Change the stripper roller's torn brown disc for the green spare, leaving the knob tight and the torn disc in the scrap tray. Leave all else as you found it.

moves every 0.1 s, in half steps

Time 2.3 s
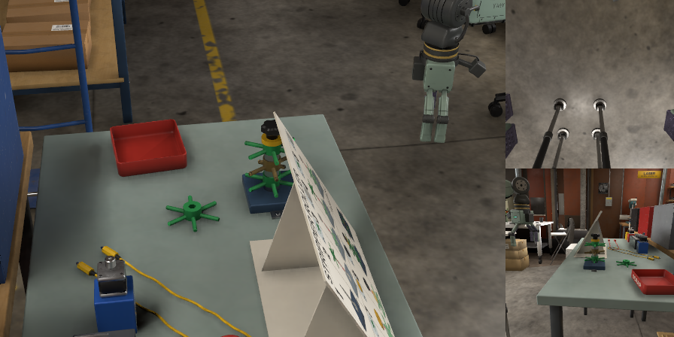C533 R586707606500600500514500599120e655669659

hold
R500490500
R500476500
R501450502
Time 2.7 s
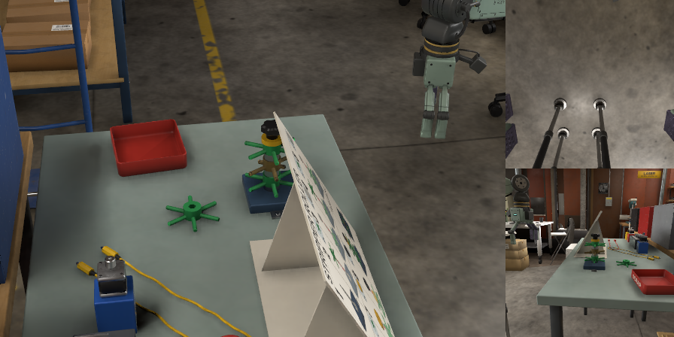C533 R586704606500600500514500599120e655669658

R501424502
R502410512
R502408526
R504424534
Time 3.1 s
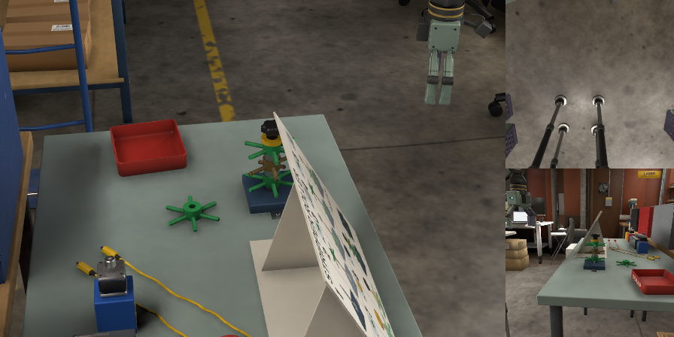C533 R586688609500600500514500599120e655663656

R504448532
R502476521
hold
hold
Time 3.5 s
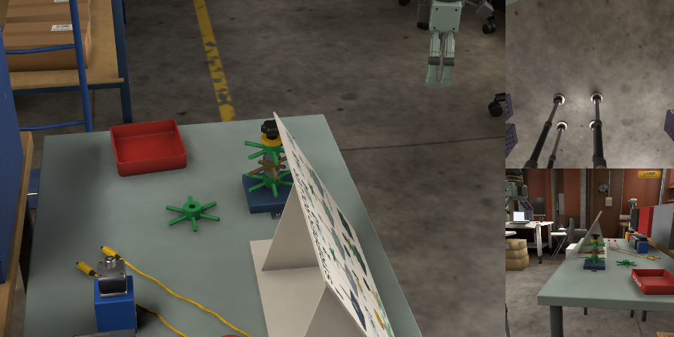C533 R587681613500600500514500599120e655661655

R500500500
hold
B504498505
B514492519
B529484537
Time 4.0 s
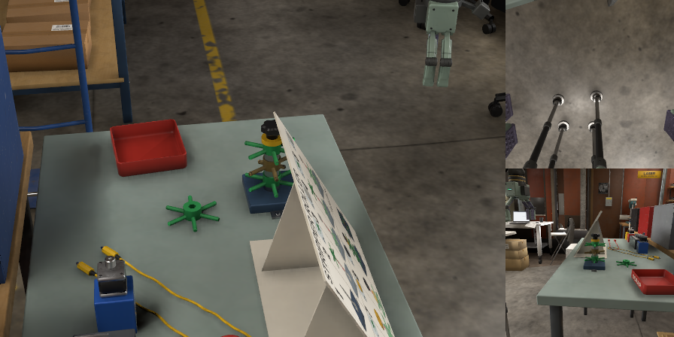C533 R584681612500600500512500599120e652661655

B542477552
B550473562
B552472565
B546475559
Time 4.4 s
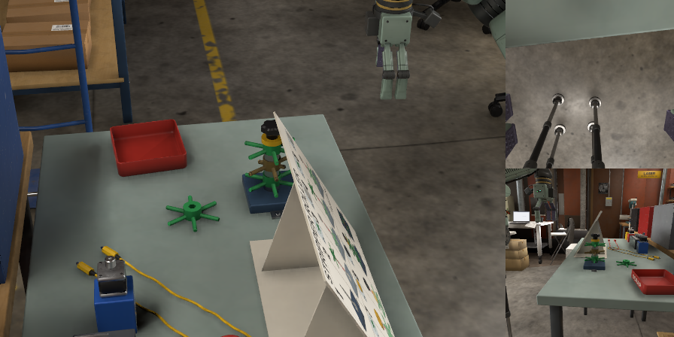C533 R558681599500600500494500600120e622661654

B538479550
B524487532
hold
hold
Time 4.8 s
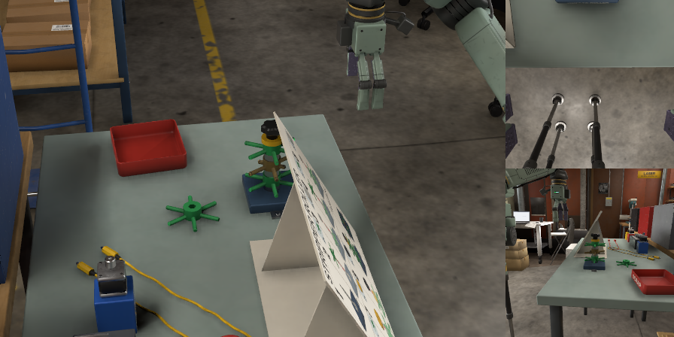C533 R548681592500600500486500599120e603661651

hold
hold
hold
hold
hold
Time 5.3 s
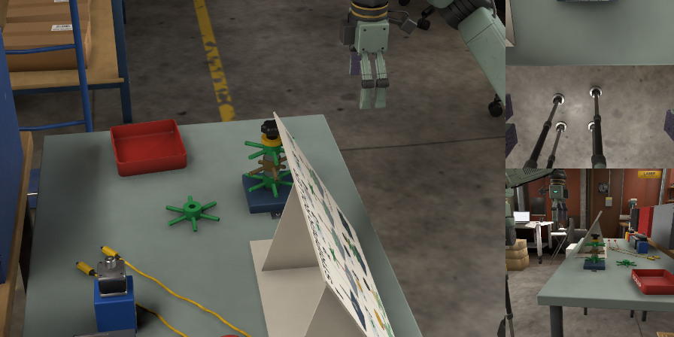C533 R549681592500600500486500599120e604661651

B501500500
B509500500
B524500499
B540499499
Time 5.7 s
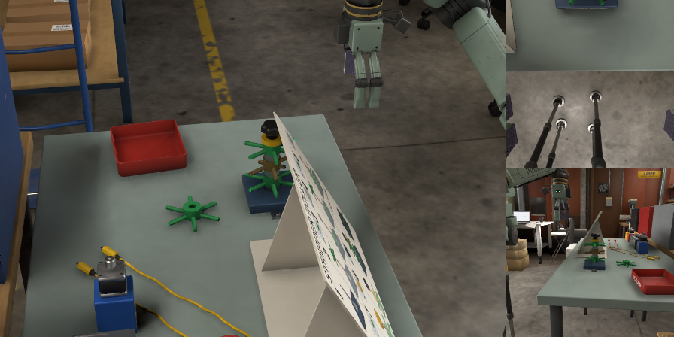C533 R544681592499600500486500599120e600661651

B553499498
B559499499
B560500498
B556500499
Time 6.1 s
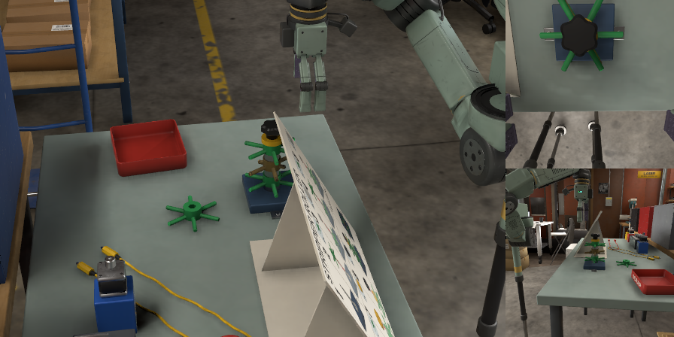C533 R520681589500600500487500599120e578661648

B547500499
B535499499
B519499499
hold
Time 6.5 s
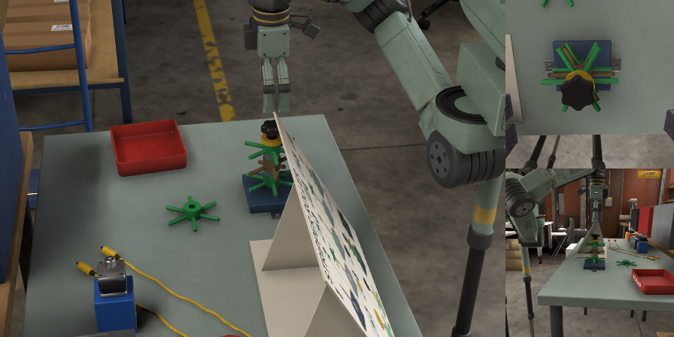C533 R507681588500600500487500599120e562661647

hold
hold
hold
hold
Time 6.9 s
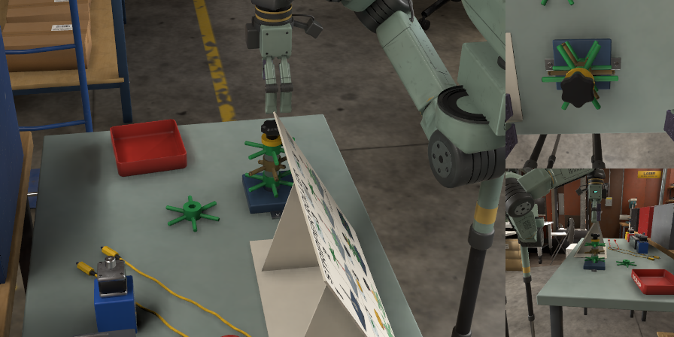C533 R508681588500600500487500599120e563661647

hold
R500500500500502500460
R500500500500518500460e496504500
R500500500500538500460e494506501
R501502497500568500460e496504500
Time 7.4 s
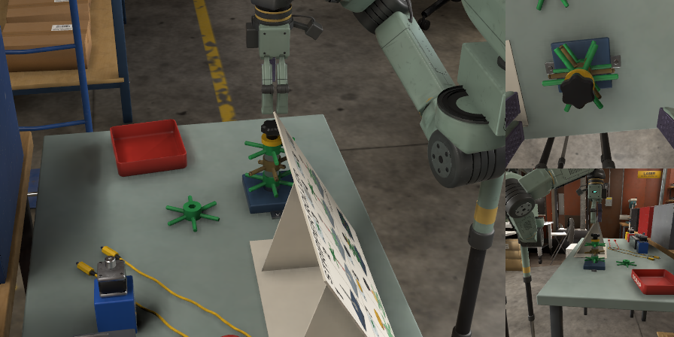C533 R508681588500600500500500600108e562662647

R501502497500590500460e502498499
R501502497500606500461e502498499
R501500497500610500500e497502499
R501502497500612500500e496502500
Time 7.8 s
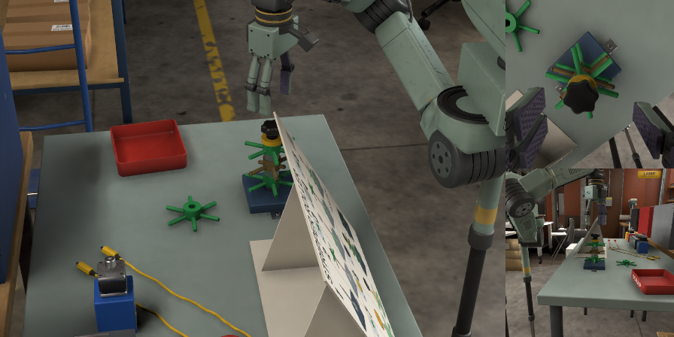C533 R508681588500600500564500577072e562662647

R501502497500610500500e498502501
R501502497500608500500e502496499
R501502497500610500500e502498499
R501500497500612500500e496504500
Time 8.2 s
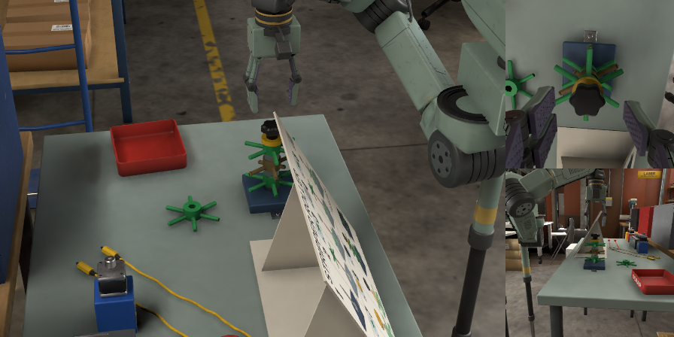C533 R508682587500600500599500511060e562661647

R501500497500612500500e496504500
R500502496500610500500e498502501
R501502497500610500500e503498501
R501502497500610500500e503498501
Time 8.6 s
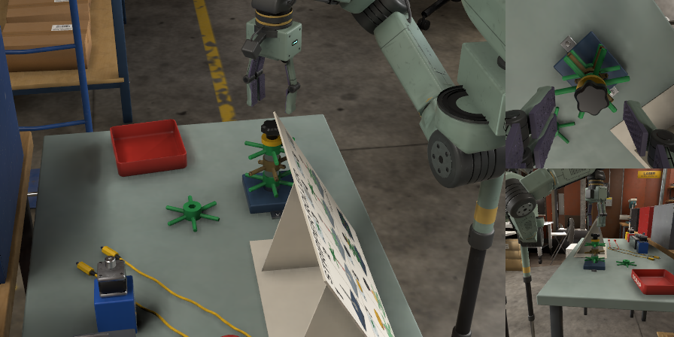C533 R508682586500600500578500437060e562662646

R501502497500610500500e504496500
R501502497500610500500e497502499
R501502497500610500500e496506500
R501500497500608500500e497502499
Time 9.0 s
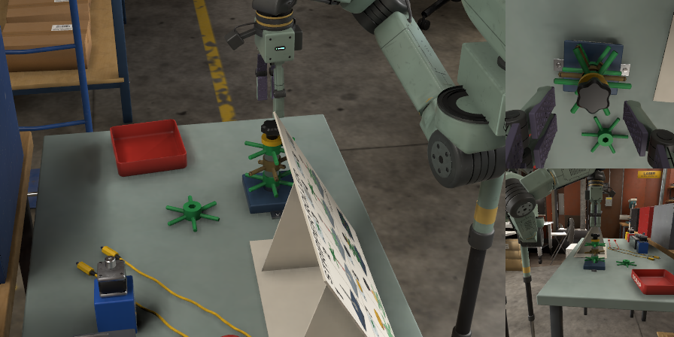C533 R508682586500600500513500401060e562662646

R501500497500612500500e500498500
R501500497500610500500e502496499
R501502497500604500500e502498499
R499502498500584500500e500500500
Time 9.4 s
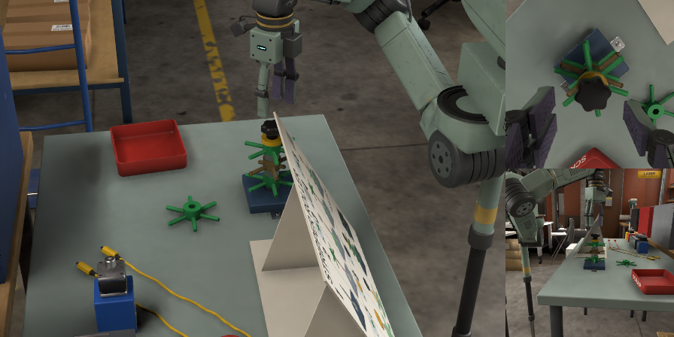C533 R508683585500600500440500420060e562661646

R499502498500556500500e494506501
R500500500500530500500
R500500500
hold
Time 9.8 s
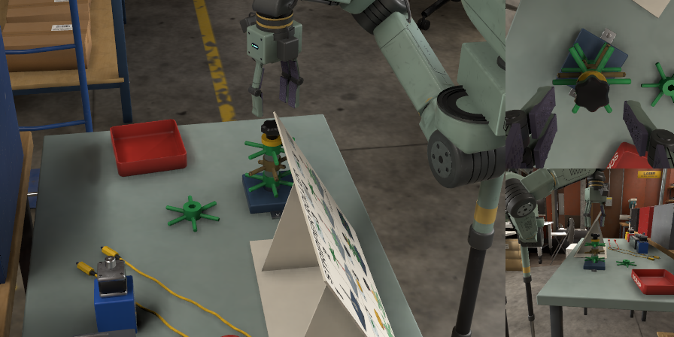C533 R508683585500600500421500439060e561662646

hold
R499520498500498500500
R496540497500496500500
R497550499
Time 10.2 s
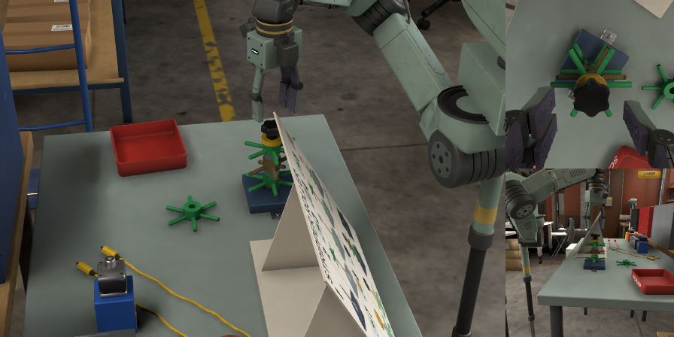C533 R508687585500600500422500438060e561663647

R497546499e496528514
R500532500
R500520500500500500466
hold
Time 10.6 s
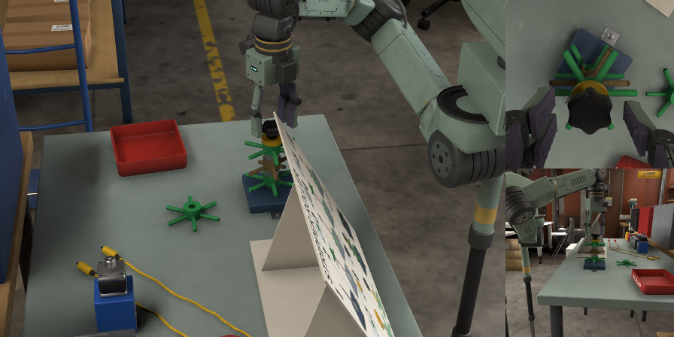C533 R508694585500600500422500437059e561667649

R500502500
hold
hold
hold
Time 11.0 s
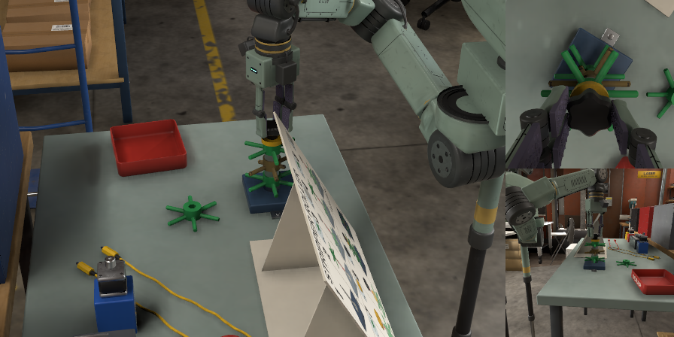C533 R508694585500600500422500437037e561668649

hold
hold
hold
R503500501
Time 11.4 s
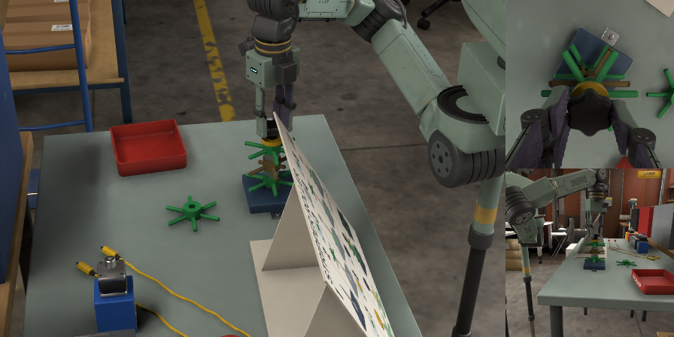C533 R508694585500600500422500437036e561668649

hold
hold
R503500501500454500500e500500500
R503500501500410500500e503500501
R503500501500384500500e506494499
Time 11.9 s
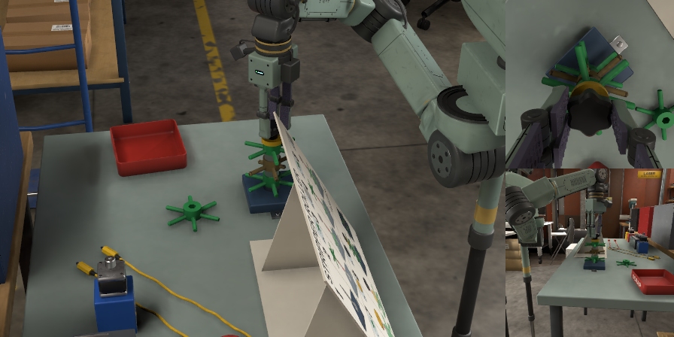C533 R508694585500600500452500412036e561668649

R503500501500384500500e503500501
R503500501500382500500e498502501
R503500501500382500500e500500500
R503500501500382500500e503498501
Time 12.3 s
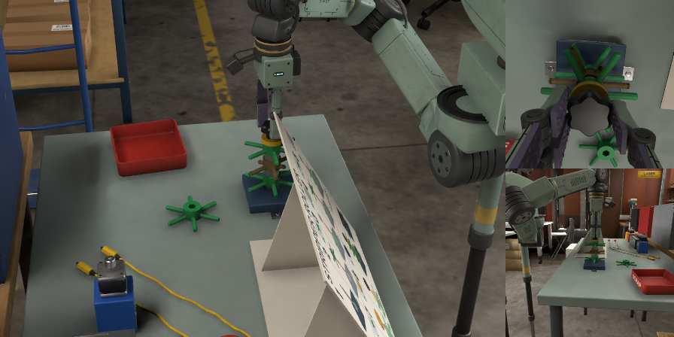C533 R508694585500600500531500405036e561667649

R503500501500384500500e498504501
R503500501500382500500e496506500
R503500501500380500500e500502500
R503500501500382500500e503498501
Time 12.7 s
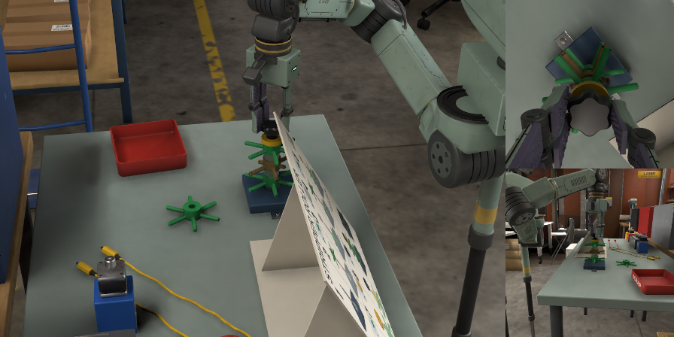C533 R508694585500600500590500457036e561668649

R503500501500382500500e498502501
R503500501500382500500e503498501
R503500501500380500500e504498500
R503500501500382500500e506494499
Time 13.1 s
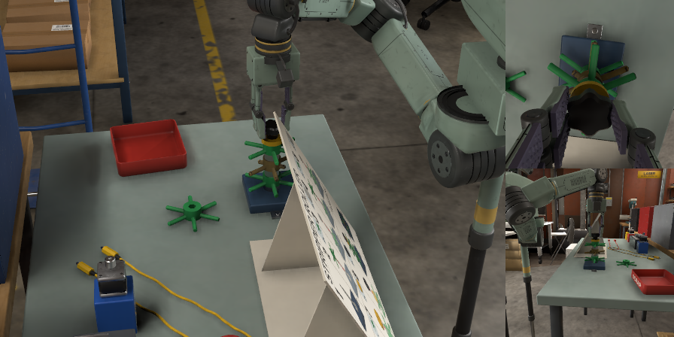C533 R508694585500600500593500537036e561667649

R501500502500382500500e503498501
R503500501500384500500e498504501
R503500501500384500500e496506502
R503500501500384500500e501502502
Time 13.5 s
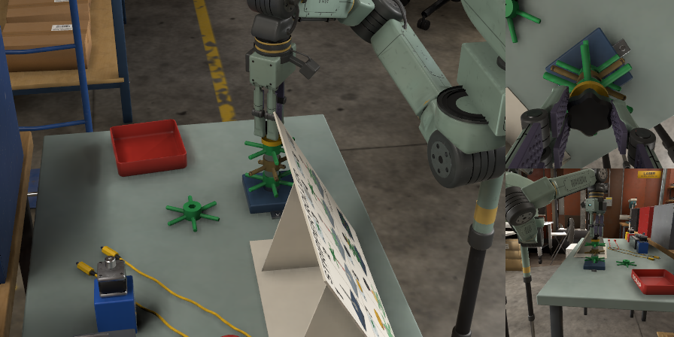C533 R508694585500600500537500593036e560668649

R503500501500384500500e503500501
R503500501500382500500e494510501
R503500501500388500500e496506502
R503500501500428500500e503498501
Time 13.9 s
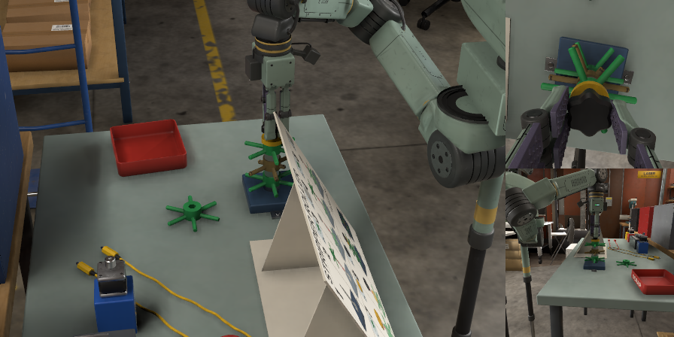C533 R508694585500600500462500593036e560669649

R503502501500470500500
hold
hold
R500500500
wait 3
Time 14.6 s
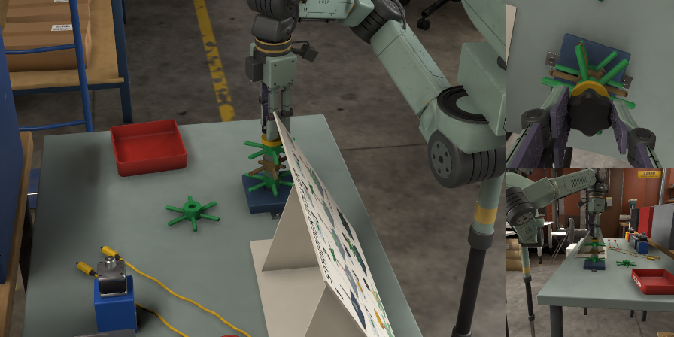C533 R508694585500600500457500590036e560668649

R503500501500500500512
hold
hold
R500500500500508500500
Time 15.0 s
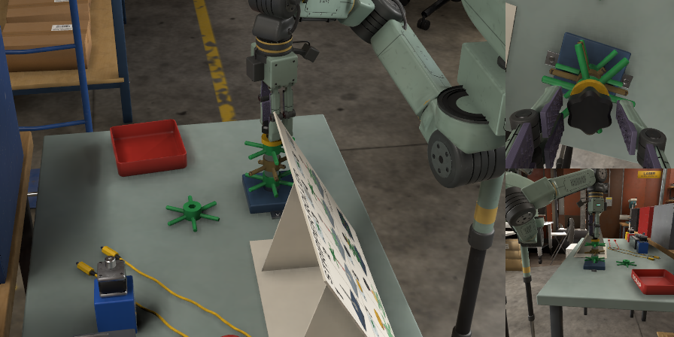C533 R508694585500600500457500590048e560668649

R500502500500546500500
R500500500500590500500
R502500499500614500500e519478497
R500500500500618500500e503498501
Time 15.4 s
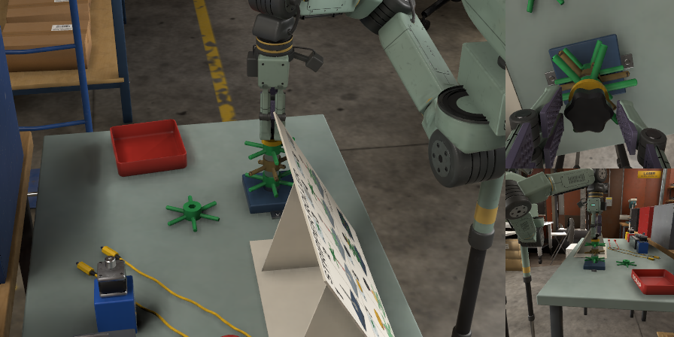C533 R508694585500600500517500599048e564663648

R498502501498616501500e498504501
R500500500500620500500e503498501
R502498499500620500500e498502501
R500500500500620500500e498504501
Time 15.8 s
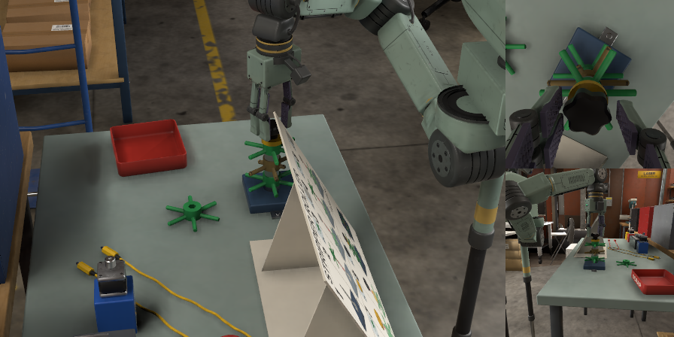C533 R508694585500600500585500553048e564663649

R498500501500618500500e500502500
R500500500500618500500e502498499
R500500500500620500500e503496501
R500500500500620500500e501502502
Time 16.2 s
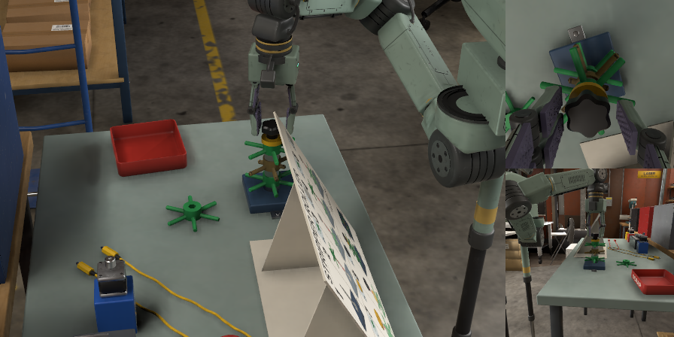C533 R508694585500600500596500473048e564663649

R500500500500620500500e498504501
R500500500500618500500e498504501
R500500500500620500500e503498501
R500500500500618500500e503498501
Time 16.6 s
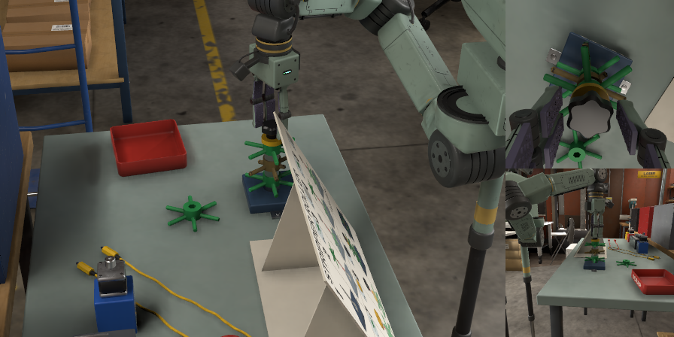C533 R508694585500600500544500410048e564663649

R500500500500618500500e498504501
R500500500500618500500e498502501
R500500500500620500500e500500500
R500500500500610500478e500498500
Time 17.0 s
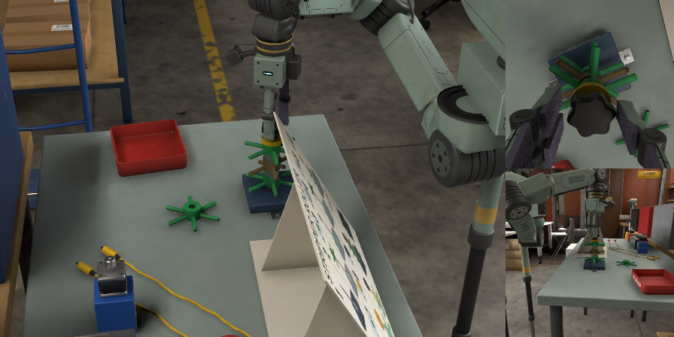C533 R508694585500600500464500407048e564663649

R500500500500574500500e498502501
R500500500500532500500
hold
R501500502500492500500
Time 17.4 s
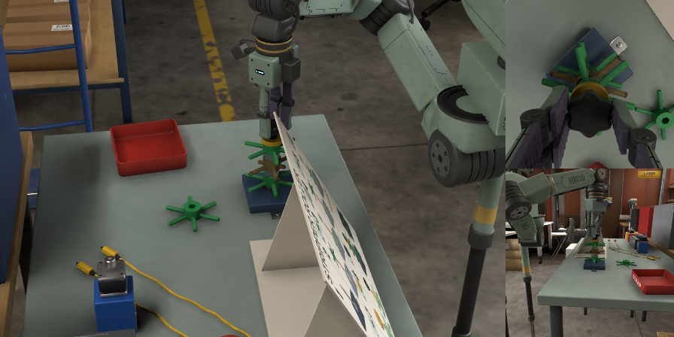C533 R508694585500600500444500417036e564664649

R501500502502452499500
R501500502502410499500e480526504
R501500502500386500500e489514501
R501500502500380500500e496506500
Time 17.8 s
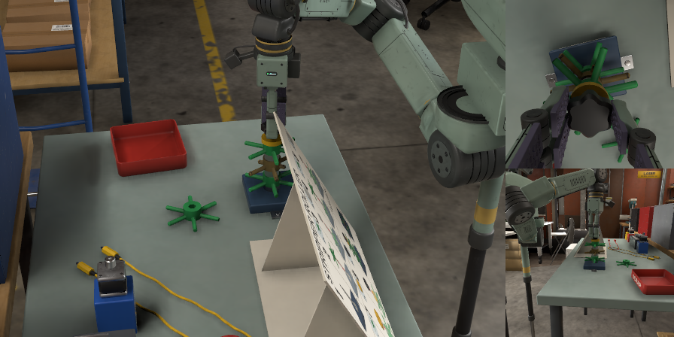C533 R508694585500600500502500400036e561667649

R501500502500380500500e496506500
R501500502500380500500e498502501
R503500501500382500500e506492499
R503500501500380500500e506492499
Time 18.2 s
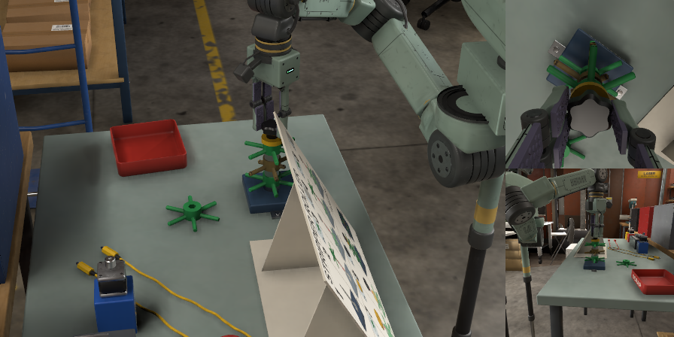C533 R508694585500600500575500434036e561667649

R502500499500380500500e498504501
R502502499500378500500e494508501
R502502499500380500500e500500500
R503502501500380500500e507494501
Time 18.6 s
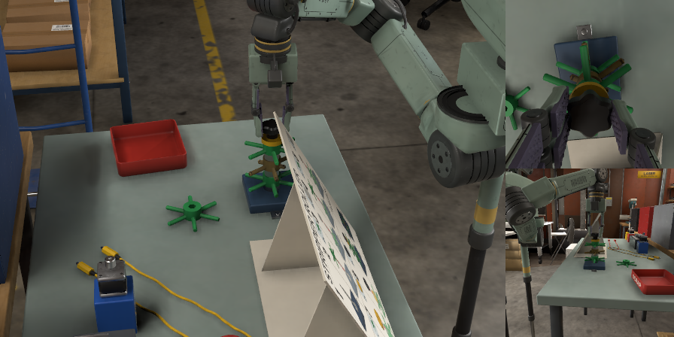C533 R508694585500600500599500513036e560668649

R503502501500382500500e507496501
R504502500500382500500e501504502
R504502500500380500500e496508502
R504502500500380500500e499506503
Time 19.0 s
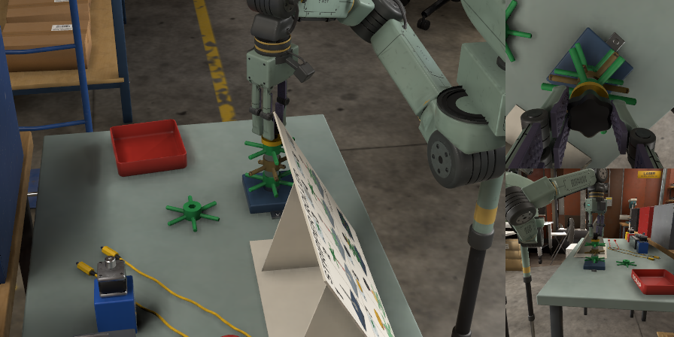C533 R508694585500600500566500575036e560668649

R504502500500380500500e502502504
R504502500500380500500e508496502
R504502500500380500500e499506503
R504502500499390498500e488520504
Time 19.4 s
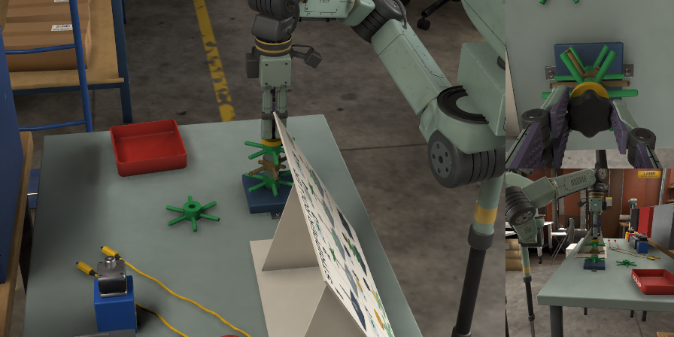C533 R507694585499600500478500598036e560668649

R505502502499426498500e490516503
R505502502499470498500
hold
hold
R500500500500500500500
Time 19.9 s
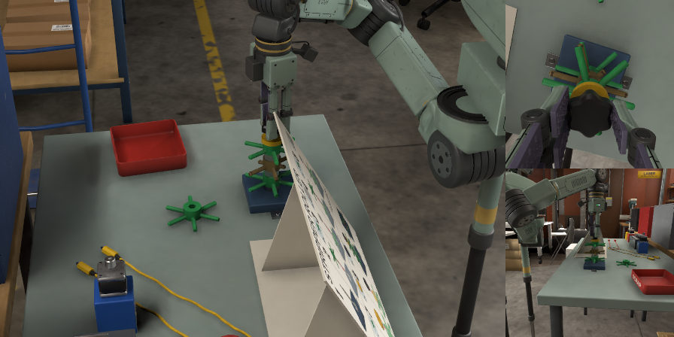C533 R507694585499600500457500590036e559669649

hold
hold
hold
R503500501500500500512
R504502503
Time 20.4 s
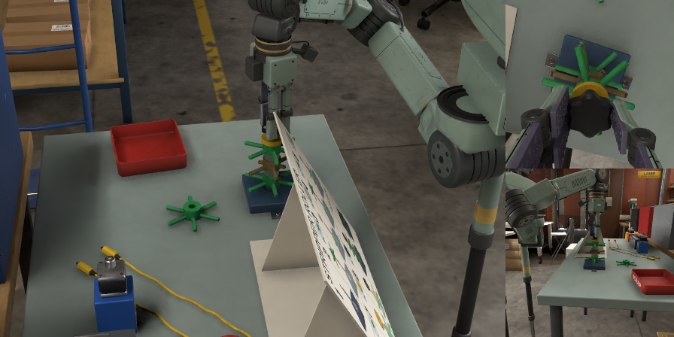C533 R508694585499600500456500590037e559670649

hold
R503502501499510498500
R502500499499548498500
R500500500500590500500
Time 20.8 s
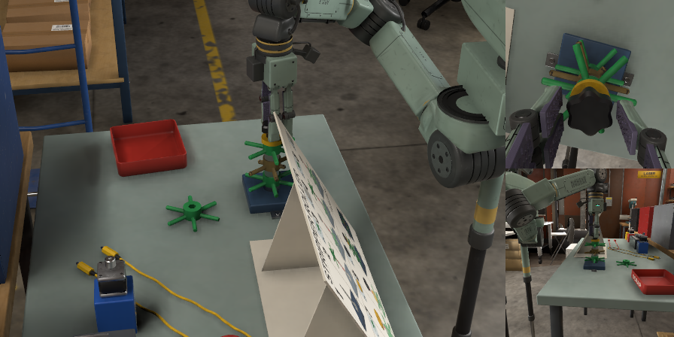C533 R508694585500600500468500595048e561668650

R500498500500614500500e530460493
R500500500500618500500e514482497
R499500498500616500500e498502501
R500500500500616500500e496504500
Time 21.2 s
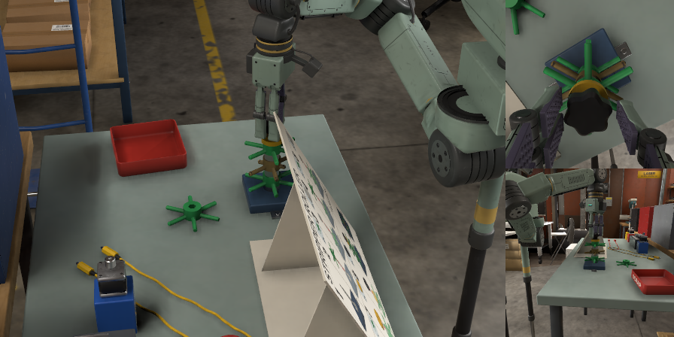C533 R508694585500600500546500589048e564663649

R500500500500620500500e500500500
R500500500500620500500e504496500
R500500500500618500500e498502501
R500500500500618500500e496506502
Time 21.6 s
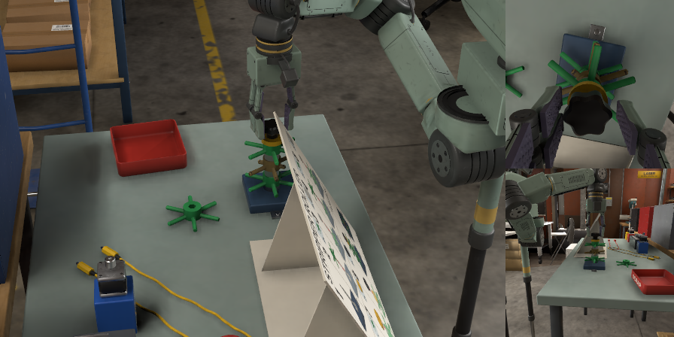C533 R508694585500600500597500524048e564663649

R500500500500618500500e500502500
R500500500500616500500e503498501
R500500500500618500500e504496500
R500500500500620500500e498502501
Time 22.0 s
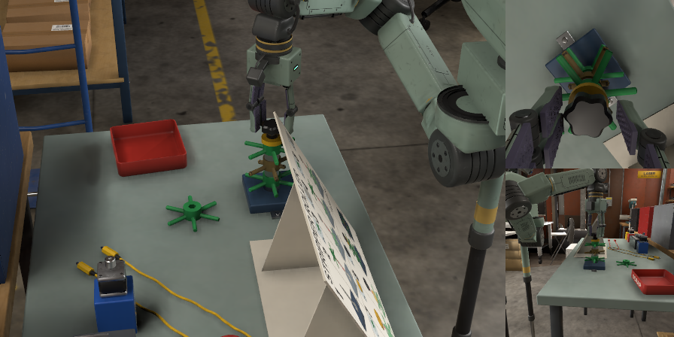C533 R508694585500600500584500445048e564663649

R500502500500620500500e498504501
R499500498500618500500e500500500
R500500500500618500500e502498499
R500500500500618500500e498502501
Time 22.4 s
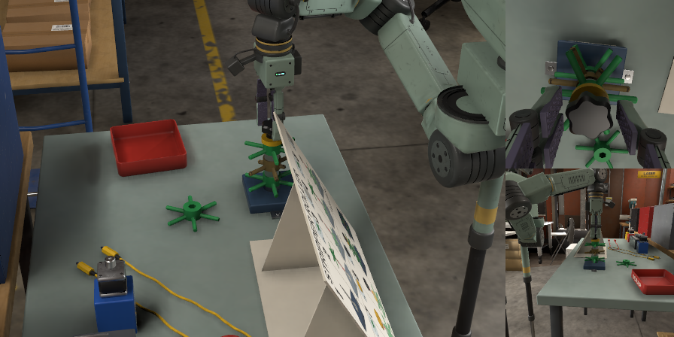C533 R508694585500600500525500403048e564663649

R500500500500620500500e498504501
R500500500500612500478e500500500
R500500500500570500500
R500500500500530500500
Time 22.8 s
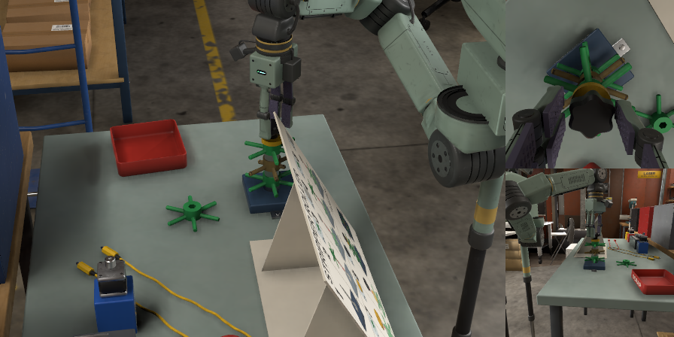C533 R508694585500600500446500416041e565663649

R500500500
R501500502502494499500
R501500502502454499500
R501500502500410500500e472536506
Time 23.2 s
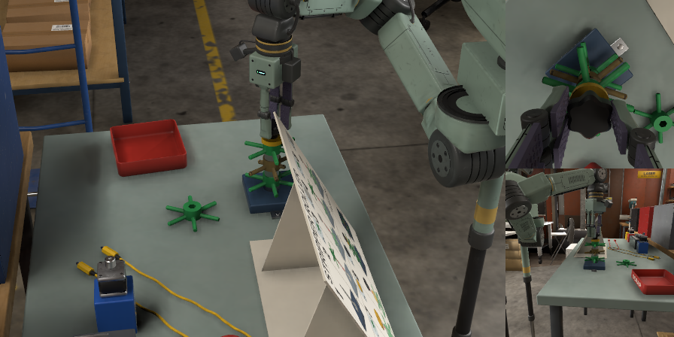C533 R508694585500600500453500412036e563664649

R501500502500384500500e478530505
R501500502500380500500e496506500
R501500502500380500500e502498499
R501500502500382500500e504496500
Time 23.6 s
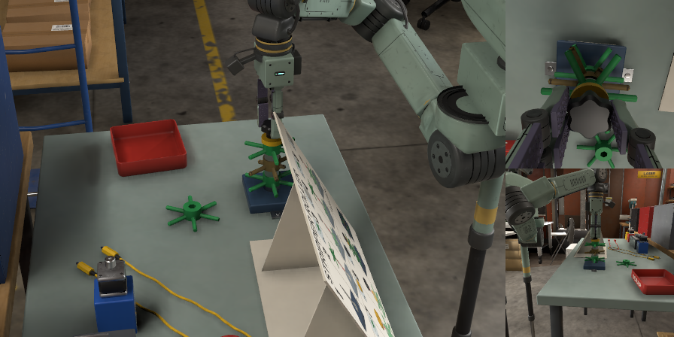C533 R508694585500600500533500406036e561667649

R501500502500382500500e500500500
R500500500500380500500e496504502
R500500500500380500500e500500500
R502500499500382500500e503498501
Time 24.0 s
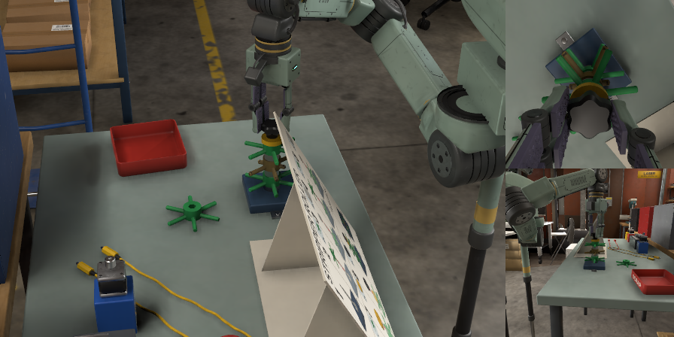C533 R508694585500600500592500461036e561667649

R502500499500380500500e504496500
R502502499500378500500e501500502
R504502498500378500500e498504501
R504502498500382500500e495510503
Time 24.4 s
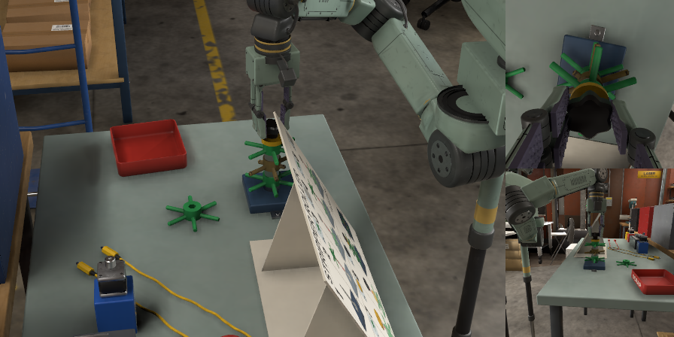C533 R508694585500600500590500543036e561667649

R504502498500382500500e499506503
R504502500500382500500e507496501
R504502500500380500500e508496502
R504502500499380498500e502504504
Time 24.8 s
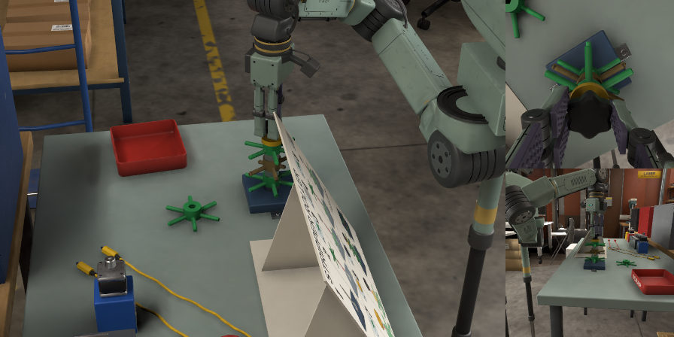C533 R507694585500600500529500596036e561667649

R504502500499382498500e495510503
R505502502499388498500e484526504
R505502502499426498500
R505502502499468498500
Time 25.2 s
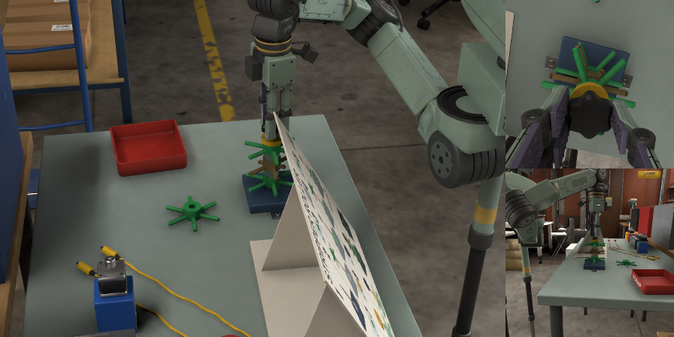C533 R507694585499600500461500592036e558670649

hold
hold
R500500500500500500500
hold
hold
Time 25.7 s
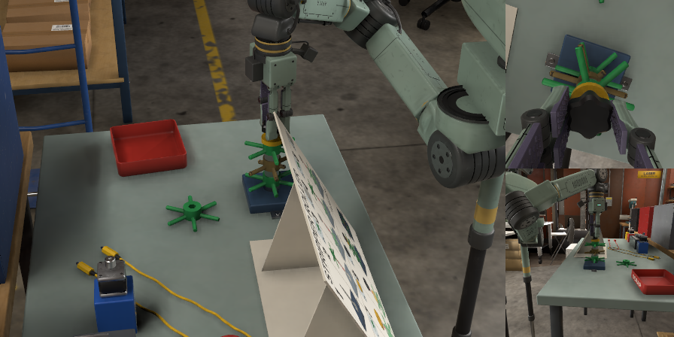C533 R507694585499600500456500590036e558671649

hold
R504500503500502500512
R505502502
hold
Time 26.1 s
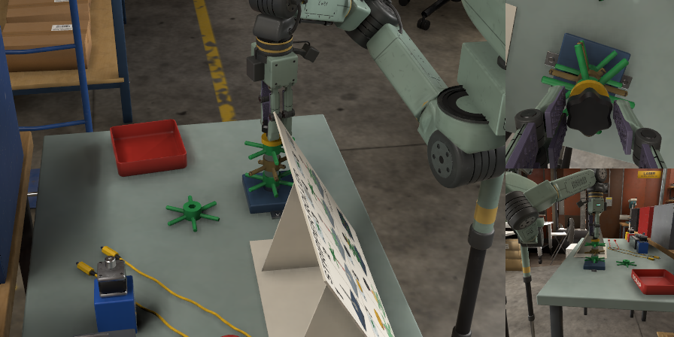C533 R508694585499600500456500590046e558671650

R502500499499508498500
R500500500499548498500
R500500500500590500500e540450494
R500500500500614500500e537454494
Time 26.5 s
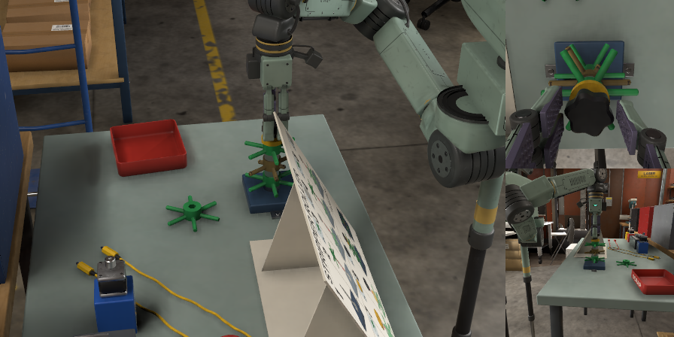C533 R508694585500600500497500600048e562666649

R500500500500616500500e519476497
R498500501500618500500e504494500
R500500500500618500500e498502501
R500500500500618500500e498504501
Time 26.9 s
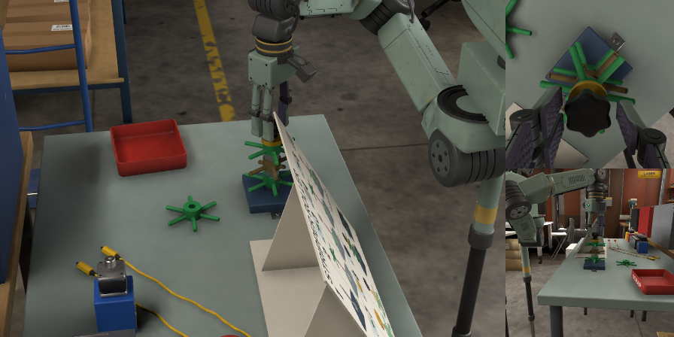C533 R508694585500600500572500570048e564663649

R500500500500620500500e498502501
R500500500500618500500e502498499
R500500500500620500500e503498501
R500500500500620500500e500502500
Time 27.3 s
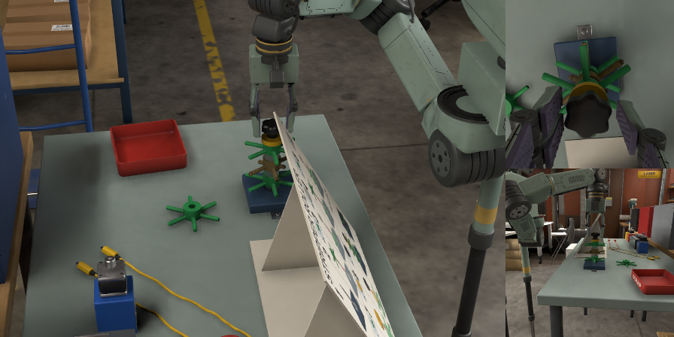C533 R508694585500600500600500494048e564663649

R500500500500620500500e498504501
R500500500500618500500e498504501
R500500500500618500500e503498501
R500500500500620500500e503498501
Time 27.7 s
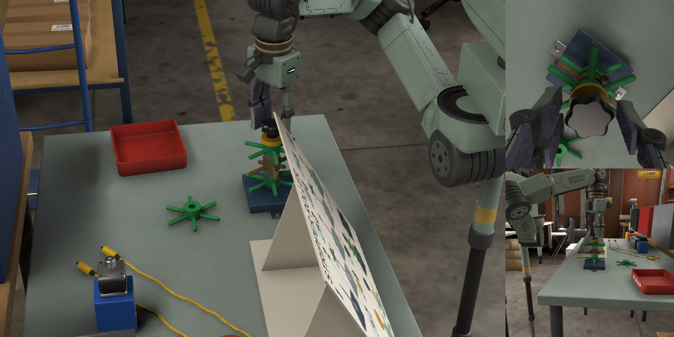C533 R508694585500600500563500422048e564663649

R500500500500620500500e498504501
R500500500500620500500e498504501
R500500500500620500500e500500500
R500500500500618500500e504494500
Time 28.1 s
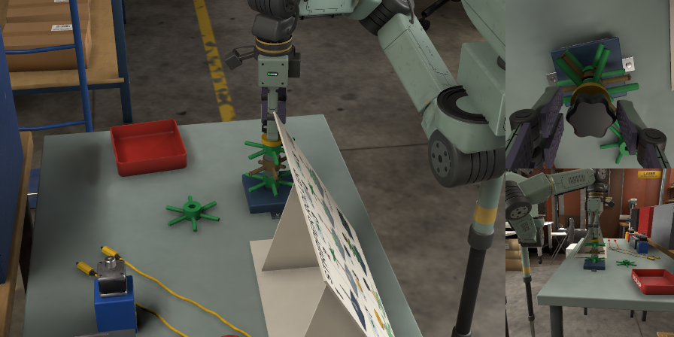C533 R508694585500600500484500401048e564664649

R500500500500612500478e496504502
R500500500500572500500e492510502
R500500500500530500500
hold
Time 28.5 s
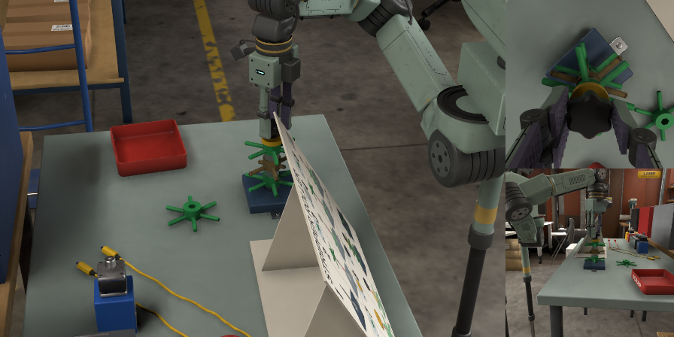C533 R508694585500600500444500417037e563664649

R501500502502494499500
R501500502500454500500
R501500502500410500500e482524505
R501500502500384500500e494508501
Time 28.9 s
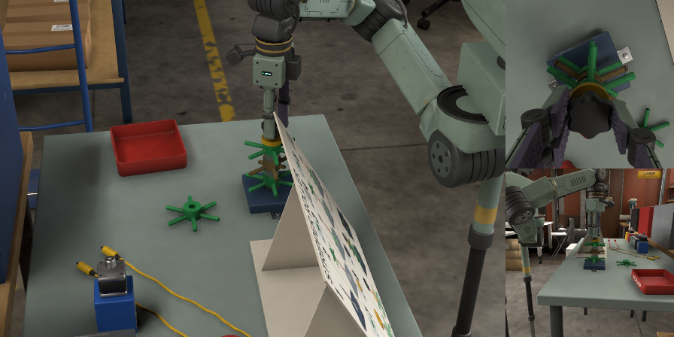C533 R508694585500600500482500402036e561667649

R501500502500380500500e503498501
R501500502500382500500e500502500
R501500502500378500500e496506502
R501500502500378500500e500502500
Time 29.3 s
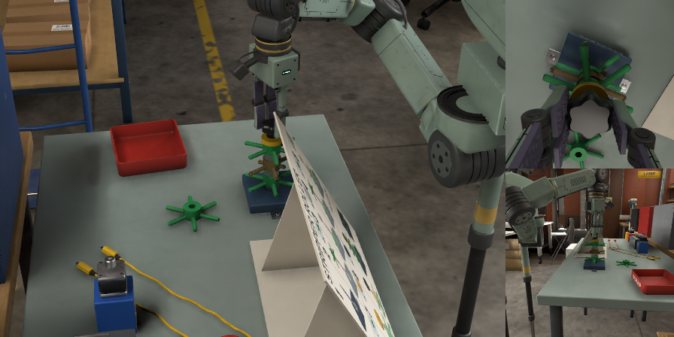C533 R508694585500600500561500421035e561668649

R501500502500380500500e504494500
R502500499500382500500e504496500
R502500499500380500500e498502501
R502500499500380500500e496508502
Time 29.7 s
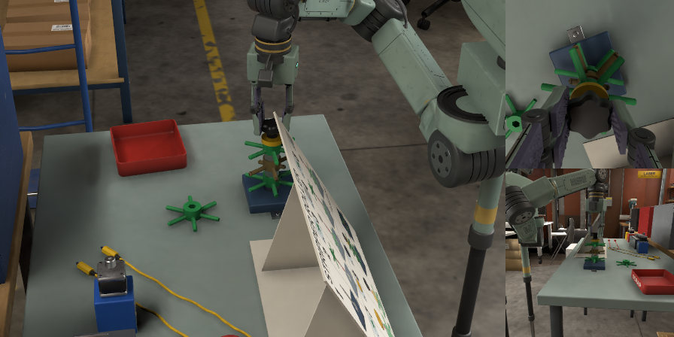C533 R508694585500600500600500491035e561667649

R502502499500378500500e501502502
R503502501500378500500e503500501
R503502501500382500500e507496501
R504502500500380500500e503500501
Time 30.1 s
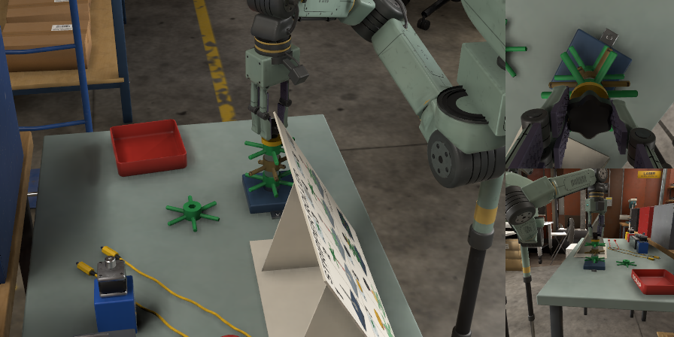C533 R508694585500600500573500569035e561667649

R504502500500382500500e499506503
R504502500500380500500e499504503
R504502500499382498500e501502502
R504502500499380498500e499506503
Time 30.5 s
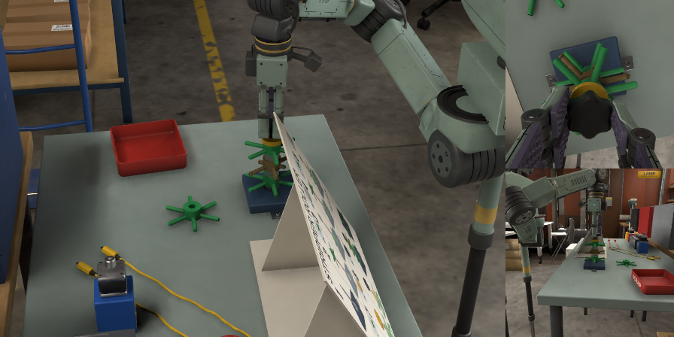C533 R507694585500600500499500600035e561668649

R505502502499388498500e499506503
R505502502499424498500
hold
hold
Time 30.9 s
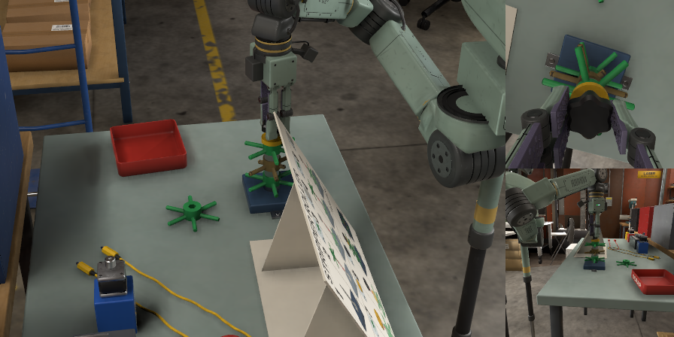C533 R507694585499600500456500590035e560669649

hold
R500500500500500500500
hold
hold
hold
R500500500500500500500
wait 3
R503500501500500500512
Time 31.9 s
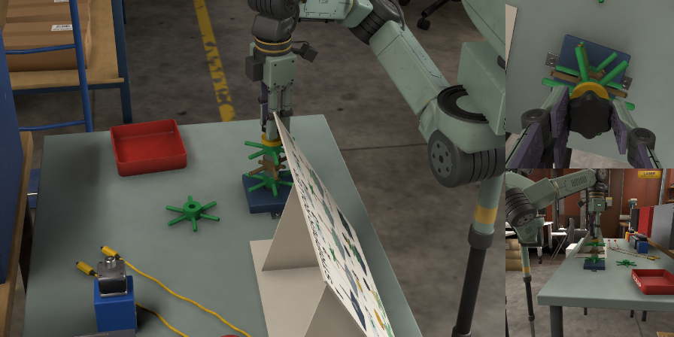C533 R507694585499600500456500590036e559669649

R505502502
hold
R500500500499510498500
R500500500499548498500
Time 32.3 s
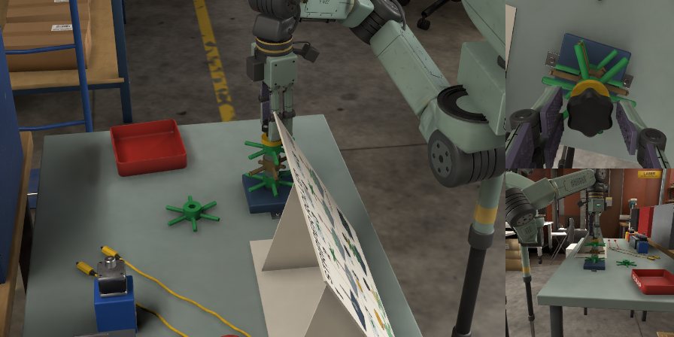C533 R508694585500600500461500592048e560669650

R500500500500590500500
R500500500500612500500e524470494
R500500500500618500500e510488497
R500502500500618500500e500500500
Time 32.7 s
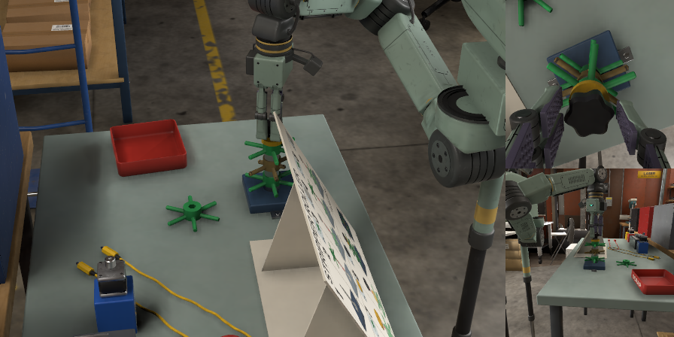C533 R508694585500600500537500593048e564663649

R500500500500620500500e498500501
R500498500500616500500e496504502
R500500500500616500500e498502501
R500500500500620500500e502498499
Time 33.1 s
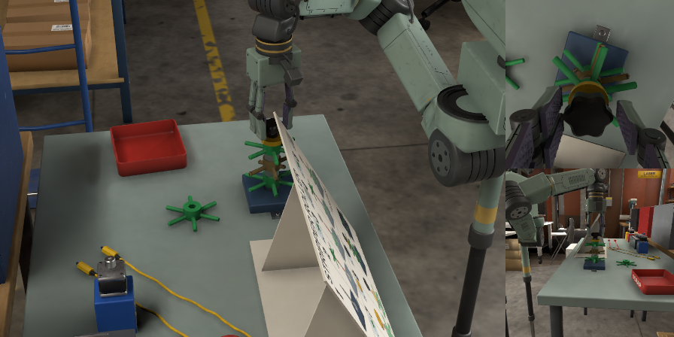C533 R508694585500600500594500535048e564664649

R500500500500620500500e504496498
R500500500500618500500e500502500
R500500500500620500500e498504501
R500500500500618500500e498502501
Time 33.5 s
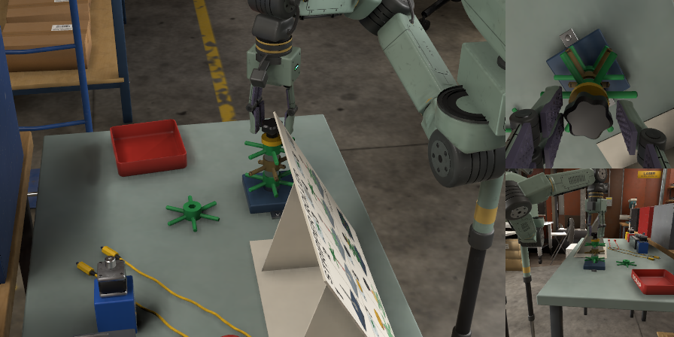C533 R508694585500600500589500454048e564663649

R500500500500618500500e503498501
R500500500500620500500e503498501
R500500500500620500500e498504501
R500500500500618500500e498504501
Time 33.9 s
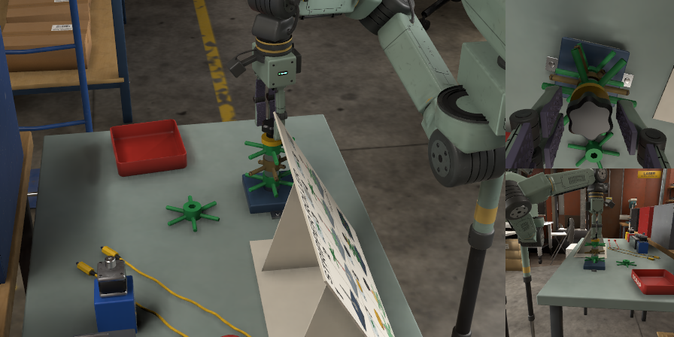C533 R508694585500600500525500403048e564663649

R500500500500618500500e498502501
R500500500500618500500e503496501
R500500500500610500478e504494500
R500500500500574500500e500502500
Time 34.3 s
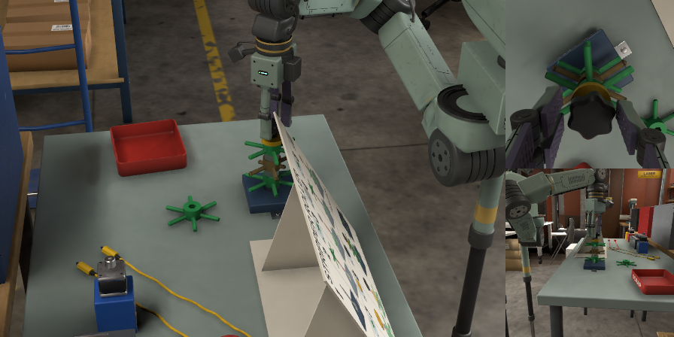C533 R508694585500600500449500414045e565663649

Re492510502
R500500500500506500500
R501500502500492500500
R501500502500454500500
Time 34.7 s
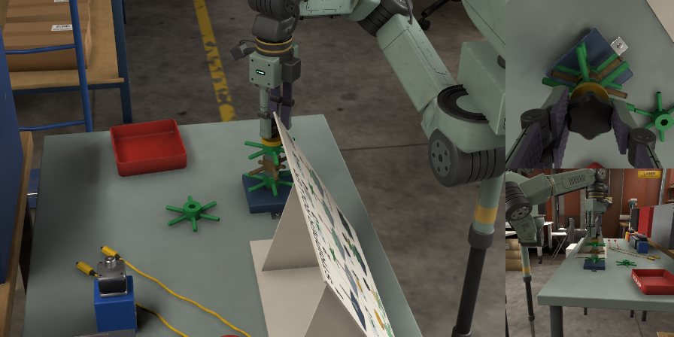C533 R508694585500600500448500414036e563664649

R501500502500410500500e485520501
R501500502500386500500e492512502
R501500502500382500500e496504500
R501500502500382500500e498502501
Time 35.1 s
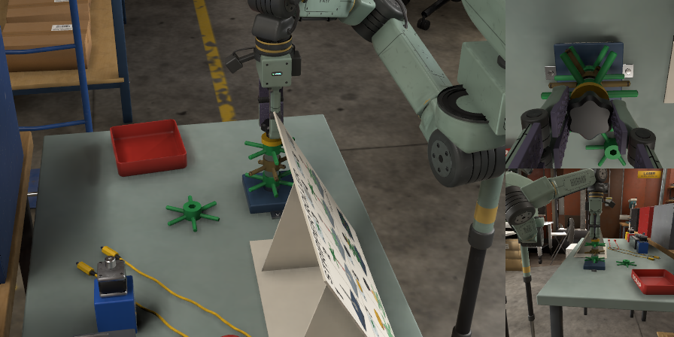C533 R508694585500600500522500403036e561667649

R500500500500380500500e500500500
R500500500500378500500e498504501
R500500500500380500500e500500500
R502500499500380500500e503498501
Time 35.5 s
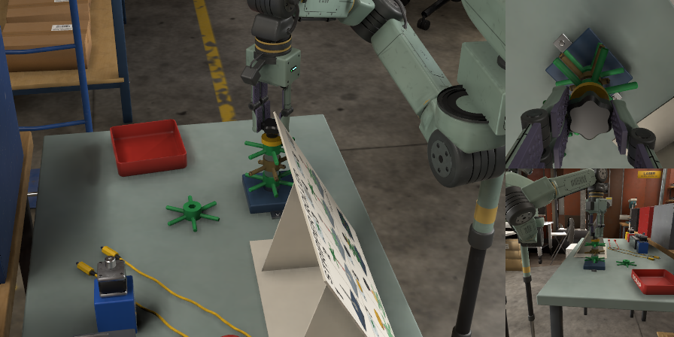C533 R508694585500600500588500453036e561668649

R502502499500384500500e504496500
R502502499500382500500e503500501
R502502499500380500500e498504501
R502502499500380500500e501502502
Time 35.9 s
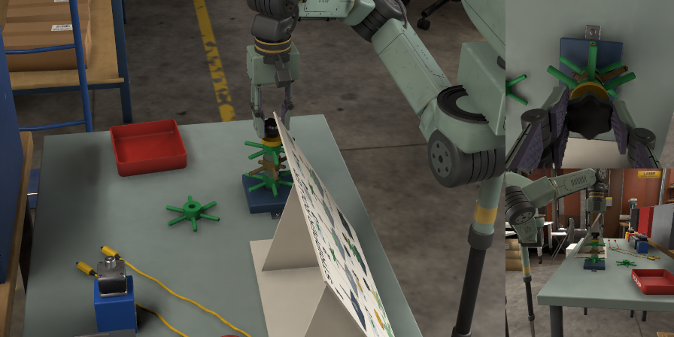C533 R508694585500600500595500532036e561667649

R504502498500380500500e503500501
R504502498500380500500e505498502
R504502500500380500500e504502503
R504502500500380500500e497508504
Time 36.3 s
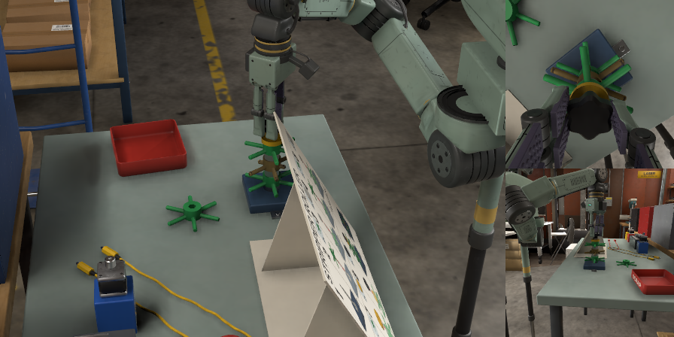C533 R507694585500600500538500592036e561667649

R504502500499380498500e495510503
R504502500499380498500e499504503
R504502500500390500500e492514502
R505502502499430498500
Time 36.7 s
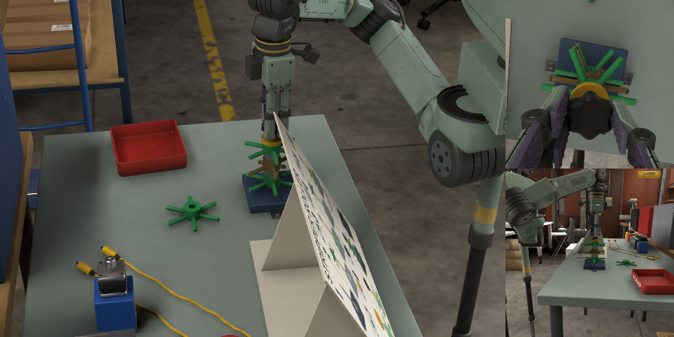C533 R507694585499600500461500592036e560669649

R505502502499472498500
hold
hold
R500500500500500500500
hold
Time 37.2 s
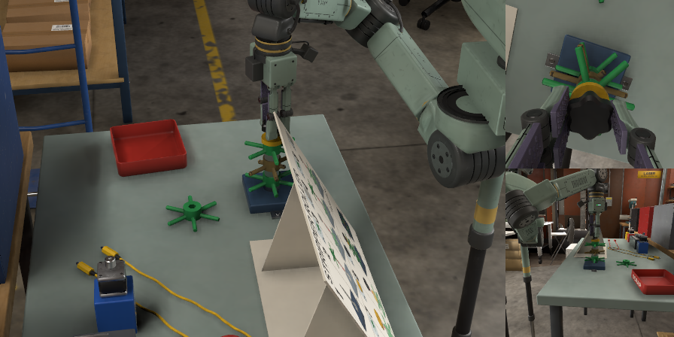C533 R507694585499600500456500590036e558670649

hold
hold
R504500503500502500512
R505502502499508498500
R505502502499546498500
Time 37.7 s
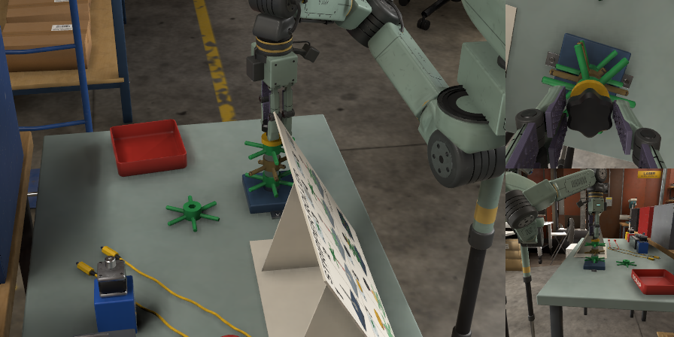C533 R508694585500600499460500592045e559670650

R500502500500590500500e539450493
R500500500502616499500e535454493
R500498500500620500500e514482497
R500500500498620501500e501502502
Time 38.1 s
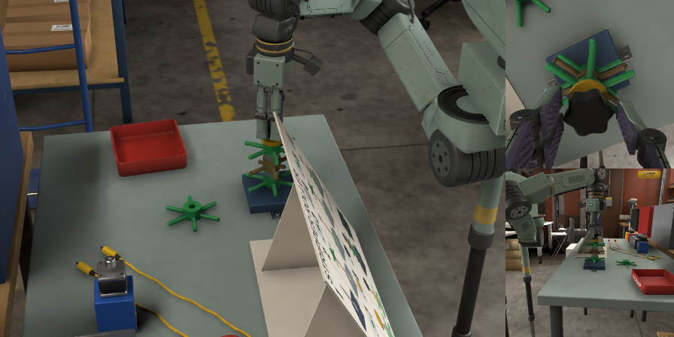C533 R508694585500600500537500593048e564663649

R500500500500616500500e501500502
R500500500500618500500e502496499
R500500500500620500500e497502499
R500502500500618500500e496506502
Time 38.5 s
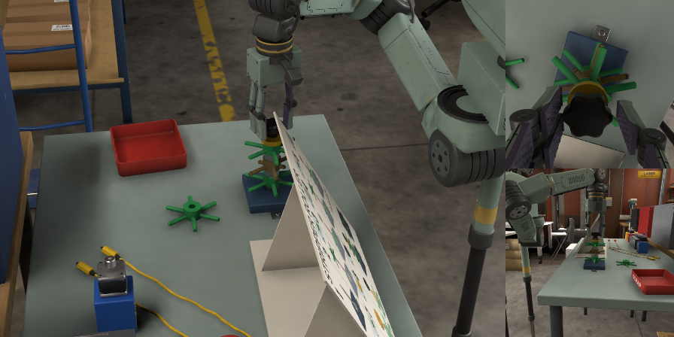C533 R508694585500600500593500536048e564663649

R500500500500620500500e500500500
R500500500500620500500e502498499
R500500500500620500500e504496500
R500500500500620500500e498502501
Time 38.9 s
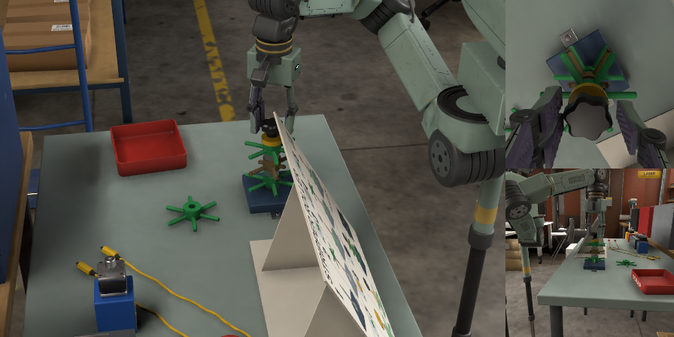C533 R508694585500600500588500453048e564663649

R500500500500618500500e498504501
R500500500500616500500e500502500
R500500500500618500500e502498499
R500500500500620500500e498502501
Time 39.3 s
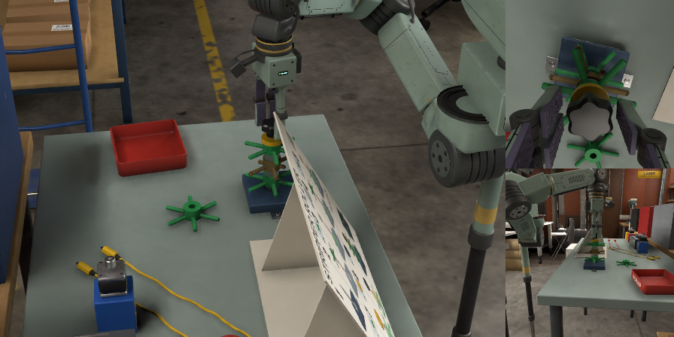C533 R508694585500600500526500403048e564663649

R500500500500620500500e498502501
R500500500500618500500e498502501
R500500500500612500478e500500500
R500500500500574500500e498502501
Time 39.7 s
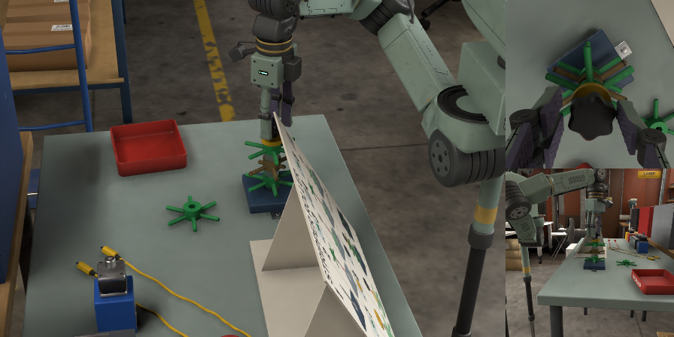C533 R508694585500600500449500414046e564664649

R500500500500528500500
hold
R501500502
R501498502500500500500
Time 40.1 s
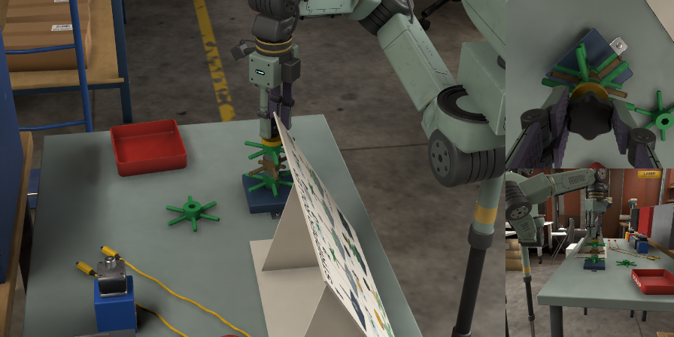C533 R508694585500600499444500417036e564664649

R501496502502492499500
R501494502502454499500
R502494504500410500500e481524503
R502494504500386500500e489512501
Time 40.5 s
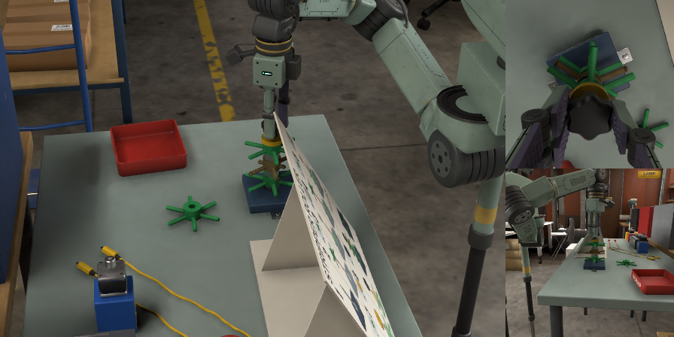C533 R508694585500600500481500402035e561667649

R501494502501382502500e495504498
R501494502501382502500e496504500
R501494502500380500500e499498498
R501494502500380500500e506490499
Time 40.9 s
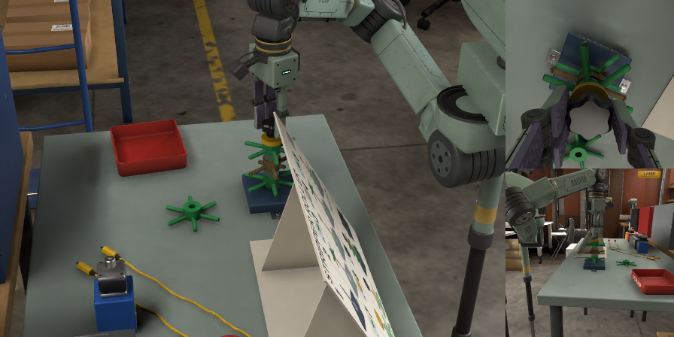C533 R508694585500600500560500420035e560668649

R501494502501382502500e506490499
R502494499500380500500e500500500
R502496499500380500500e496504500
R502496499500382500500e500500500
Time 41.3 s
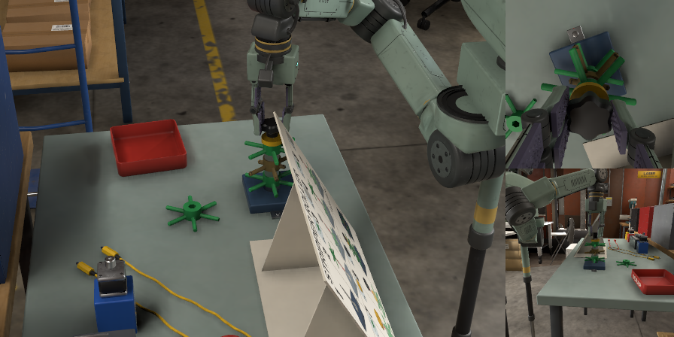C533 R508694585500600500600500491035e561668649

R502496499500382500500e506492499
R502496499500384500500e506492499
R504496498500380500500e500500500
R504496500500380500500e496506502
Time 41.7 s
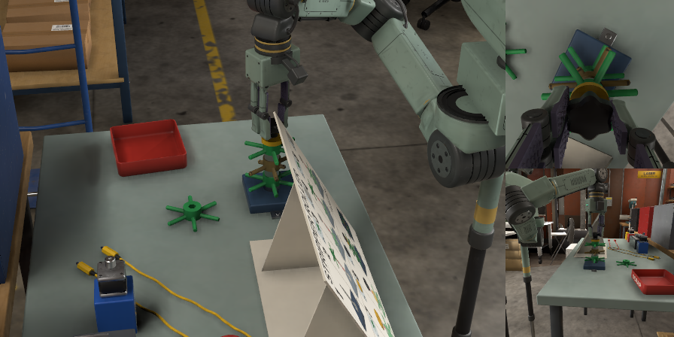C533 R508694585500600500574500567035e561667649

R504496500500378500500e498504501
R504496500500382500500e501500502
R504496500500380500500e506492499
R504496500500380500500e498504501
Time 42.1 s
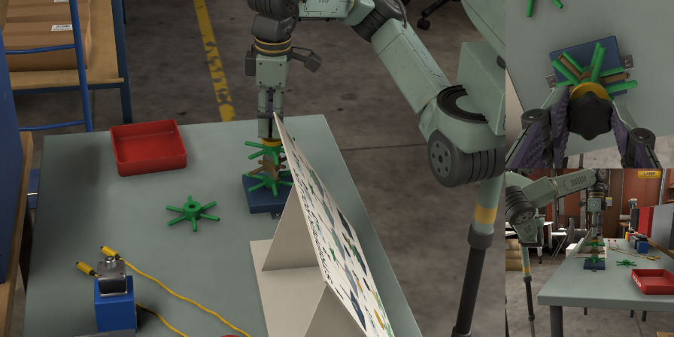C533 R507694585500600500501500600035e561667649

R504496500499390498500e489516501
R505496502499426498500
hold
hold
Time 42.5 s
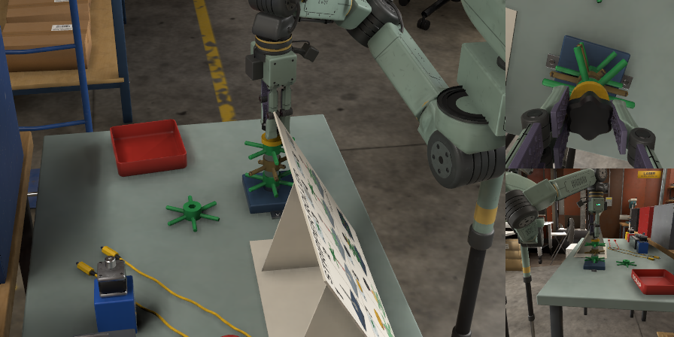C533 R508693585499600499459500591035e559670650

hold
R505486502502500499500e502486495
R506472503e505478493
R511466512500508500500
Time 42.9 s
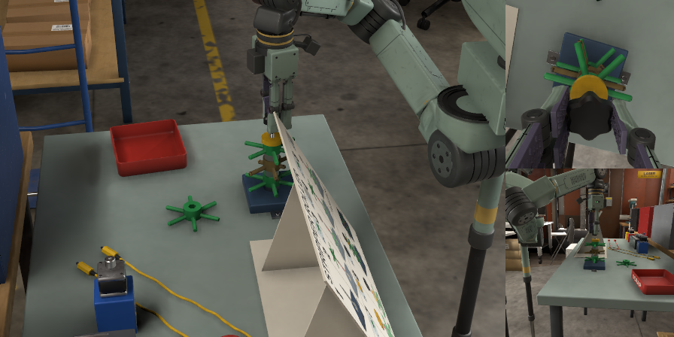C533 R508690585500600500459500591035e559668649

R519474524499516498500
R533498544500528500500
R545524560500536500500e578512535
R553542569500540500500e612502535
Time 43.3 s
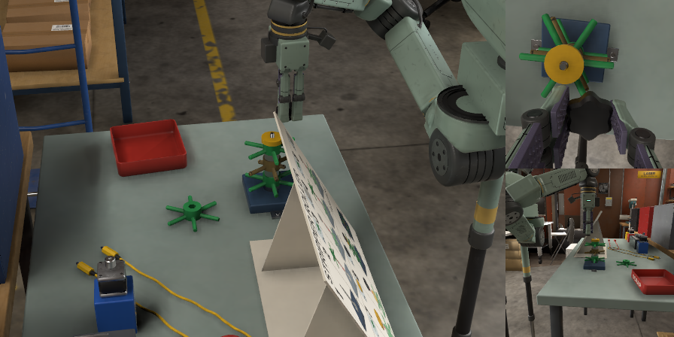C533 R516691595499600500478500598035e570668653

R555544568499540498500e617500528
R554552567501542497500e606516525
R550562564502540499500e607518518
R542582557500534500500e605518510
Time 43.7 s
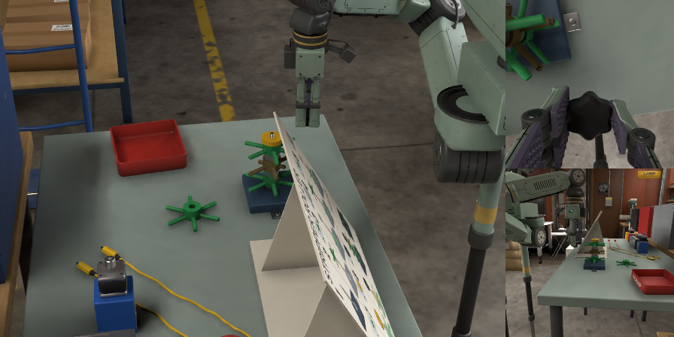C533 R526703608500600500507500600035e593670658

R536596546500528500500e588528507
R524606528500516500500e554544512
R509604513500508500500e523548513
R502580504
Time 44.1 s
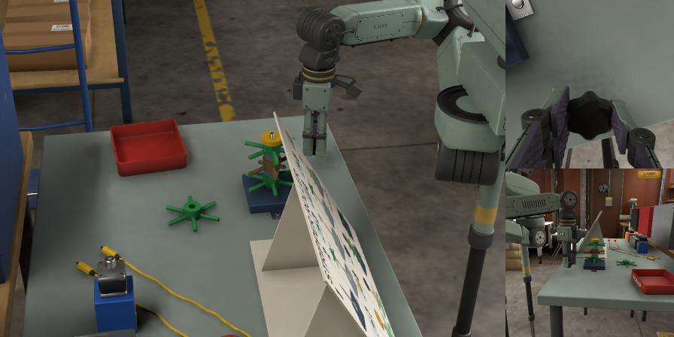C533 R530724614500600500518500598035e605678661

R500548500
R502522499
R500508500500500500520
hold
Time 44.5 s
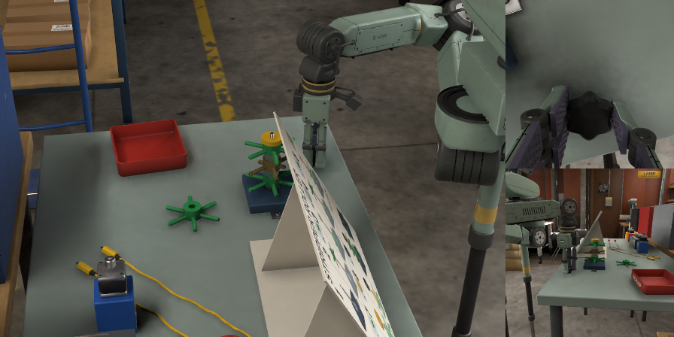C533 R530728613500600500518500598039e606682662

R500500500
hold
hold
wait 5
R498500501
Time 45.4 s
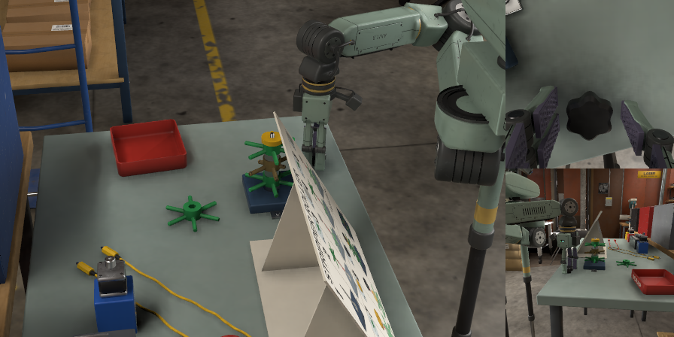C533 R530728613500600500518500598056e606682662

hold
hold
hold
R499484498
R499462498
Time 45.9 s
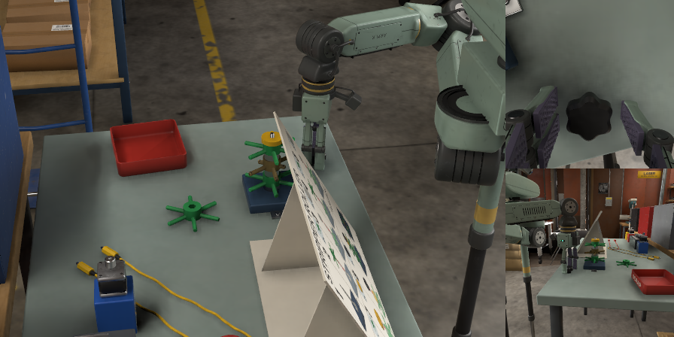C533 R530727613500600500518500598056e605681661

R499432498
R498410496e492454486
R492398489e481440481
R481398476e463442481
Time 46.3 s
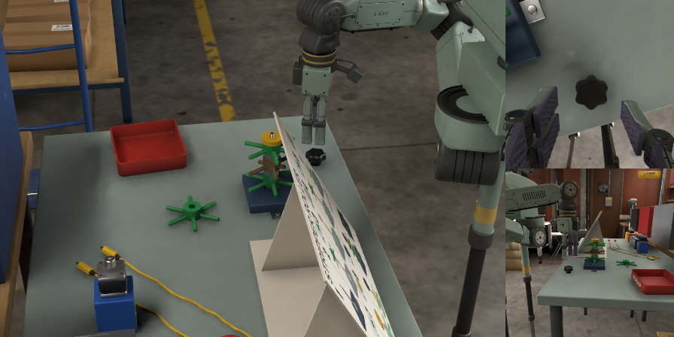C533 R530711613500600500518500598056e604673659

R467410459e431456485
R455424442e400474487
R444444430e379488485
R437456420e370492477
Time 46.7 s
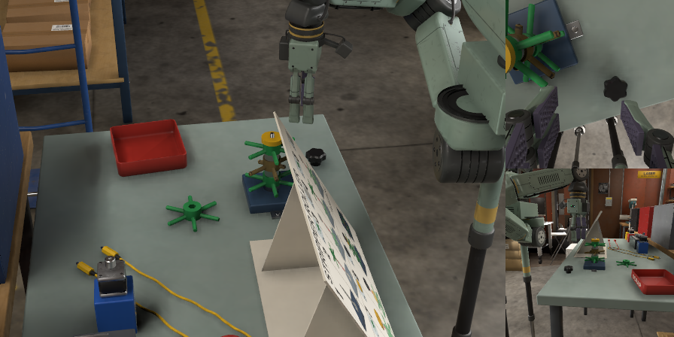C533 R521695602500600500518500598056e586666656

R436468419e379486465
R441478423e395488461
R455500440e423498471
R469524460
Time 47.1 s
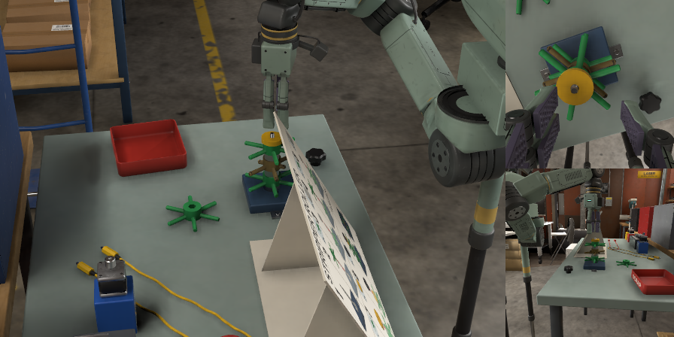C533 R510690587501600500518500598056e564664649

R486540482
R497540495
R499532498
R500520500500500500472
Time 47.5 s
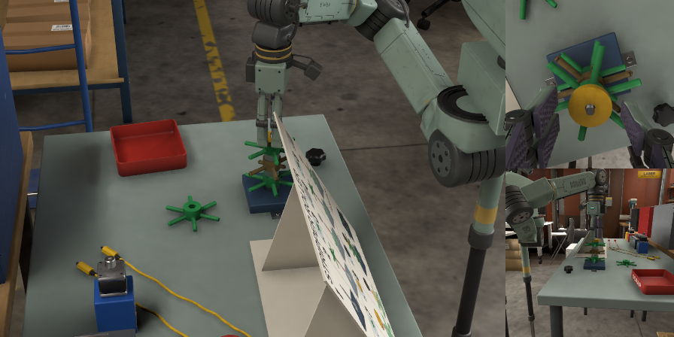C533 R508698585500600500518500598056e562667650

hold
hold
hold
hold
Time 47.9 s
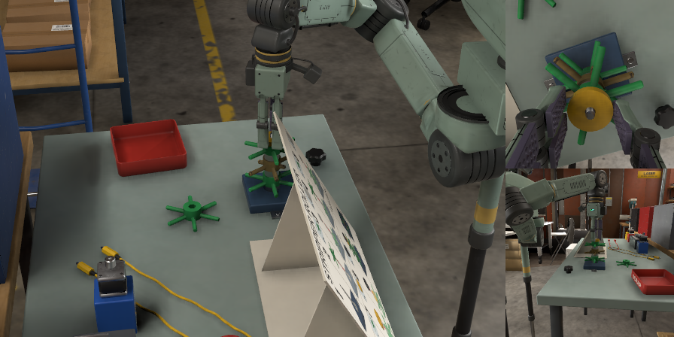C533 R508699585500600500518500598039e562668650

hold
hold
hold
R500472500
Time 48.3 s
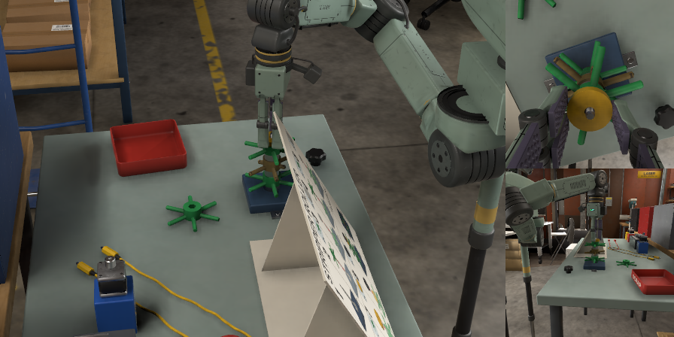C533 R508699585500600500518500598038e562668650

R499446503
R501440515500502500500
R504464534500504500500
R507500564500508500500e542512523
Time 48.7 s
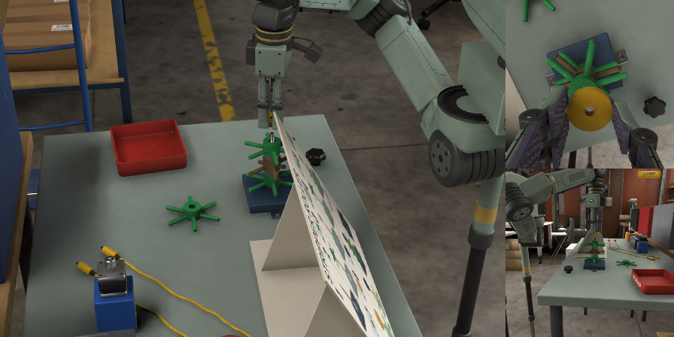C533 R508689588500600500519500598038e563665649

R509528588500512500500e570516533
R512544603500514500500e583514533
R510548604500516500500e582520531
R511556601502514499500e583512524
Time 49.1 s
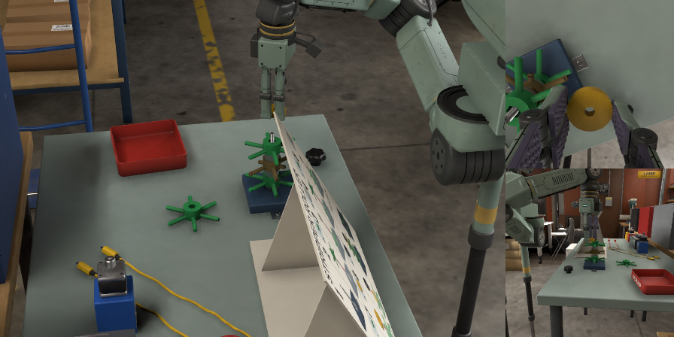C533 R510696607500600499528501596038e579669656

R511566592502512499500e571518519
R508580575503510501500e556534520
R505594556501508502500
R504604532500506500500
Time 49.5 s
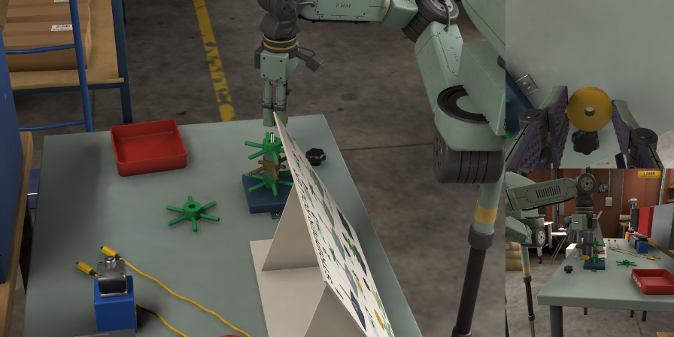C533 R512713623500600500535500594038e591676660

R501600515
R499576503
R500548500
R502522499
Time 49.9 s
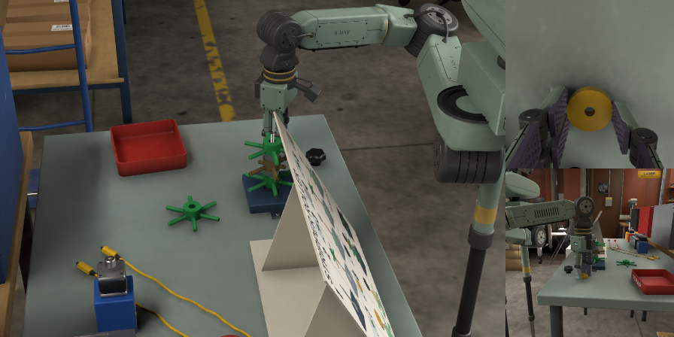C533 R512729625500600500536500593038e592684663

R500506500501500502518
R500500500
R500500500500500500500
hold
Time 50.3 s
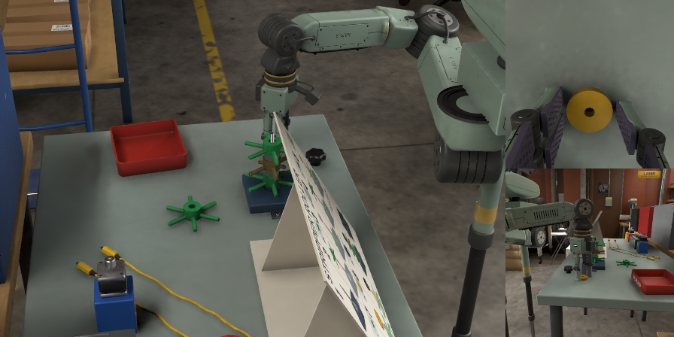C533 R512730625500600500537500593051e593685663

hold
hold
hold
hold
R500480500
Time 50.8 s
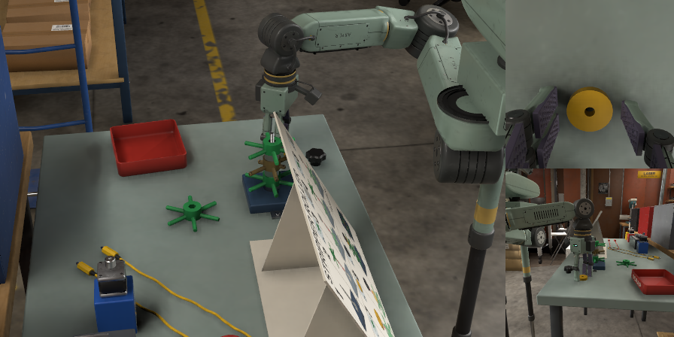C533 R512729625500600500537500593056e593685663

R500456500
R500424496500502500500
R498402488500504500494e489442483
R496392468500512500500e481430476
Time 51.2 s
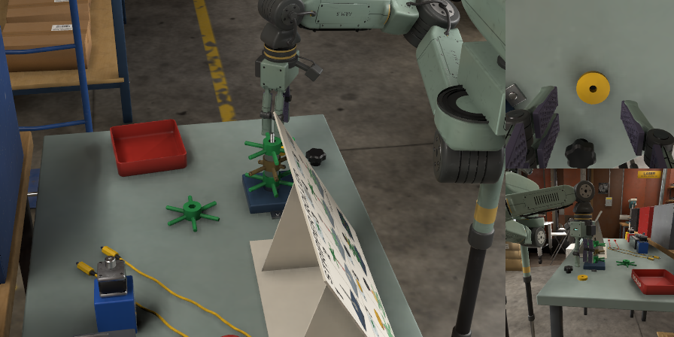C533 R512713623500600500539500592054e591678661

R495400448500518500500e473428471
R492416425500526500500e455444472
R490428410500534500500e431472478
R489442399499538498500e411496482
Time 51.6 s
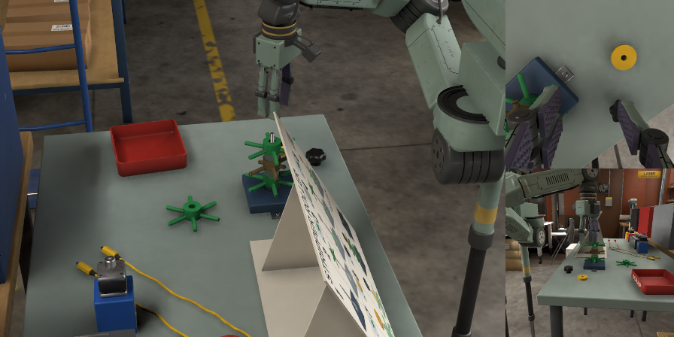C533 R510696608499600500556500583050e583667656

R488450397499538498500e409492474
R489458399500538500500e419480466
R490470405500534500500e435474464
R493510431498526501500e458488477
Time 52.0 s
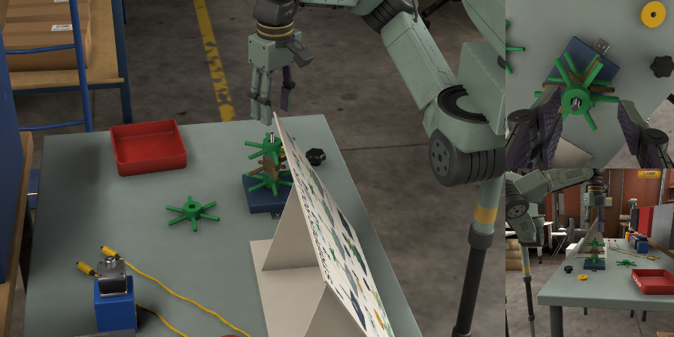C533 R508688588500600501575500566050e566663649

R495552462497514499500e483510498
R497566486497506499500e497524511
R500556496500502500500e499524512
R500536500
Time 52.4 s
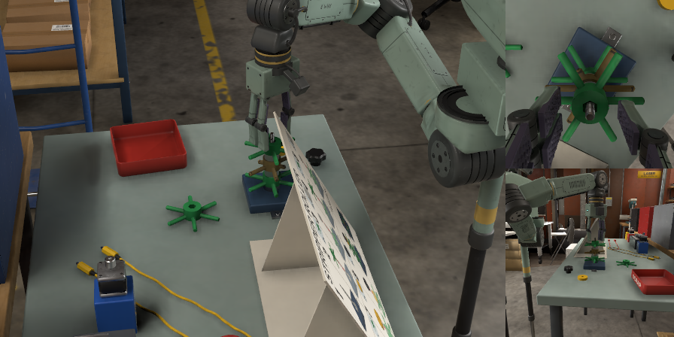C533 R508700585500600501578500563050e564666650

R501520502500500500469
hold
hold
hold
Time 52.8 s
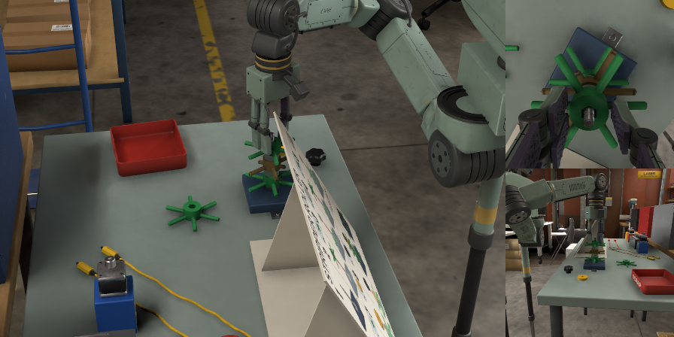C533 R508702585500600500578500563034e564667650

hold
R500500500
hold
hold
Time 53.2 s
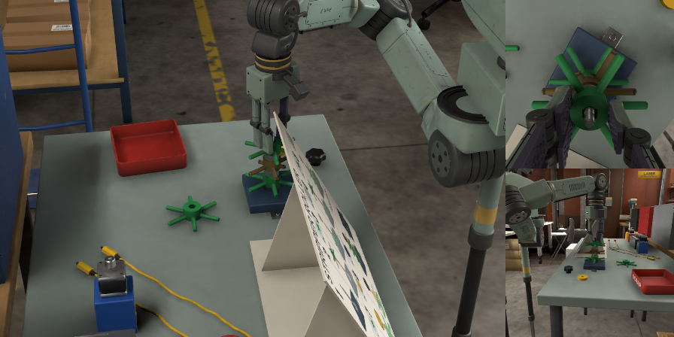C533 R508702585500600500578500563030e564667650

hold
R500486500
R500468500
R500442500
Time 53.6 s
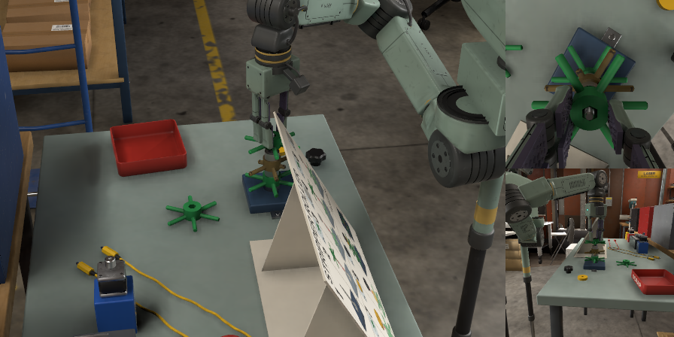C533 R508697585500600500578500563030e564666650

R498426501e490478485
R490434512e489486488
R481458528
R465498553500500500500
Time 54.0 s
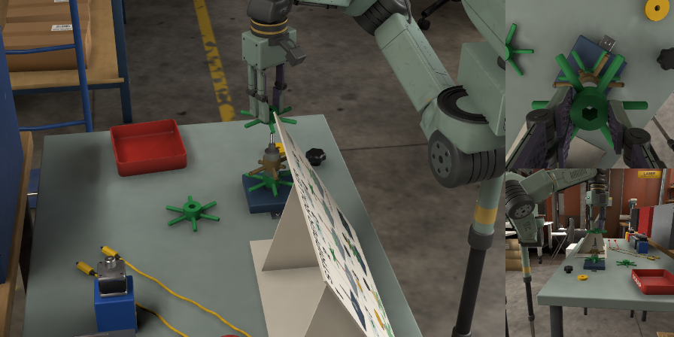C533 R505686588500600500578500563030e562663647

R451528574e502528517
R442548587e511528521
R441550586e511522517
R444556582e517510511
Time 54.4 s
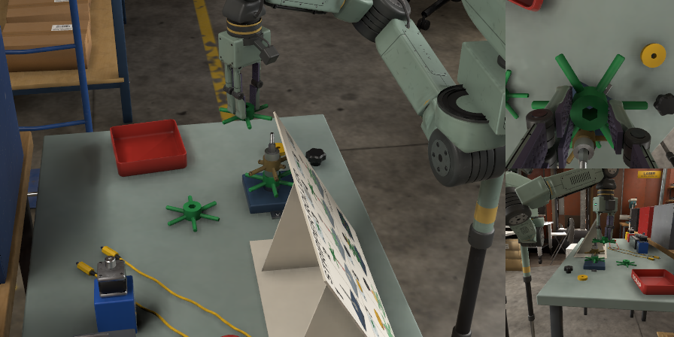C533 R494695605501600499578500563030e563668651

R448568577e513514511
R458582566
R467598549
R479608529
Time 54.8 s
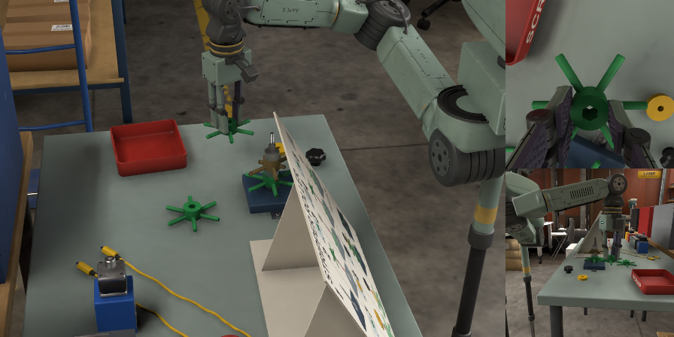C533 R486710617501600500578500563030e564674654

R490602512
R497578504
R501550502
R502524499
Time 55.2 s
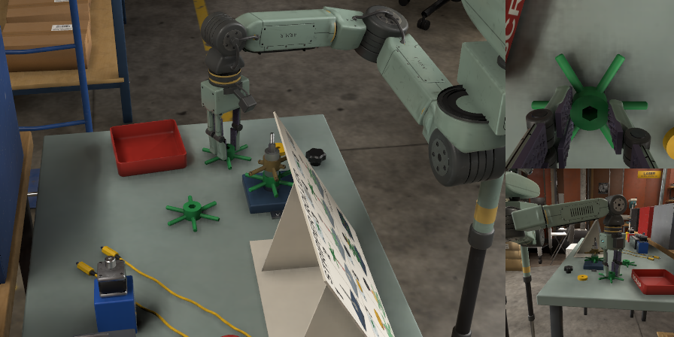C533 R485726618500600500578500563030e565683657

R502508499500500500520
hold
hold
hold
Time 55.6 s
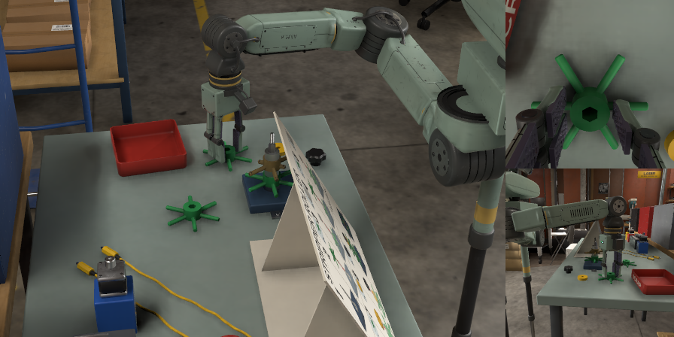C533 R485727618500600500578500563045e565683657

hold
hold
hold
hold
R500480500
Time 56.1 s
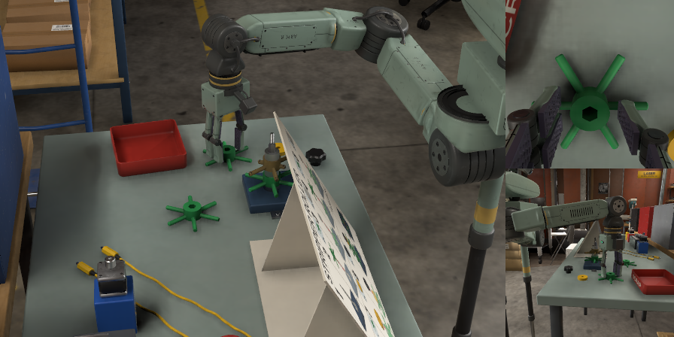C533 R485727618500600500578500563050e565683657

R500454500
R505420493
R513402482500500500496
R523398463
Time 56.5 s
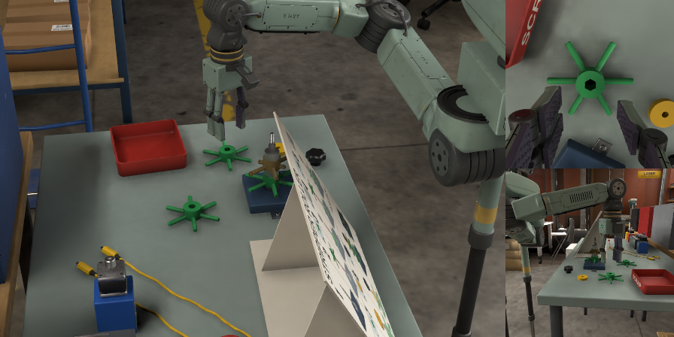C533 R487710616500600500578500563047e565676655

R536406444
R549426426
R557440415e508452480
R562450408e500464482
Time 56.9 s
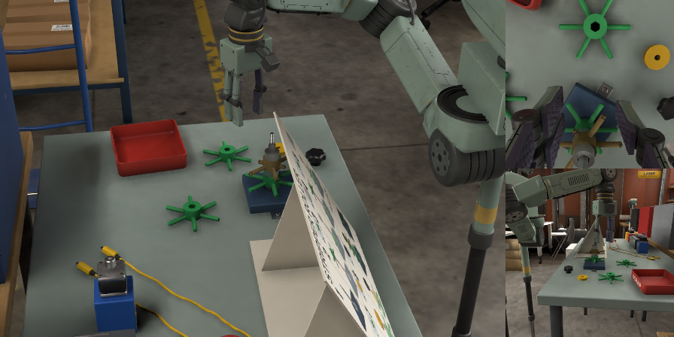C533 R497695601499600500578500563046e566666651

R560456409e483484484
R552472420e480494488
R541494437
R527538461e505498502
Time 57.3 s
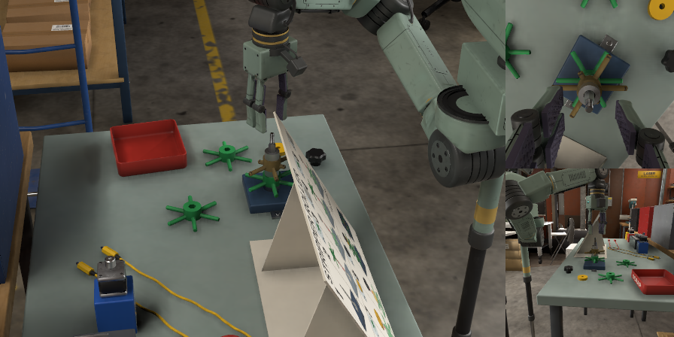C533 R507691586499600501578500563046e564663648

R510574485e511514512
R504582498e508524516
R500562500
R500538500
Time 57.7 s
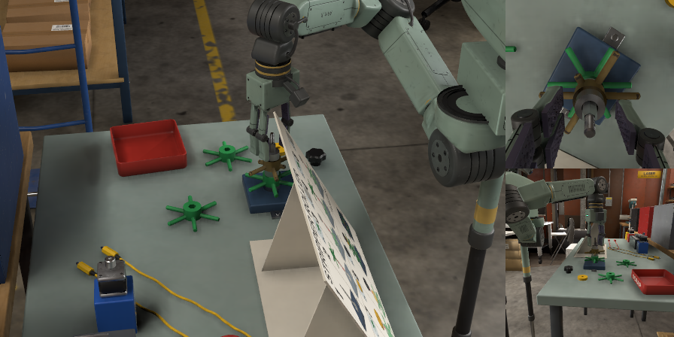C533 R508706585500600500578500563046e565666651

R500520500500500500470
hold
R500502500
hold
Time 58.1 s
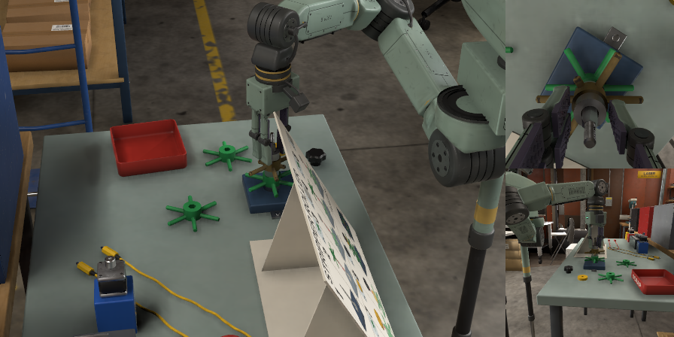C533 R508707585500600500578500563030e565668651

hold
hold
hold
hold
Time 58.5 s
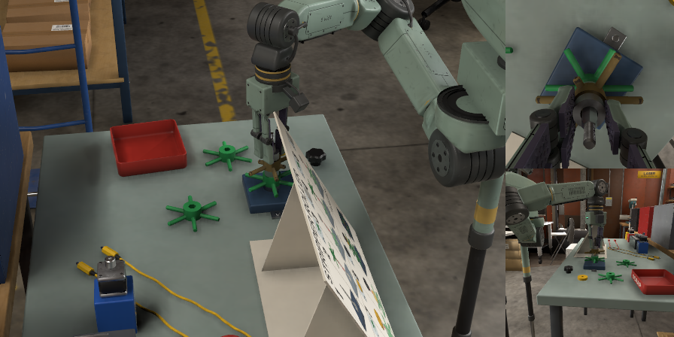C533 R508707585500600500578500563026e565668651

R500480500
R500458500
R499424498
R498408501e487474480
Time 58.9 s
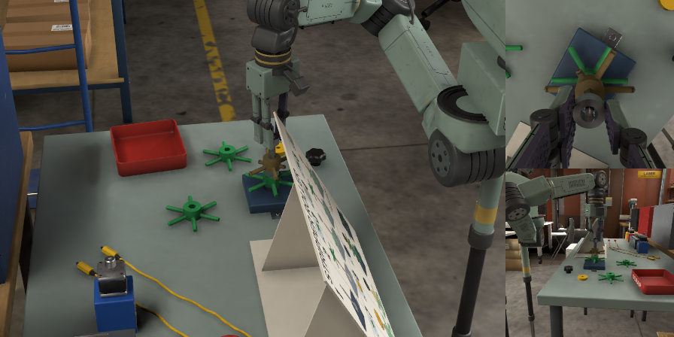C533 R508696585500600500578500563026e565665650

R487422505
R469456510
R441496518
R420528525
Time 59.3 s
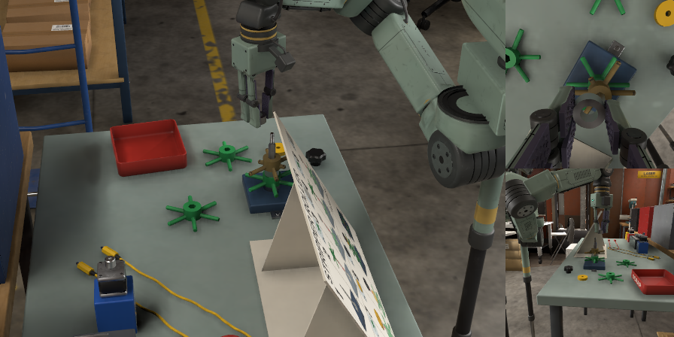C533 R500690587501600500578499563026e560662646

R407546529
R401554530
R409560528
R417570526
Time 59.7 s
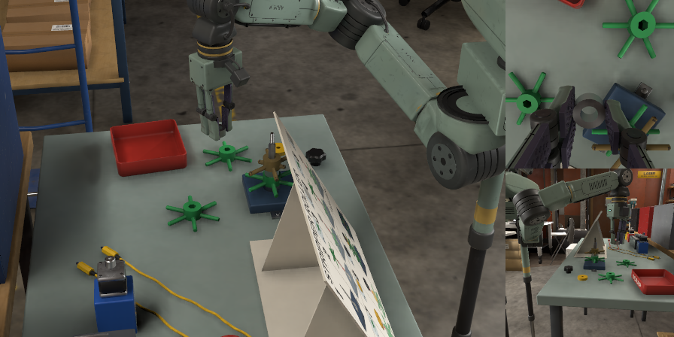C533 R481701593501600500578499563026e550669644

R432586521
R449600516
R472604508
R488598504
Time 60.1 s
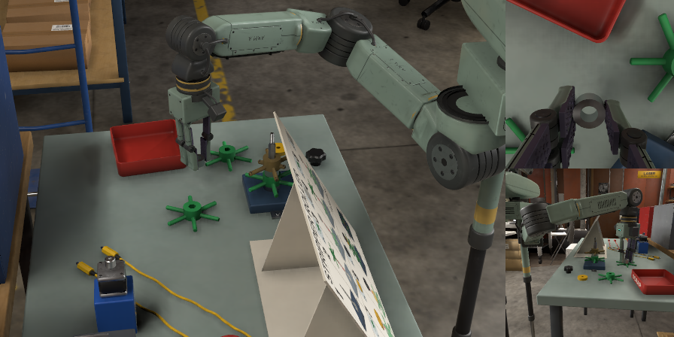C533 R472721596501600500578499563026e545678644

R497574499
R500548500
R500522500
R500508500500500500520
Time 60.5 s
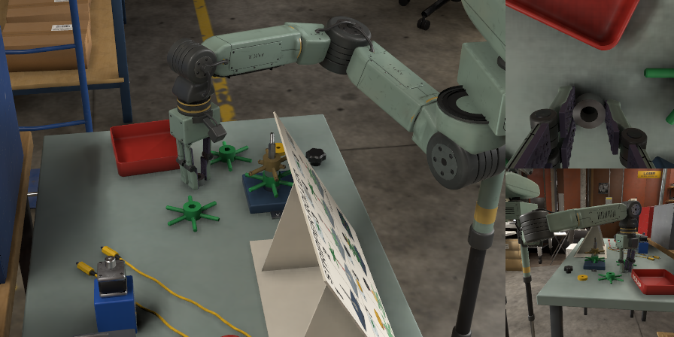C533 R471729596500600500578500563026e545684646

hold
hold
hold
hold
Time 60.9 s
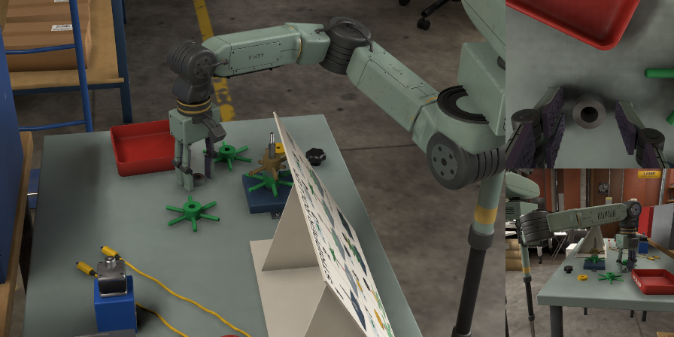C533 R471729596500600500578500563046e545684646

hold
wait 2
R500482500
R500462500
R504430498
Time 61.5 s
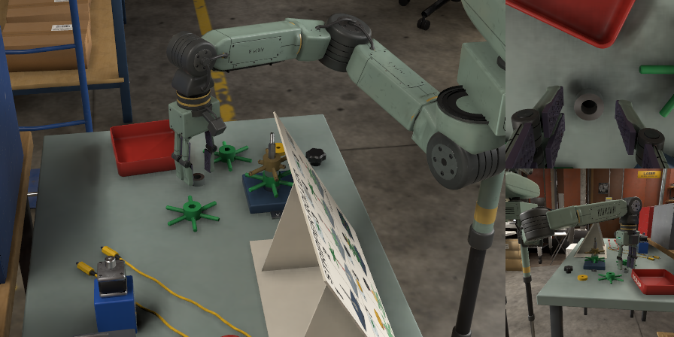C533 R471724596500600500578500563046e545682646

R510408497500500500504
R526398493
R543402486e524444494
R562418480
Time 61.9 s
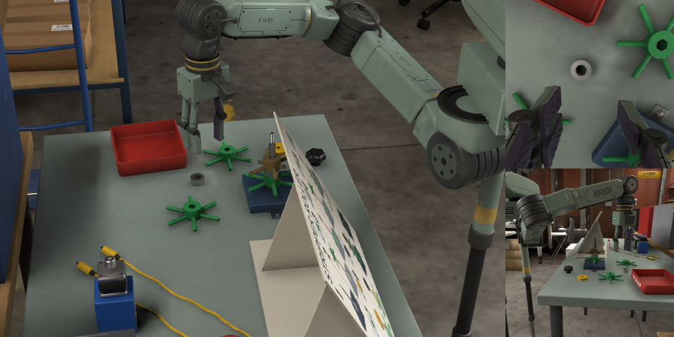C533 R478705594500600500578500563050e547672644

R578430476
R591444474
R594454472
R593458471499500498500
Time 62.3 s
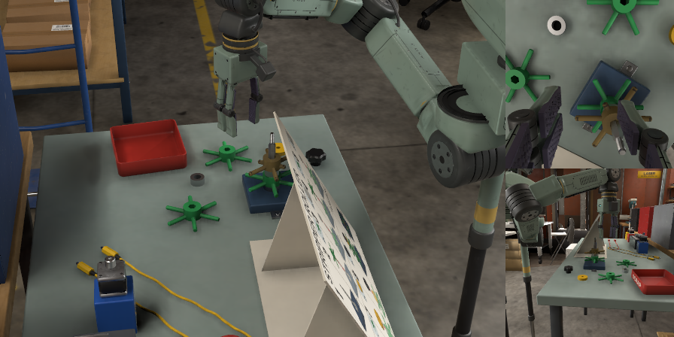C533 R496693589499600501578500563050e556665646

R588466473
R564498479
R541532487
R518570495e512526518
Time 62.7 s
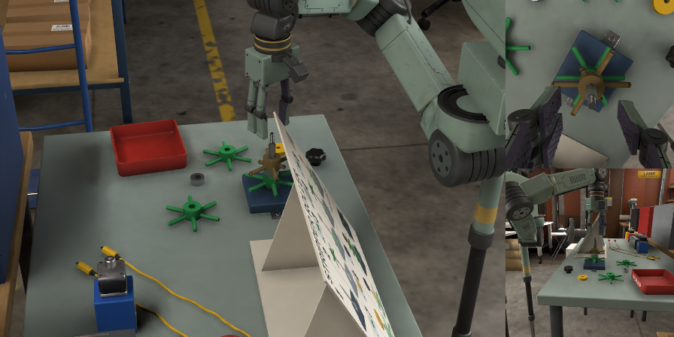C533 R507694585499600500578500563050e562664648

R504590500
R500580500
R499558498
R500532500
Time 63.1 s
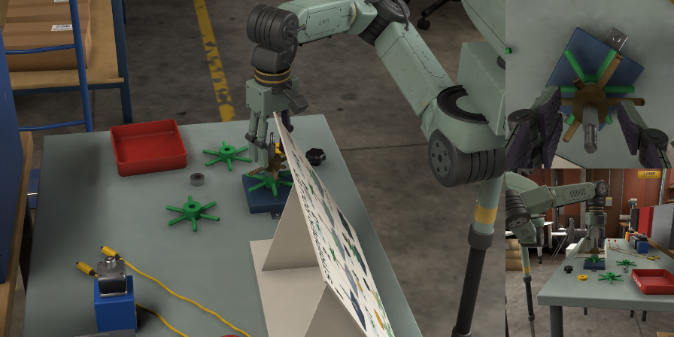C533 R508709585500600500578500563050e563670652

R500518500500500500469
hold
R500502500
hold
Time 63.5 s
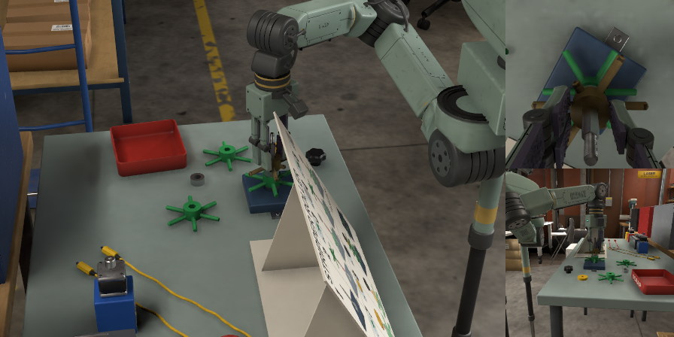C533 R508711585500600500578500563031e563672652

hold
hold
R500488500
R500470500
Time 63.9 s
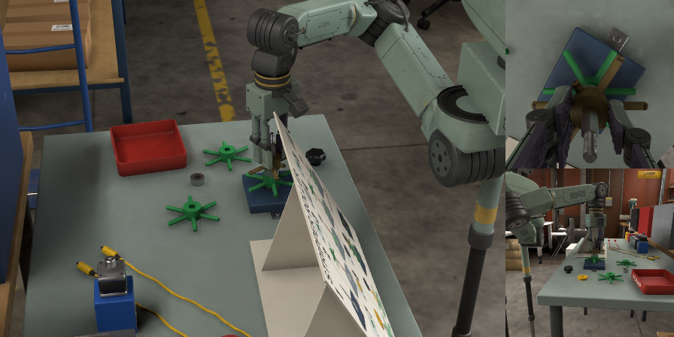C533 R508709585500600500578500563030e563671652

R500444500
R500424500
R500410500
R498410501e501456477
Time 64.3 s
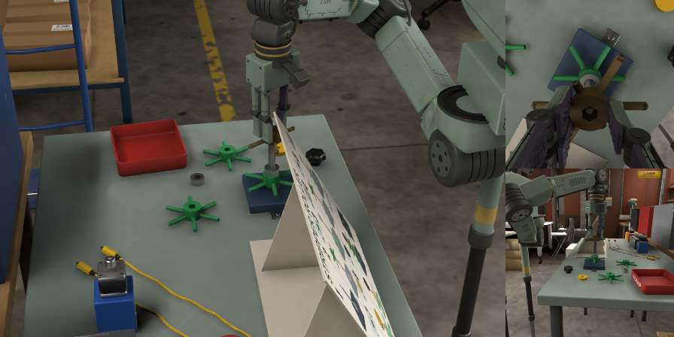C533 R508693585500600500578500563030e563665649

R488430507e496468480
R470456516e479494486
R444492530500500500500
R422520541
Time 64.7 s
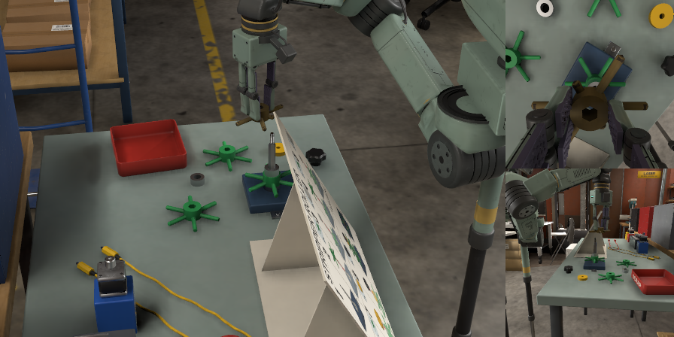C533 R500686589501600500578500563030e559663646

R409534551
R407534552
R406536553
R407534550
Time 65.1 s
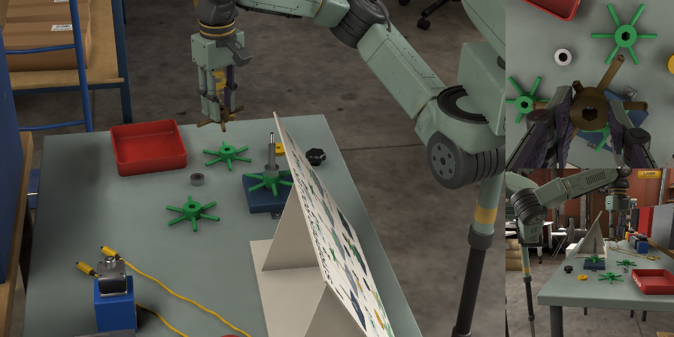C533 R481693600501600500578499563030e551668644

R405534551
R404534554
R406536553
R407536552
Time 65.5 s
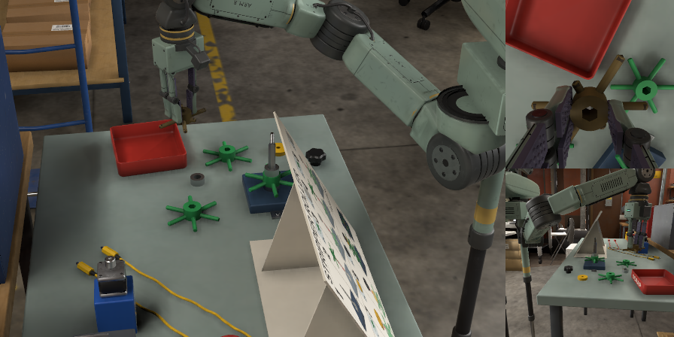C533 R462700610501600499578500563030e542672639

R410542548
R422546541
R449548527
R475542513
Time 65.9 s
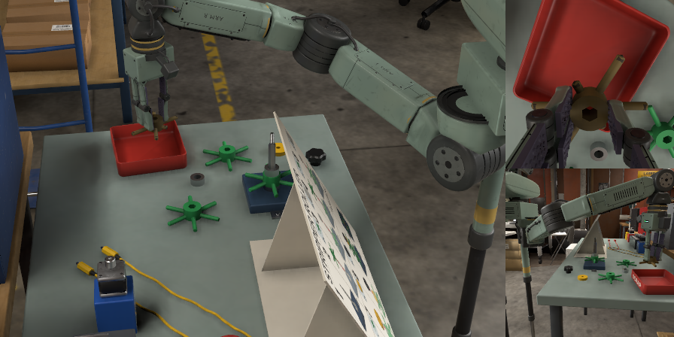C533 R449709617501600500578500563030e533676633

R493526504
hold
R500500500
hold
R496502502
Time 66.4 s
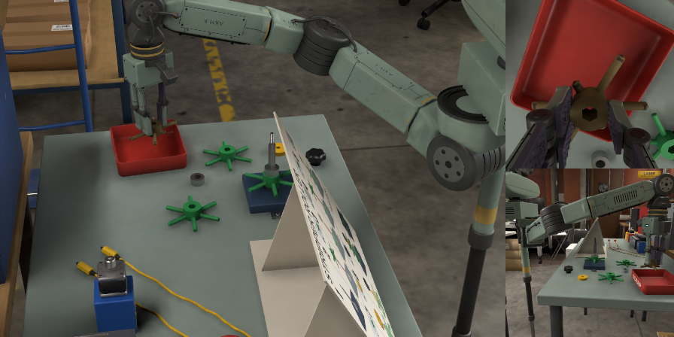C533 R448711618500600500578500563030e533678634

R489510513
R480522522
R478548523
R484568517
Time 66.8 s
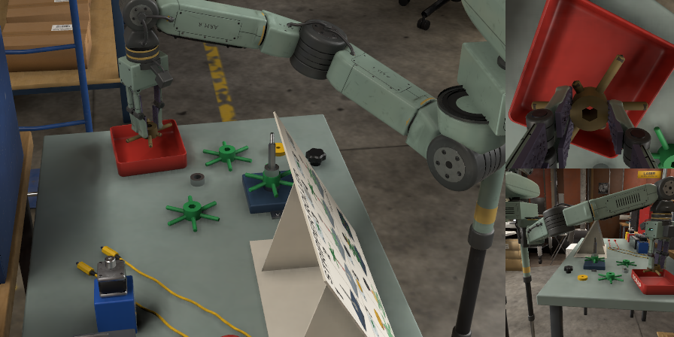C533 R445716621500600500578500563030e531680633

R492566511
R497544504
R500522500
R500506500500500500520
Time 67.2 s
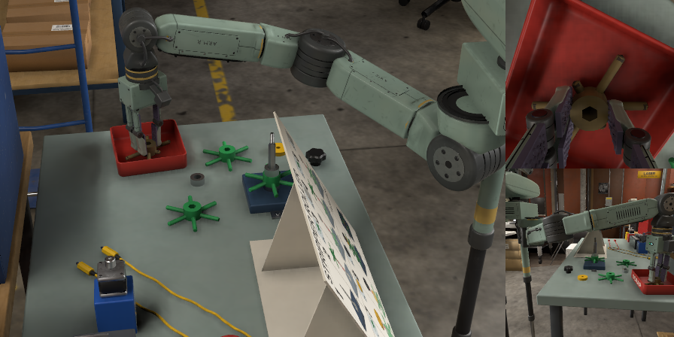C533 R444726622500600500578500563030e531685635

hold
hold
hold
hold
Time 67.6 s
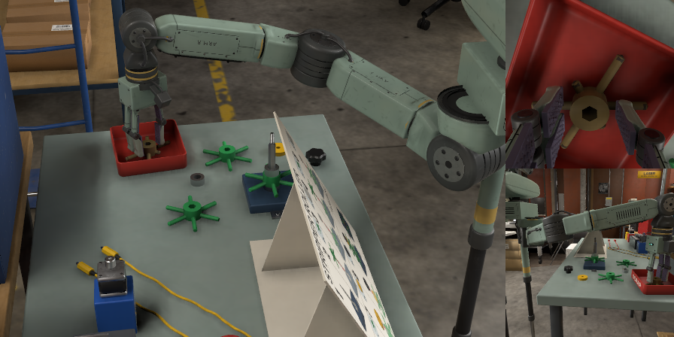C533 R444726622500600500578500563046e531685635

hold
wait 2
R500484500
R501466497
R502444492
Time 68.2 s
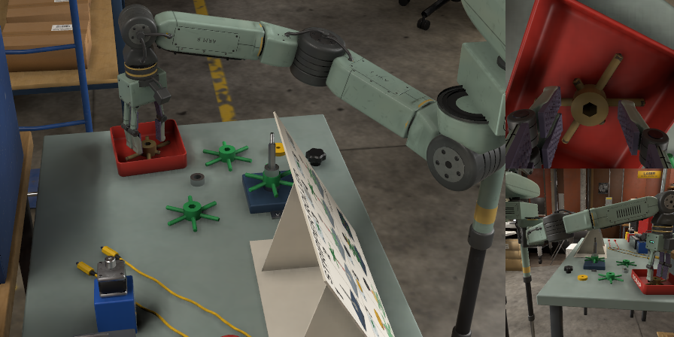C533 R444723622500600500578500563050e531684634

R508438482
R522456456
R536480431
R545500415e525478516
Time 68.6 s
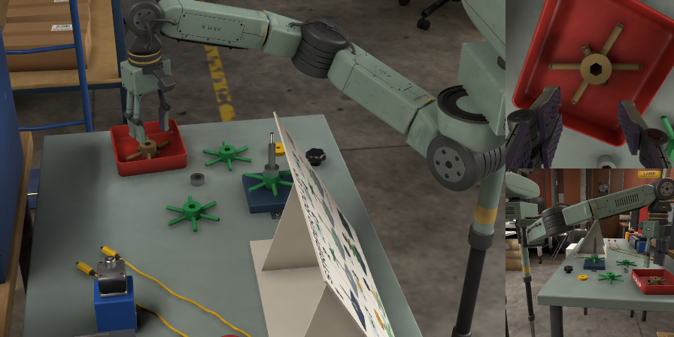C533 R448714614500600500578500563050e532679634

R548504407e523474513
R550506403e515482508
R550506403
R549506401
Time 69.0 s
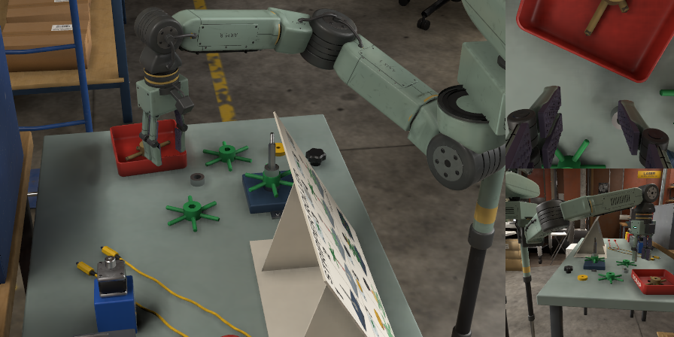C533 R458715594500600501578500563050e536675636

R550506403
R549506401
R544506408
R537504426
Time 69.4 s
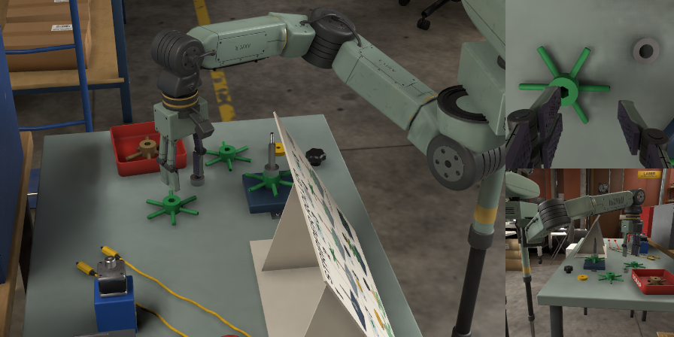C533 R468716575500600501578500563050e534674633

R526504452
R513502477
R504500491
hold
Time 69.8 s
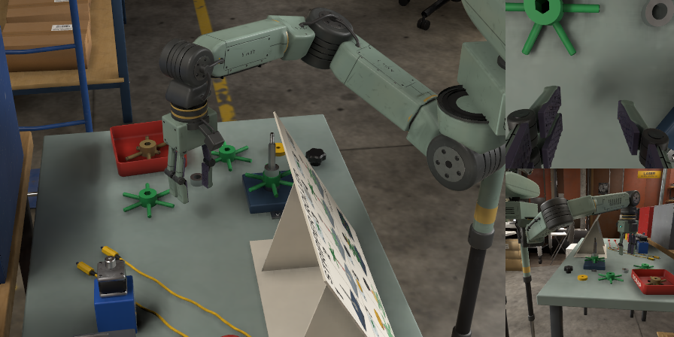C533 R471717569500600500578500563050e533673632

hold
R488502507
R473502512
R449504523
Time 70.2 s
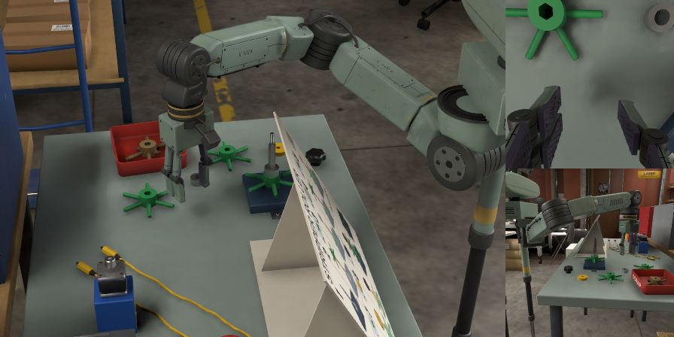C533 R469717570500600500578500563050e532674631

R431506532
R421506538
R422506537
R437504527
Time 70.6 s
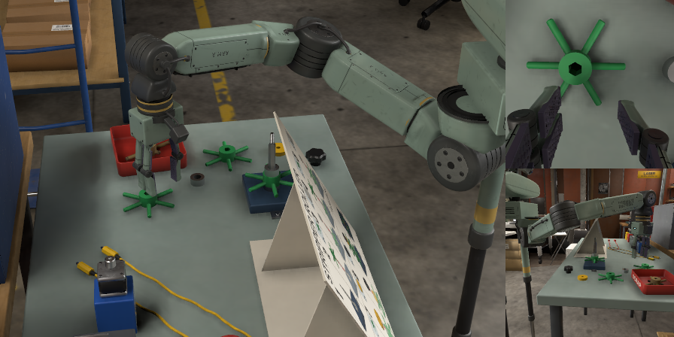C533 R454718577501600500578499563050e527676626

R459504517
R480500509
R493500504501502502500
hold
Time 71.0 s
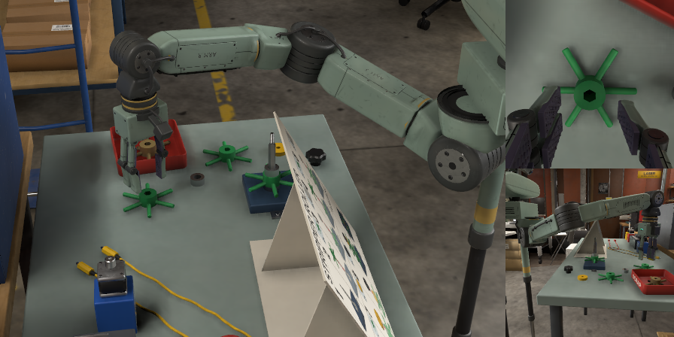C533 R449718579501600500578500562050e525677623

R500500500
R500502500
R501514502
R499530503
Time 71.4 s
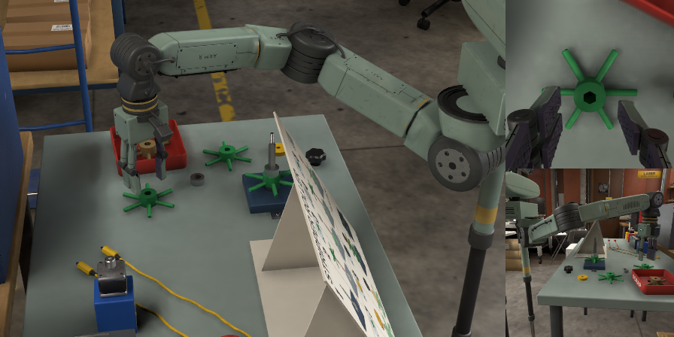C533 R449720579500600500578500562050e525677623

R498538501500502500500
R498536501
R500526500
R500516500500500500469
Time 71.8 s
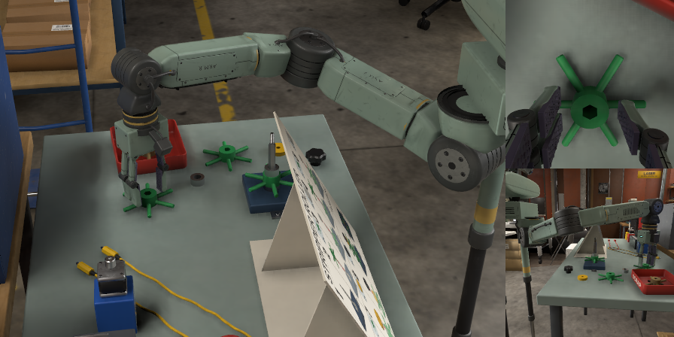C533 R449726579500600500579500561050e525680625

R500508500
hold
hold
hold
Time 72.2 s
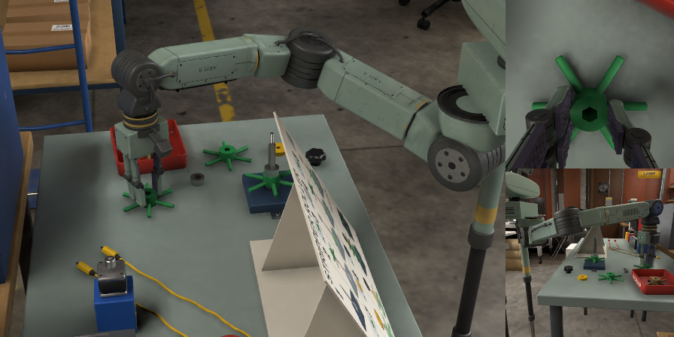C533 R449727579500600500579500561031e525681625

hold
R502482499
R502462499
R507432501
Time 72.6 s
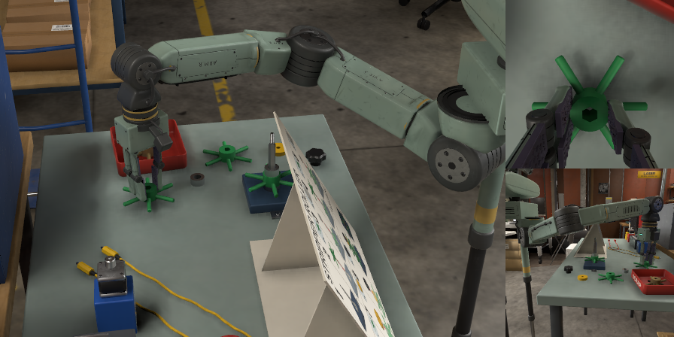C533 R449722579500600500579500561030e525679625

R517412502
R543410504
R569422506
R589438509500498500500
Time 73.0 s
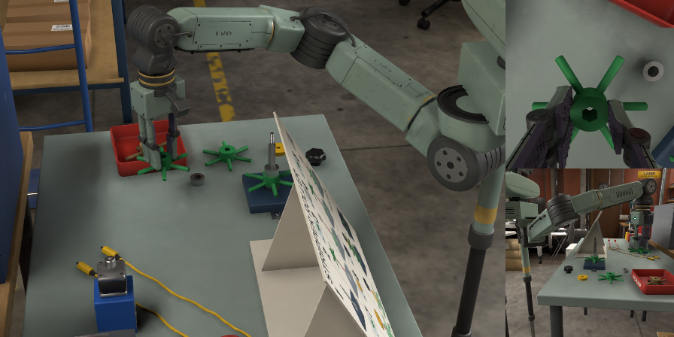C533 R459705580499600500579500562030e530671627

R596452510
R600458510
R599458511
R601456512
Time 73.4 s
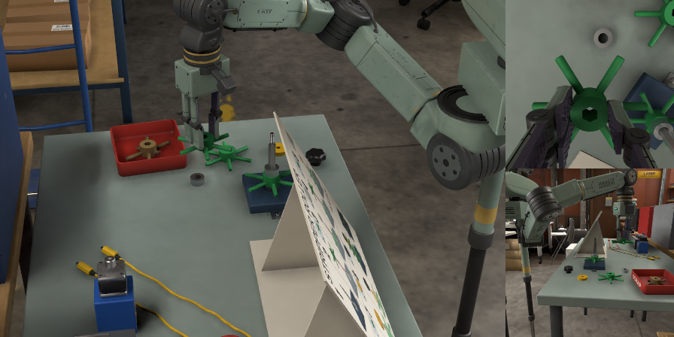C533 R479696582499600500578501562030e543666636

R601456512
R600458510e567478532
R598460509e564478527
R586470508
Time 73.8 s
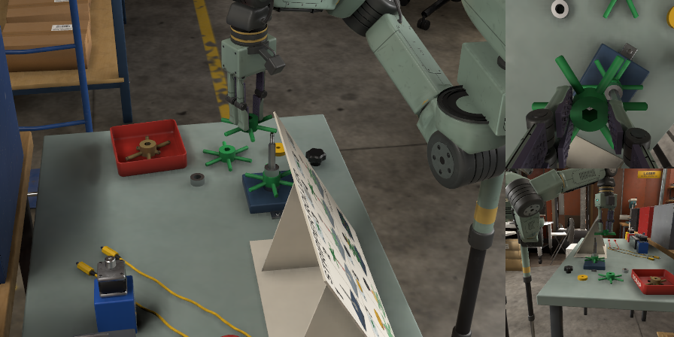C533 R499687584499600500578501562030e556661643

R573482509
R546506505
R522522502
R507522501
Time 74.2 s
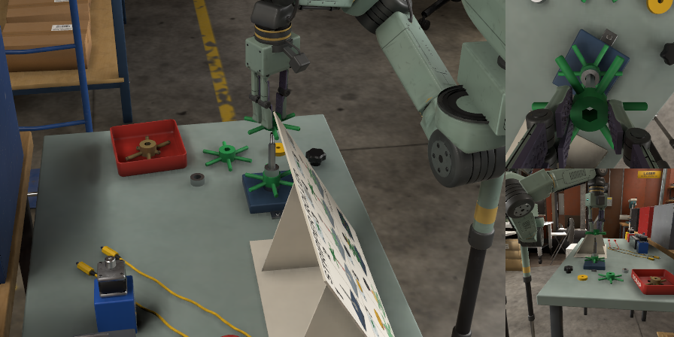C533 R507688585500600500578500562030e563662647

hold
R500502500
hold
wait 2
R500504500
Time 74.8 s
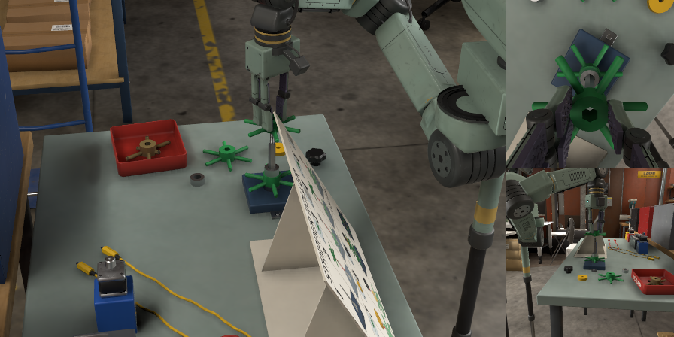C533 R507690585500600500578500562030e563663648

R500512500
R500522500
R500530500
R500542500
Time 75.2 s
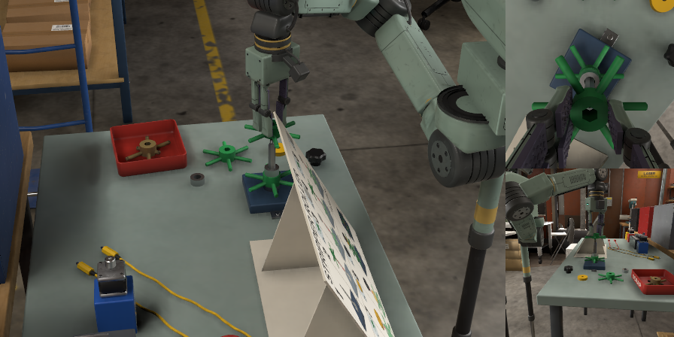C533 R508693585500600500578500562030e563665649

R500552500
R500562500e503526514
R500566500e506526515
R500554500
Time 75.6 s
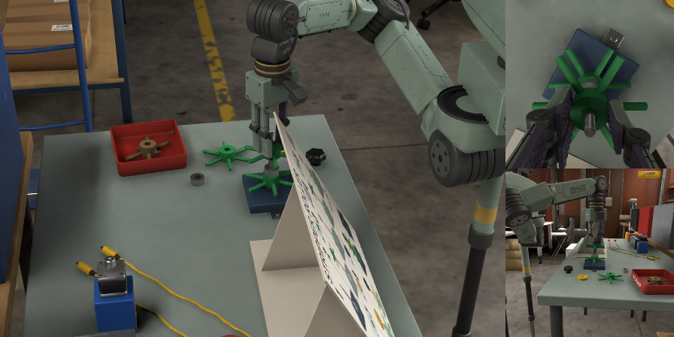C533 R507706585500600500578500562030e563670651

R500536500
R502516499
R500506500500500500520
R500500500
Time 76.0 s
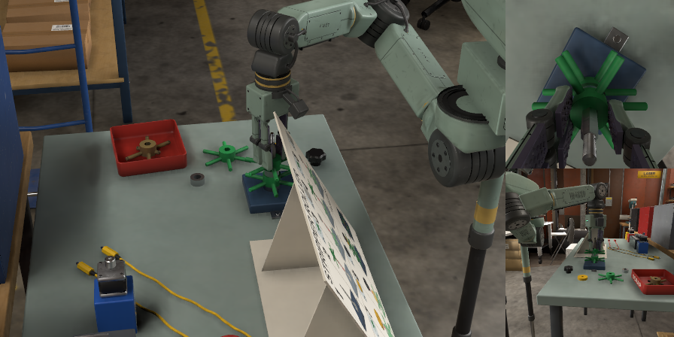C533 R508710585500600500578500562030e563672652

hold
hold
hold
hold
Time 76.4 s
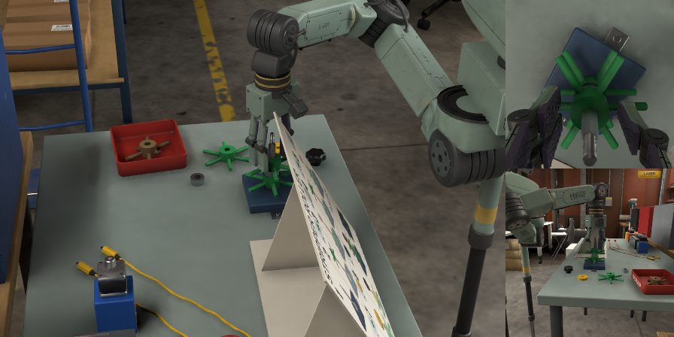C533 R508710585500600500578500562050e563672652

hold
hold
R500482500
R500460500
R500428500
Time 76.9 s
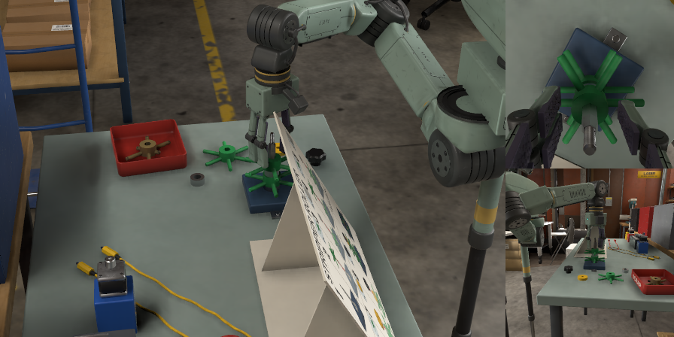C533 R508707585500600500578500562050e563671652

R498410501500500500496
R490418503
R479442507
R451486515
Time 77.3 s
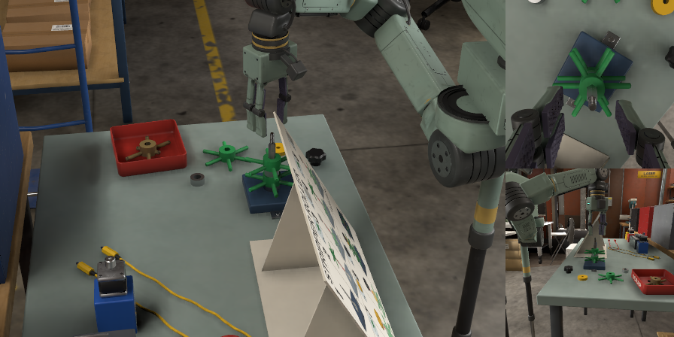C533 R506691586500600500578500562046e562664648

R425522522e467508488
R409544528
R404548529
R402552529
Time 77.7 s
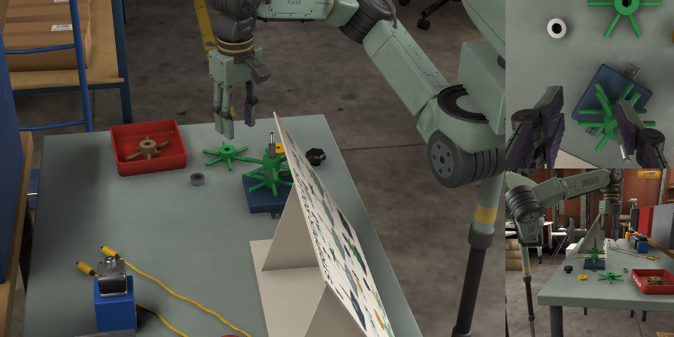C533 R489697591501600500578499562046e553667645

R406558528
R424574523
R443584517
R467576511
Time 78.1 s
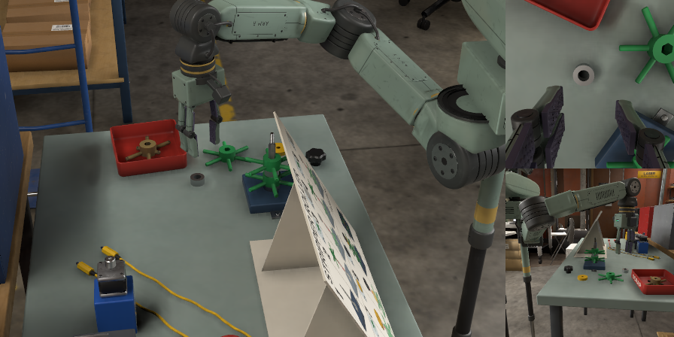C533 R473711595501600500578499562046e545675643

R484556504
R497530499
R500512500
hold
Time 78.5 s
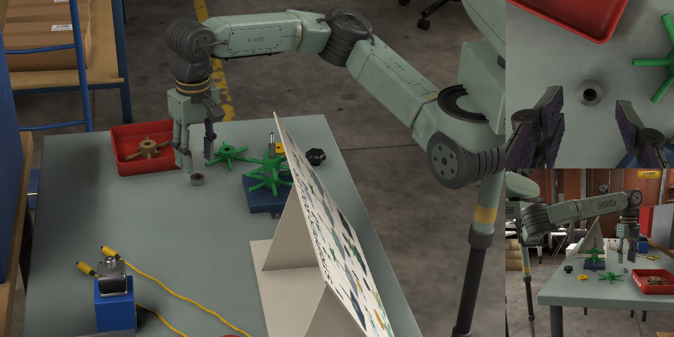C533 R471719596500600500578500562046e544679644

hold
R500518500
R500536500
R500546500
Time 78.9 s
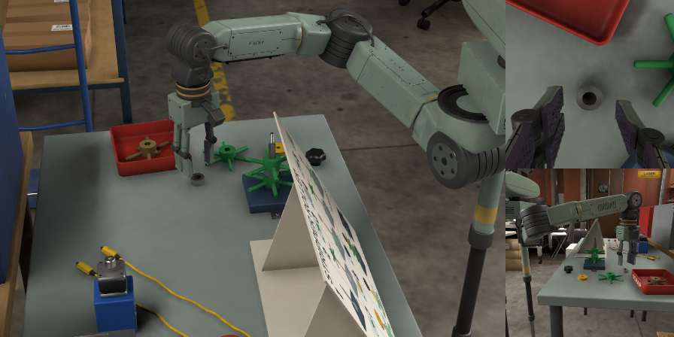C533 R471722596500600500578500562046e545680645

R500544500
R501532502
R500518500500500500470
R500506500
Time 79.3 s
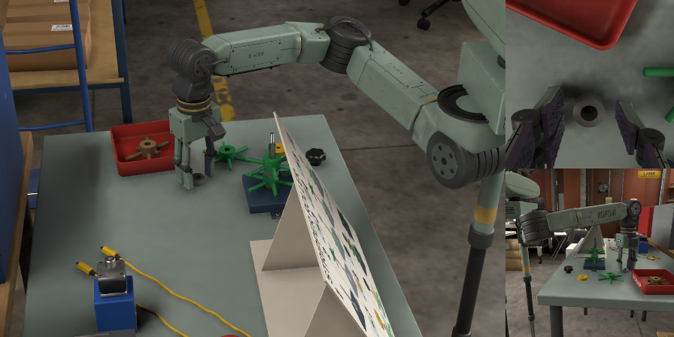C533 R471729596500600500578500562045e545683646

R500502500
hold
hold
hold
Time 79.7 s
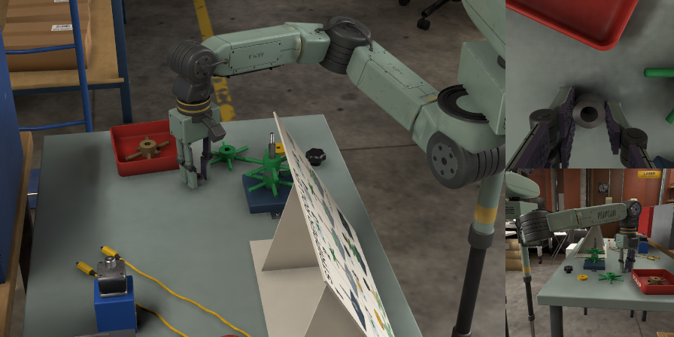C533 R471729596500600500578500562026e545684646

R500480500
R502456499
R505422497
R515402494
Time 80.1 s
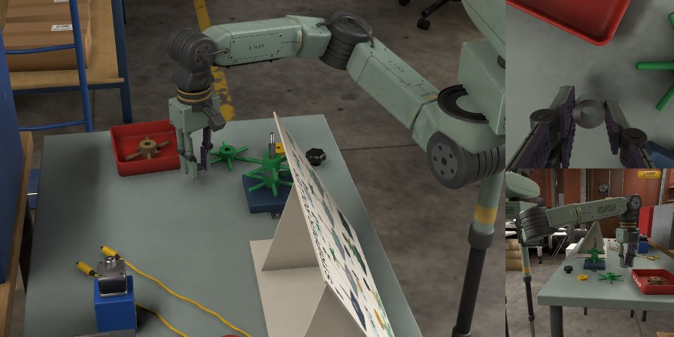C533 R472721596500600500578500562026e545680645

R533394489
R553402485
R573416479
R586430474
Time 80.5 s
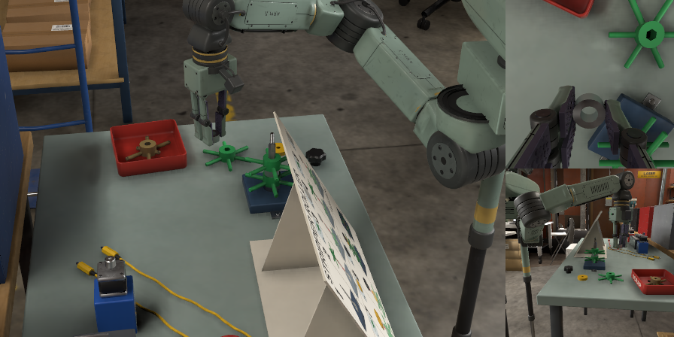C533 R482701593499600500578500562026e550670644

R596440471
R599446470e551466511
R591458472e548472509
R580472475e539482509
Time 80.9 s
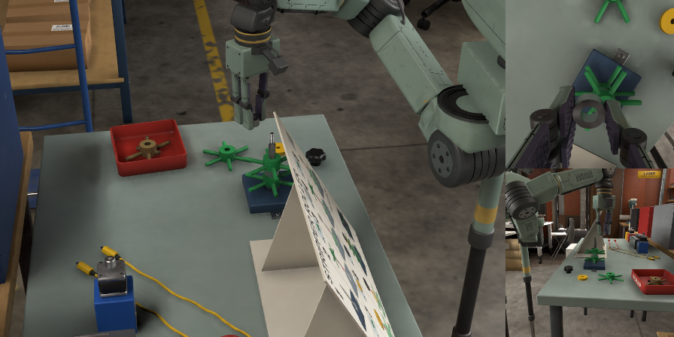C533 R501690587499600501578500562026e560663646

R551500484e524498510
R526522493e513508511
R508524498
hold
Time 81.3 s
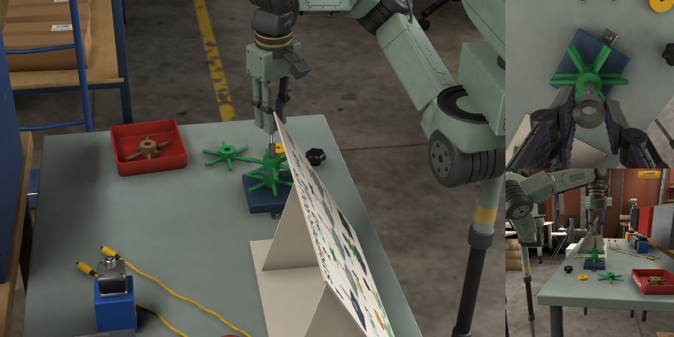C533 R508692585500600500578500562026e563663648

hold
hold
R498506501
R498514501
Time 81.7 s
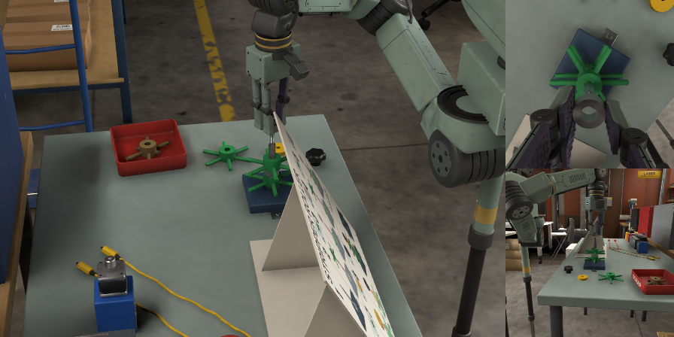C533 R508692585500600500578500562026e563663648

R498524501
R500534500
R500548500
R500558500
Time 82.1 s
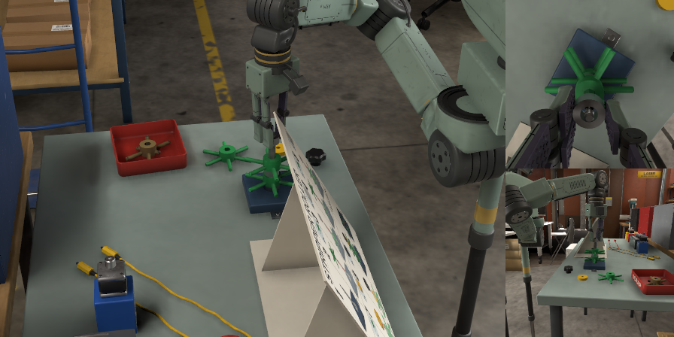C533 R508700585500600500578500562026e563667650

R500552500
R500538500
R500520500
R500508500500500500520
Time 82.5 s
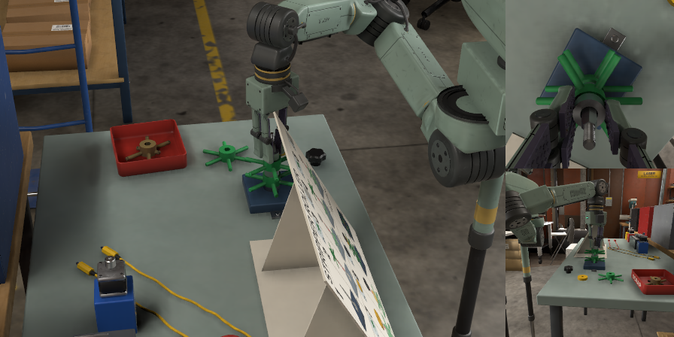C533 R508707585500600500578500562026e563671652

hold
hold
hold
hold
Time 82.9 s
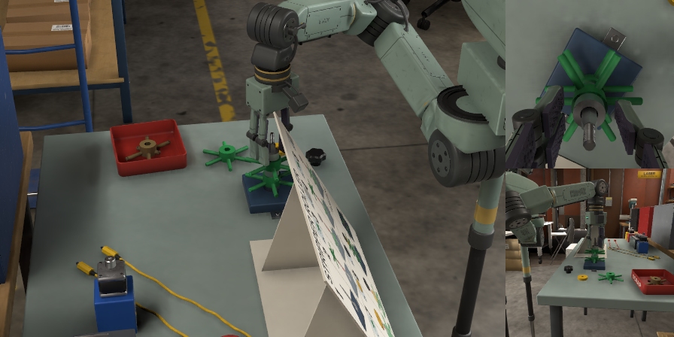C533 R508707585500600500578500562046e563671652

hold
hold
hold
R500482500
R500462500
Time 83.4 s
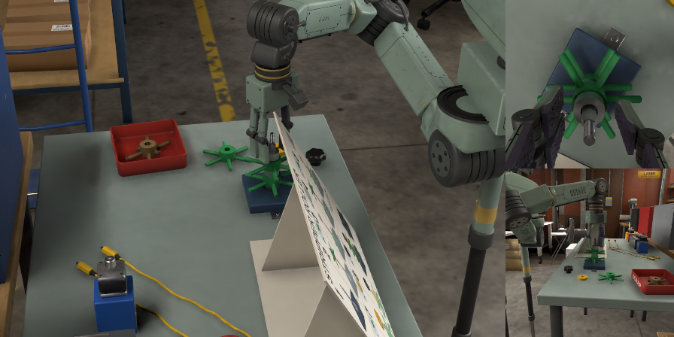C533 R508706585500600500578500562046e563671652

R500434500e503464485
R499420503500500500504
R491430514
R479460529
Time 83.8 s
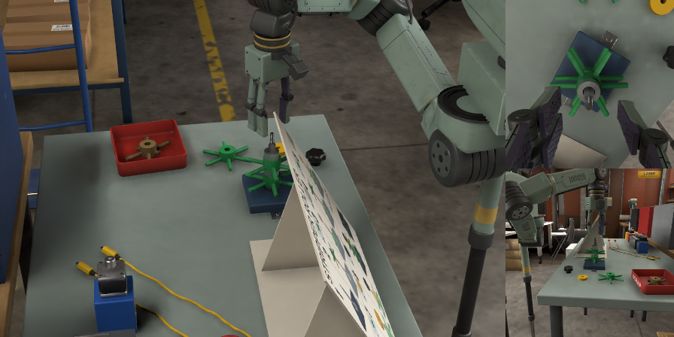C533 R507691587500600500578500562050e563664649

R463498554
R452524571500498500500
R447538583e505532518
R443542585e517508511
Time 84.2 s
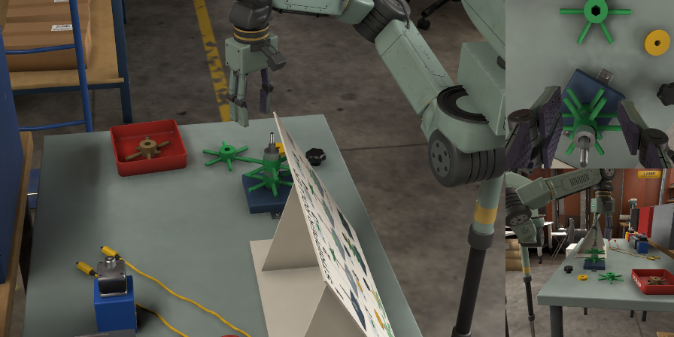C533 R497696601501600500578500563050e563669651

R443544585e515504508
R447548578e503518510
R454566567
R467580549
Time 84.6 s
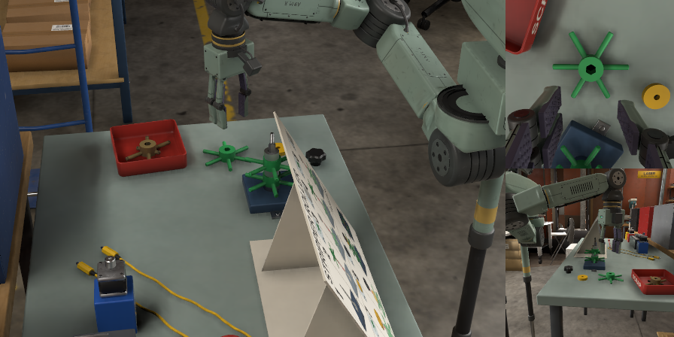C533 R487707616501600500578500563050e564672653

R483572527
R492552511
R498526501
R500510500
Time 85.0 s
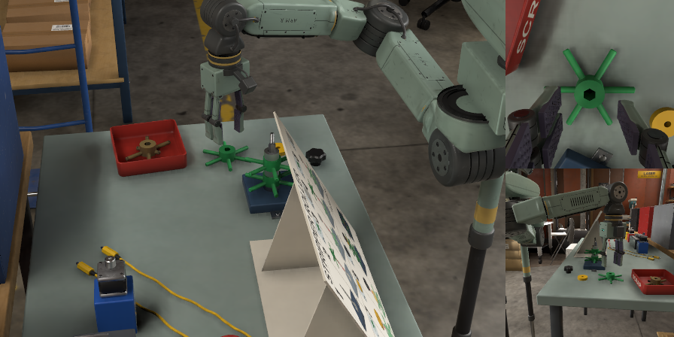C533 R485716618500600500578500563050e564678655

hold
hold
R500518500
R500536500
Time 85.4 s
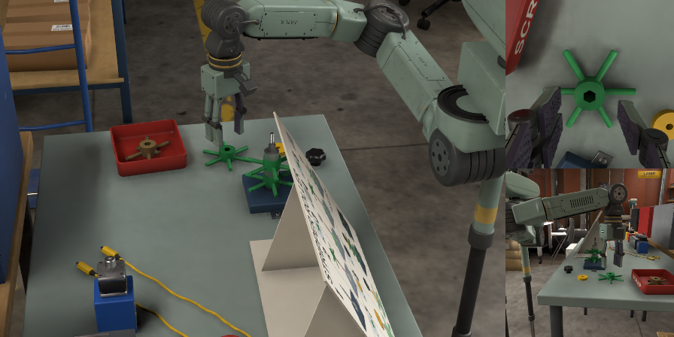C533 R485719618500600500578500563050e565679656

R500546500
R500542500
R500530500
R500520500500500500469
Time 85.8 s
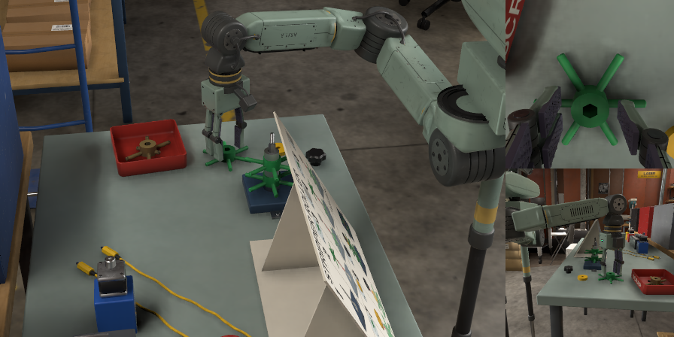C533 R485726618500600500578500563050e565683657

hold
hold
hold
hold
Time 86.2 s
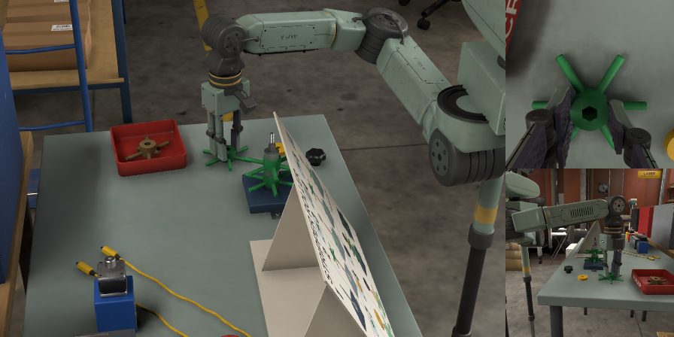C533 R485727618500600500578500563031e565684657

hold
R500480500
R500456500
R503422494
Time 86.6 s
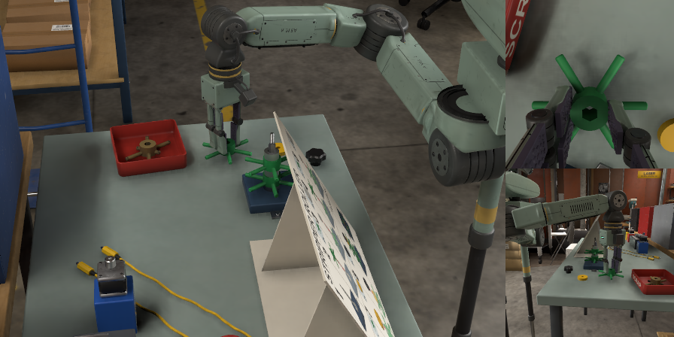C533 R485721618500600500578500563030e565682656

R509400484
R522390468
R534400450
R545416431
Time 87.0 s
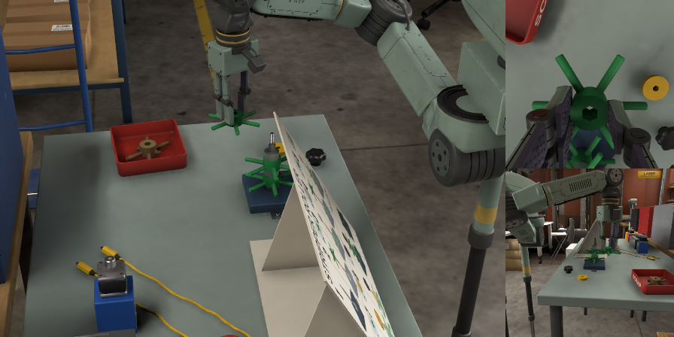C533 R491700611500600500578500563030e565671653

R552434420
R557444415
R559448412e492472481
R555458416e482484483
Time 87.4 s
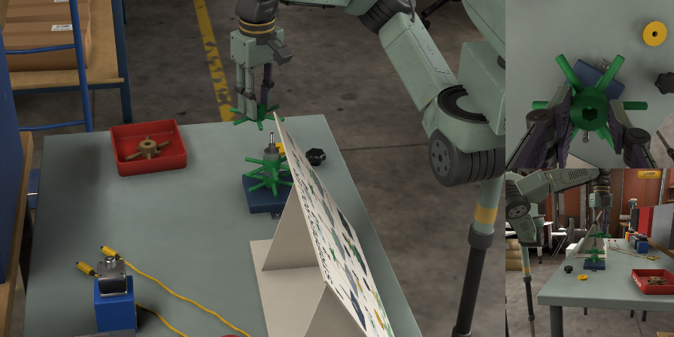C533 R501689595499600501578500563030e565663649

R548472429
R530500454
R516520475
R503524494
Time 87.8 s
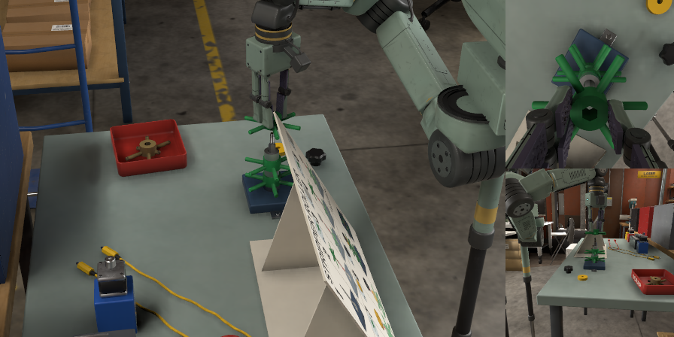C533 R508689585500600500578500563030e563662647

hold
hold
hold
R500506500
R500512500
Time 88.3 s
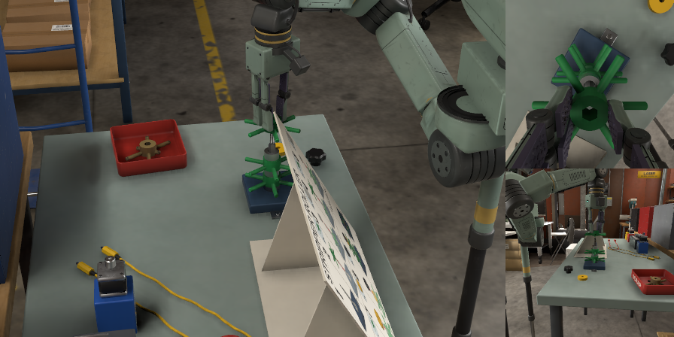C533 R508690585500600500578500563030e563663648

R500520500500502500500
R500528500
R500538500
R500542500
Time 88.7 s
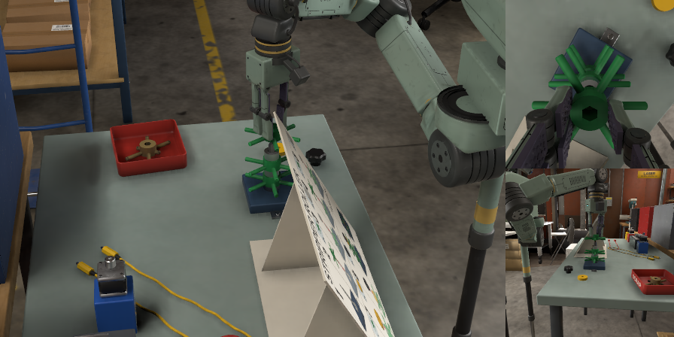C533 R508695585500600500578500562030e563665649

R500538500
R500528500
R500516500
R500506500500500500520
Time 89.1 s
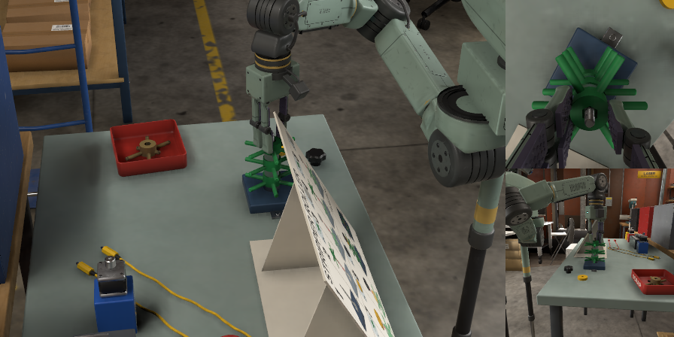C533 R508701585500600500578500562030e563668651

hold
hold
hold
hold
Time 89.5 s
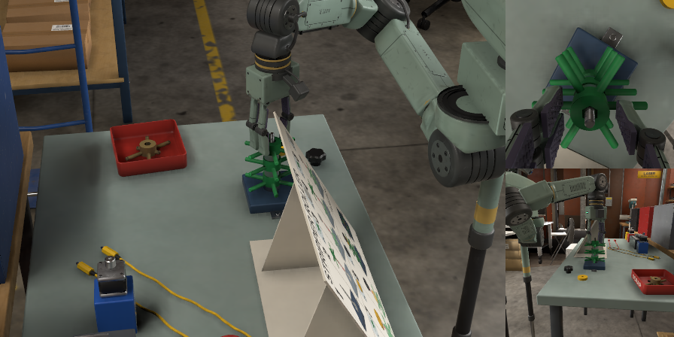C533 R508702585500600500578500562050e563668651

hold
hold
hold
R500478500
R501458502500500500506
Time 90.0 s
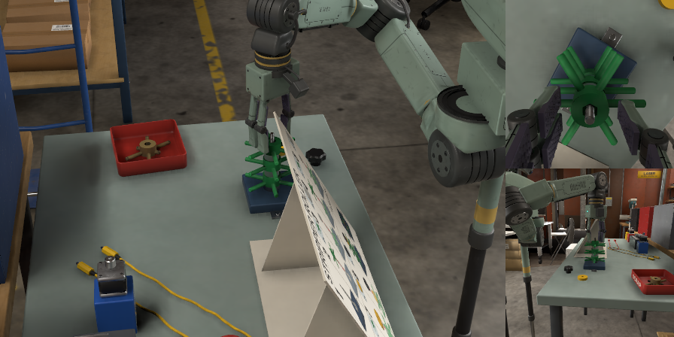C533 R508699585500600500578500562050e563668650

R501440511
R502444524
R505472556e533502514
R510506587e563512530
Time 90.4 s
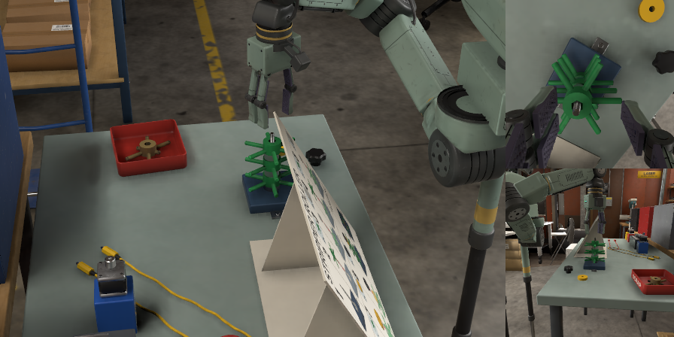C533 R508691593500600500578500562056e565665650

R511528610e582518535
R510536612e588512530
R511550610e585518527
R510562599e569534527
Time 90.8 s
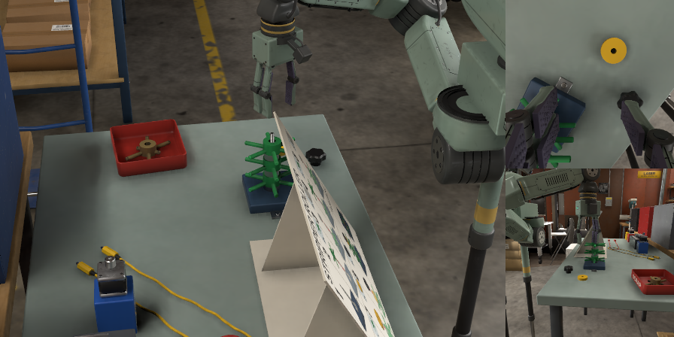C533 R511699615500600500578500562056e582668656

R508582579e559534521
R506594554e550524514
R504584529e532520510
R502562512e516522509
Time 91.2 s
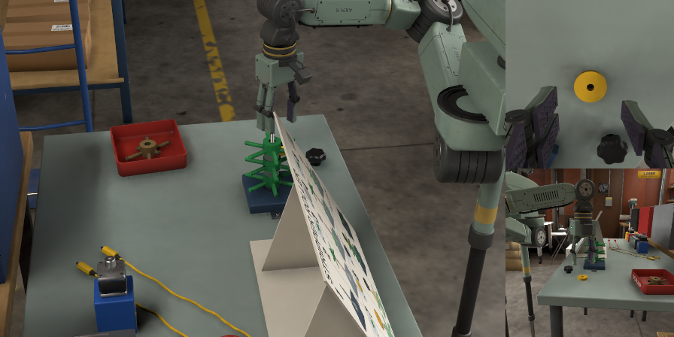C533 R512716625500600500578500562056e592674660

R499534503e505514504
hold
hold
hold
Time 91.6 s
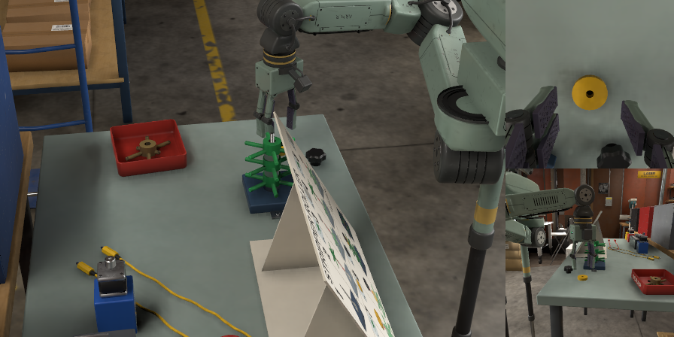C533 R512719625500600500578500562056e593676660

R500518500
R500536500
R500546500
R500542500
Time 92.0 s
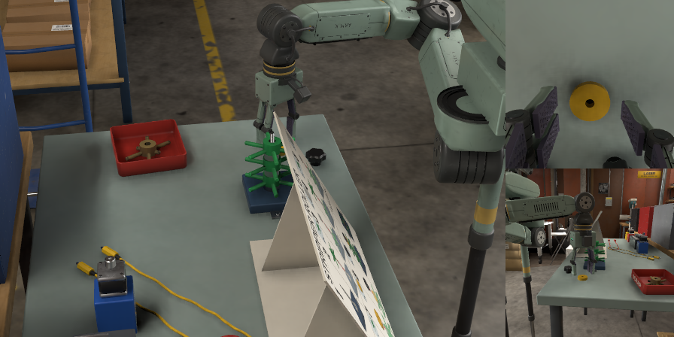C533 R512726625500600500578500562056e593679661

R500530500
R500518500500500500472
R500508500
hold
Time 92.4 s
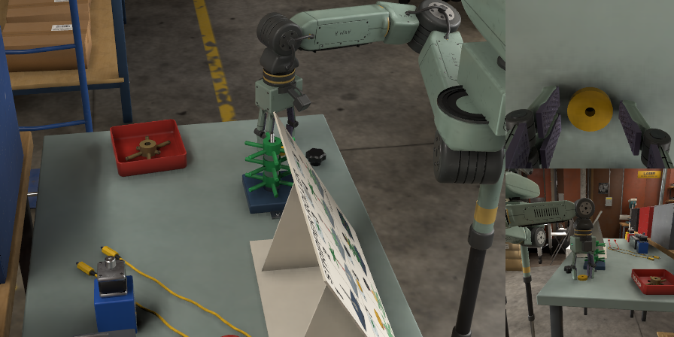C533 R512729625500600500578500562049e593681662

hold
hold
hold
hold
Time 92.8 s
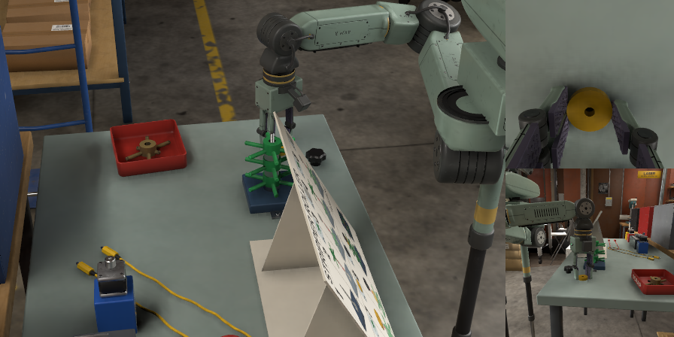C533 R512729625500600500578500562038e593681662

hold
R500480500
R500454500
R501422493
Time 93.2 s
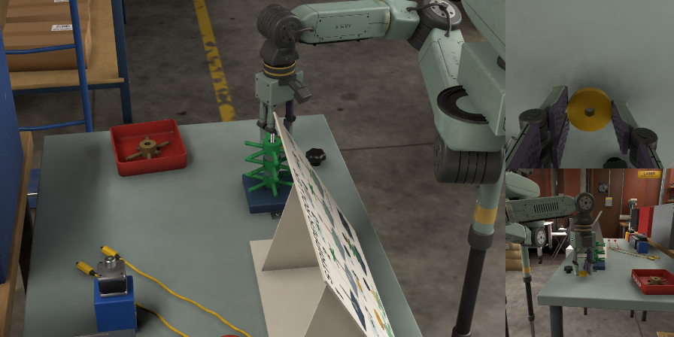C533 R512723625500600500578500562038e593679661

R498400483
R495394462
R493400440500498500500
R491416416e443462478
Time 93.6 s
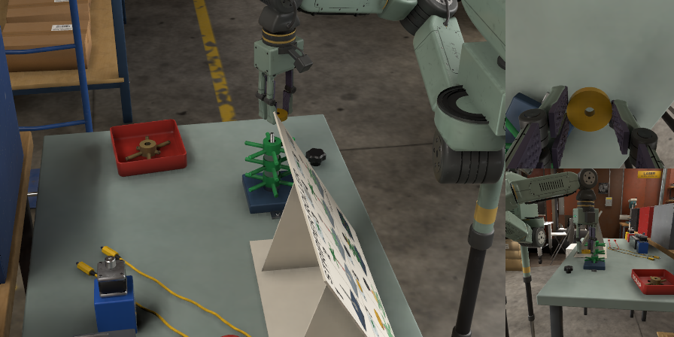C533 R511703616500600501578500563038e588669657

R489434404e423486482
R488442393e407494479
R489450395e414486471
R489456399e422480465
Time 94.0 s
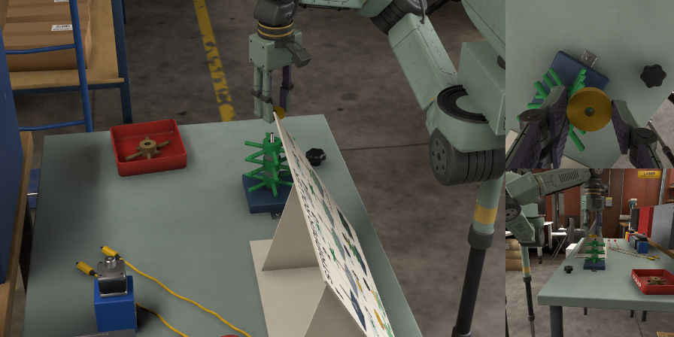C533 R509691595500600501578500563038e571665652

R491472416e439482467
R494500446
R498522471
R500522491
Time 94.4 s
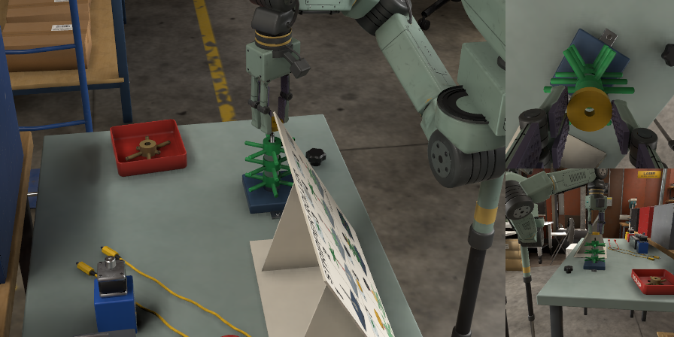C533 R508691585500600501578500563038e563663648

hold
R500502500
hold
hold
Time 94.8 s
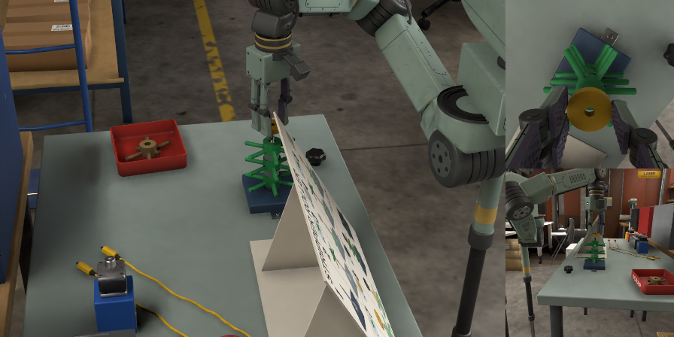C533 R508692585500600500578500563038e563664648

R499506503
R499512503
R501520502
R500524500
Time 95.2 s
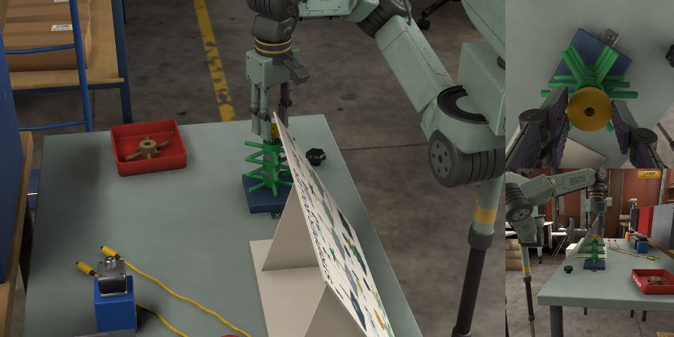C533 R508695585500600500578500563038e563665649

R500526500
R500524500
R500514500
R500504500500500500518
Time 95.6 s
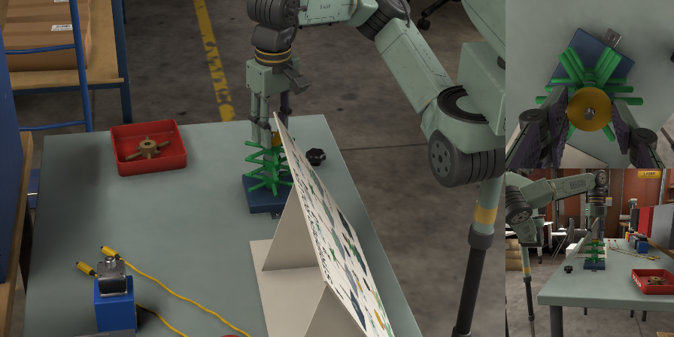C533 R508698585500600500578500563038e563667650

hold
hold
hold
R500500500
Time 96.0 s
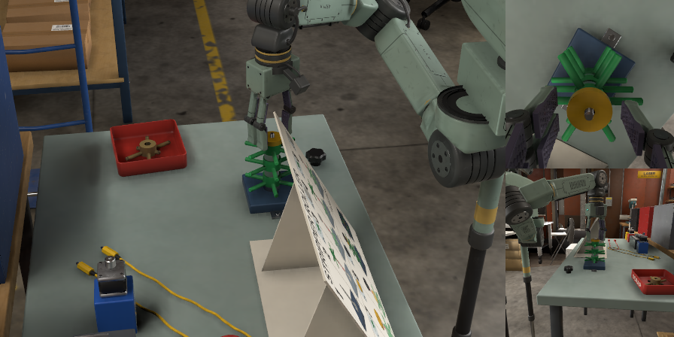C533 R508699585500600500578500563056e563667650

hold
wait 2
R500482500
R501464502
R507452510500494500500
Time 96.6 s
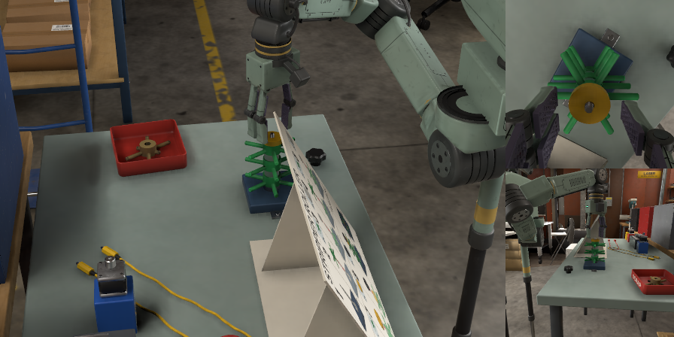C533 R508694585500600500578500563056e563666649

R518458520500486500500
R529478537500474500500e533508519
R540504549500466500500e560508527
R544520556500462500500e581504529
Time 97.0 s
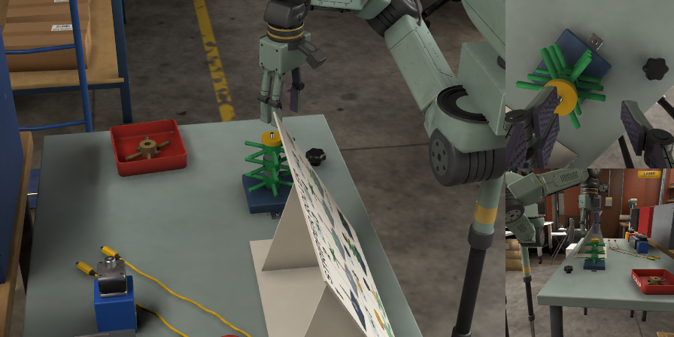C533 R514691593500600500564500577056e569666652

R545522555500460500500e579512528
R544524556500460500500e577518525
R544530556502460499500e583514519
R545542558501460497500e589518518
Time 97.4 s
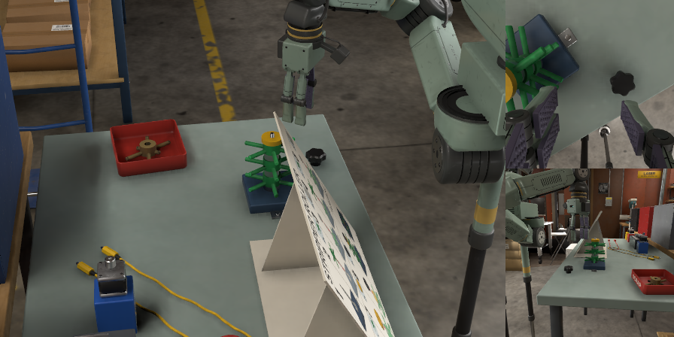C533 R523697604499600500540500591056e586669657

R544556553501462497500e590522515
R536576546500468500500e584524509
R528590535500474500500e572526507
R517578518500486500500e542526507
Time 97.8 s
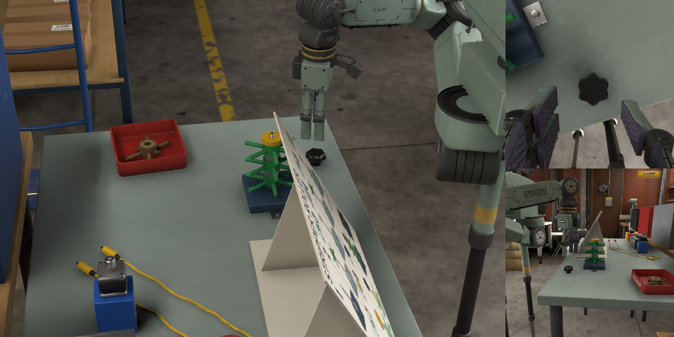C533 R530713613500600500520500598056e603674660

R506558508500494500500
R501528502
hold
hold
hold
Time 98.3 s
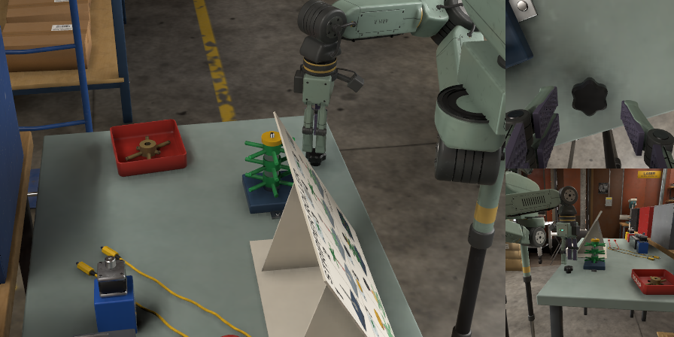C533 R531718613500600500519500598056e605678661

R502518499
R502538499
R502546499
R500542500
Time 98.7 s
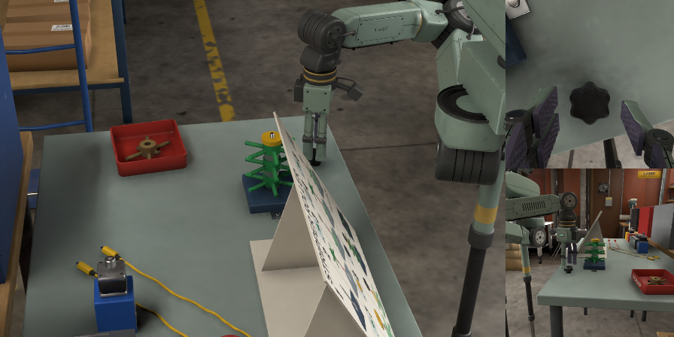C533 R531723613500600500519500598056e605681662

R500530500
R500518500500500500470
R500508500
hold
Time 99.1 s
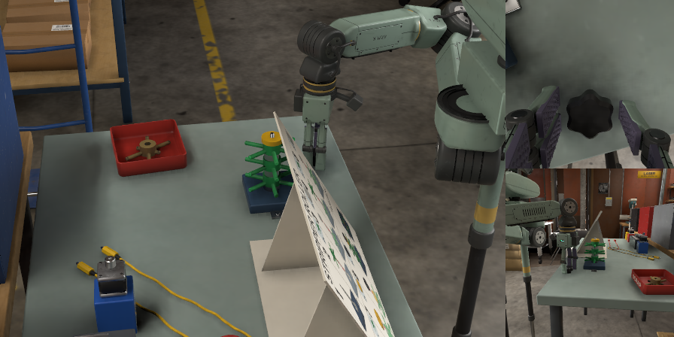C533 R531728613500600500519500598049e605683662

hold
hold
hold
R500480500
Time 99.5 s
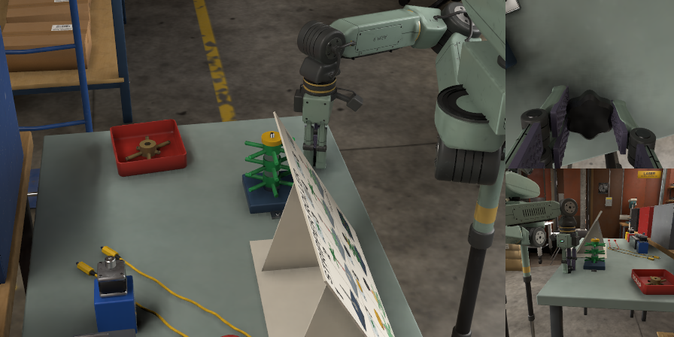C533 R531728613500600500519500598036e605683662

R499458498e498472492
R497424495e491454487
R492404489e481446485
R480396475e460438481
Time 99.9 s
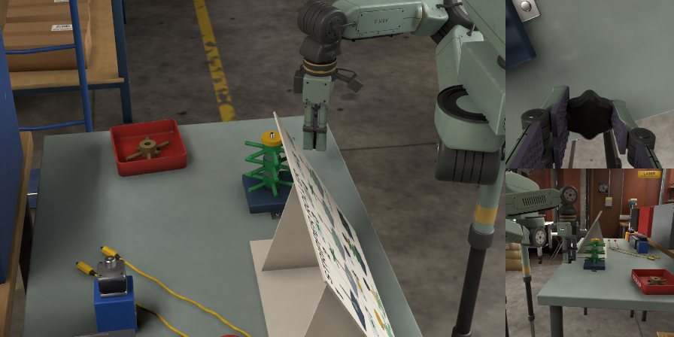C533 R530718613500600500519500598035e604676660

R467402459e440436477
R453414441e406456480
R444428430500498500500e381478482
R439440424e366494479
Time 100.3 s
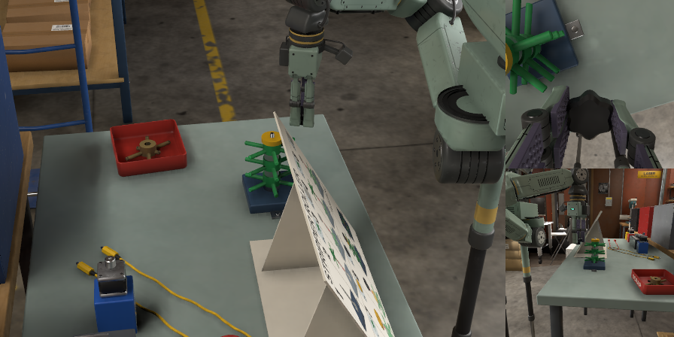C533 R522697602500600500519500598035e587666656

R436446423e368490466
R442458429e397482460
R451472438
R469498460
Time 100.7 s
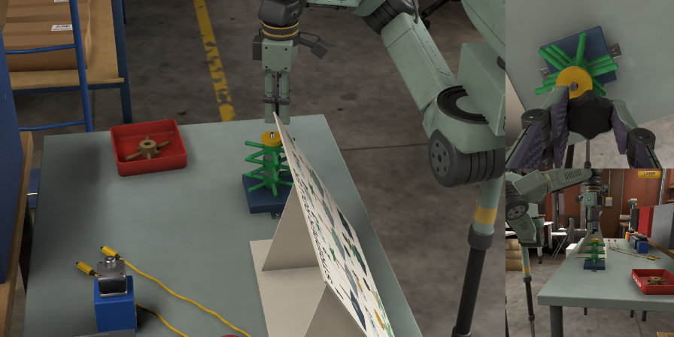C533 R510688587500600500518500598035e565663649

R485520481
R495522496
hold
hold
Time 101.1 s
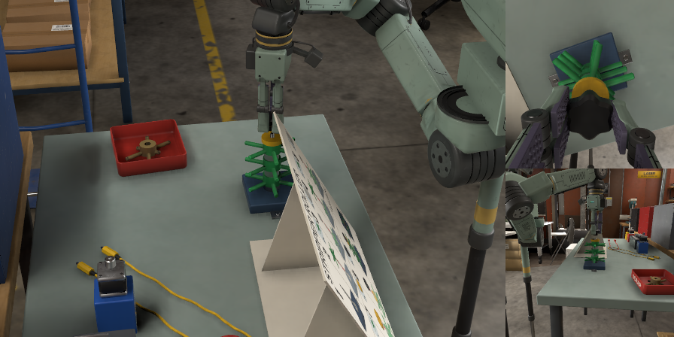C533 R508691585500600500518500598035e563664648

R500500500
R500502500
R500506500
R500510500
R498510501
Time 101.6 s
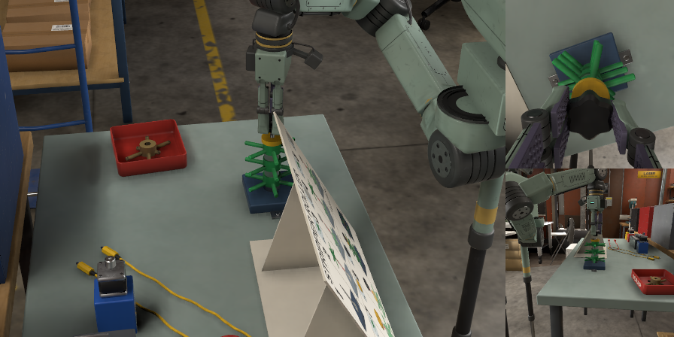C533 R508692585500600500518500598035e563664648

R498510501
R500510500
R501510502
R501508502
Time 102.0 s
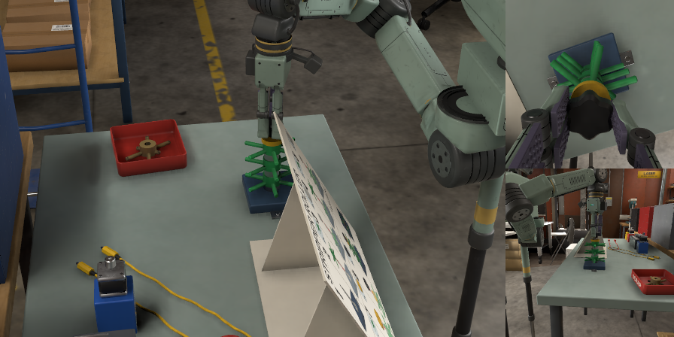C533 R508694585500600500518500598035e563665649

hold
hold
R500504500500546500500e512484498
R500504500500592500500e512484498
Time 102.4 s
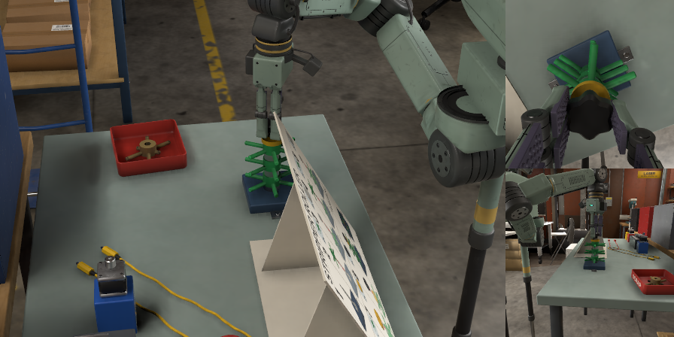C533 R508694585500600500538500593035e564664649

R500504500500614500500e504496500
R500504500500616500500e498506501
R500504500500620500500e498504501
R501504502500618500500e501500502
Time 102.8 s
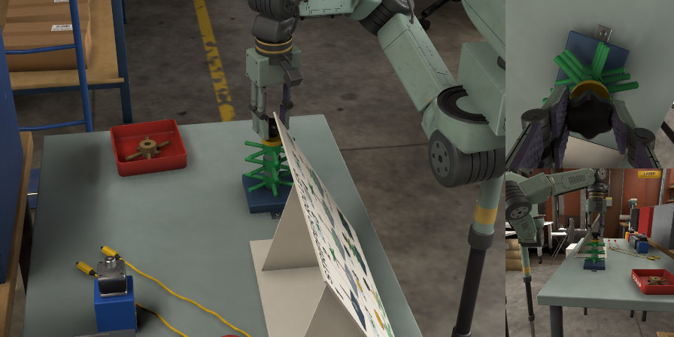C533 R508694585500600500593500536035e564664649

R501504502500616500500e503498501
R501504502500618500500e503500501
R501504502500618500500e502500499
R501504502500620500500e496506502
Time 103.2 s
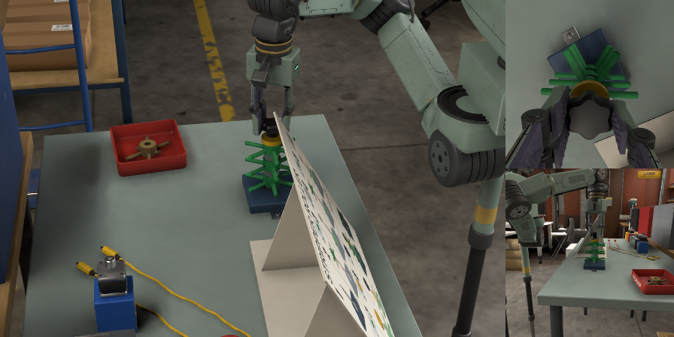C533 R508694585500600500590500457035e564663648

R501504502500620500500e499506503
R501502502500620500500e499504503
R501502502500618500500e503500501
R501502502500618500500e504500503
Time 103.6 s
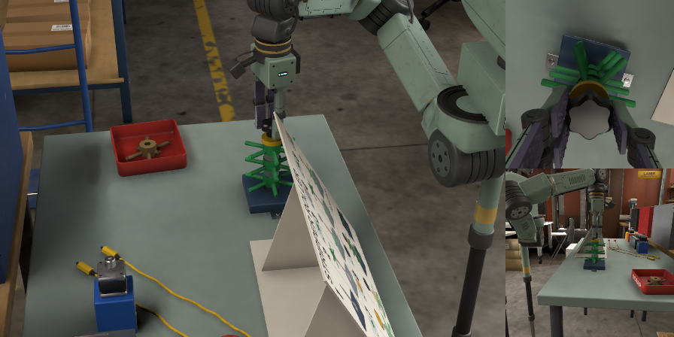C533 R508694585500600500529500404035e564663649

R501502502500618500500e505498502
R501502502500616500500e504500503
R501502502500618500500e499506503
R503502501500618500500e499506503
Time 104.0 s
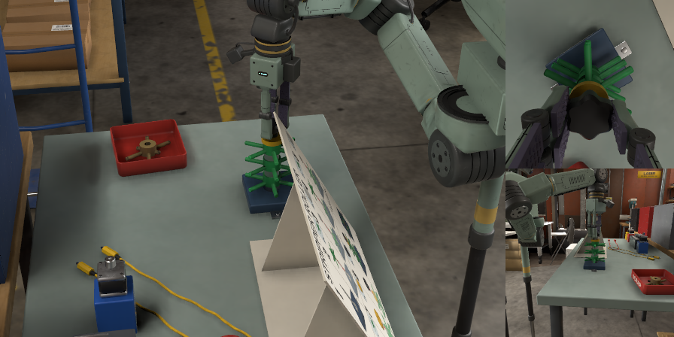C533 R508694585500600500450500413035e564663649

R503502501500618500500e501502502
R503502501500620500500e504500503
R503502501500620500500e503498501
R503502501500612500500e503500501
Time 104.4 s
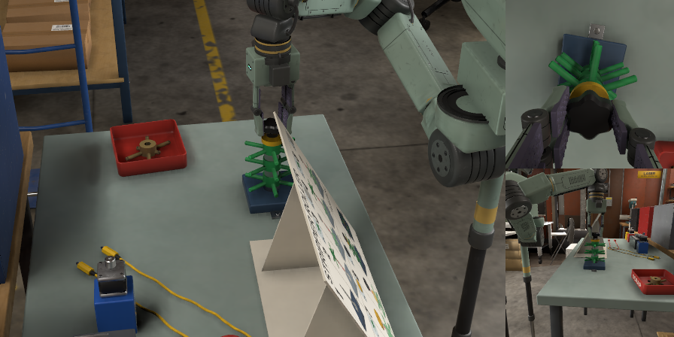C533 R508694585500600500403500478035e564663649

R503502501500570500500e501504502
R502502499500530500500
R502502499500506500500
hold
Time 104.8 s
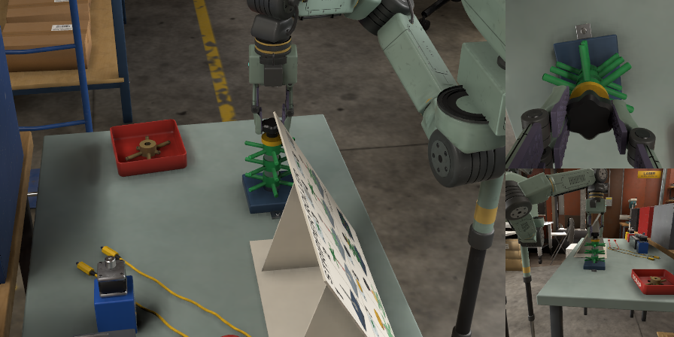C533 R508694585500600500400500500035e564663649

R500500500500500500500
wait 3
R500500500500500500512
R502502499
hold
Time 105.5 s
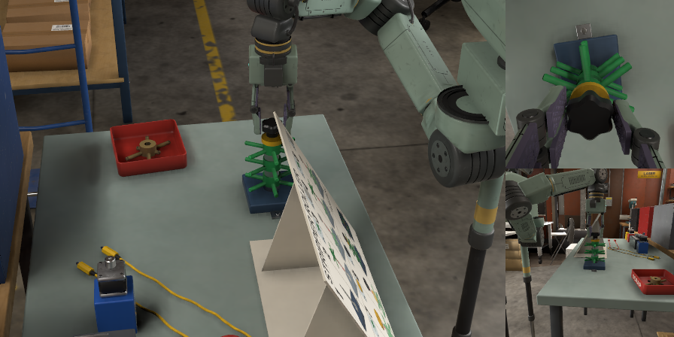C533 R508694585500600500400500500044e564663649

R500502500500492500500
R500500500500454500500
R500500500500410500500e476532506
R500500500500388500500e488516504
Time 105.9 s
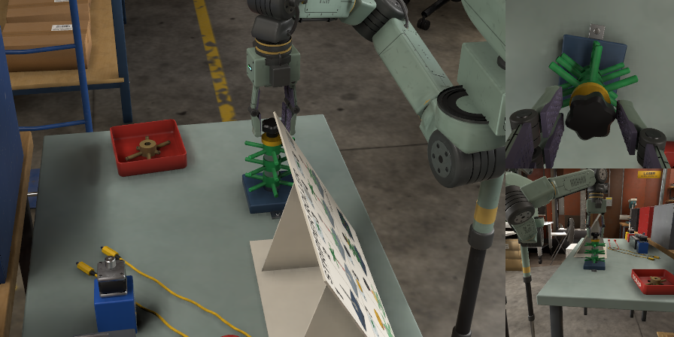C533 R508694585500600500409500459047e561667649

R500500500500380500500e498504501
R500500500500382500500e497502499
R500500500500380500500e500502500
R500500500500380500500e500500500
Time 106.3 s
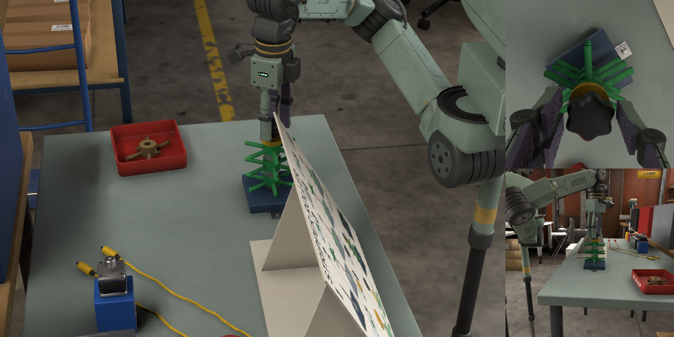C533 R508694585500600500468500405047e561668649

R500500500500382500500e498504501
R500500500500380500500e500500500
R500500500500382500500e503498501
R500500500500382500500e504494500
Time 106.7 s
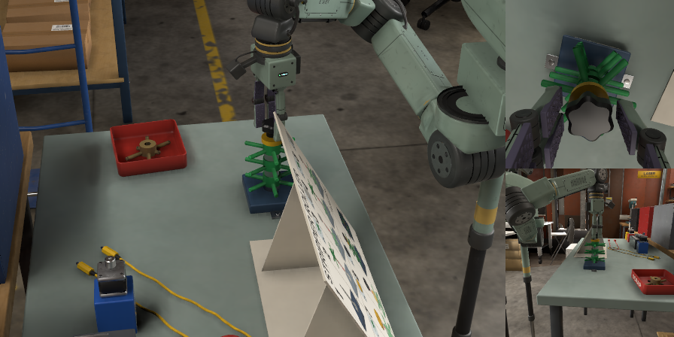C533 R508694585500600500549500413047e561668649

R500500500500380500500e503498501
R500500500500380500500e498504501
R500500500500382500500e497508504
R500500500500382500500e498502501
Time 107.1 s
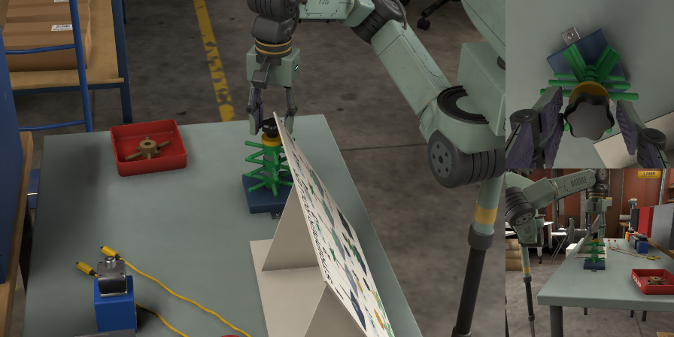C533 R508694585500600500598500478047e560668649

R500500500500380500500e506492499
R500500500500382500500e506492499
R500500500500382500500e500500500
R500500500500382500500e494506501
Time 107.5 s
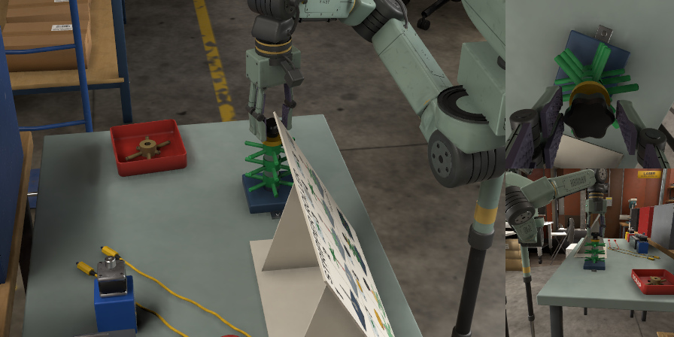C533 R508694585500600500582500557047e561667649

R500500500500388500478e500500500
R500500500500426500500e506492499
hold
R500500500500494500500
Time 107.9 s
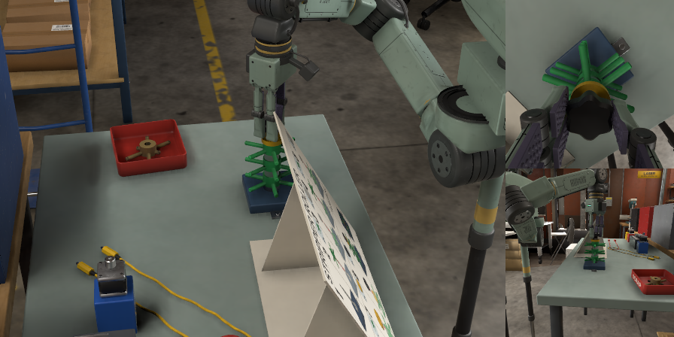C533 R508694585500600500550500586036e561667649

R500500500500508500500
R500500500500546500500
R500500500500590500500e519478497
R500500500500614500500e511488499
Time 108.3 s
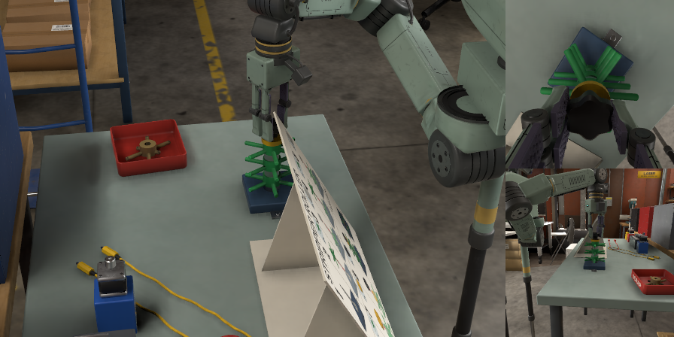C533 R508694585500600500581500559035e564664649

R501500502500618500500e504496500
R501500502500618500500e504496500
R501500502500620500500e504496498
R501500502500618500500e498504501
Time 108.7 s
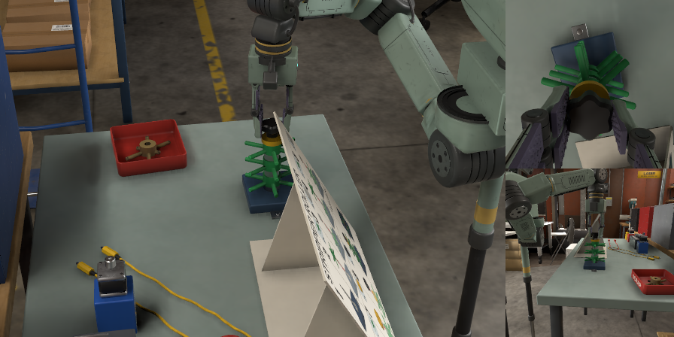C533 R508694585500600500598500480035e564663649

R501500502500620500500e496506502
R501500502500620500500e498502501
R501500502500620500500e502498499
R501500502500618500500e504496498
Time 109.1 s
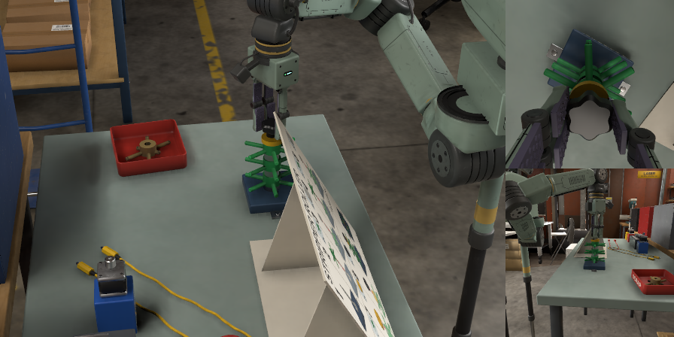C533 R508695585500600500552500414035e564664649

R501500502500620500500e500502500
R501500502500622500500e496504502
R501500502500620500500e498502501
R503500501500618500500e503498501
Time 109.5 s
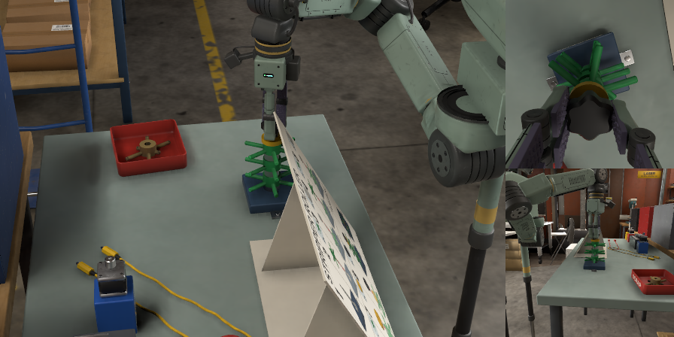C533 R508695585500600500470500405035e564664649

R503500501500620500500e504496500
R503500501500618500500e500502500
R503498501500618500500e498506501
R503498501500618500500e500502500
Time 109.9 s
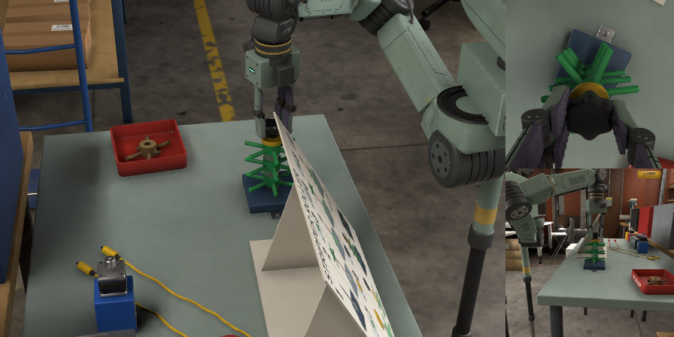C533 R508695585500600500409500458035e564664649

R502498499500614500500e504494500
R502498499500572500500
R502498499500528500500
hold
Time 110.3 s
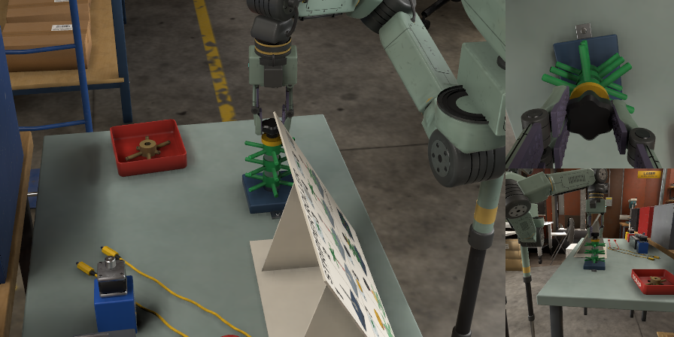C533 R508695585500600500400500500035e565662648

hold
R502498499500500500512
hold
hold
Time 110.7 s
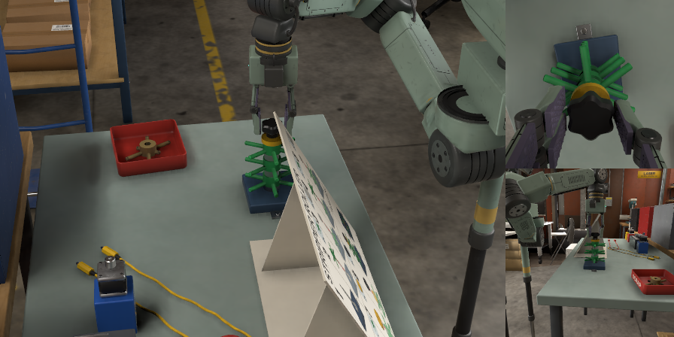C533 R508694585500600500400500500046e565662648

R498500501500490500500
R498500501500452500500e477532508
R500500500500410500500e472538508
R500502500500386500500e480528506
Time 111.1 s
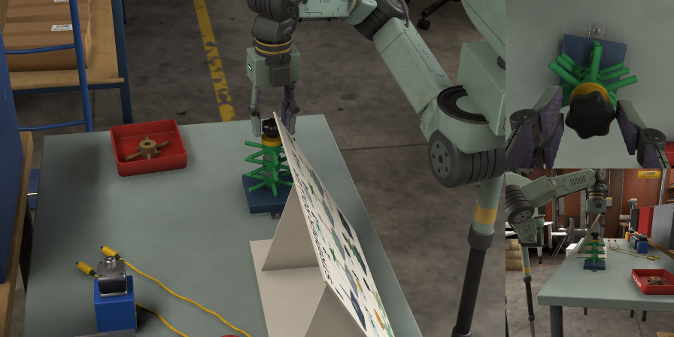C533 R508694585500600500409500459047e562667649

R500500500500382500500e492512502
R500500500500382500500e498502501
R500500500500380500500e500500500
R500500500500382500500e506492499
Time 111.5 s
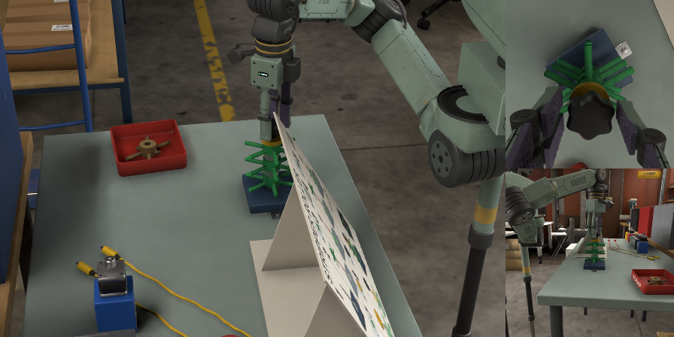C533 R508694585500600500468500405047e561668649

R500500500500382500500e502498499
R500500500500382500500e500500500
R500500500500380500500e498502501
R500500500500380500500e500500500
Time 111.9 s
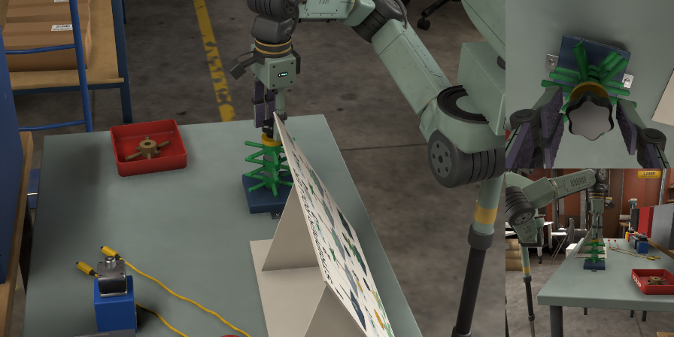C533 R508694585500600500549500413047e561668649

R500500500500378500500e498504501
R500500500500380500500e500500500
R500500500500380500500e503498501
R500500500500380500500e504494500
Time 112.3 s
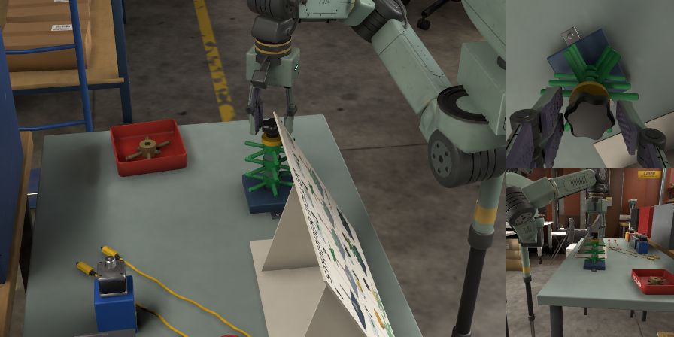C533 R508694585500600500598500478047e561668649

R500500500500380500500e502498499
R500500500500382500500e498504501
R500500500500382500500e494508501
R500500500500382500500e498502501
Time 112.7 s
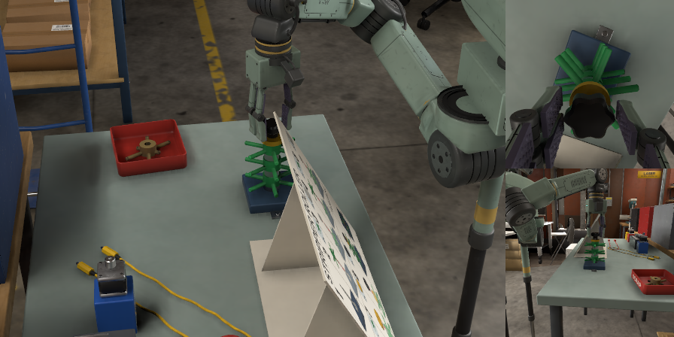C533 R508694585500600500581500558047e560668649

R500500500500390500479e511488499
R500500500500430500500e512484498
R500500500500470500500
R500500500
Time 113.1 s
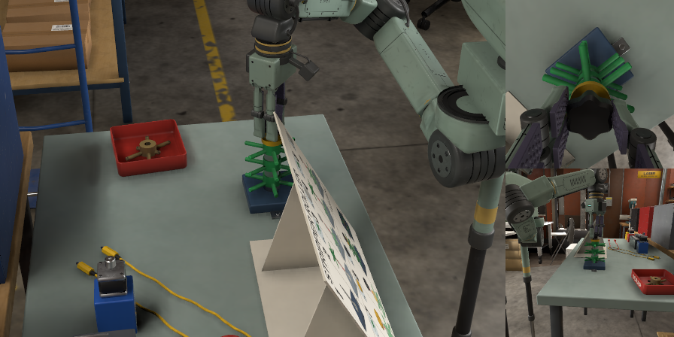C533 R508694585500600500550500587036e562666649

R500500500500508500500
R500500500500546500500
R500500500500590500500e519478497
R500500500500614500500e511488499
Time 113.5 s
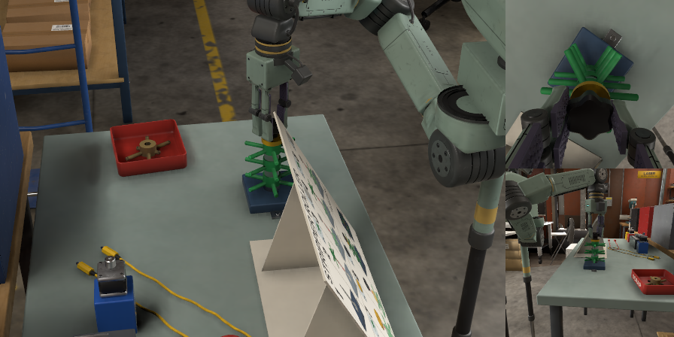C533 R508694585500600500580500560036e564663649

R500500500500620500500e498504501
R501500502500620500500e498504501
R501500502500620500500e500502500
R501500502500622500500e504496500
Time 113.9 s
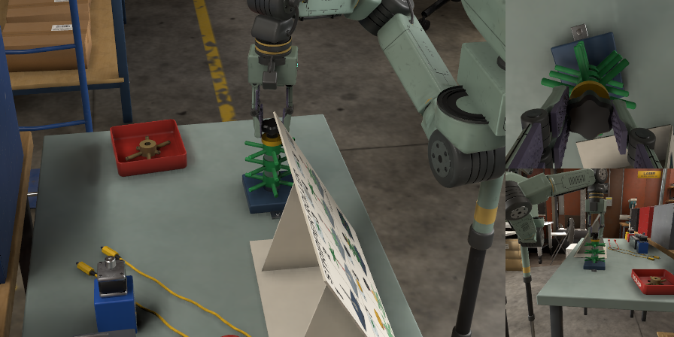C533 R508694585500600500598500480036e564664649

R501500502500618500500e502498499
R501500502500618500500e496504502
R501500502500618500500e498504501
R501500502500620500500e500500500
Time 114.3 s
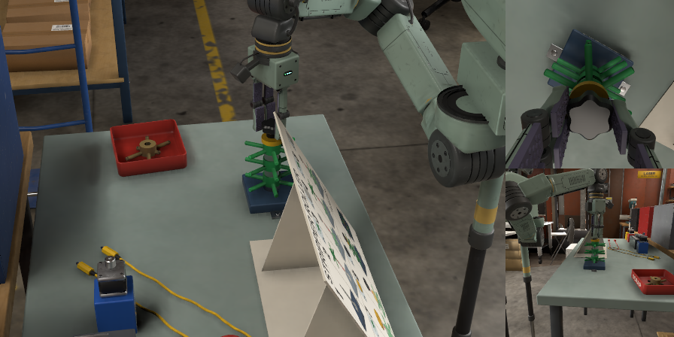C533 R508694585500600500551500414036e564664649

R501500502500620500500e504496498
R501500502500622500500e502496499
R501500502500620500500e498502501
R501500502500618500500e498504501
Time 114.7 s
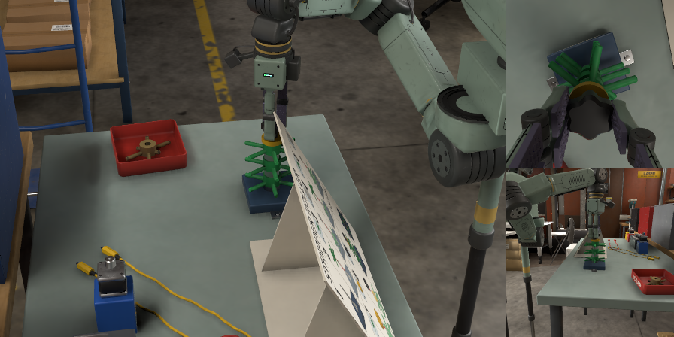C533 R508695585500600500471500404036e564663649

R501500502500618500500e500502500
R501500502500622500500e504496498
R501500502500618500500e498502501
R500500500500618500500e496504502
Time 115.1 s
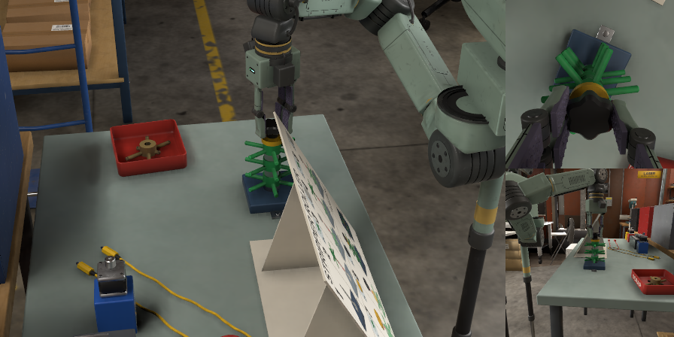C533 R508695585500600500409500458036e564663649

R500500500500612500500e496504502
R500500500500574500500e498504501
R500500500500532500500
hold
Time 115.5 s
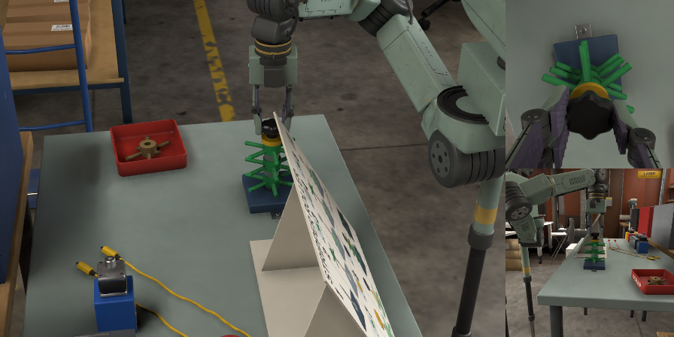C533 R508695585500600500400500500036e564664649

hold
R500498500500498500512
hold
hold
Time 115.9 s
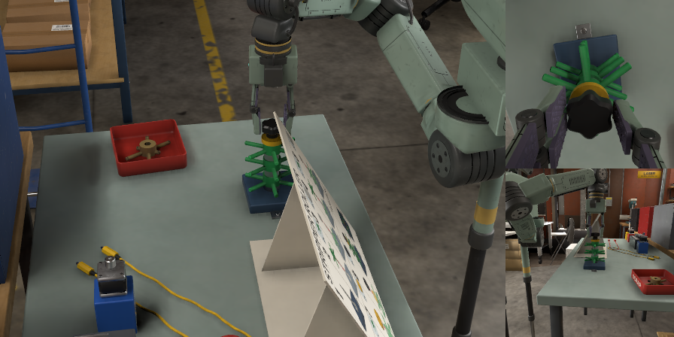C533 R508694585500600500400500500045e564664649

R500500500500492500500
R500502500500454500500
R500502500500410500500e480526506
R500500500500388500500e490514503
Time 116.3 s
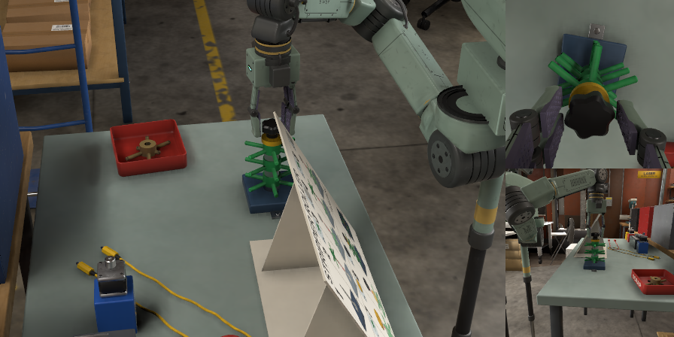C533 R508695585500600500408500460048e561667649

R502498499500384500500e496506500
R502500499500380500500e500500500
R500500500500382500500e503498501
R501500502500382500500e504496500
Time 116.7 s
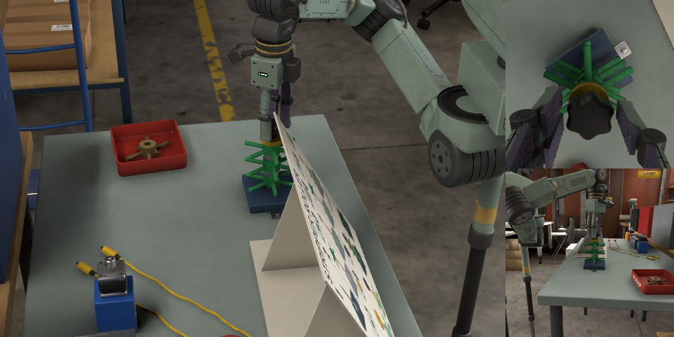C533 R508694585500600500468500405048e561668649

R500500500500380500500e502498499
R500500500500380500500e496504500
R500500500500382500500e494506501
R500500500500380500500e500500500
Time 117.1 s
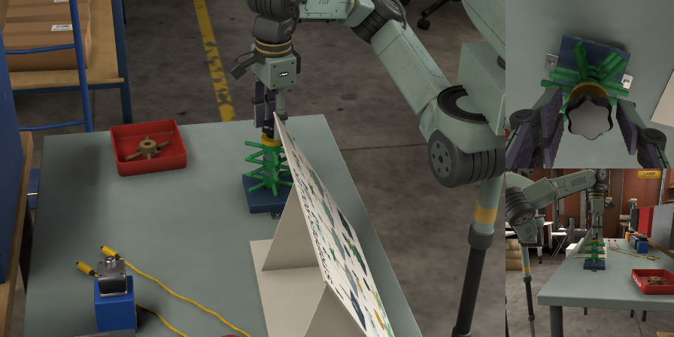C533 R508694585500600500549500413048e560668649

R500500500500382500500e506492499
R500500500500382500500e506494499
R500500500500382500500e498502501
R500500500500380500500e496506500
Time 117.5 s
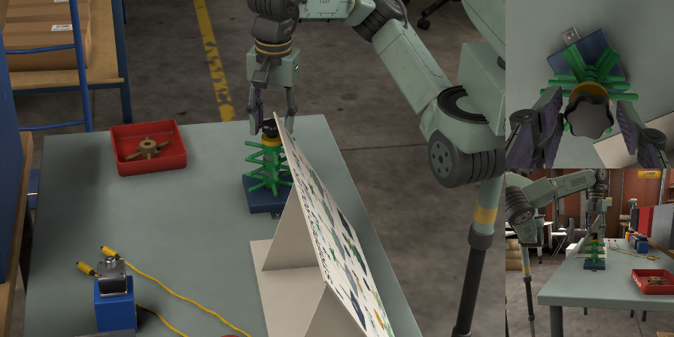C533 R508694585500600500598500478048e561668649

R500500500500382500500e498502501
R500500500500382500500e500500500
R500500500500380500500e504494500
R500500500500382500500e502498499
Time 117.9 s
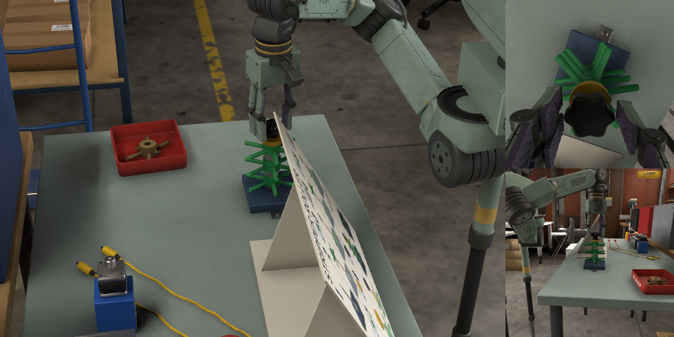C533 R508694585500600500582500558048e561668649

R500500500500390500478e502498499
R500500500500428500500
R500500500500470500500
hold
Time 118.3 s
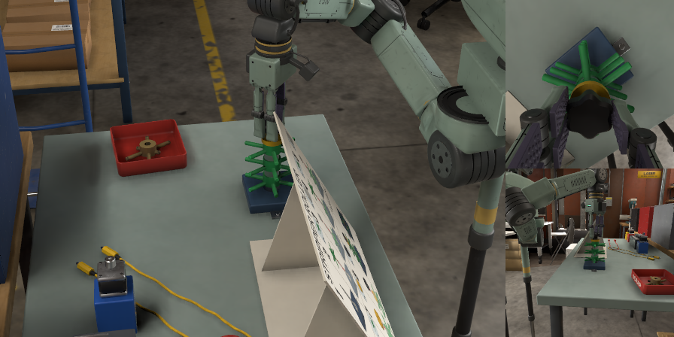C533 R508694585500600500550500587036e560668649

R500500500500508500500
R500500500500548500500
R500500500500590500500e527466495
R500500500500616500500e520474496
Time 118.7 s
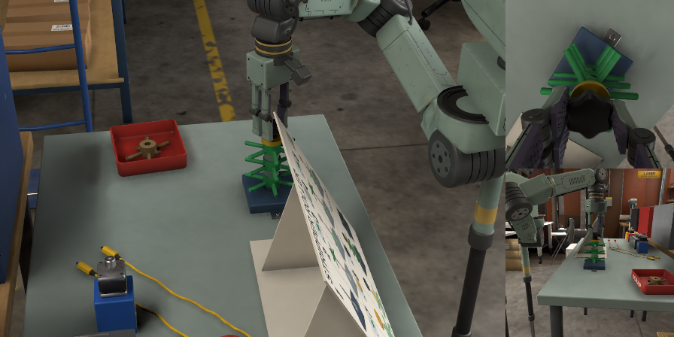C533 R508694585500600500581500558035e563664649

R501500502500616500500e508490498
R501500502500616500500e500500500
R501500502500620500500e496506502
R501500502500622500500e498504501
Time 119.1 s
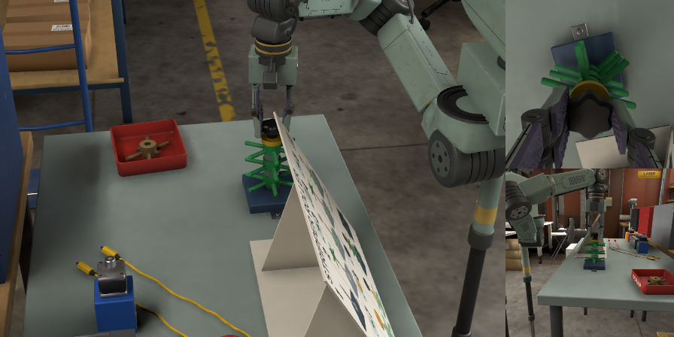C533 R508694585500600500598500480035e564664649

R501500502500620500500e502498499
R501500502500618500500e502496499
R501500502500620500500e498502501
R501500502500618500500e498504501
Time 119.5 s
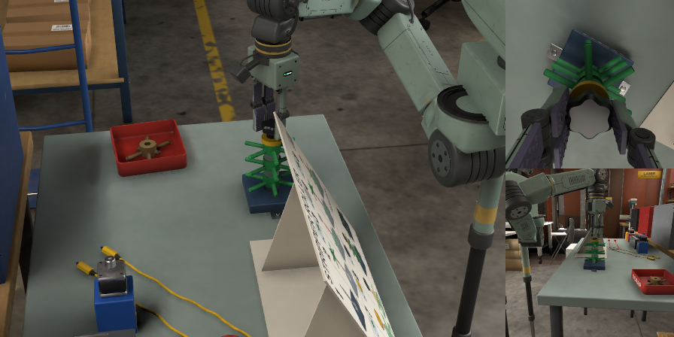C533 R508695585500600500551500414035e564663649

R501500502500618500500e500502500
R501500502500620500500e503498501
R501500502500620500500e503498501
R503500501500618500500e498504501
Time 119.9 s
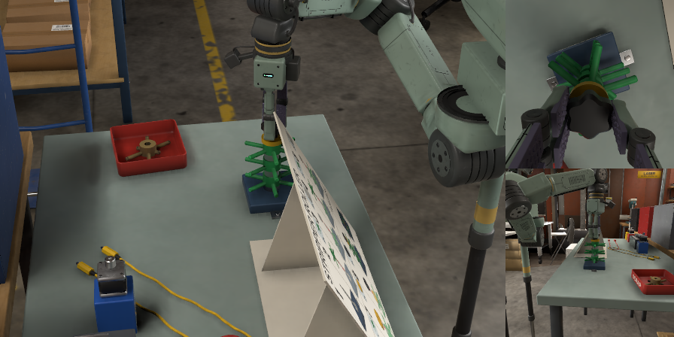C533 R508695585500600500470500405035e564663649

R503500501500618500500e498504501
R503498501500620500500e500502500
R503498501500618500500e503498501
R503498501500620500500e503498501
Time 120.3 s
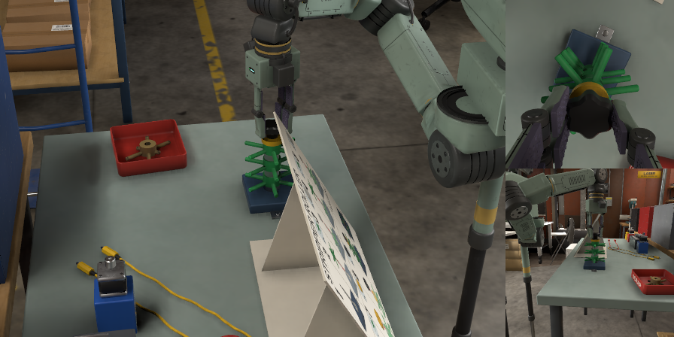C533 R508695585500600500409500459035e564664649

R502498499500610500500e500500500
R502498499500572500500
R502498499500530500500
hold
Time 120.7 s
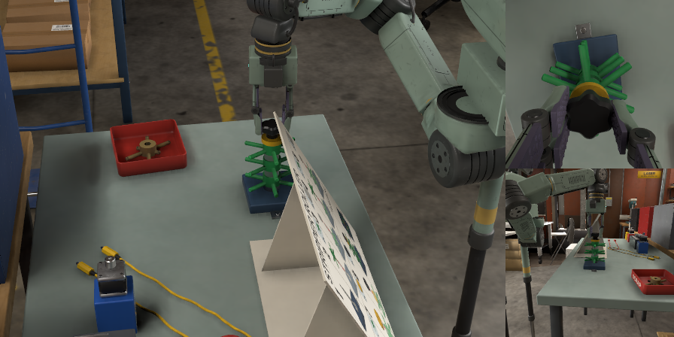C533 R508695585500600500400500500035e565663648

hold
R502498499500500500512
hold
hold
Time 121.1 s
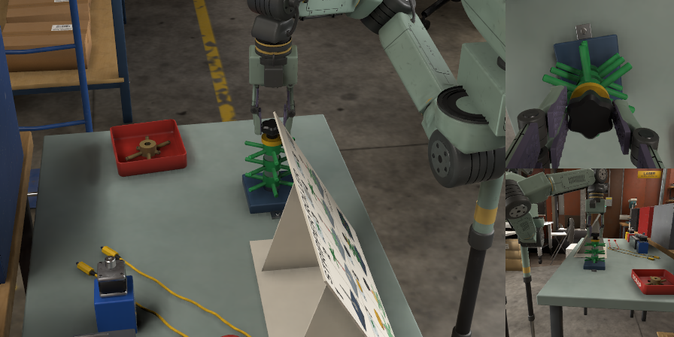C533 R508694585500600500400500501040e565663648

R500500500500490500500
R498500501500452500500e474534507
R500500500500410500500e471538509
R500502500500388500500e488516504
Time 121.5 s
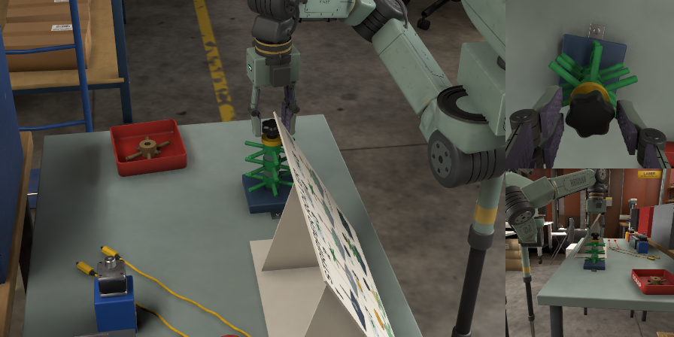C533 R508694585500600500405500469047e561667649

R500500500500384500500e500500500
R500500500500382500500e500502500
R500500500500380500500e498502501
R500500500500378500500e500500500
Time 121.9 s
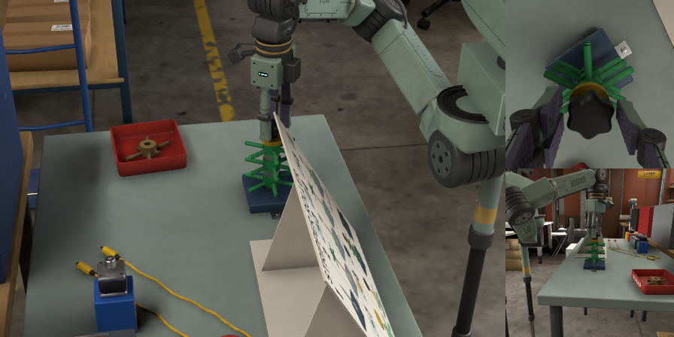C533 R508694585500600500468500405047e561668649

R500500500500380500500e496504500
R500500500500380500500e500500500
R500500500500380500500e502498499
R500500500500382500500e504496500
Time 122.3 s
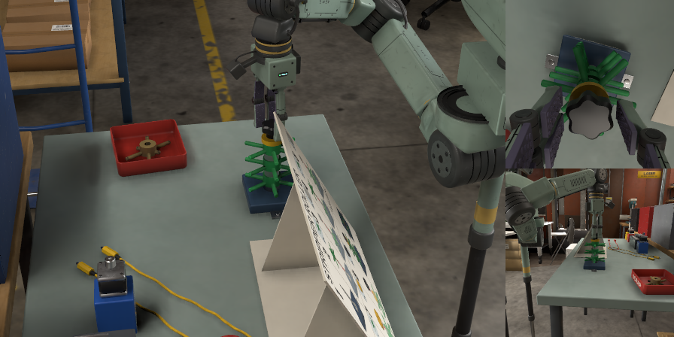C533 R508694585500600500548500413047e561668649

R500500500500380500500e502498499
R500500500500380500500e498502501
R500500500500382500500e496506500
R500500500500380500500e498502501
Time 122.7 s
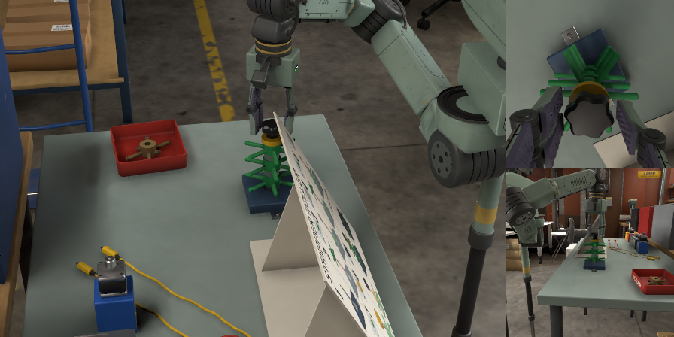C533 R508694585500600500597500477047e560668649

R500500500500380500500e506492499
R500500500500382500500e506492499
R500500500500384500500e498502501
R500500500500380500500e494508501
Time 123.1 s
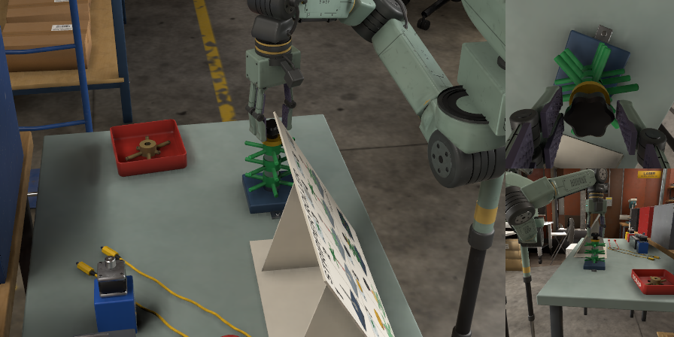C533 R508694585500600500582500557047e561668649

R500500500500388500478e502498499
R500500500500424500500e506492499
hold
R500500500500494500500
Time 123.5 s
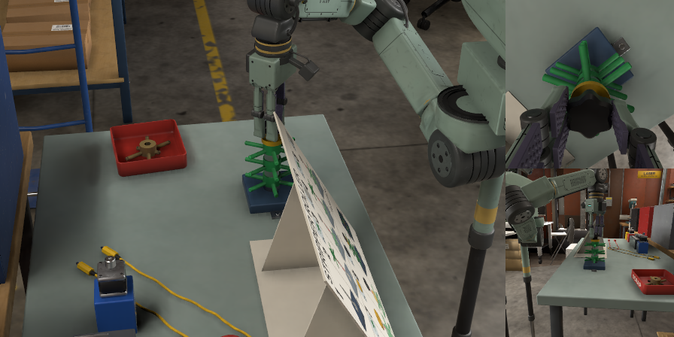C533 R508694585500600500550500586036e561667649

R500500500500508500500
R500500500500546500500
R500502500500590500500e520476496
R500500500500612500500e511488499
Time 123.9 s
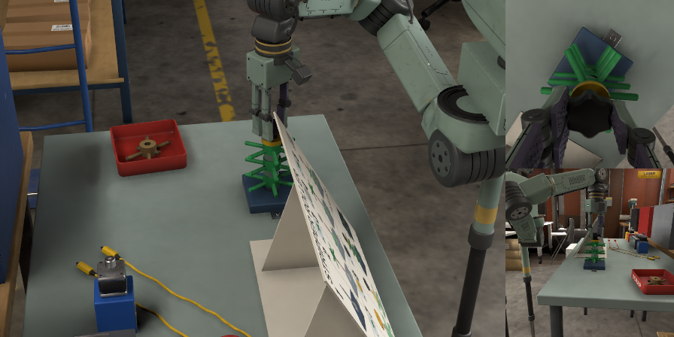C533 R508694585500600500580500560035e564664649

R500500500500620500500e504498500
R500500500500620500500e503498501
R501500502500620500500e504496500
R501500502500620500500e498502501
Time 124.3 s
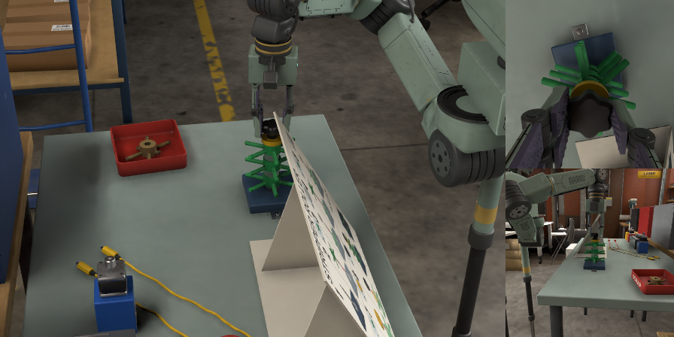C533 R508694585500600500598500481035e564663649

R501500502500622500500e496506502
R501500502500620500500e498504501
R501500502500620500500e502498499
R501500502500620500500e504496500
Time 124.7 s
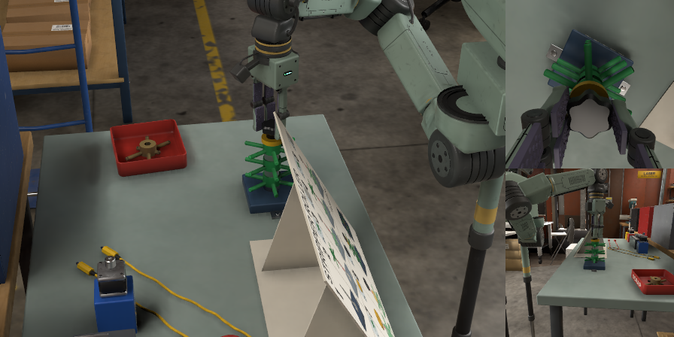C533 R508694585500600500551500414035e564664649

R501500502500618500500e500502500
R501500502500620500500e498504501
R501500502500620500500e500502500
R501500502500618500500e503498501
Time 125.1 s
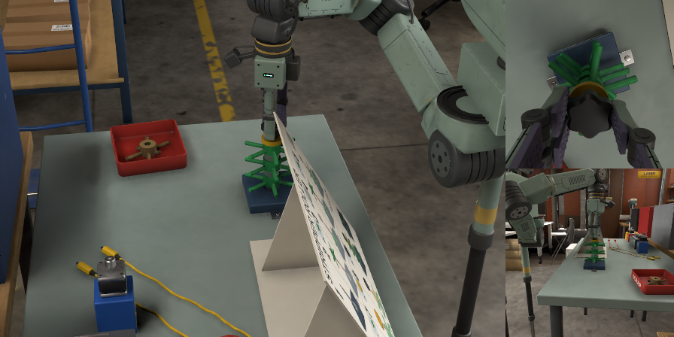C533 R508694585500600500470500405035e564664649

R501500502500618500500e498502501
R503500501500620500500e499504503
R503500501500622500500e498502501
R503500501500620500500e503498501
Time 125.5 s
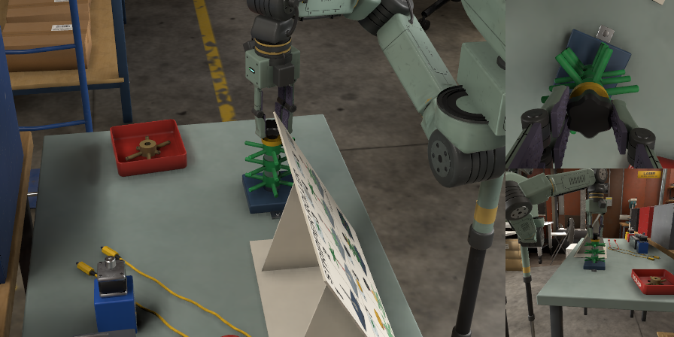C533 R508695585500600500409500459035e564664649

R502500499500612500500e504496500
R500500500500572500500
R500500500500528500500
R500500500500506500500
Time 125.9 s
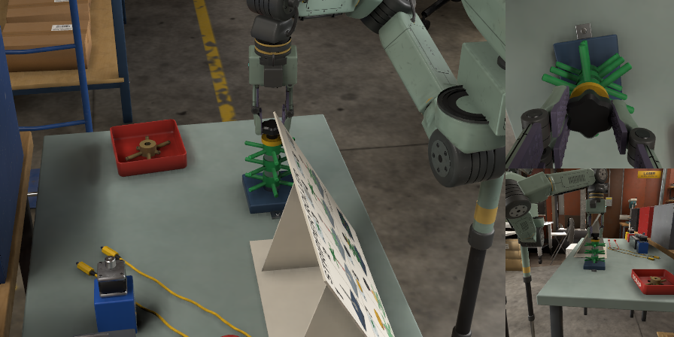C533 R508695585500600500400500500035e565662648

hold
hold
R502500499500500500512
R502500499500492500500
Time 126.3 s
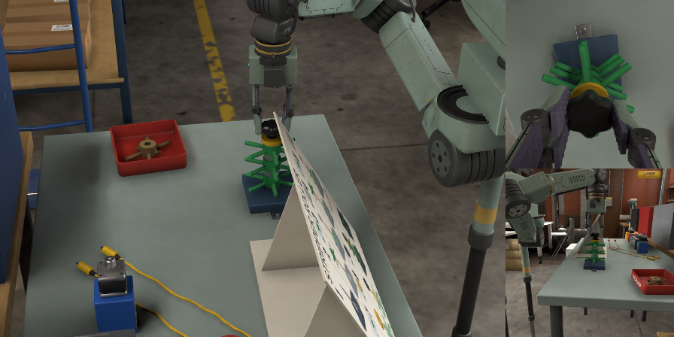C533 R508695585500600500400500500038e565662648

R500500500500452500500
R500500500500410500500e475536509
R500500500500386500500e478530505
R500500500500384500500e490514503
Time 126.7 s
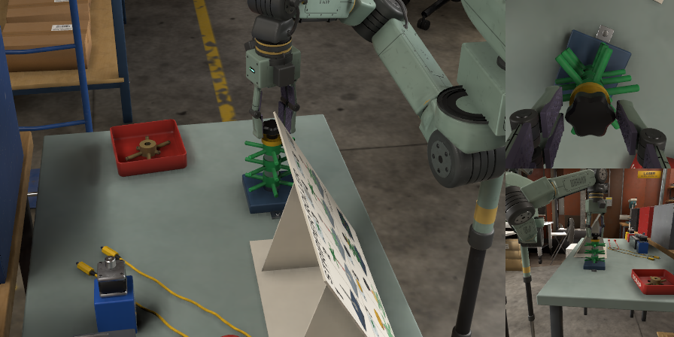C533 R508694585500600500419500442048e561667649

R500500500500382500500e498502501
R500500500500382500500e502498499
R500500500500380500500e506494499
R500500500500382500500e502498499
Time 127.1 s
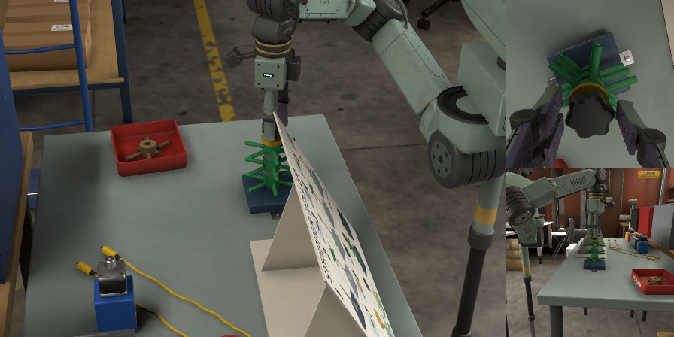C533 R508694585500600500488500401048e561668649

R500500500500382500500e498502501
R500500500500380500500e498502501
R500500500500380500500e500500500
R500500500500382500500e498504501
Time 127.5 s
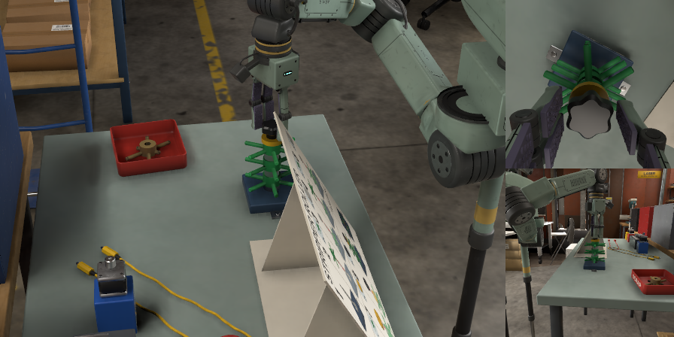C533 R508695585500600500566500425048e561668649

R500500500500382500500e500500500
R500500500500380500500e502496499
R500500500500380500500e504494500
R500500500500382500500e502498499
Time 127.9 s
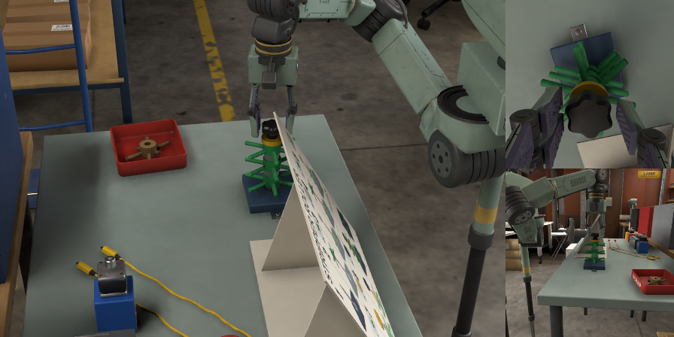C533 R508694585500600500600500499048e561667649

R500500500500382500500e498504501
R500500500500382500500e494506501
R500500500500382500500e498502501
R500500500500388500478e509490500
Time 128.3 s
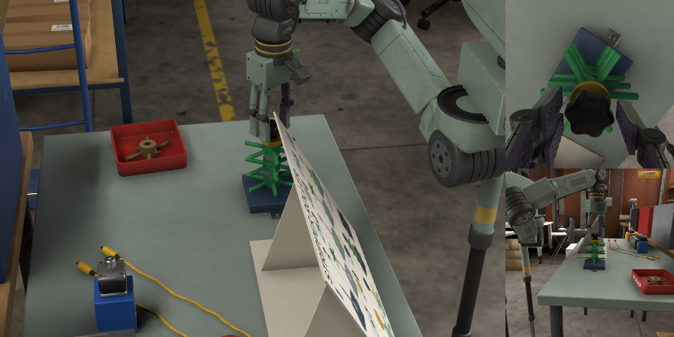C533 R508695585500600500568500573048e560668649

R500500500500428500500e512486498
R500498500500470500500
hold
R500500500500508500500
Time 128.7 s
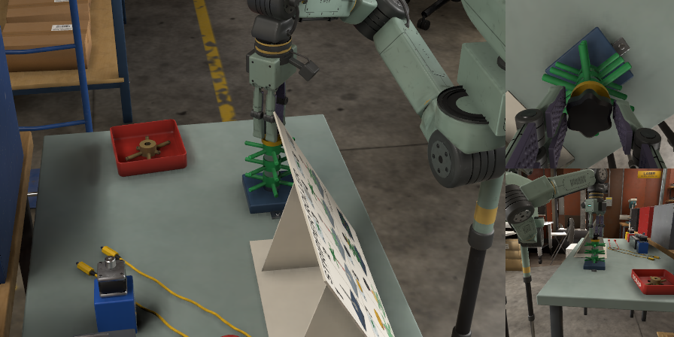C533 R508694585500600500551500586038e562666649

R500500500500546500500
R500500500500590500500e519478497
R500500500500612500500e511488499
R501500502500618500500e498504501
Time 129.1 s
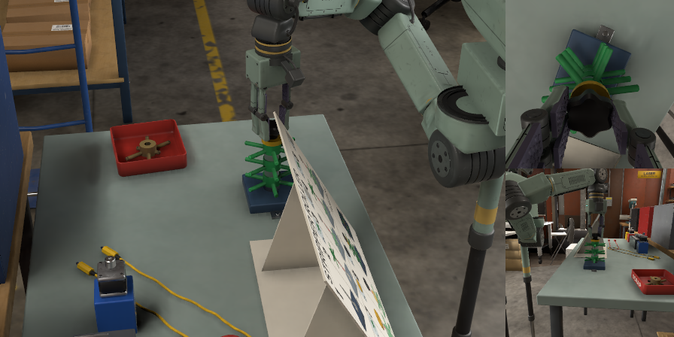C533 R508694585500600500591500542036e564663649

R501500502500620500500e498504501
R501500502500620500500e498502501
R501500502500618500500e502496499
R501500502500620500500e502496499
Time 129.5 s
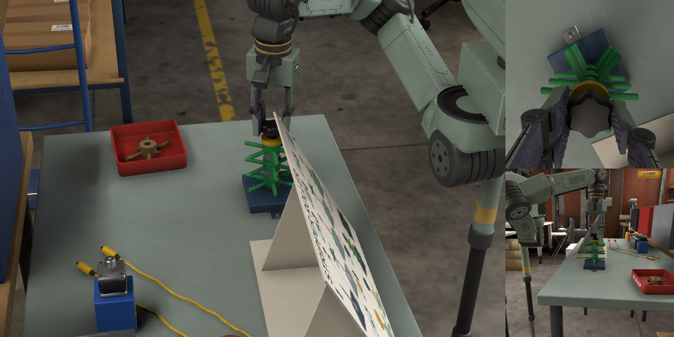C533 R508694585500600500592500460036e564663649

R501500502500618500500e498504501
R501500502500618500500e498504501
R501500502500618500500e500500500
R501500502500620500500e504496500
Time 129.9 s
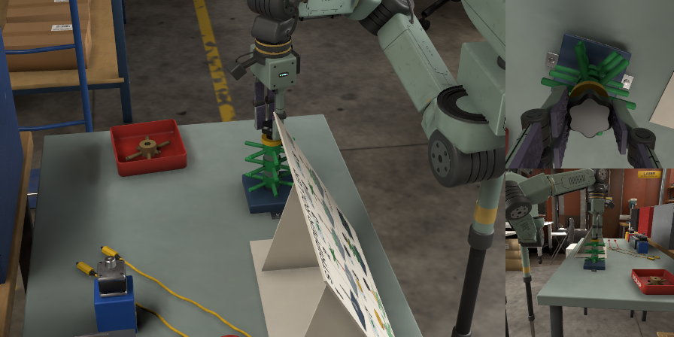C533 R508694585500600500532500405036e564664649

R501500502500620500500e498502501
R501500502500620500500e496506502
R503500501500620500500e500502500
R503500501500622500500e502498499
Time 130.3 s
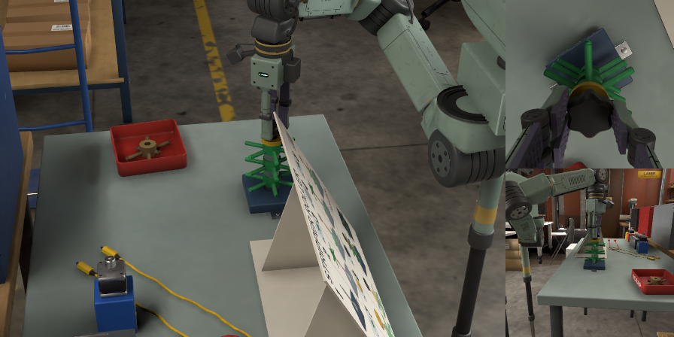C533 R508695585500600500451500413036e564664649

R503500501500620500500e504496500
R503500501500616500500e498502501
R500500500500604500500e496506502
R500500500500584500500e496506502
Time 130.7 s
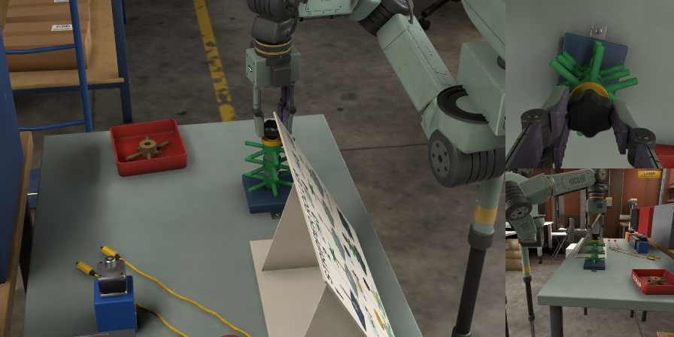C533 R508695585500600500406500465036e564664649

R500498500500564500500e503500501
R500498500500546500500e501502502
R502498499500526500500
hold
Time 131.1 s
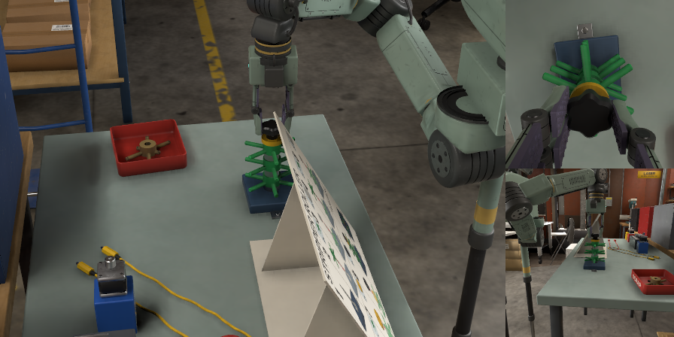C533 R508695585500600500400500497036e563664649

hold
R500498500500504500540
R500498500500504500540
R500498500500504500540
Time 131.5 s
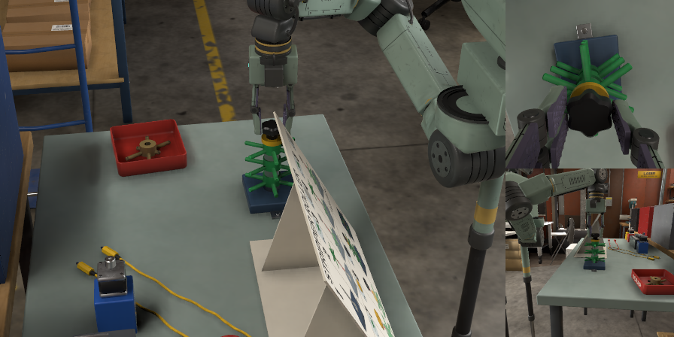C533 R508694585500600500400500499043e564664649

R500496500500502500540
R503478501500500500540
R509458500500500500535e499490494
R536452503e506500503
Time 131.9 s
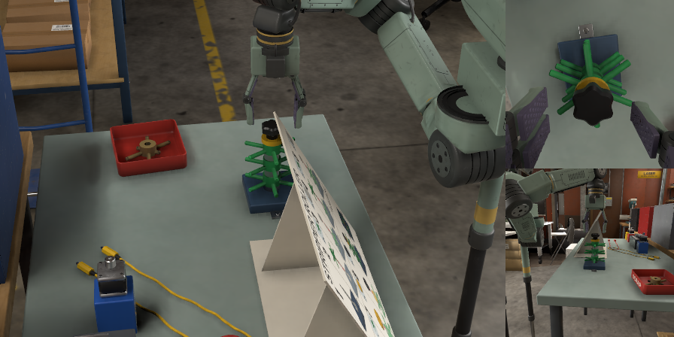C533 R509689585500600500400500499077e564662648

R561462508e524506515
R572480511e530518522
R564494509e526520520
R536502503
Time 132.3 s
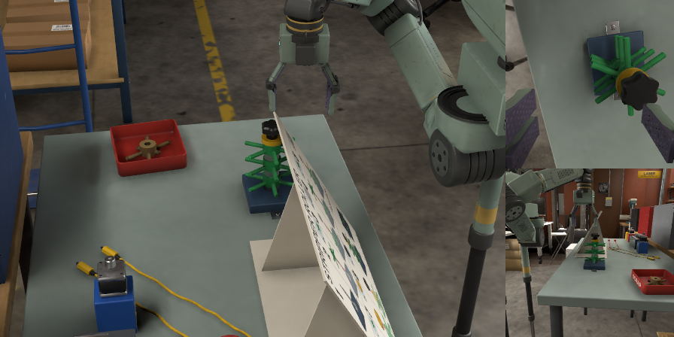C533 R522685587499600500400499499090e569665651

R514502501
hold
hold
hold
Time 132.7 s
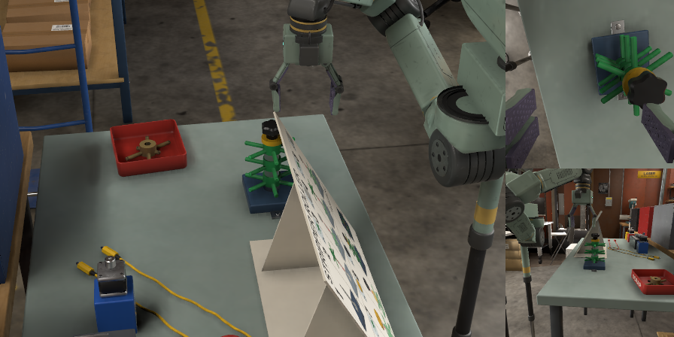C533 R523685587500600500400500499090e569665652

hold
hold
hold
hold
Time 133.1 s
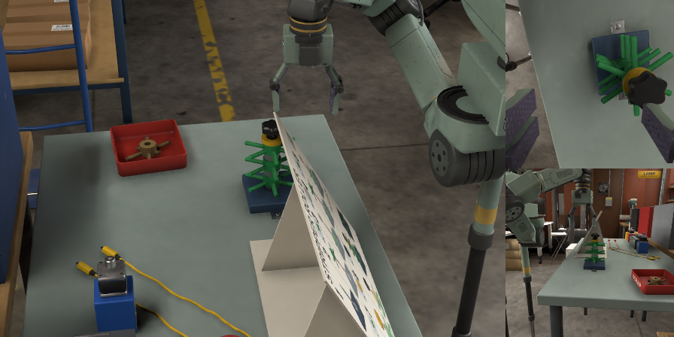C533 R523685587500600500400500499090e569665652

hold
hold
hold
hold
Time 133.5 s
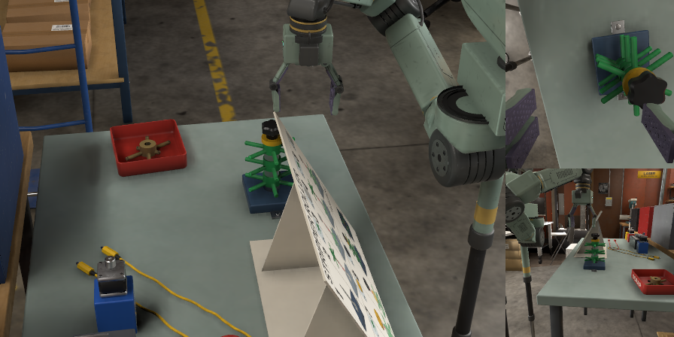C533 R523685587500600500400500499090e569665652

done
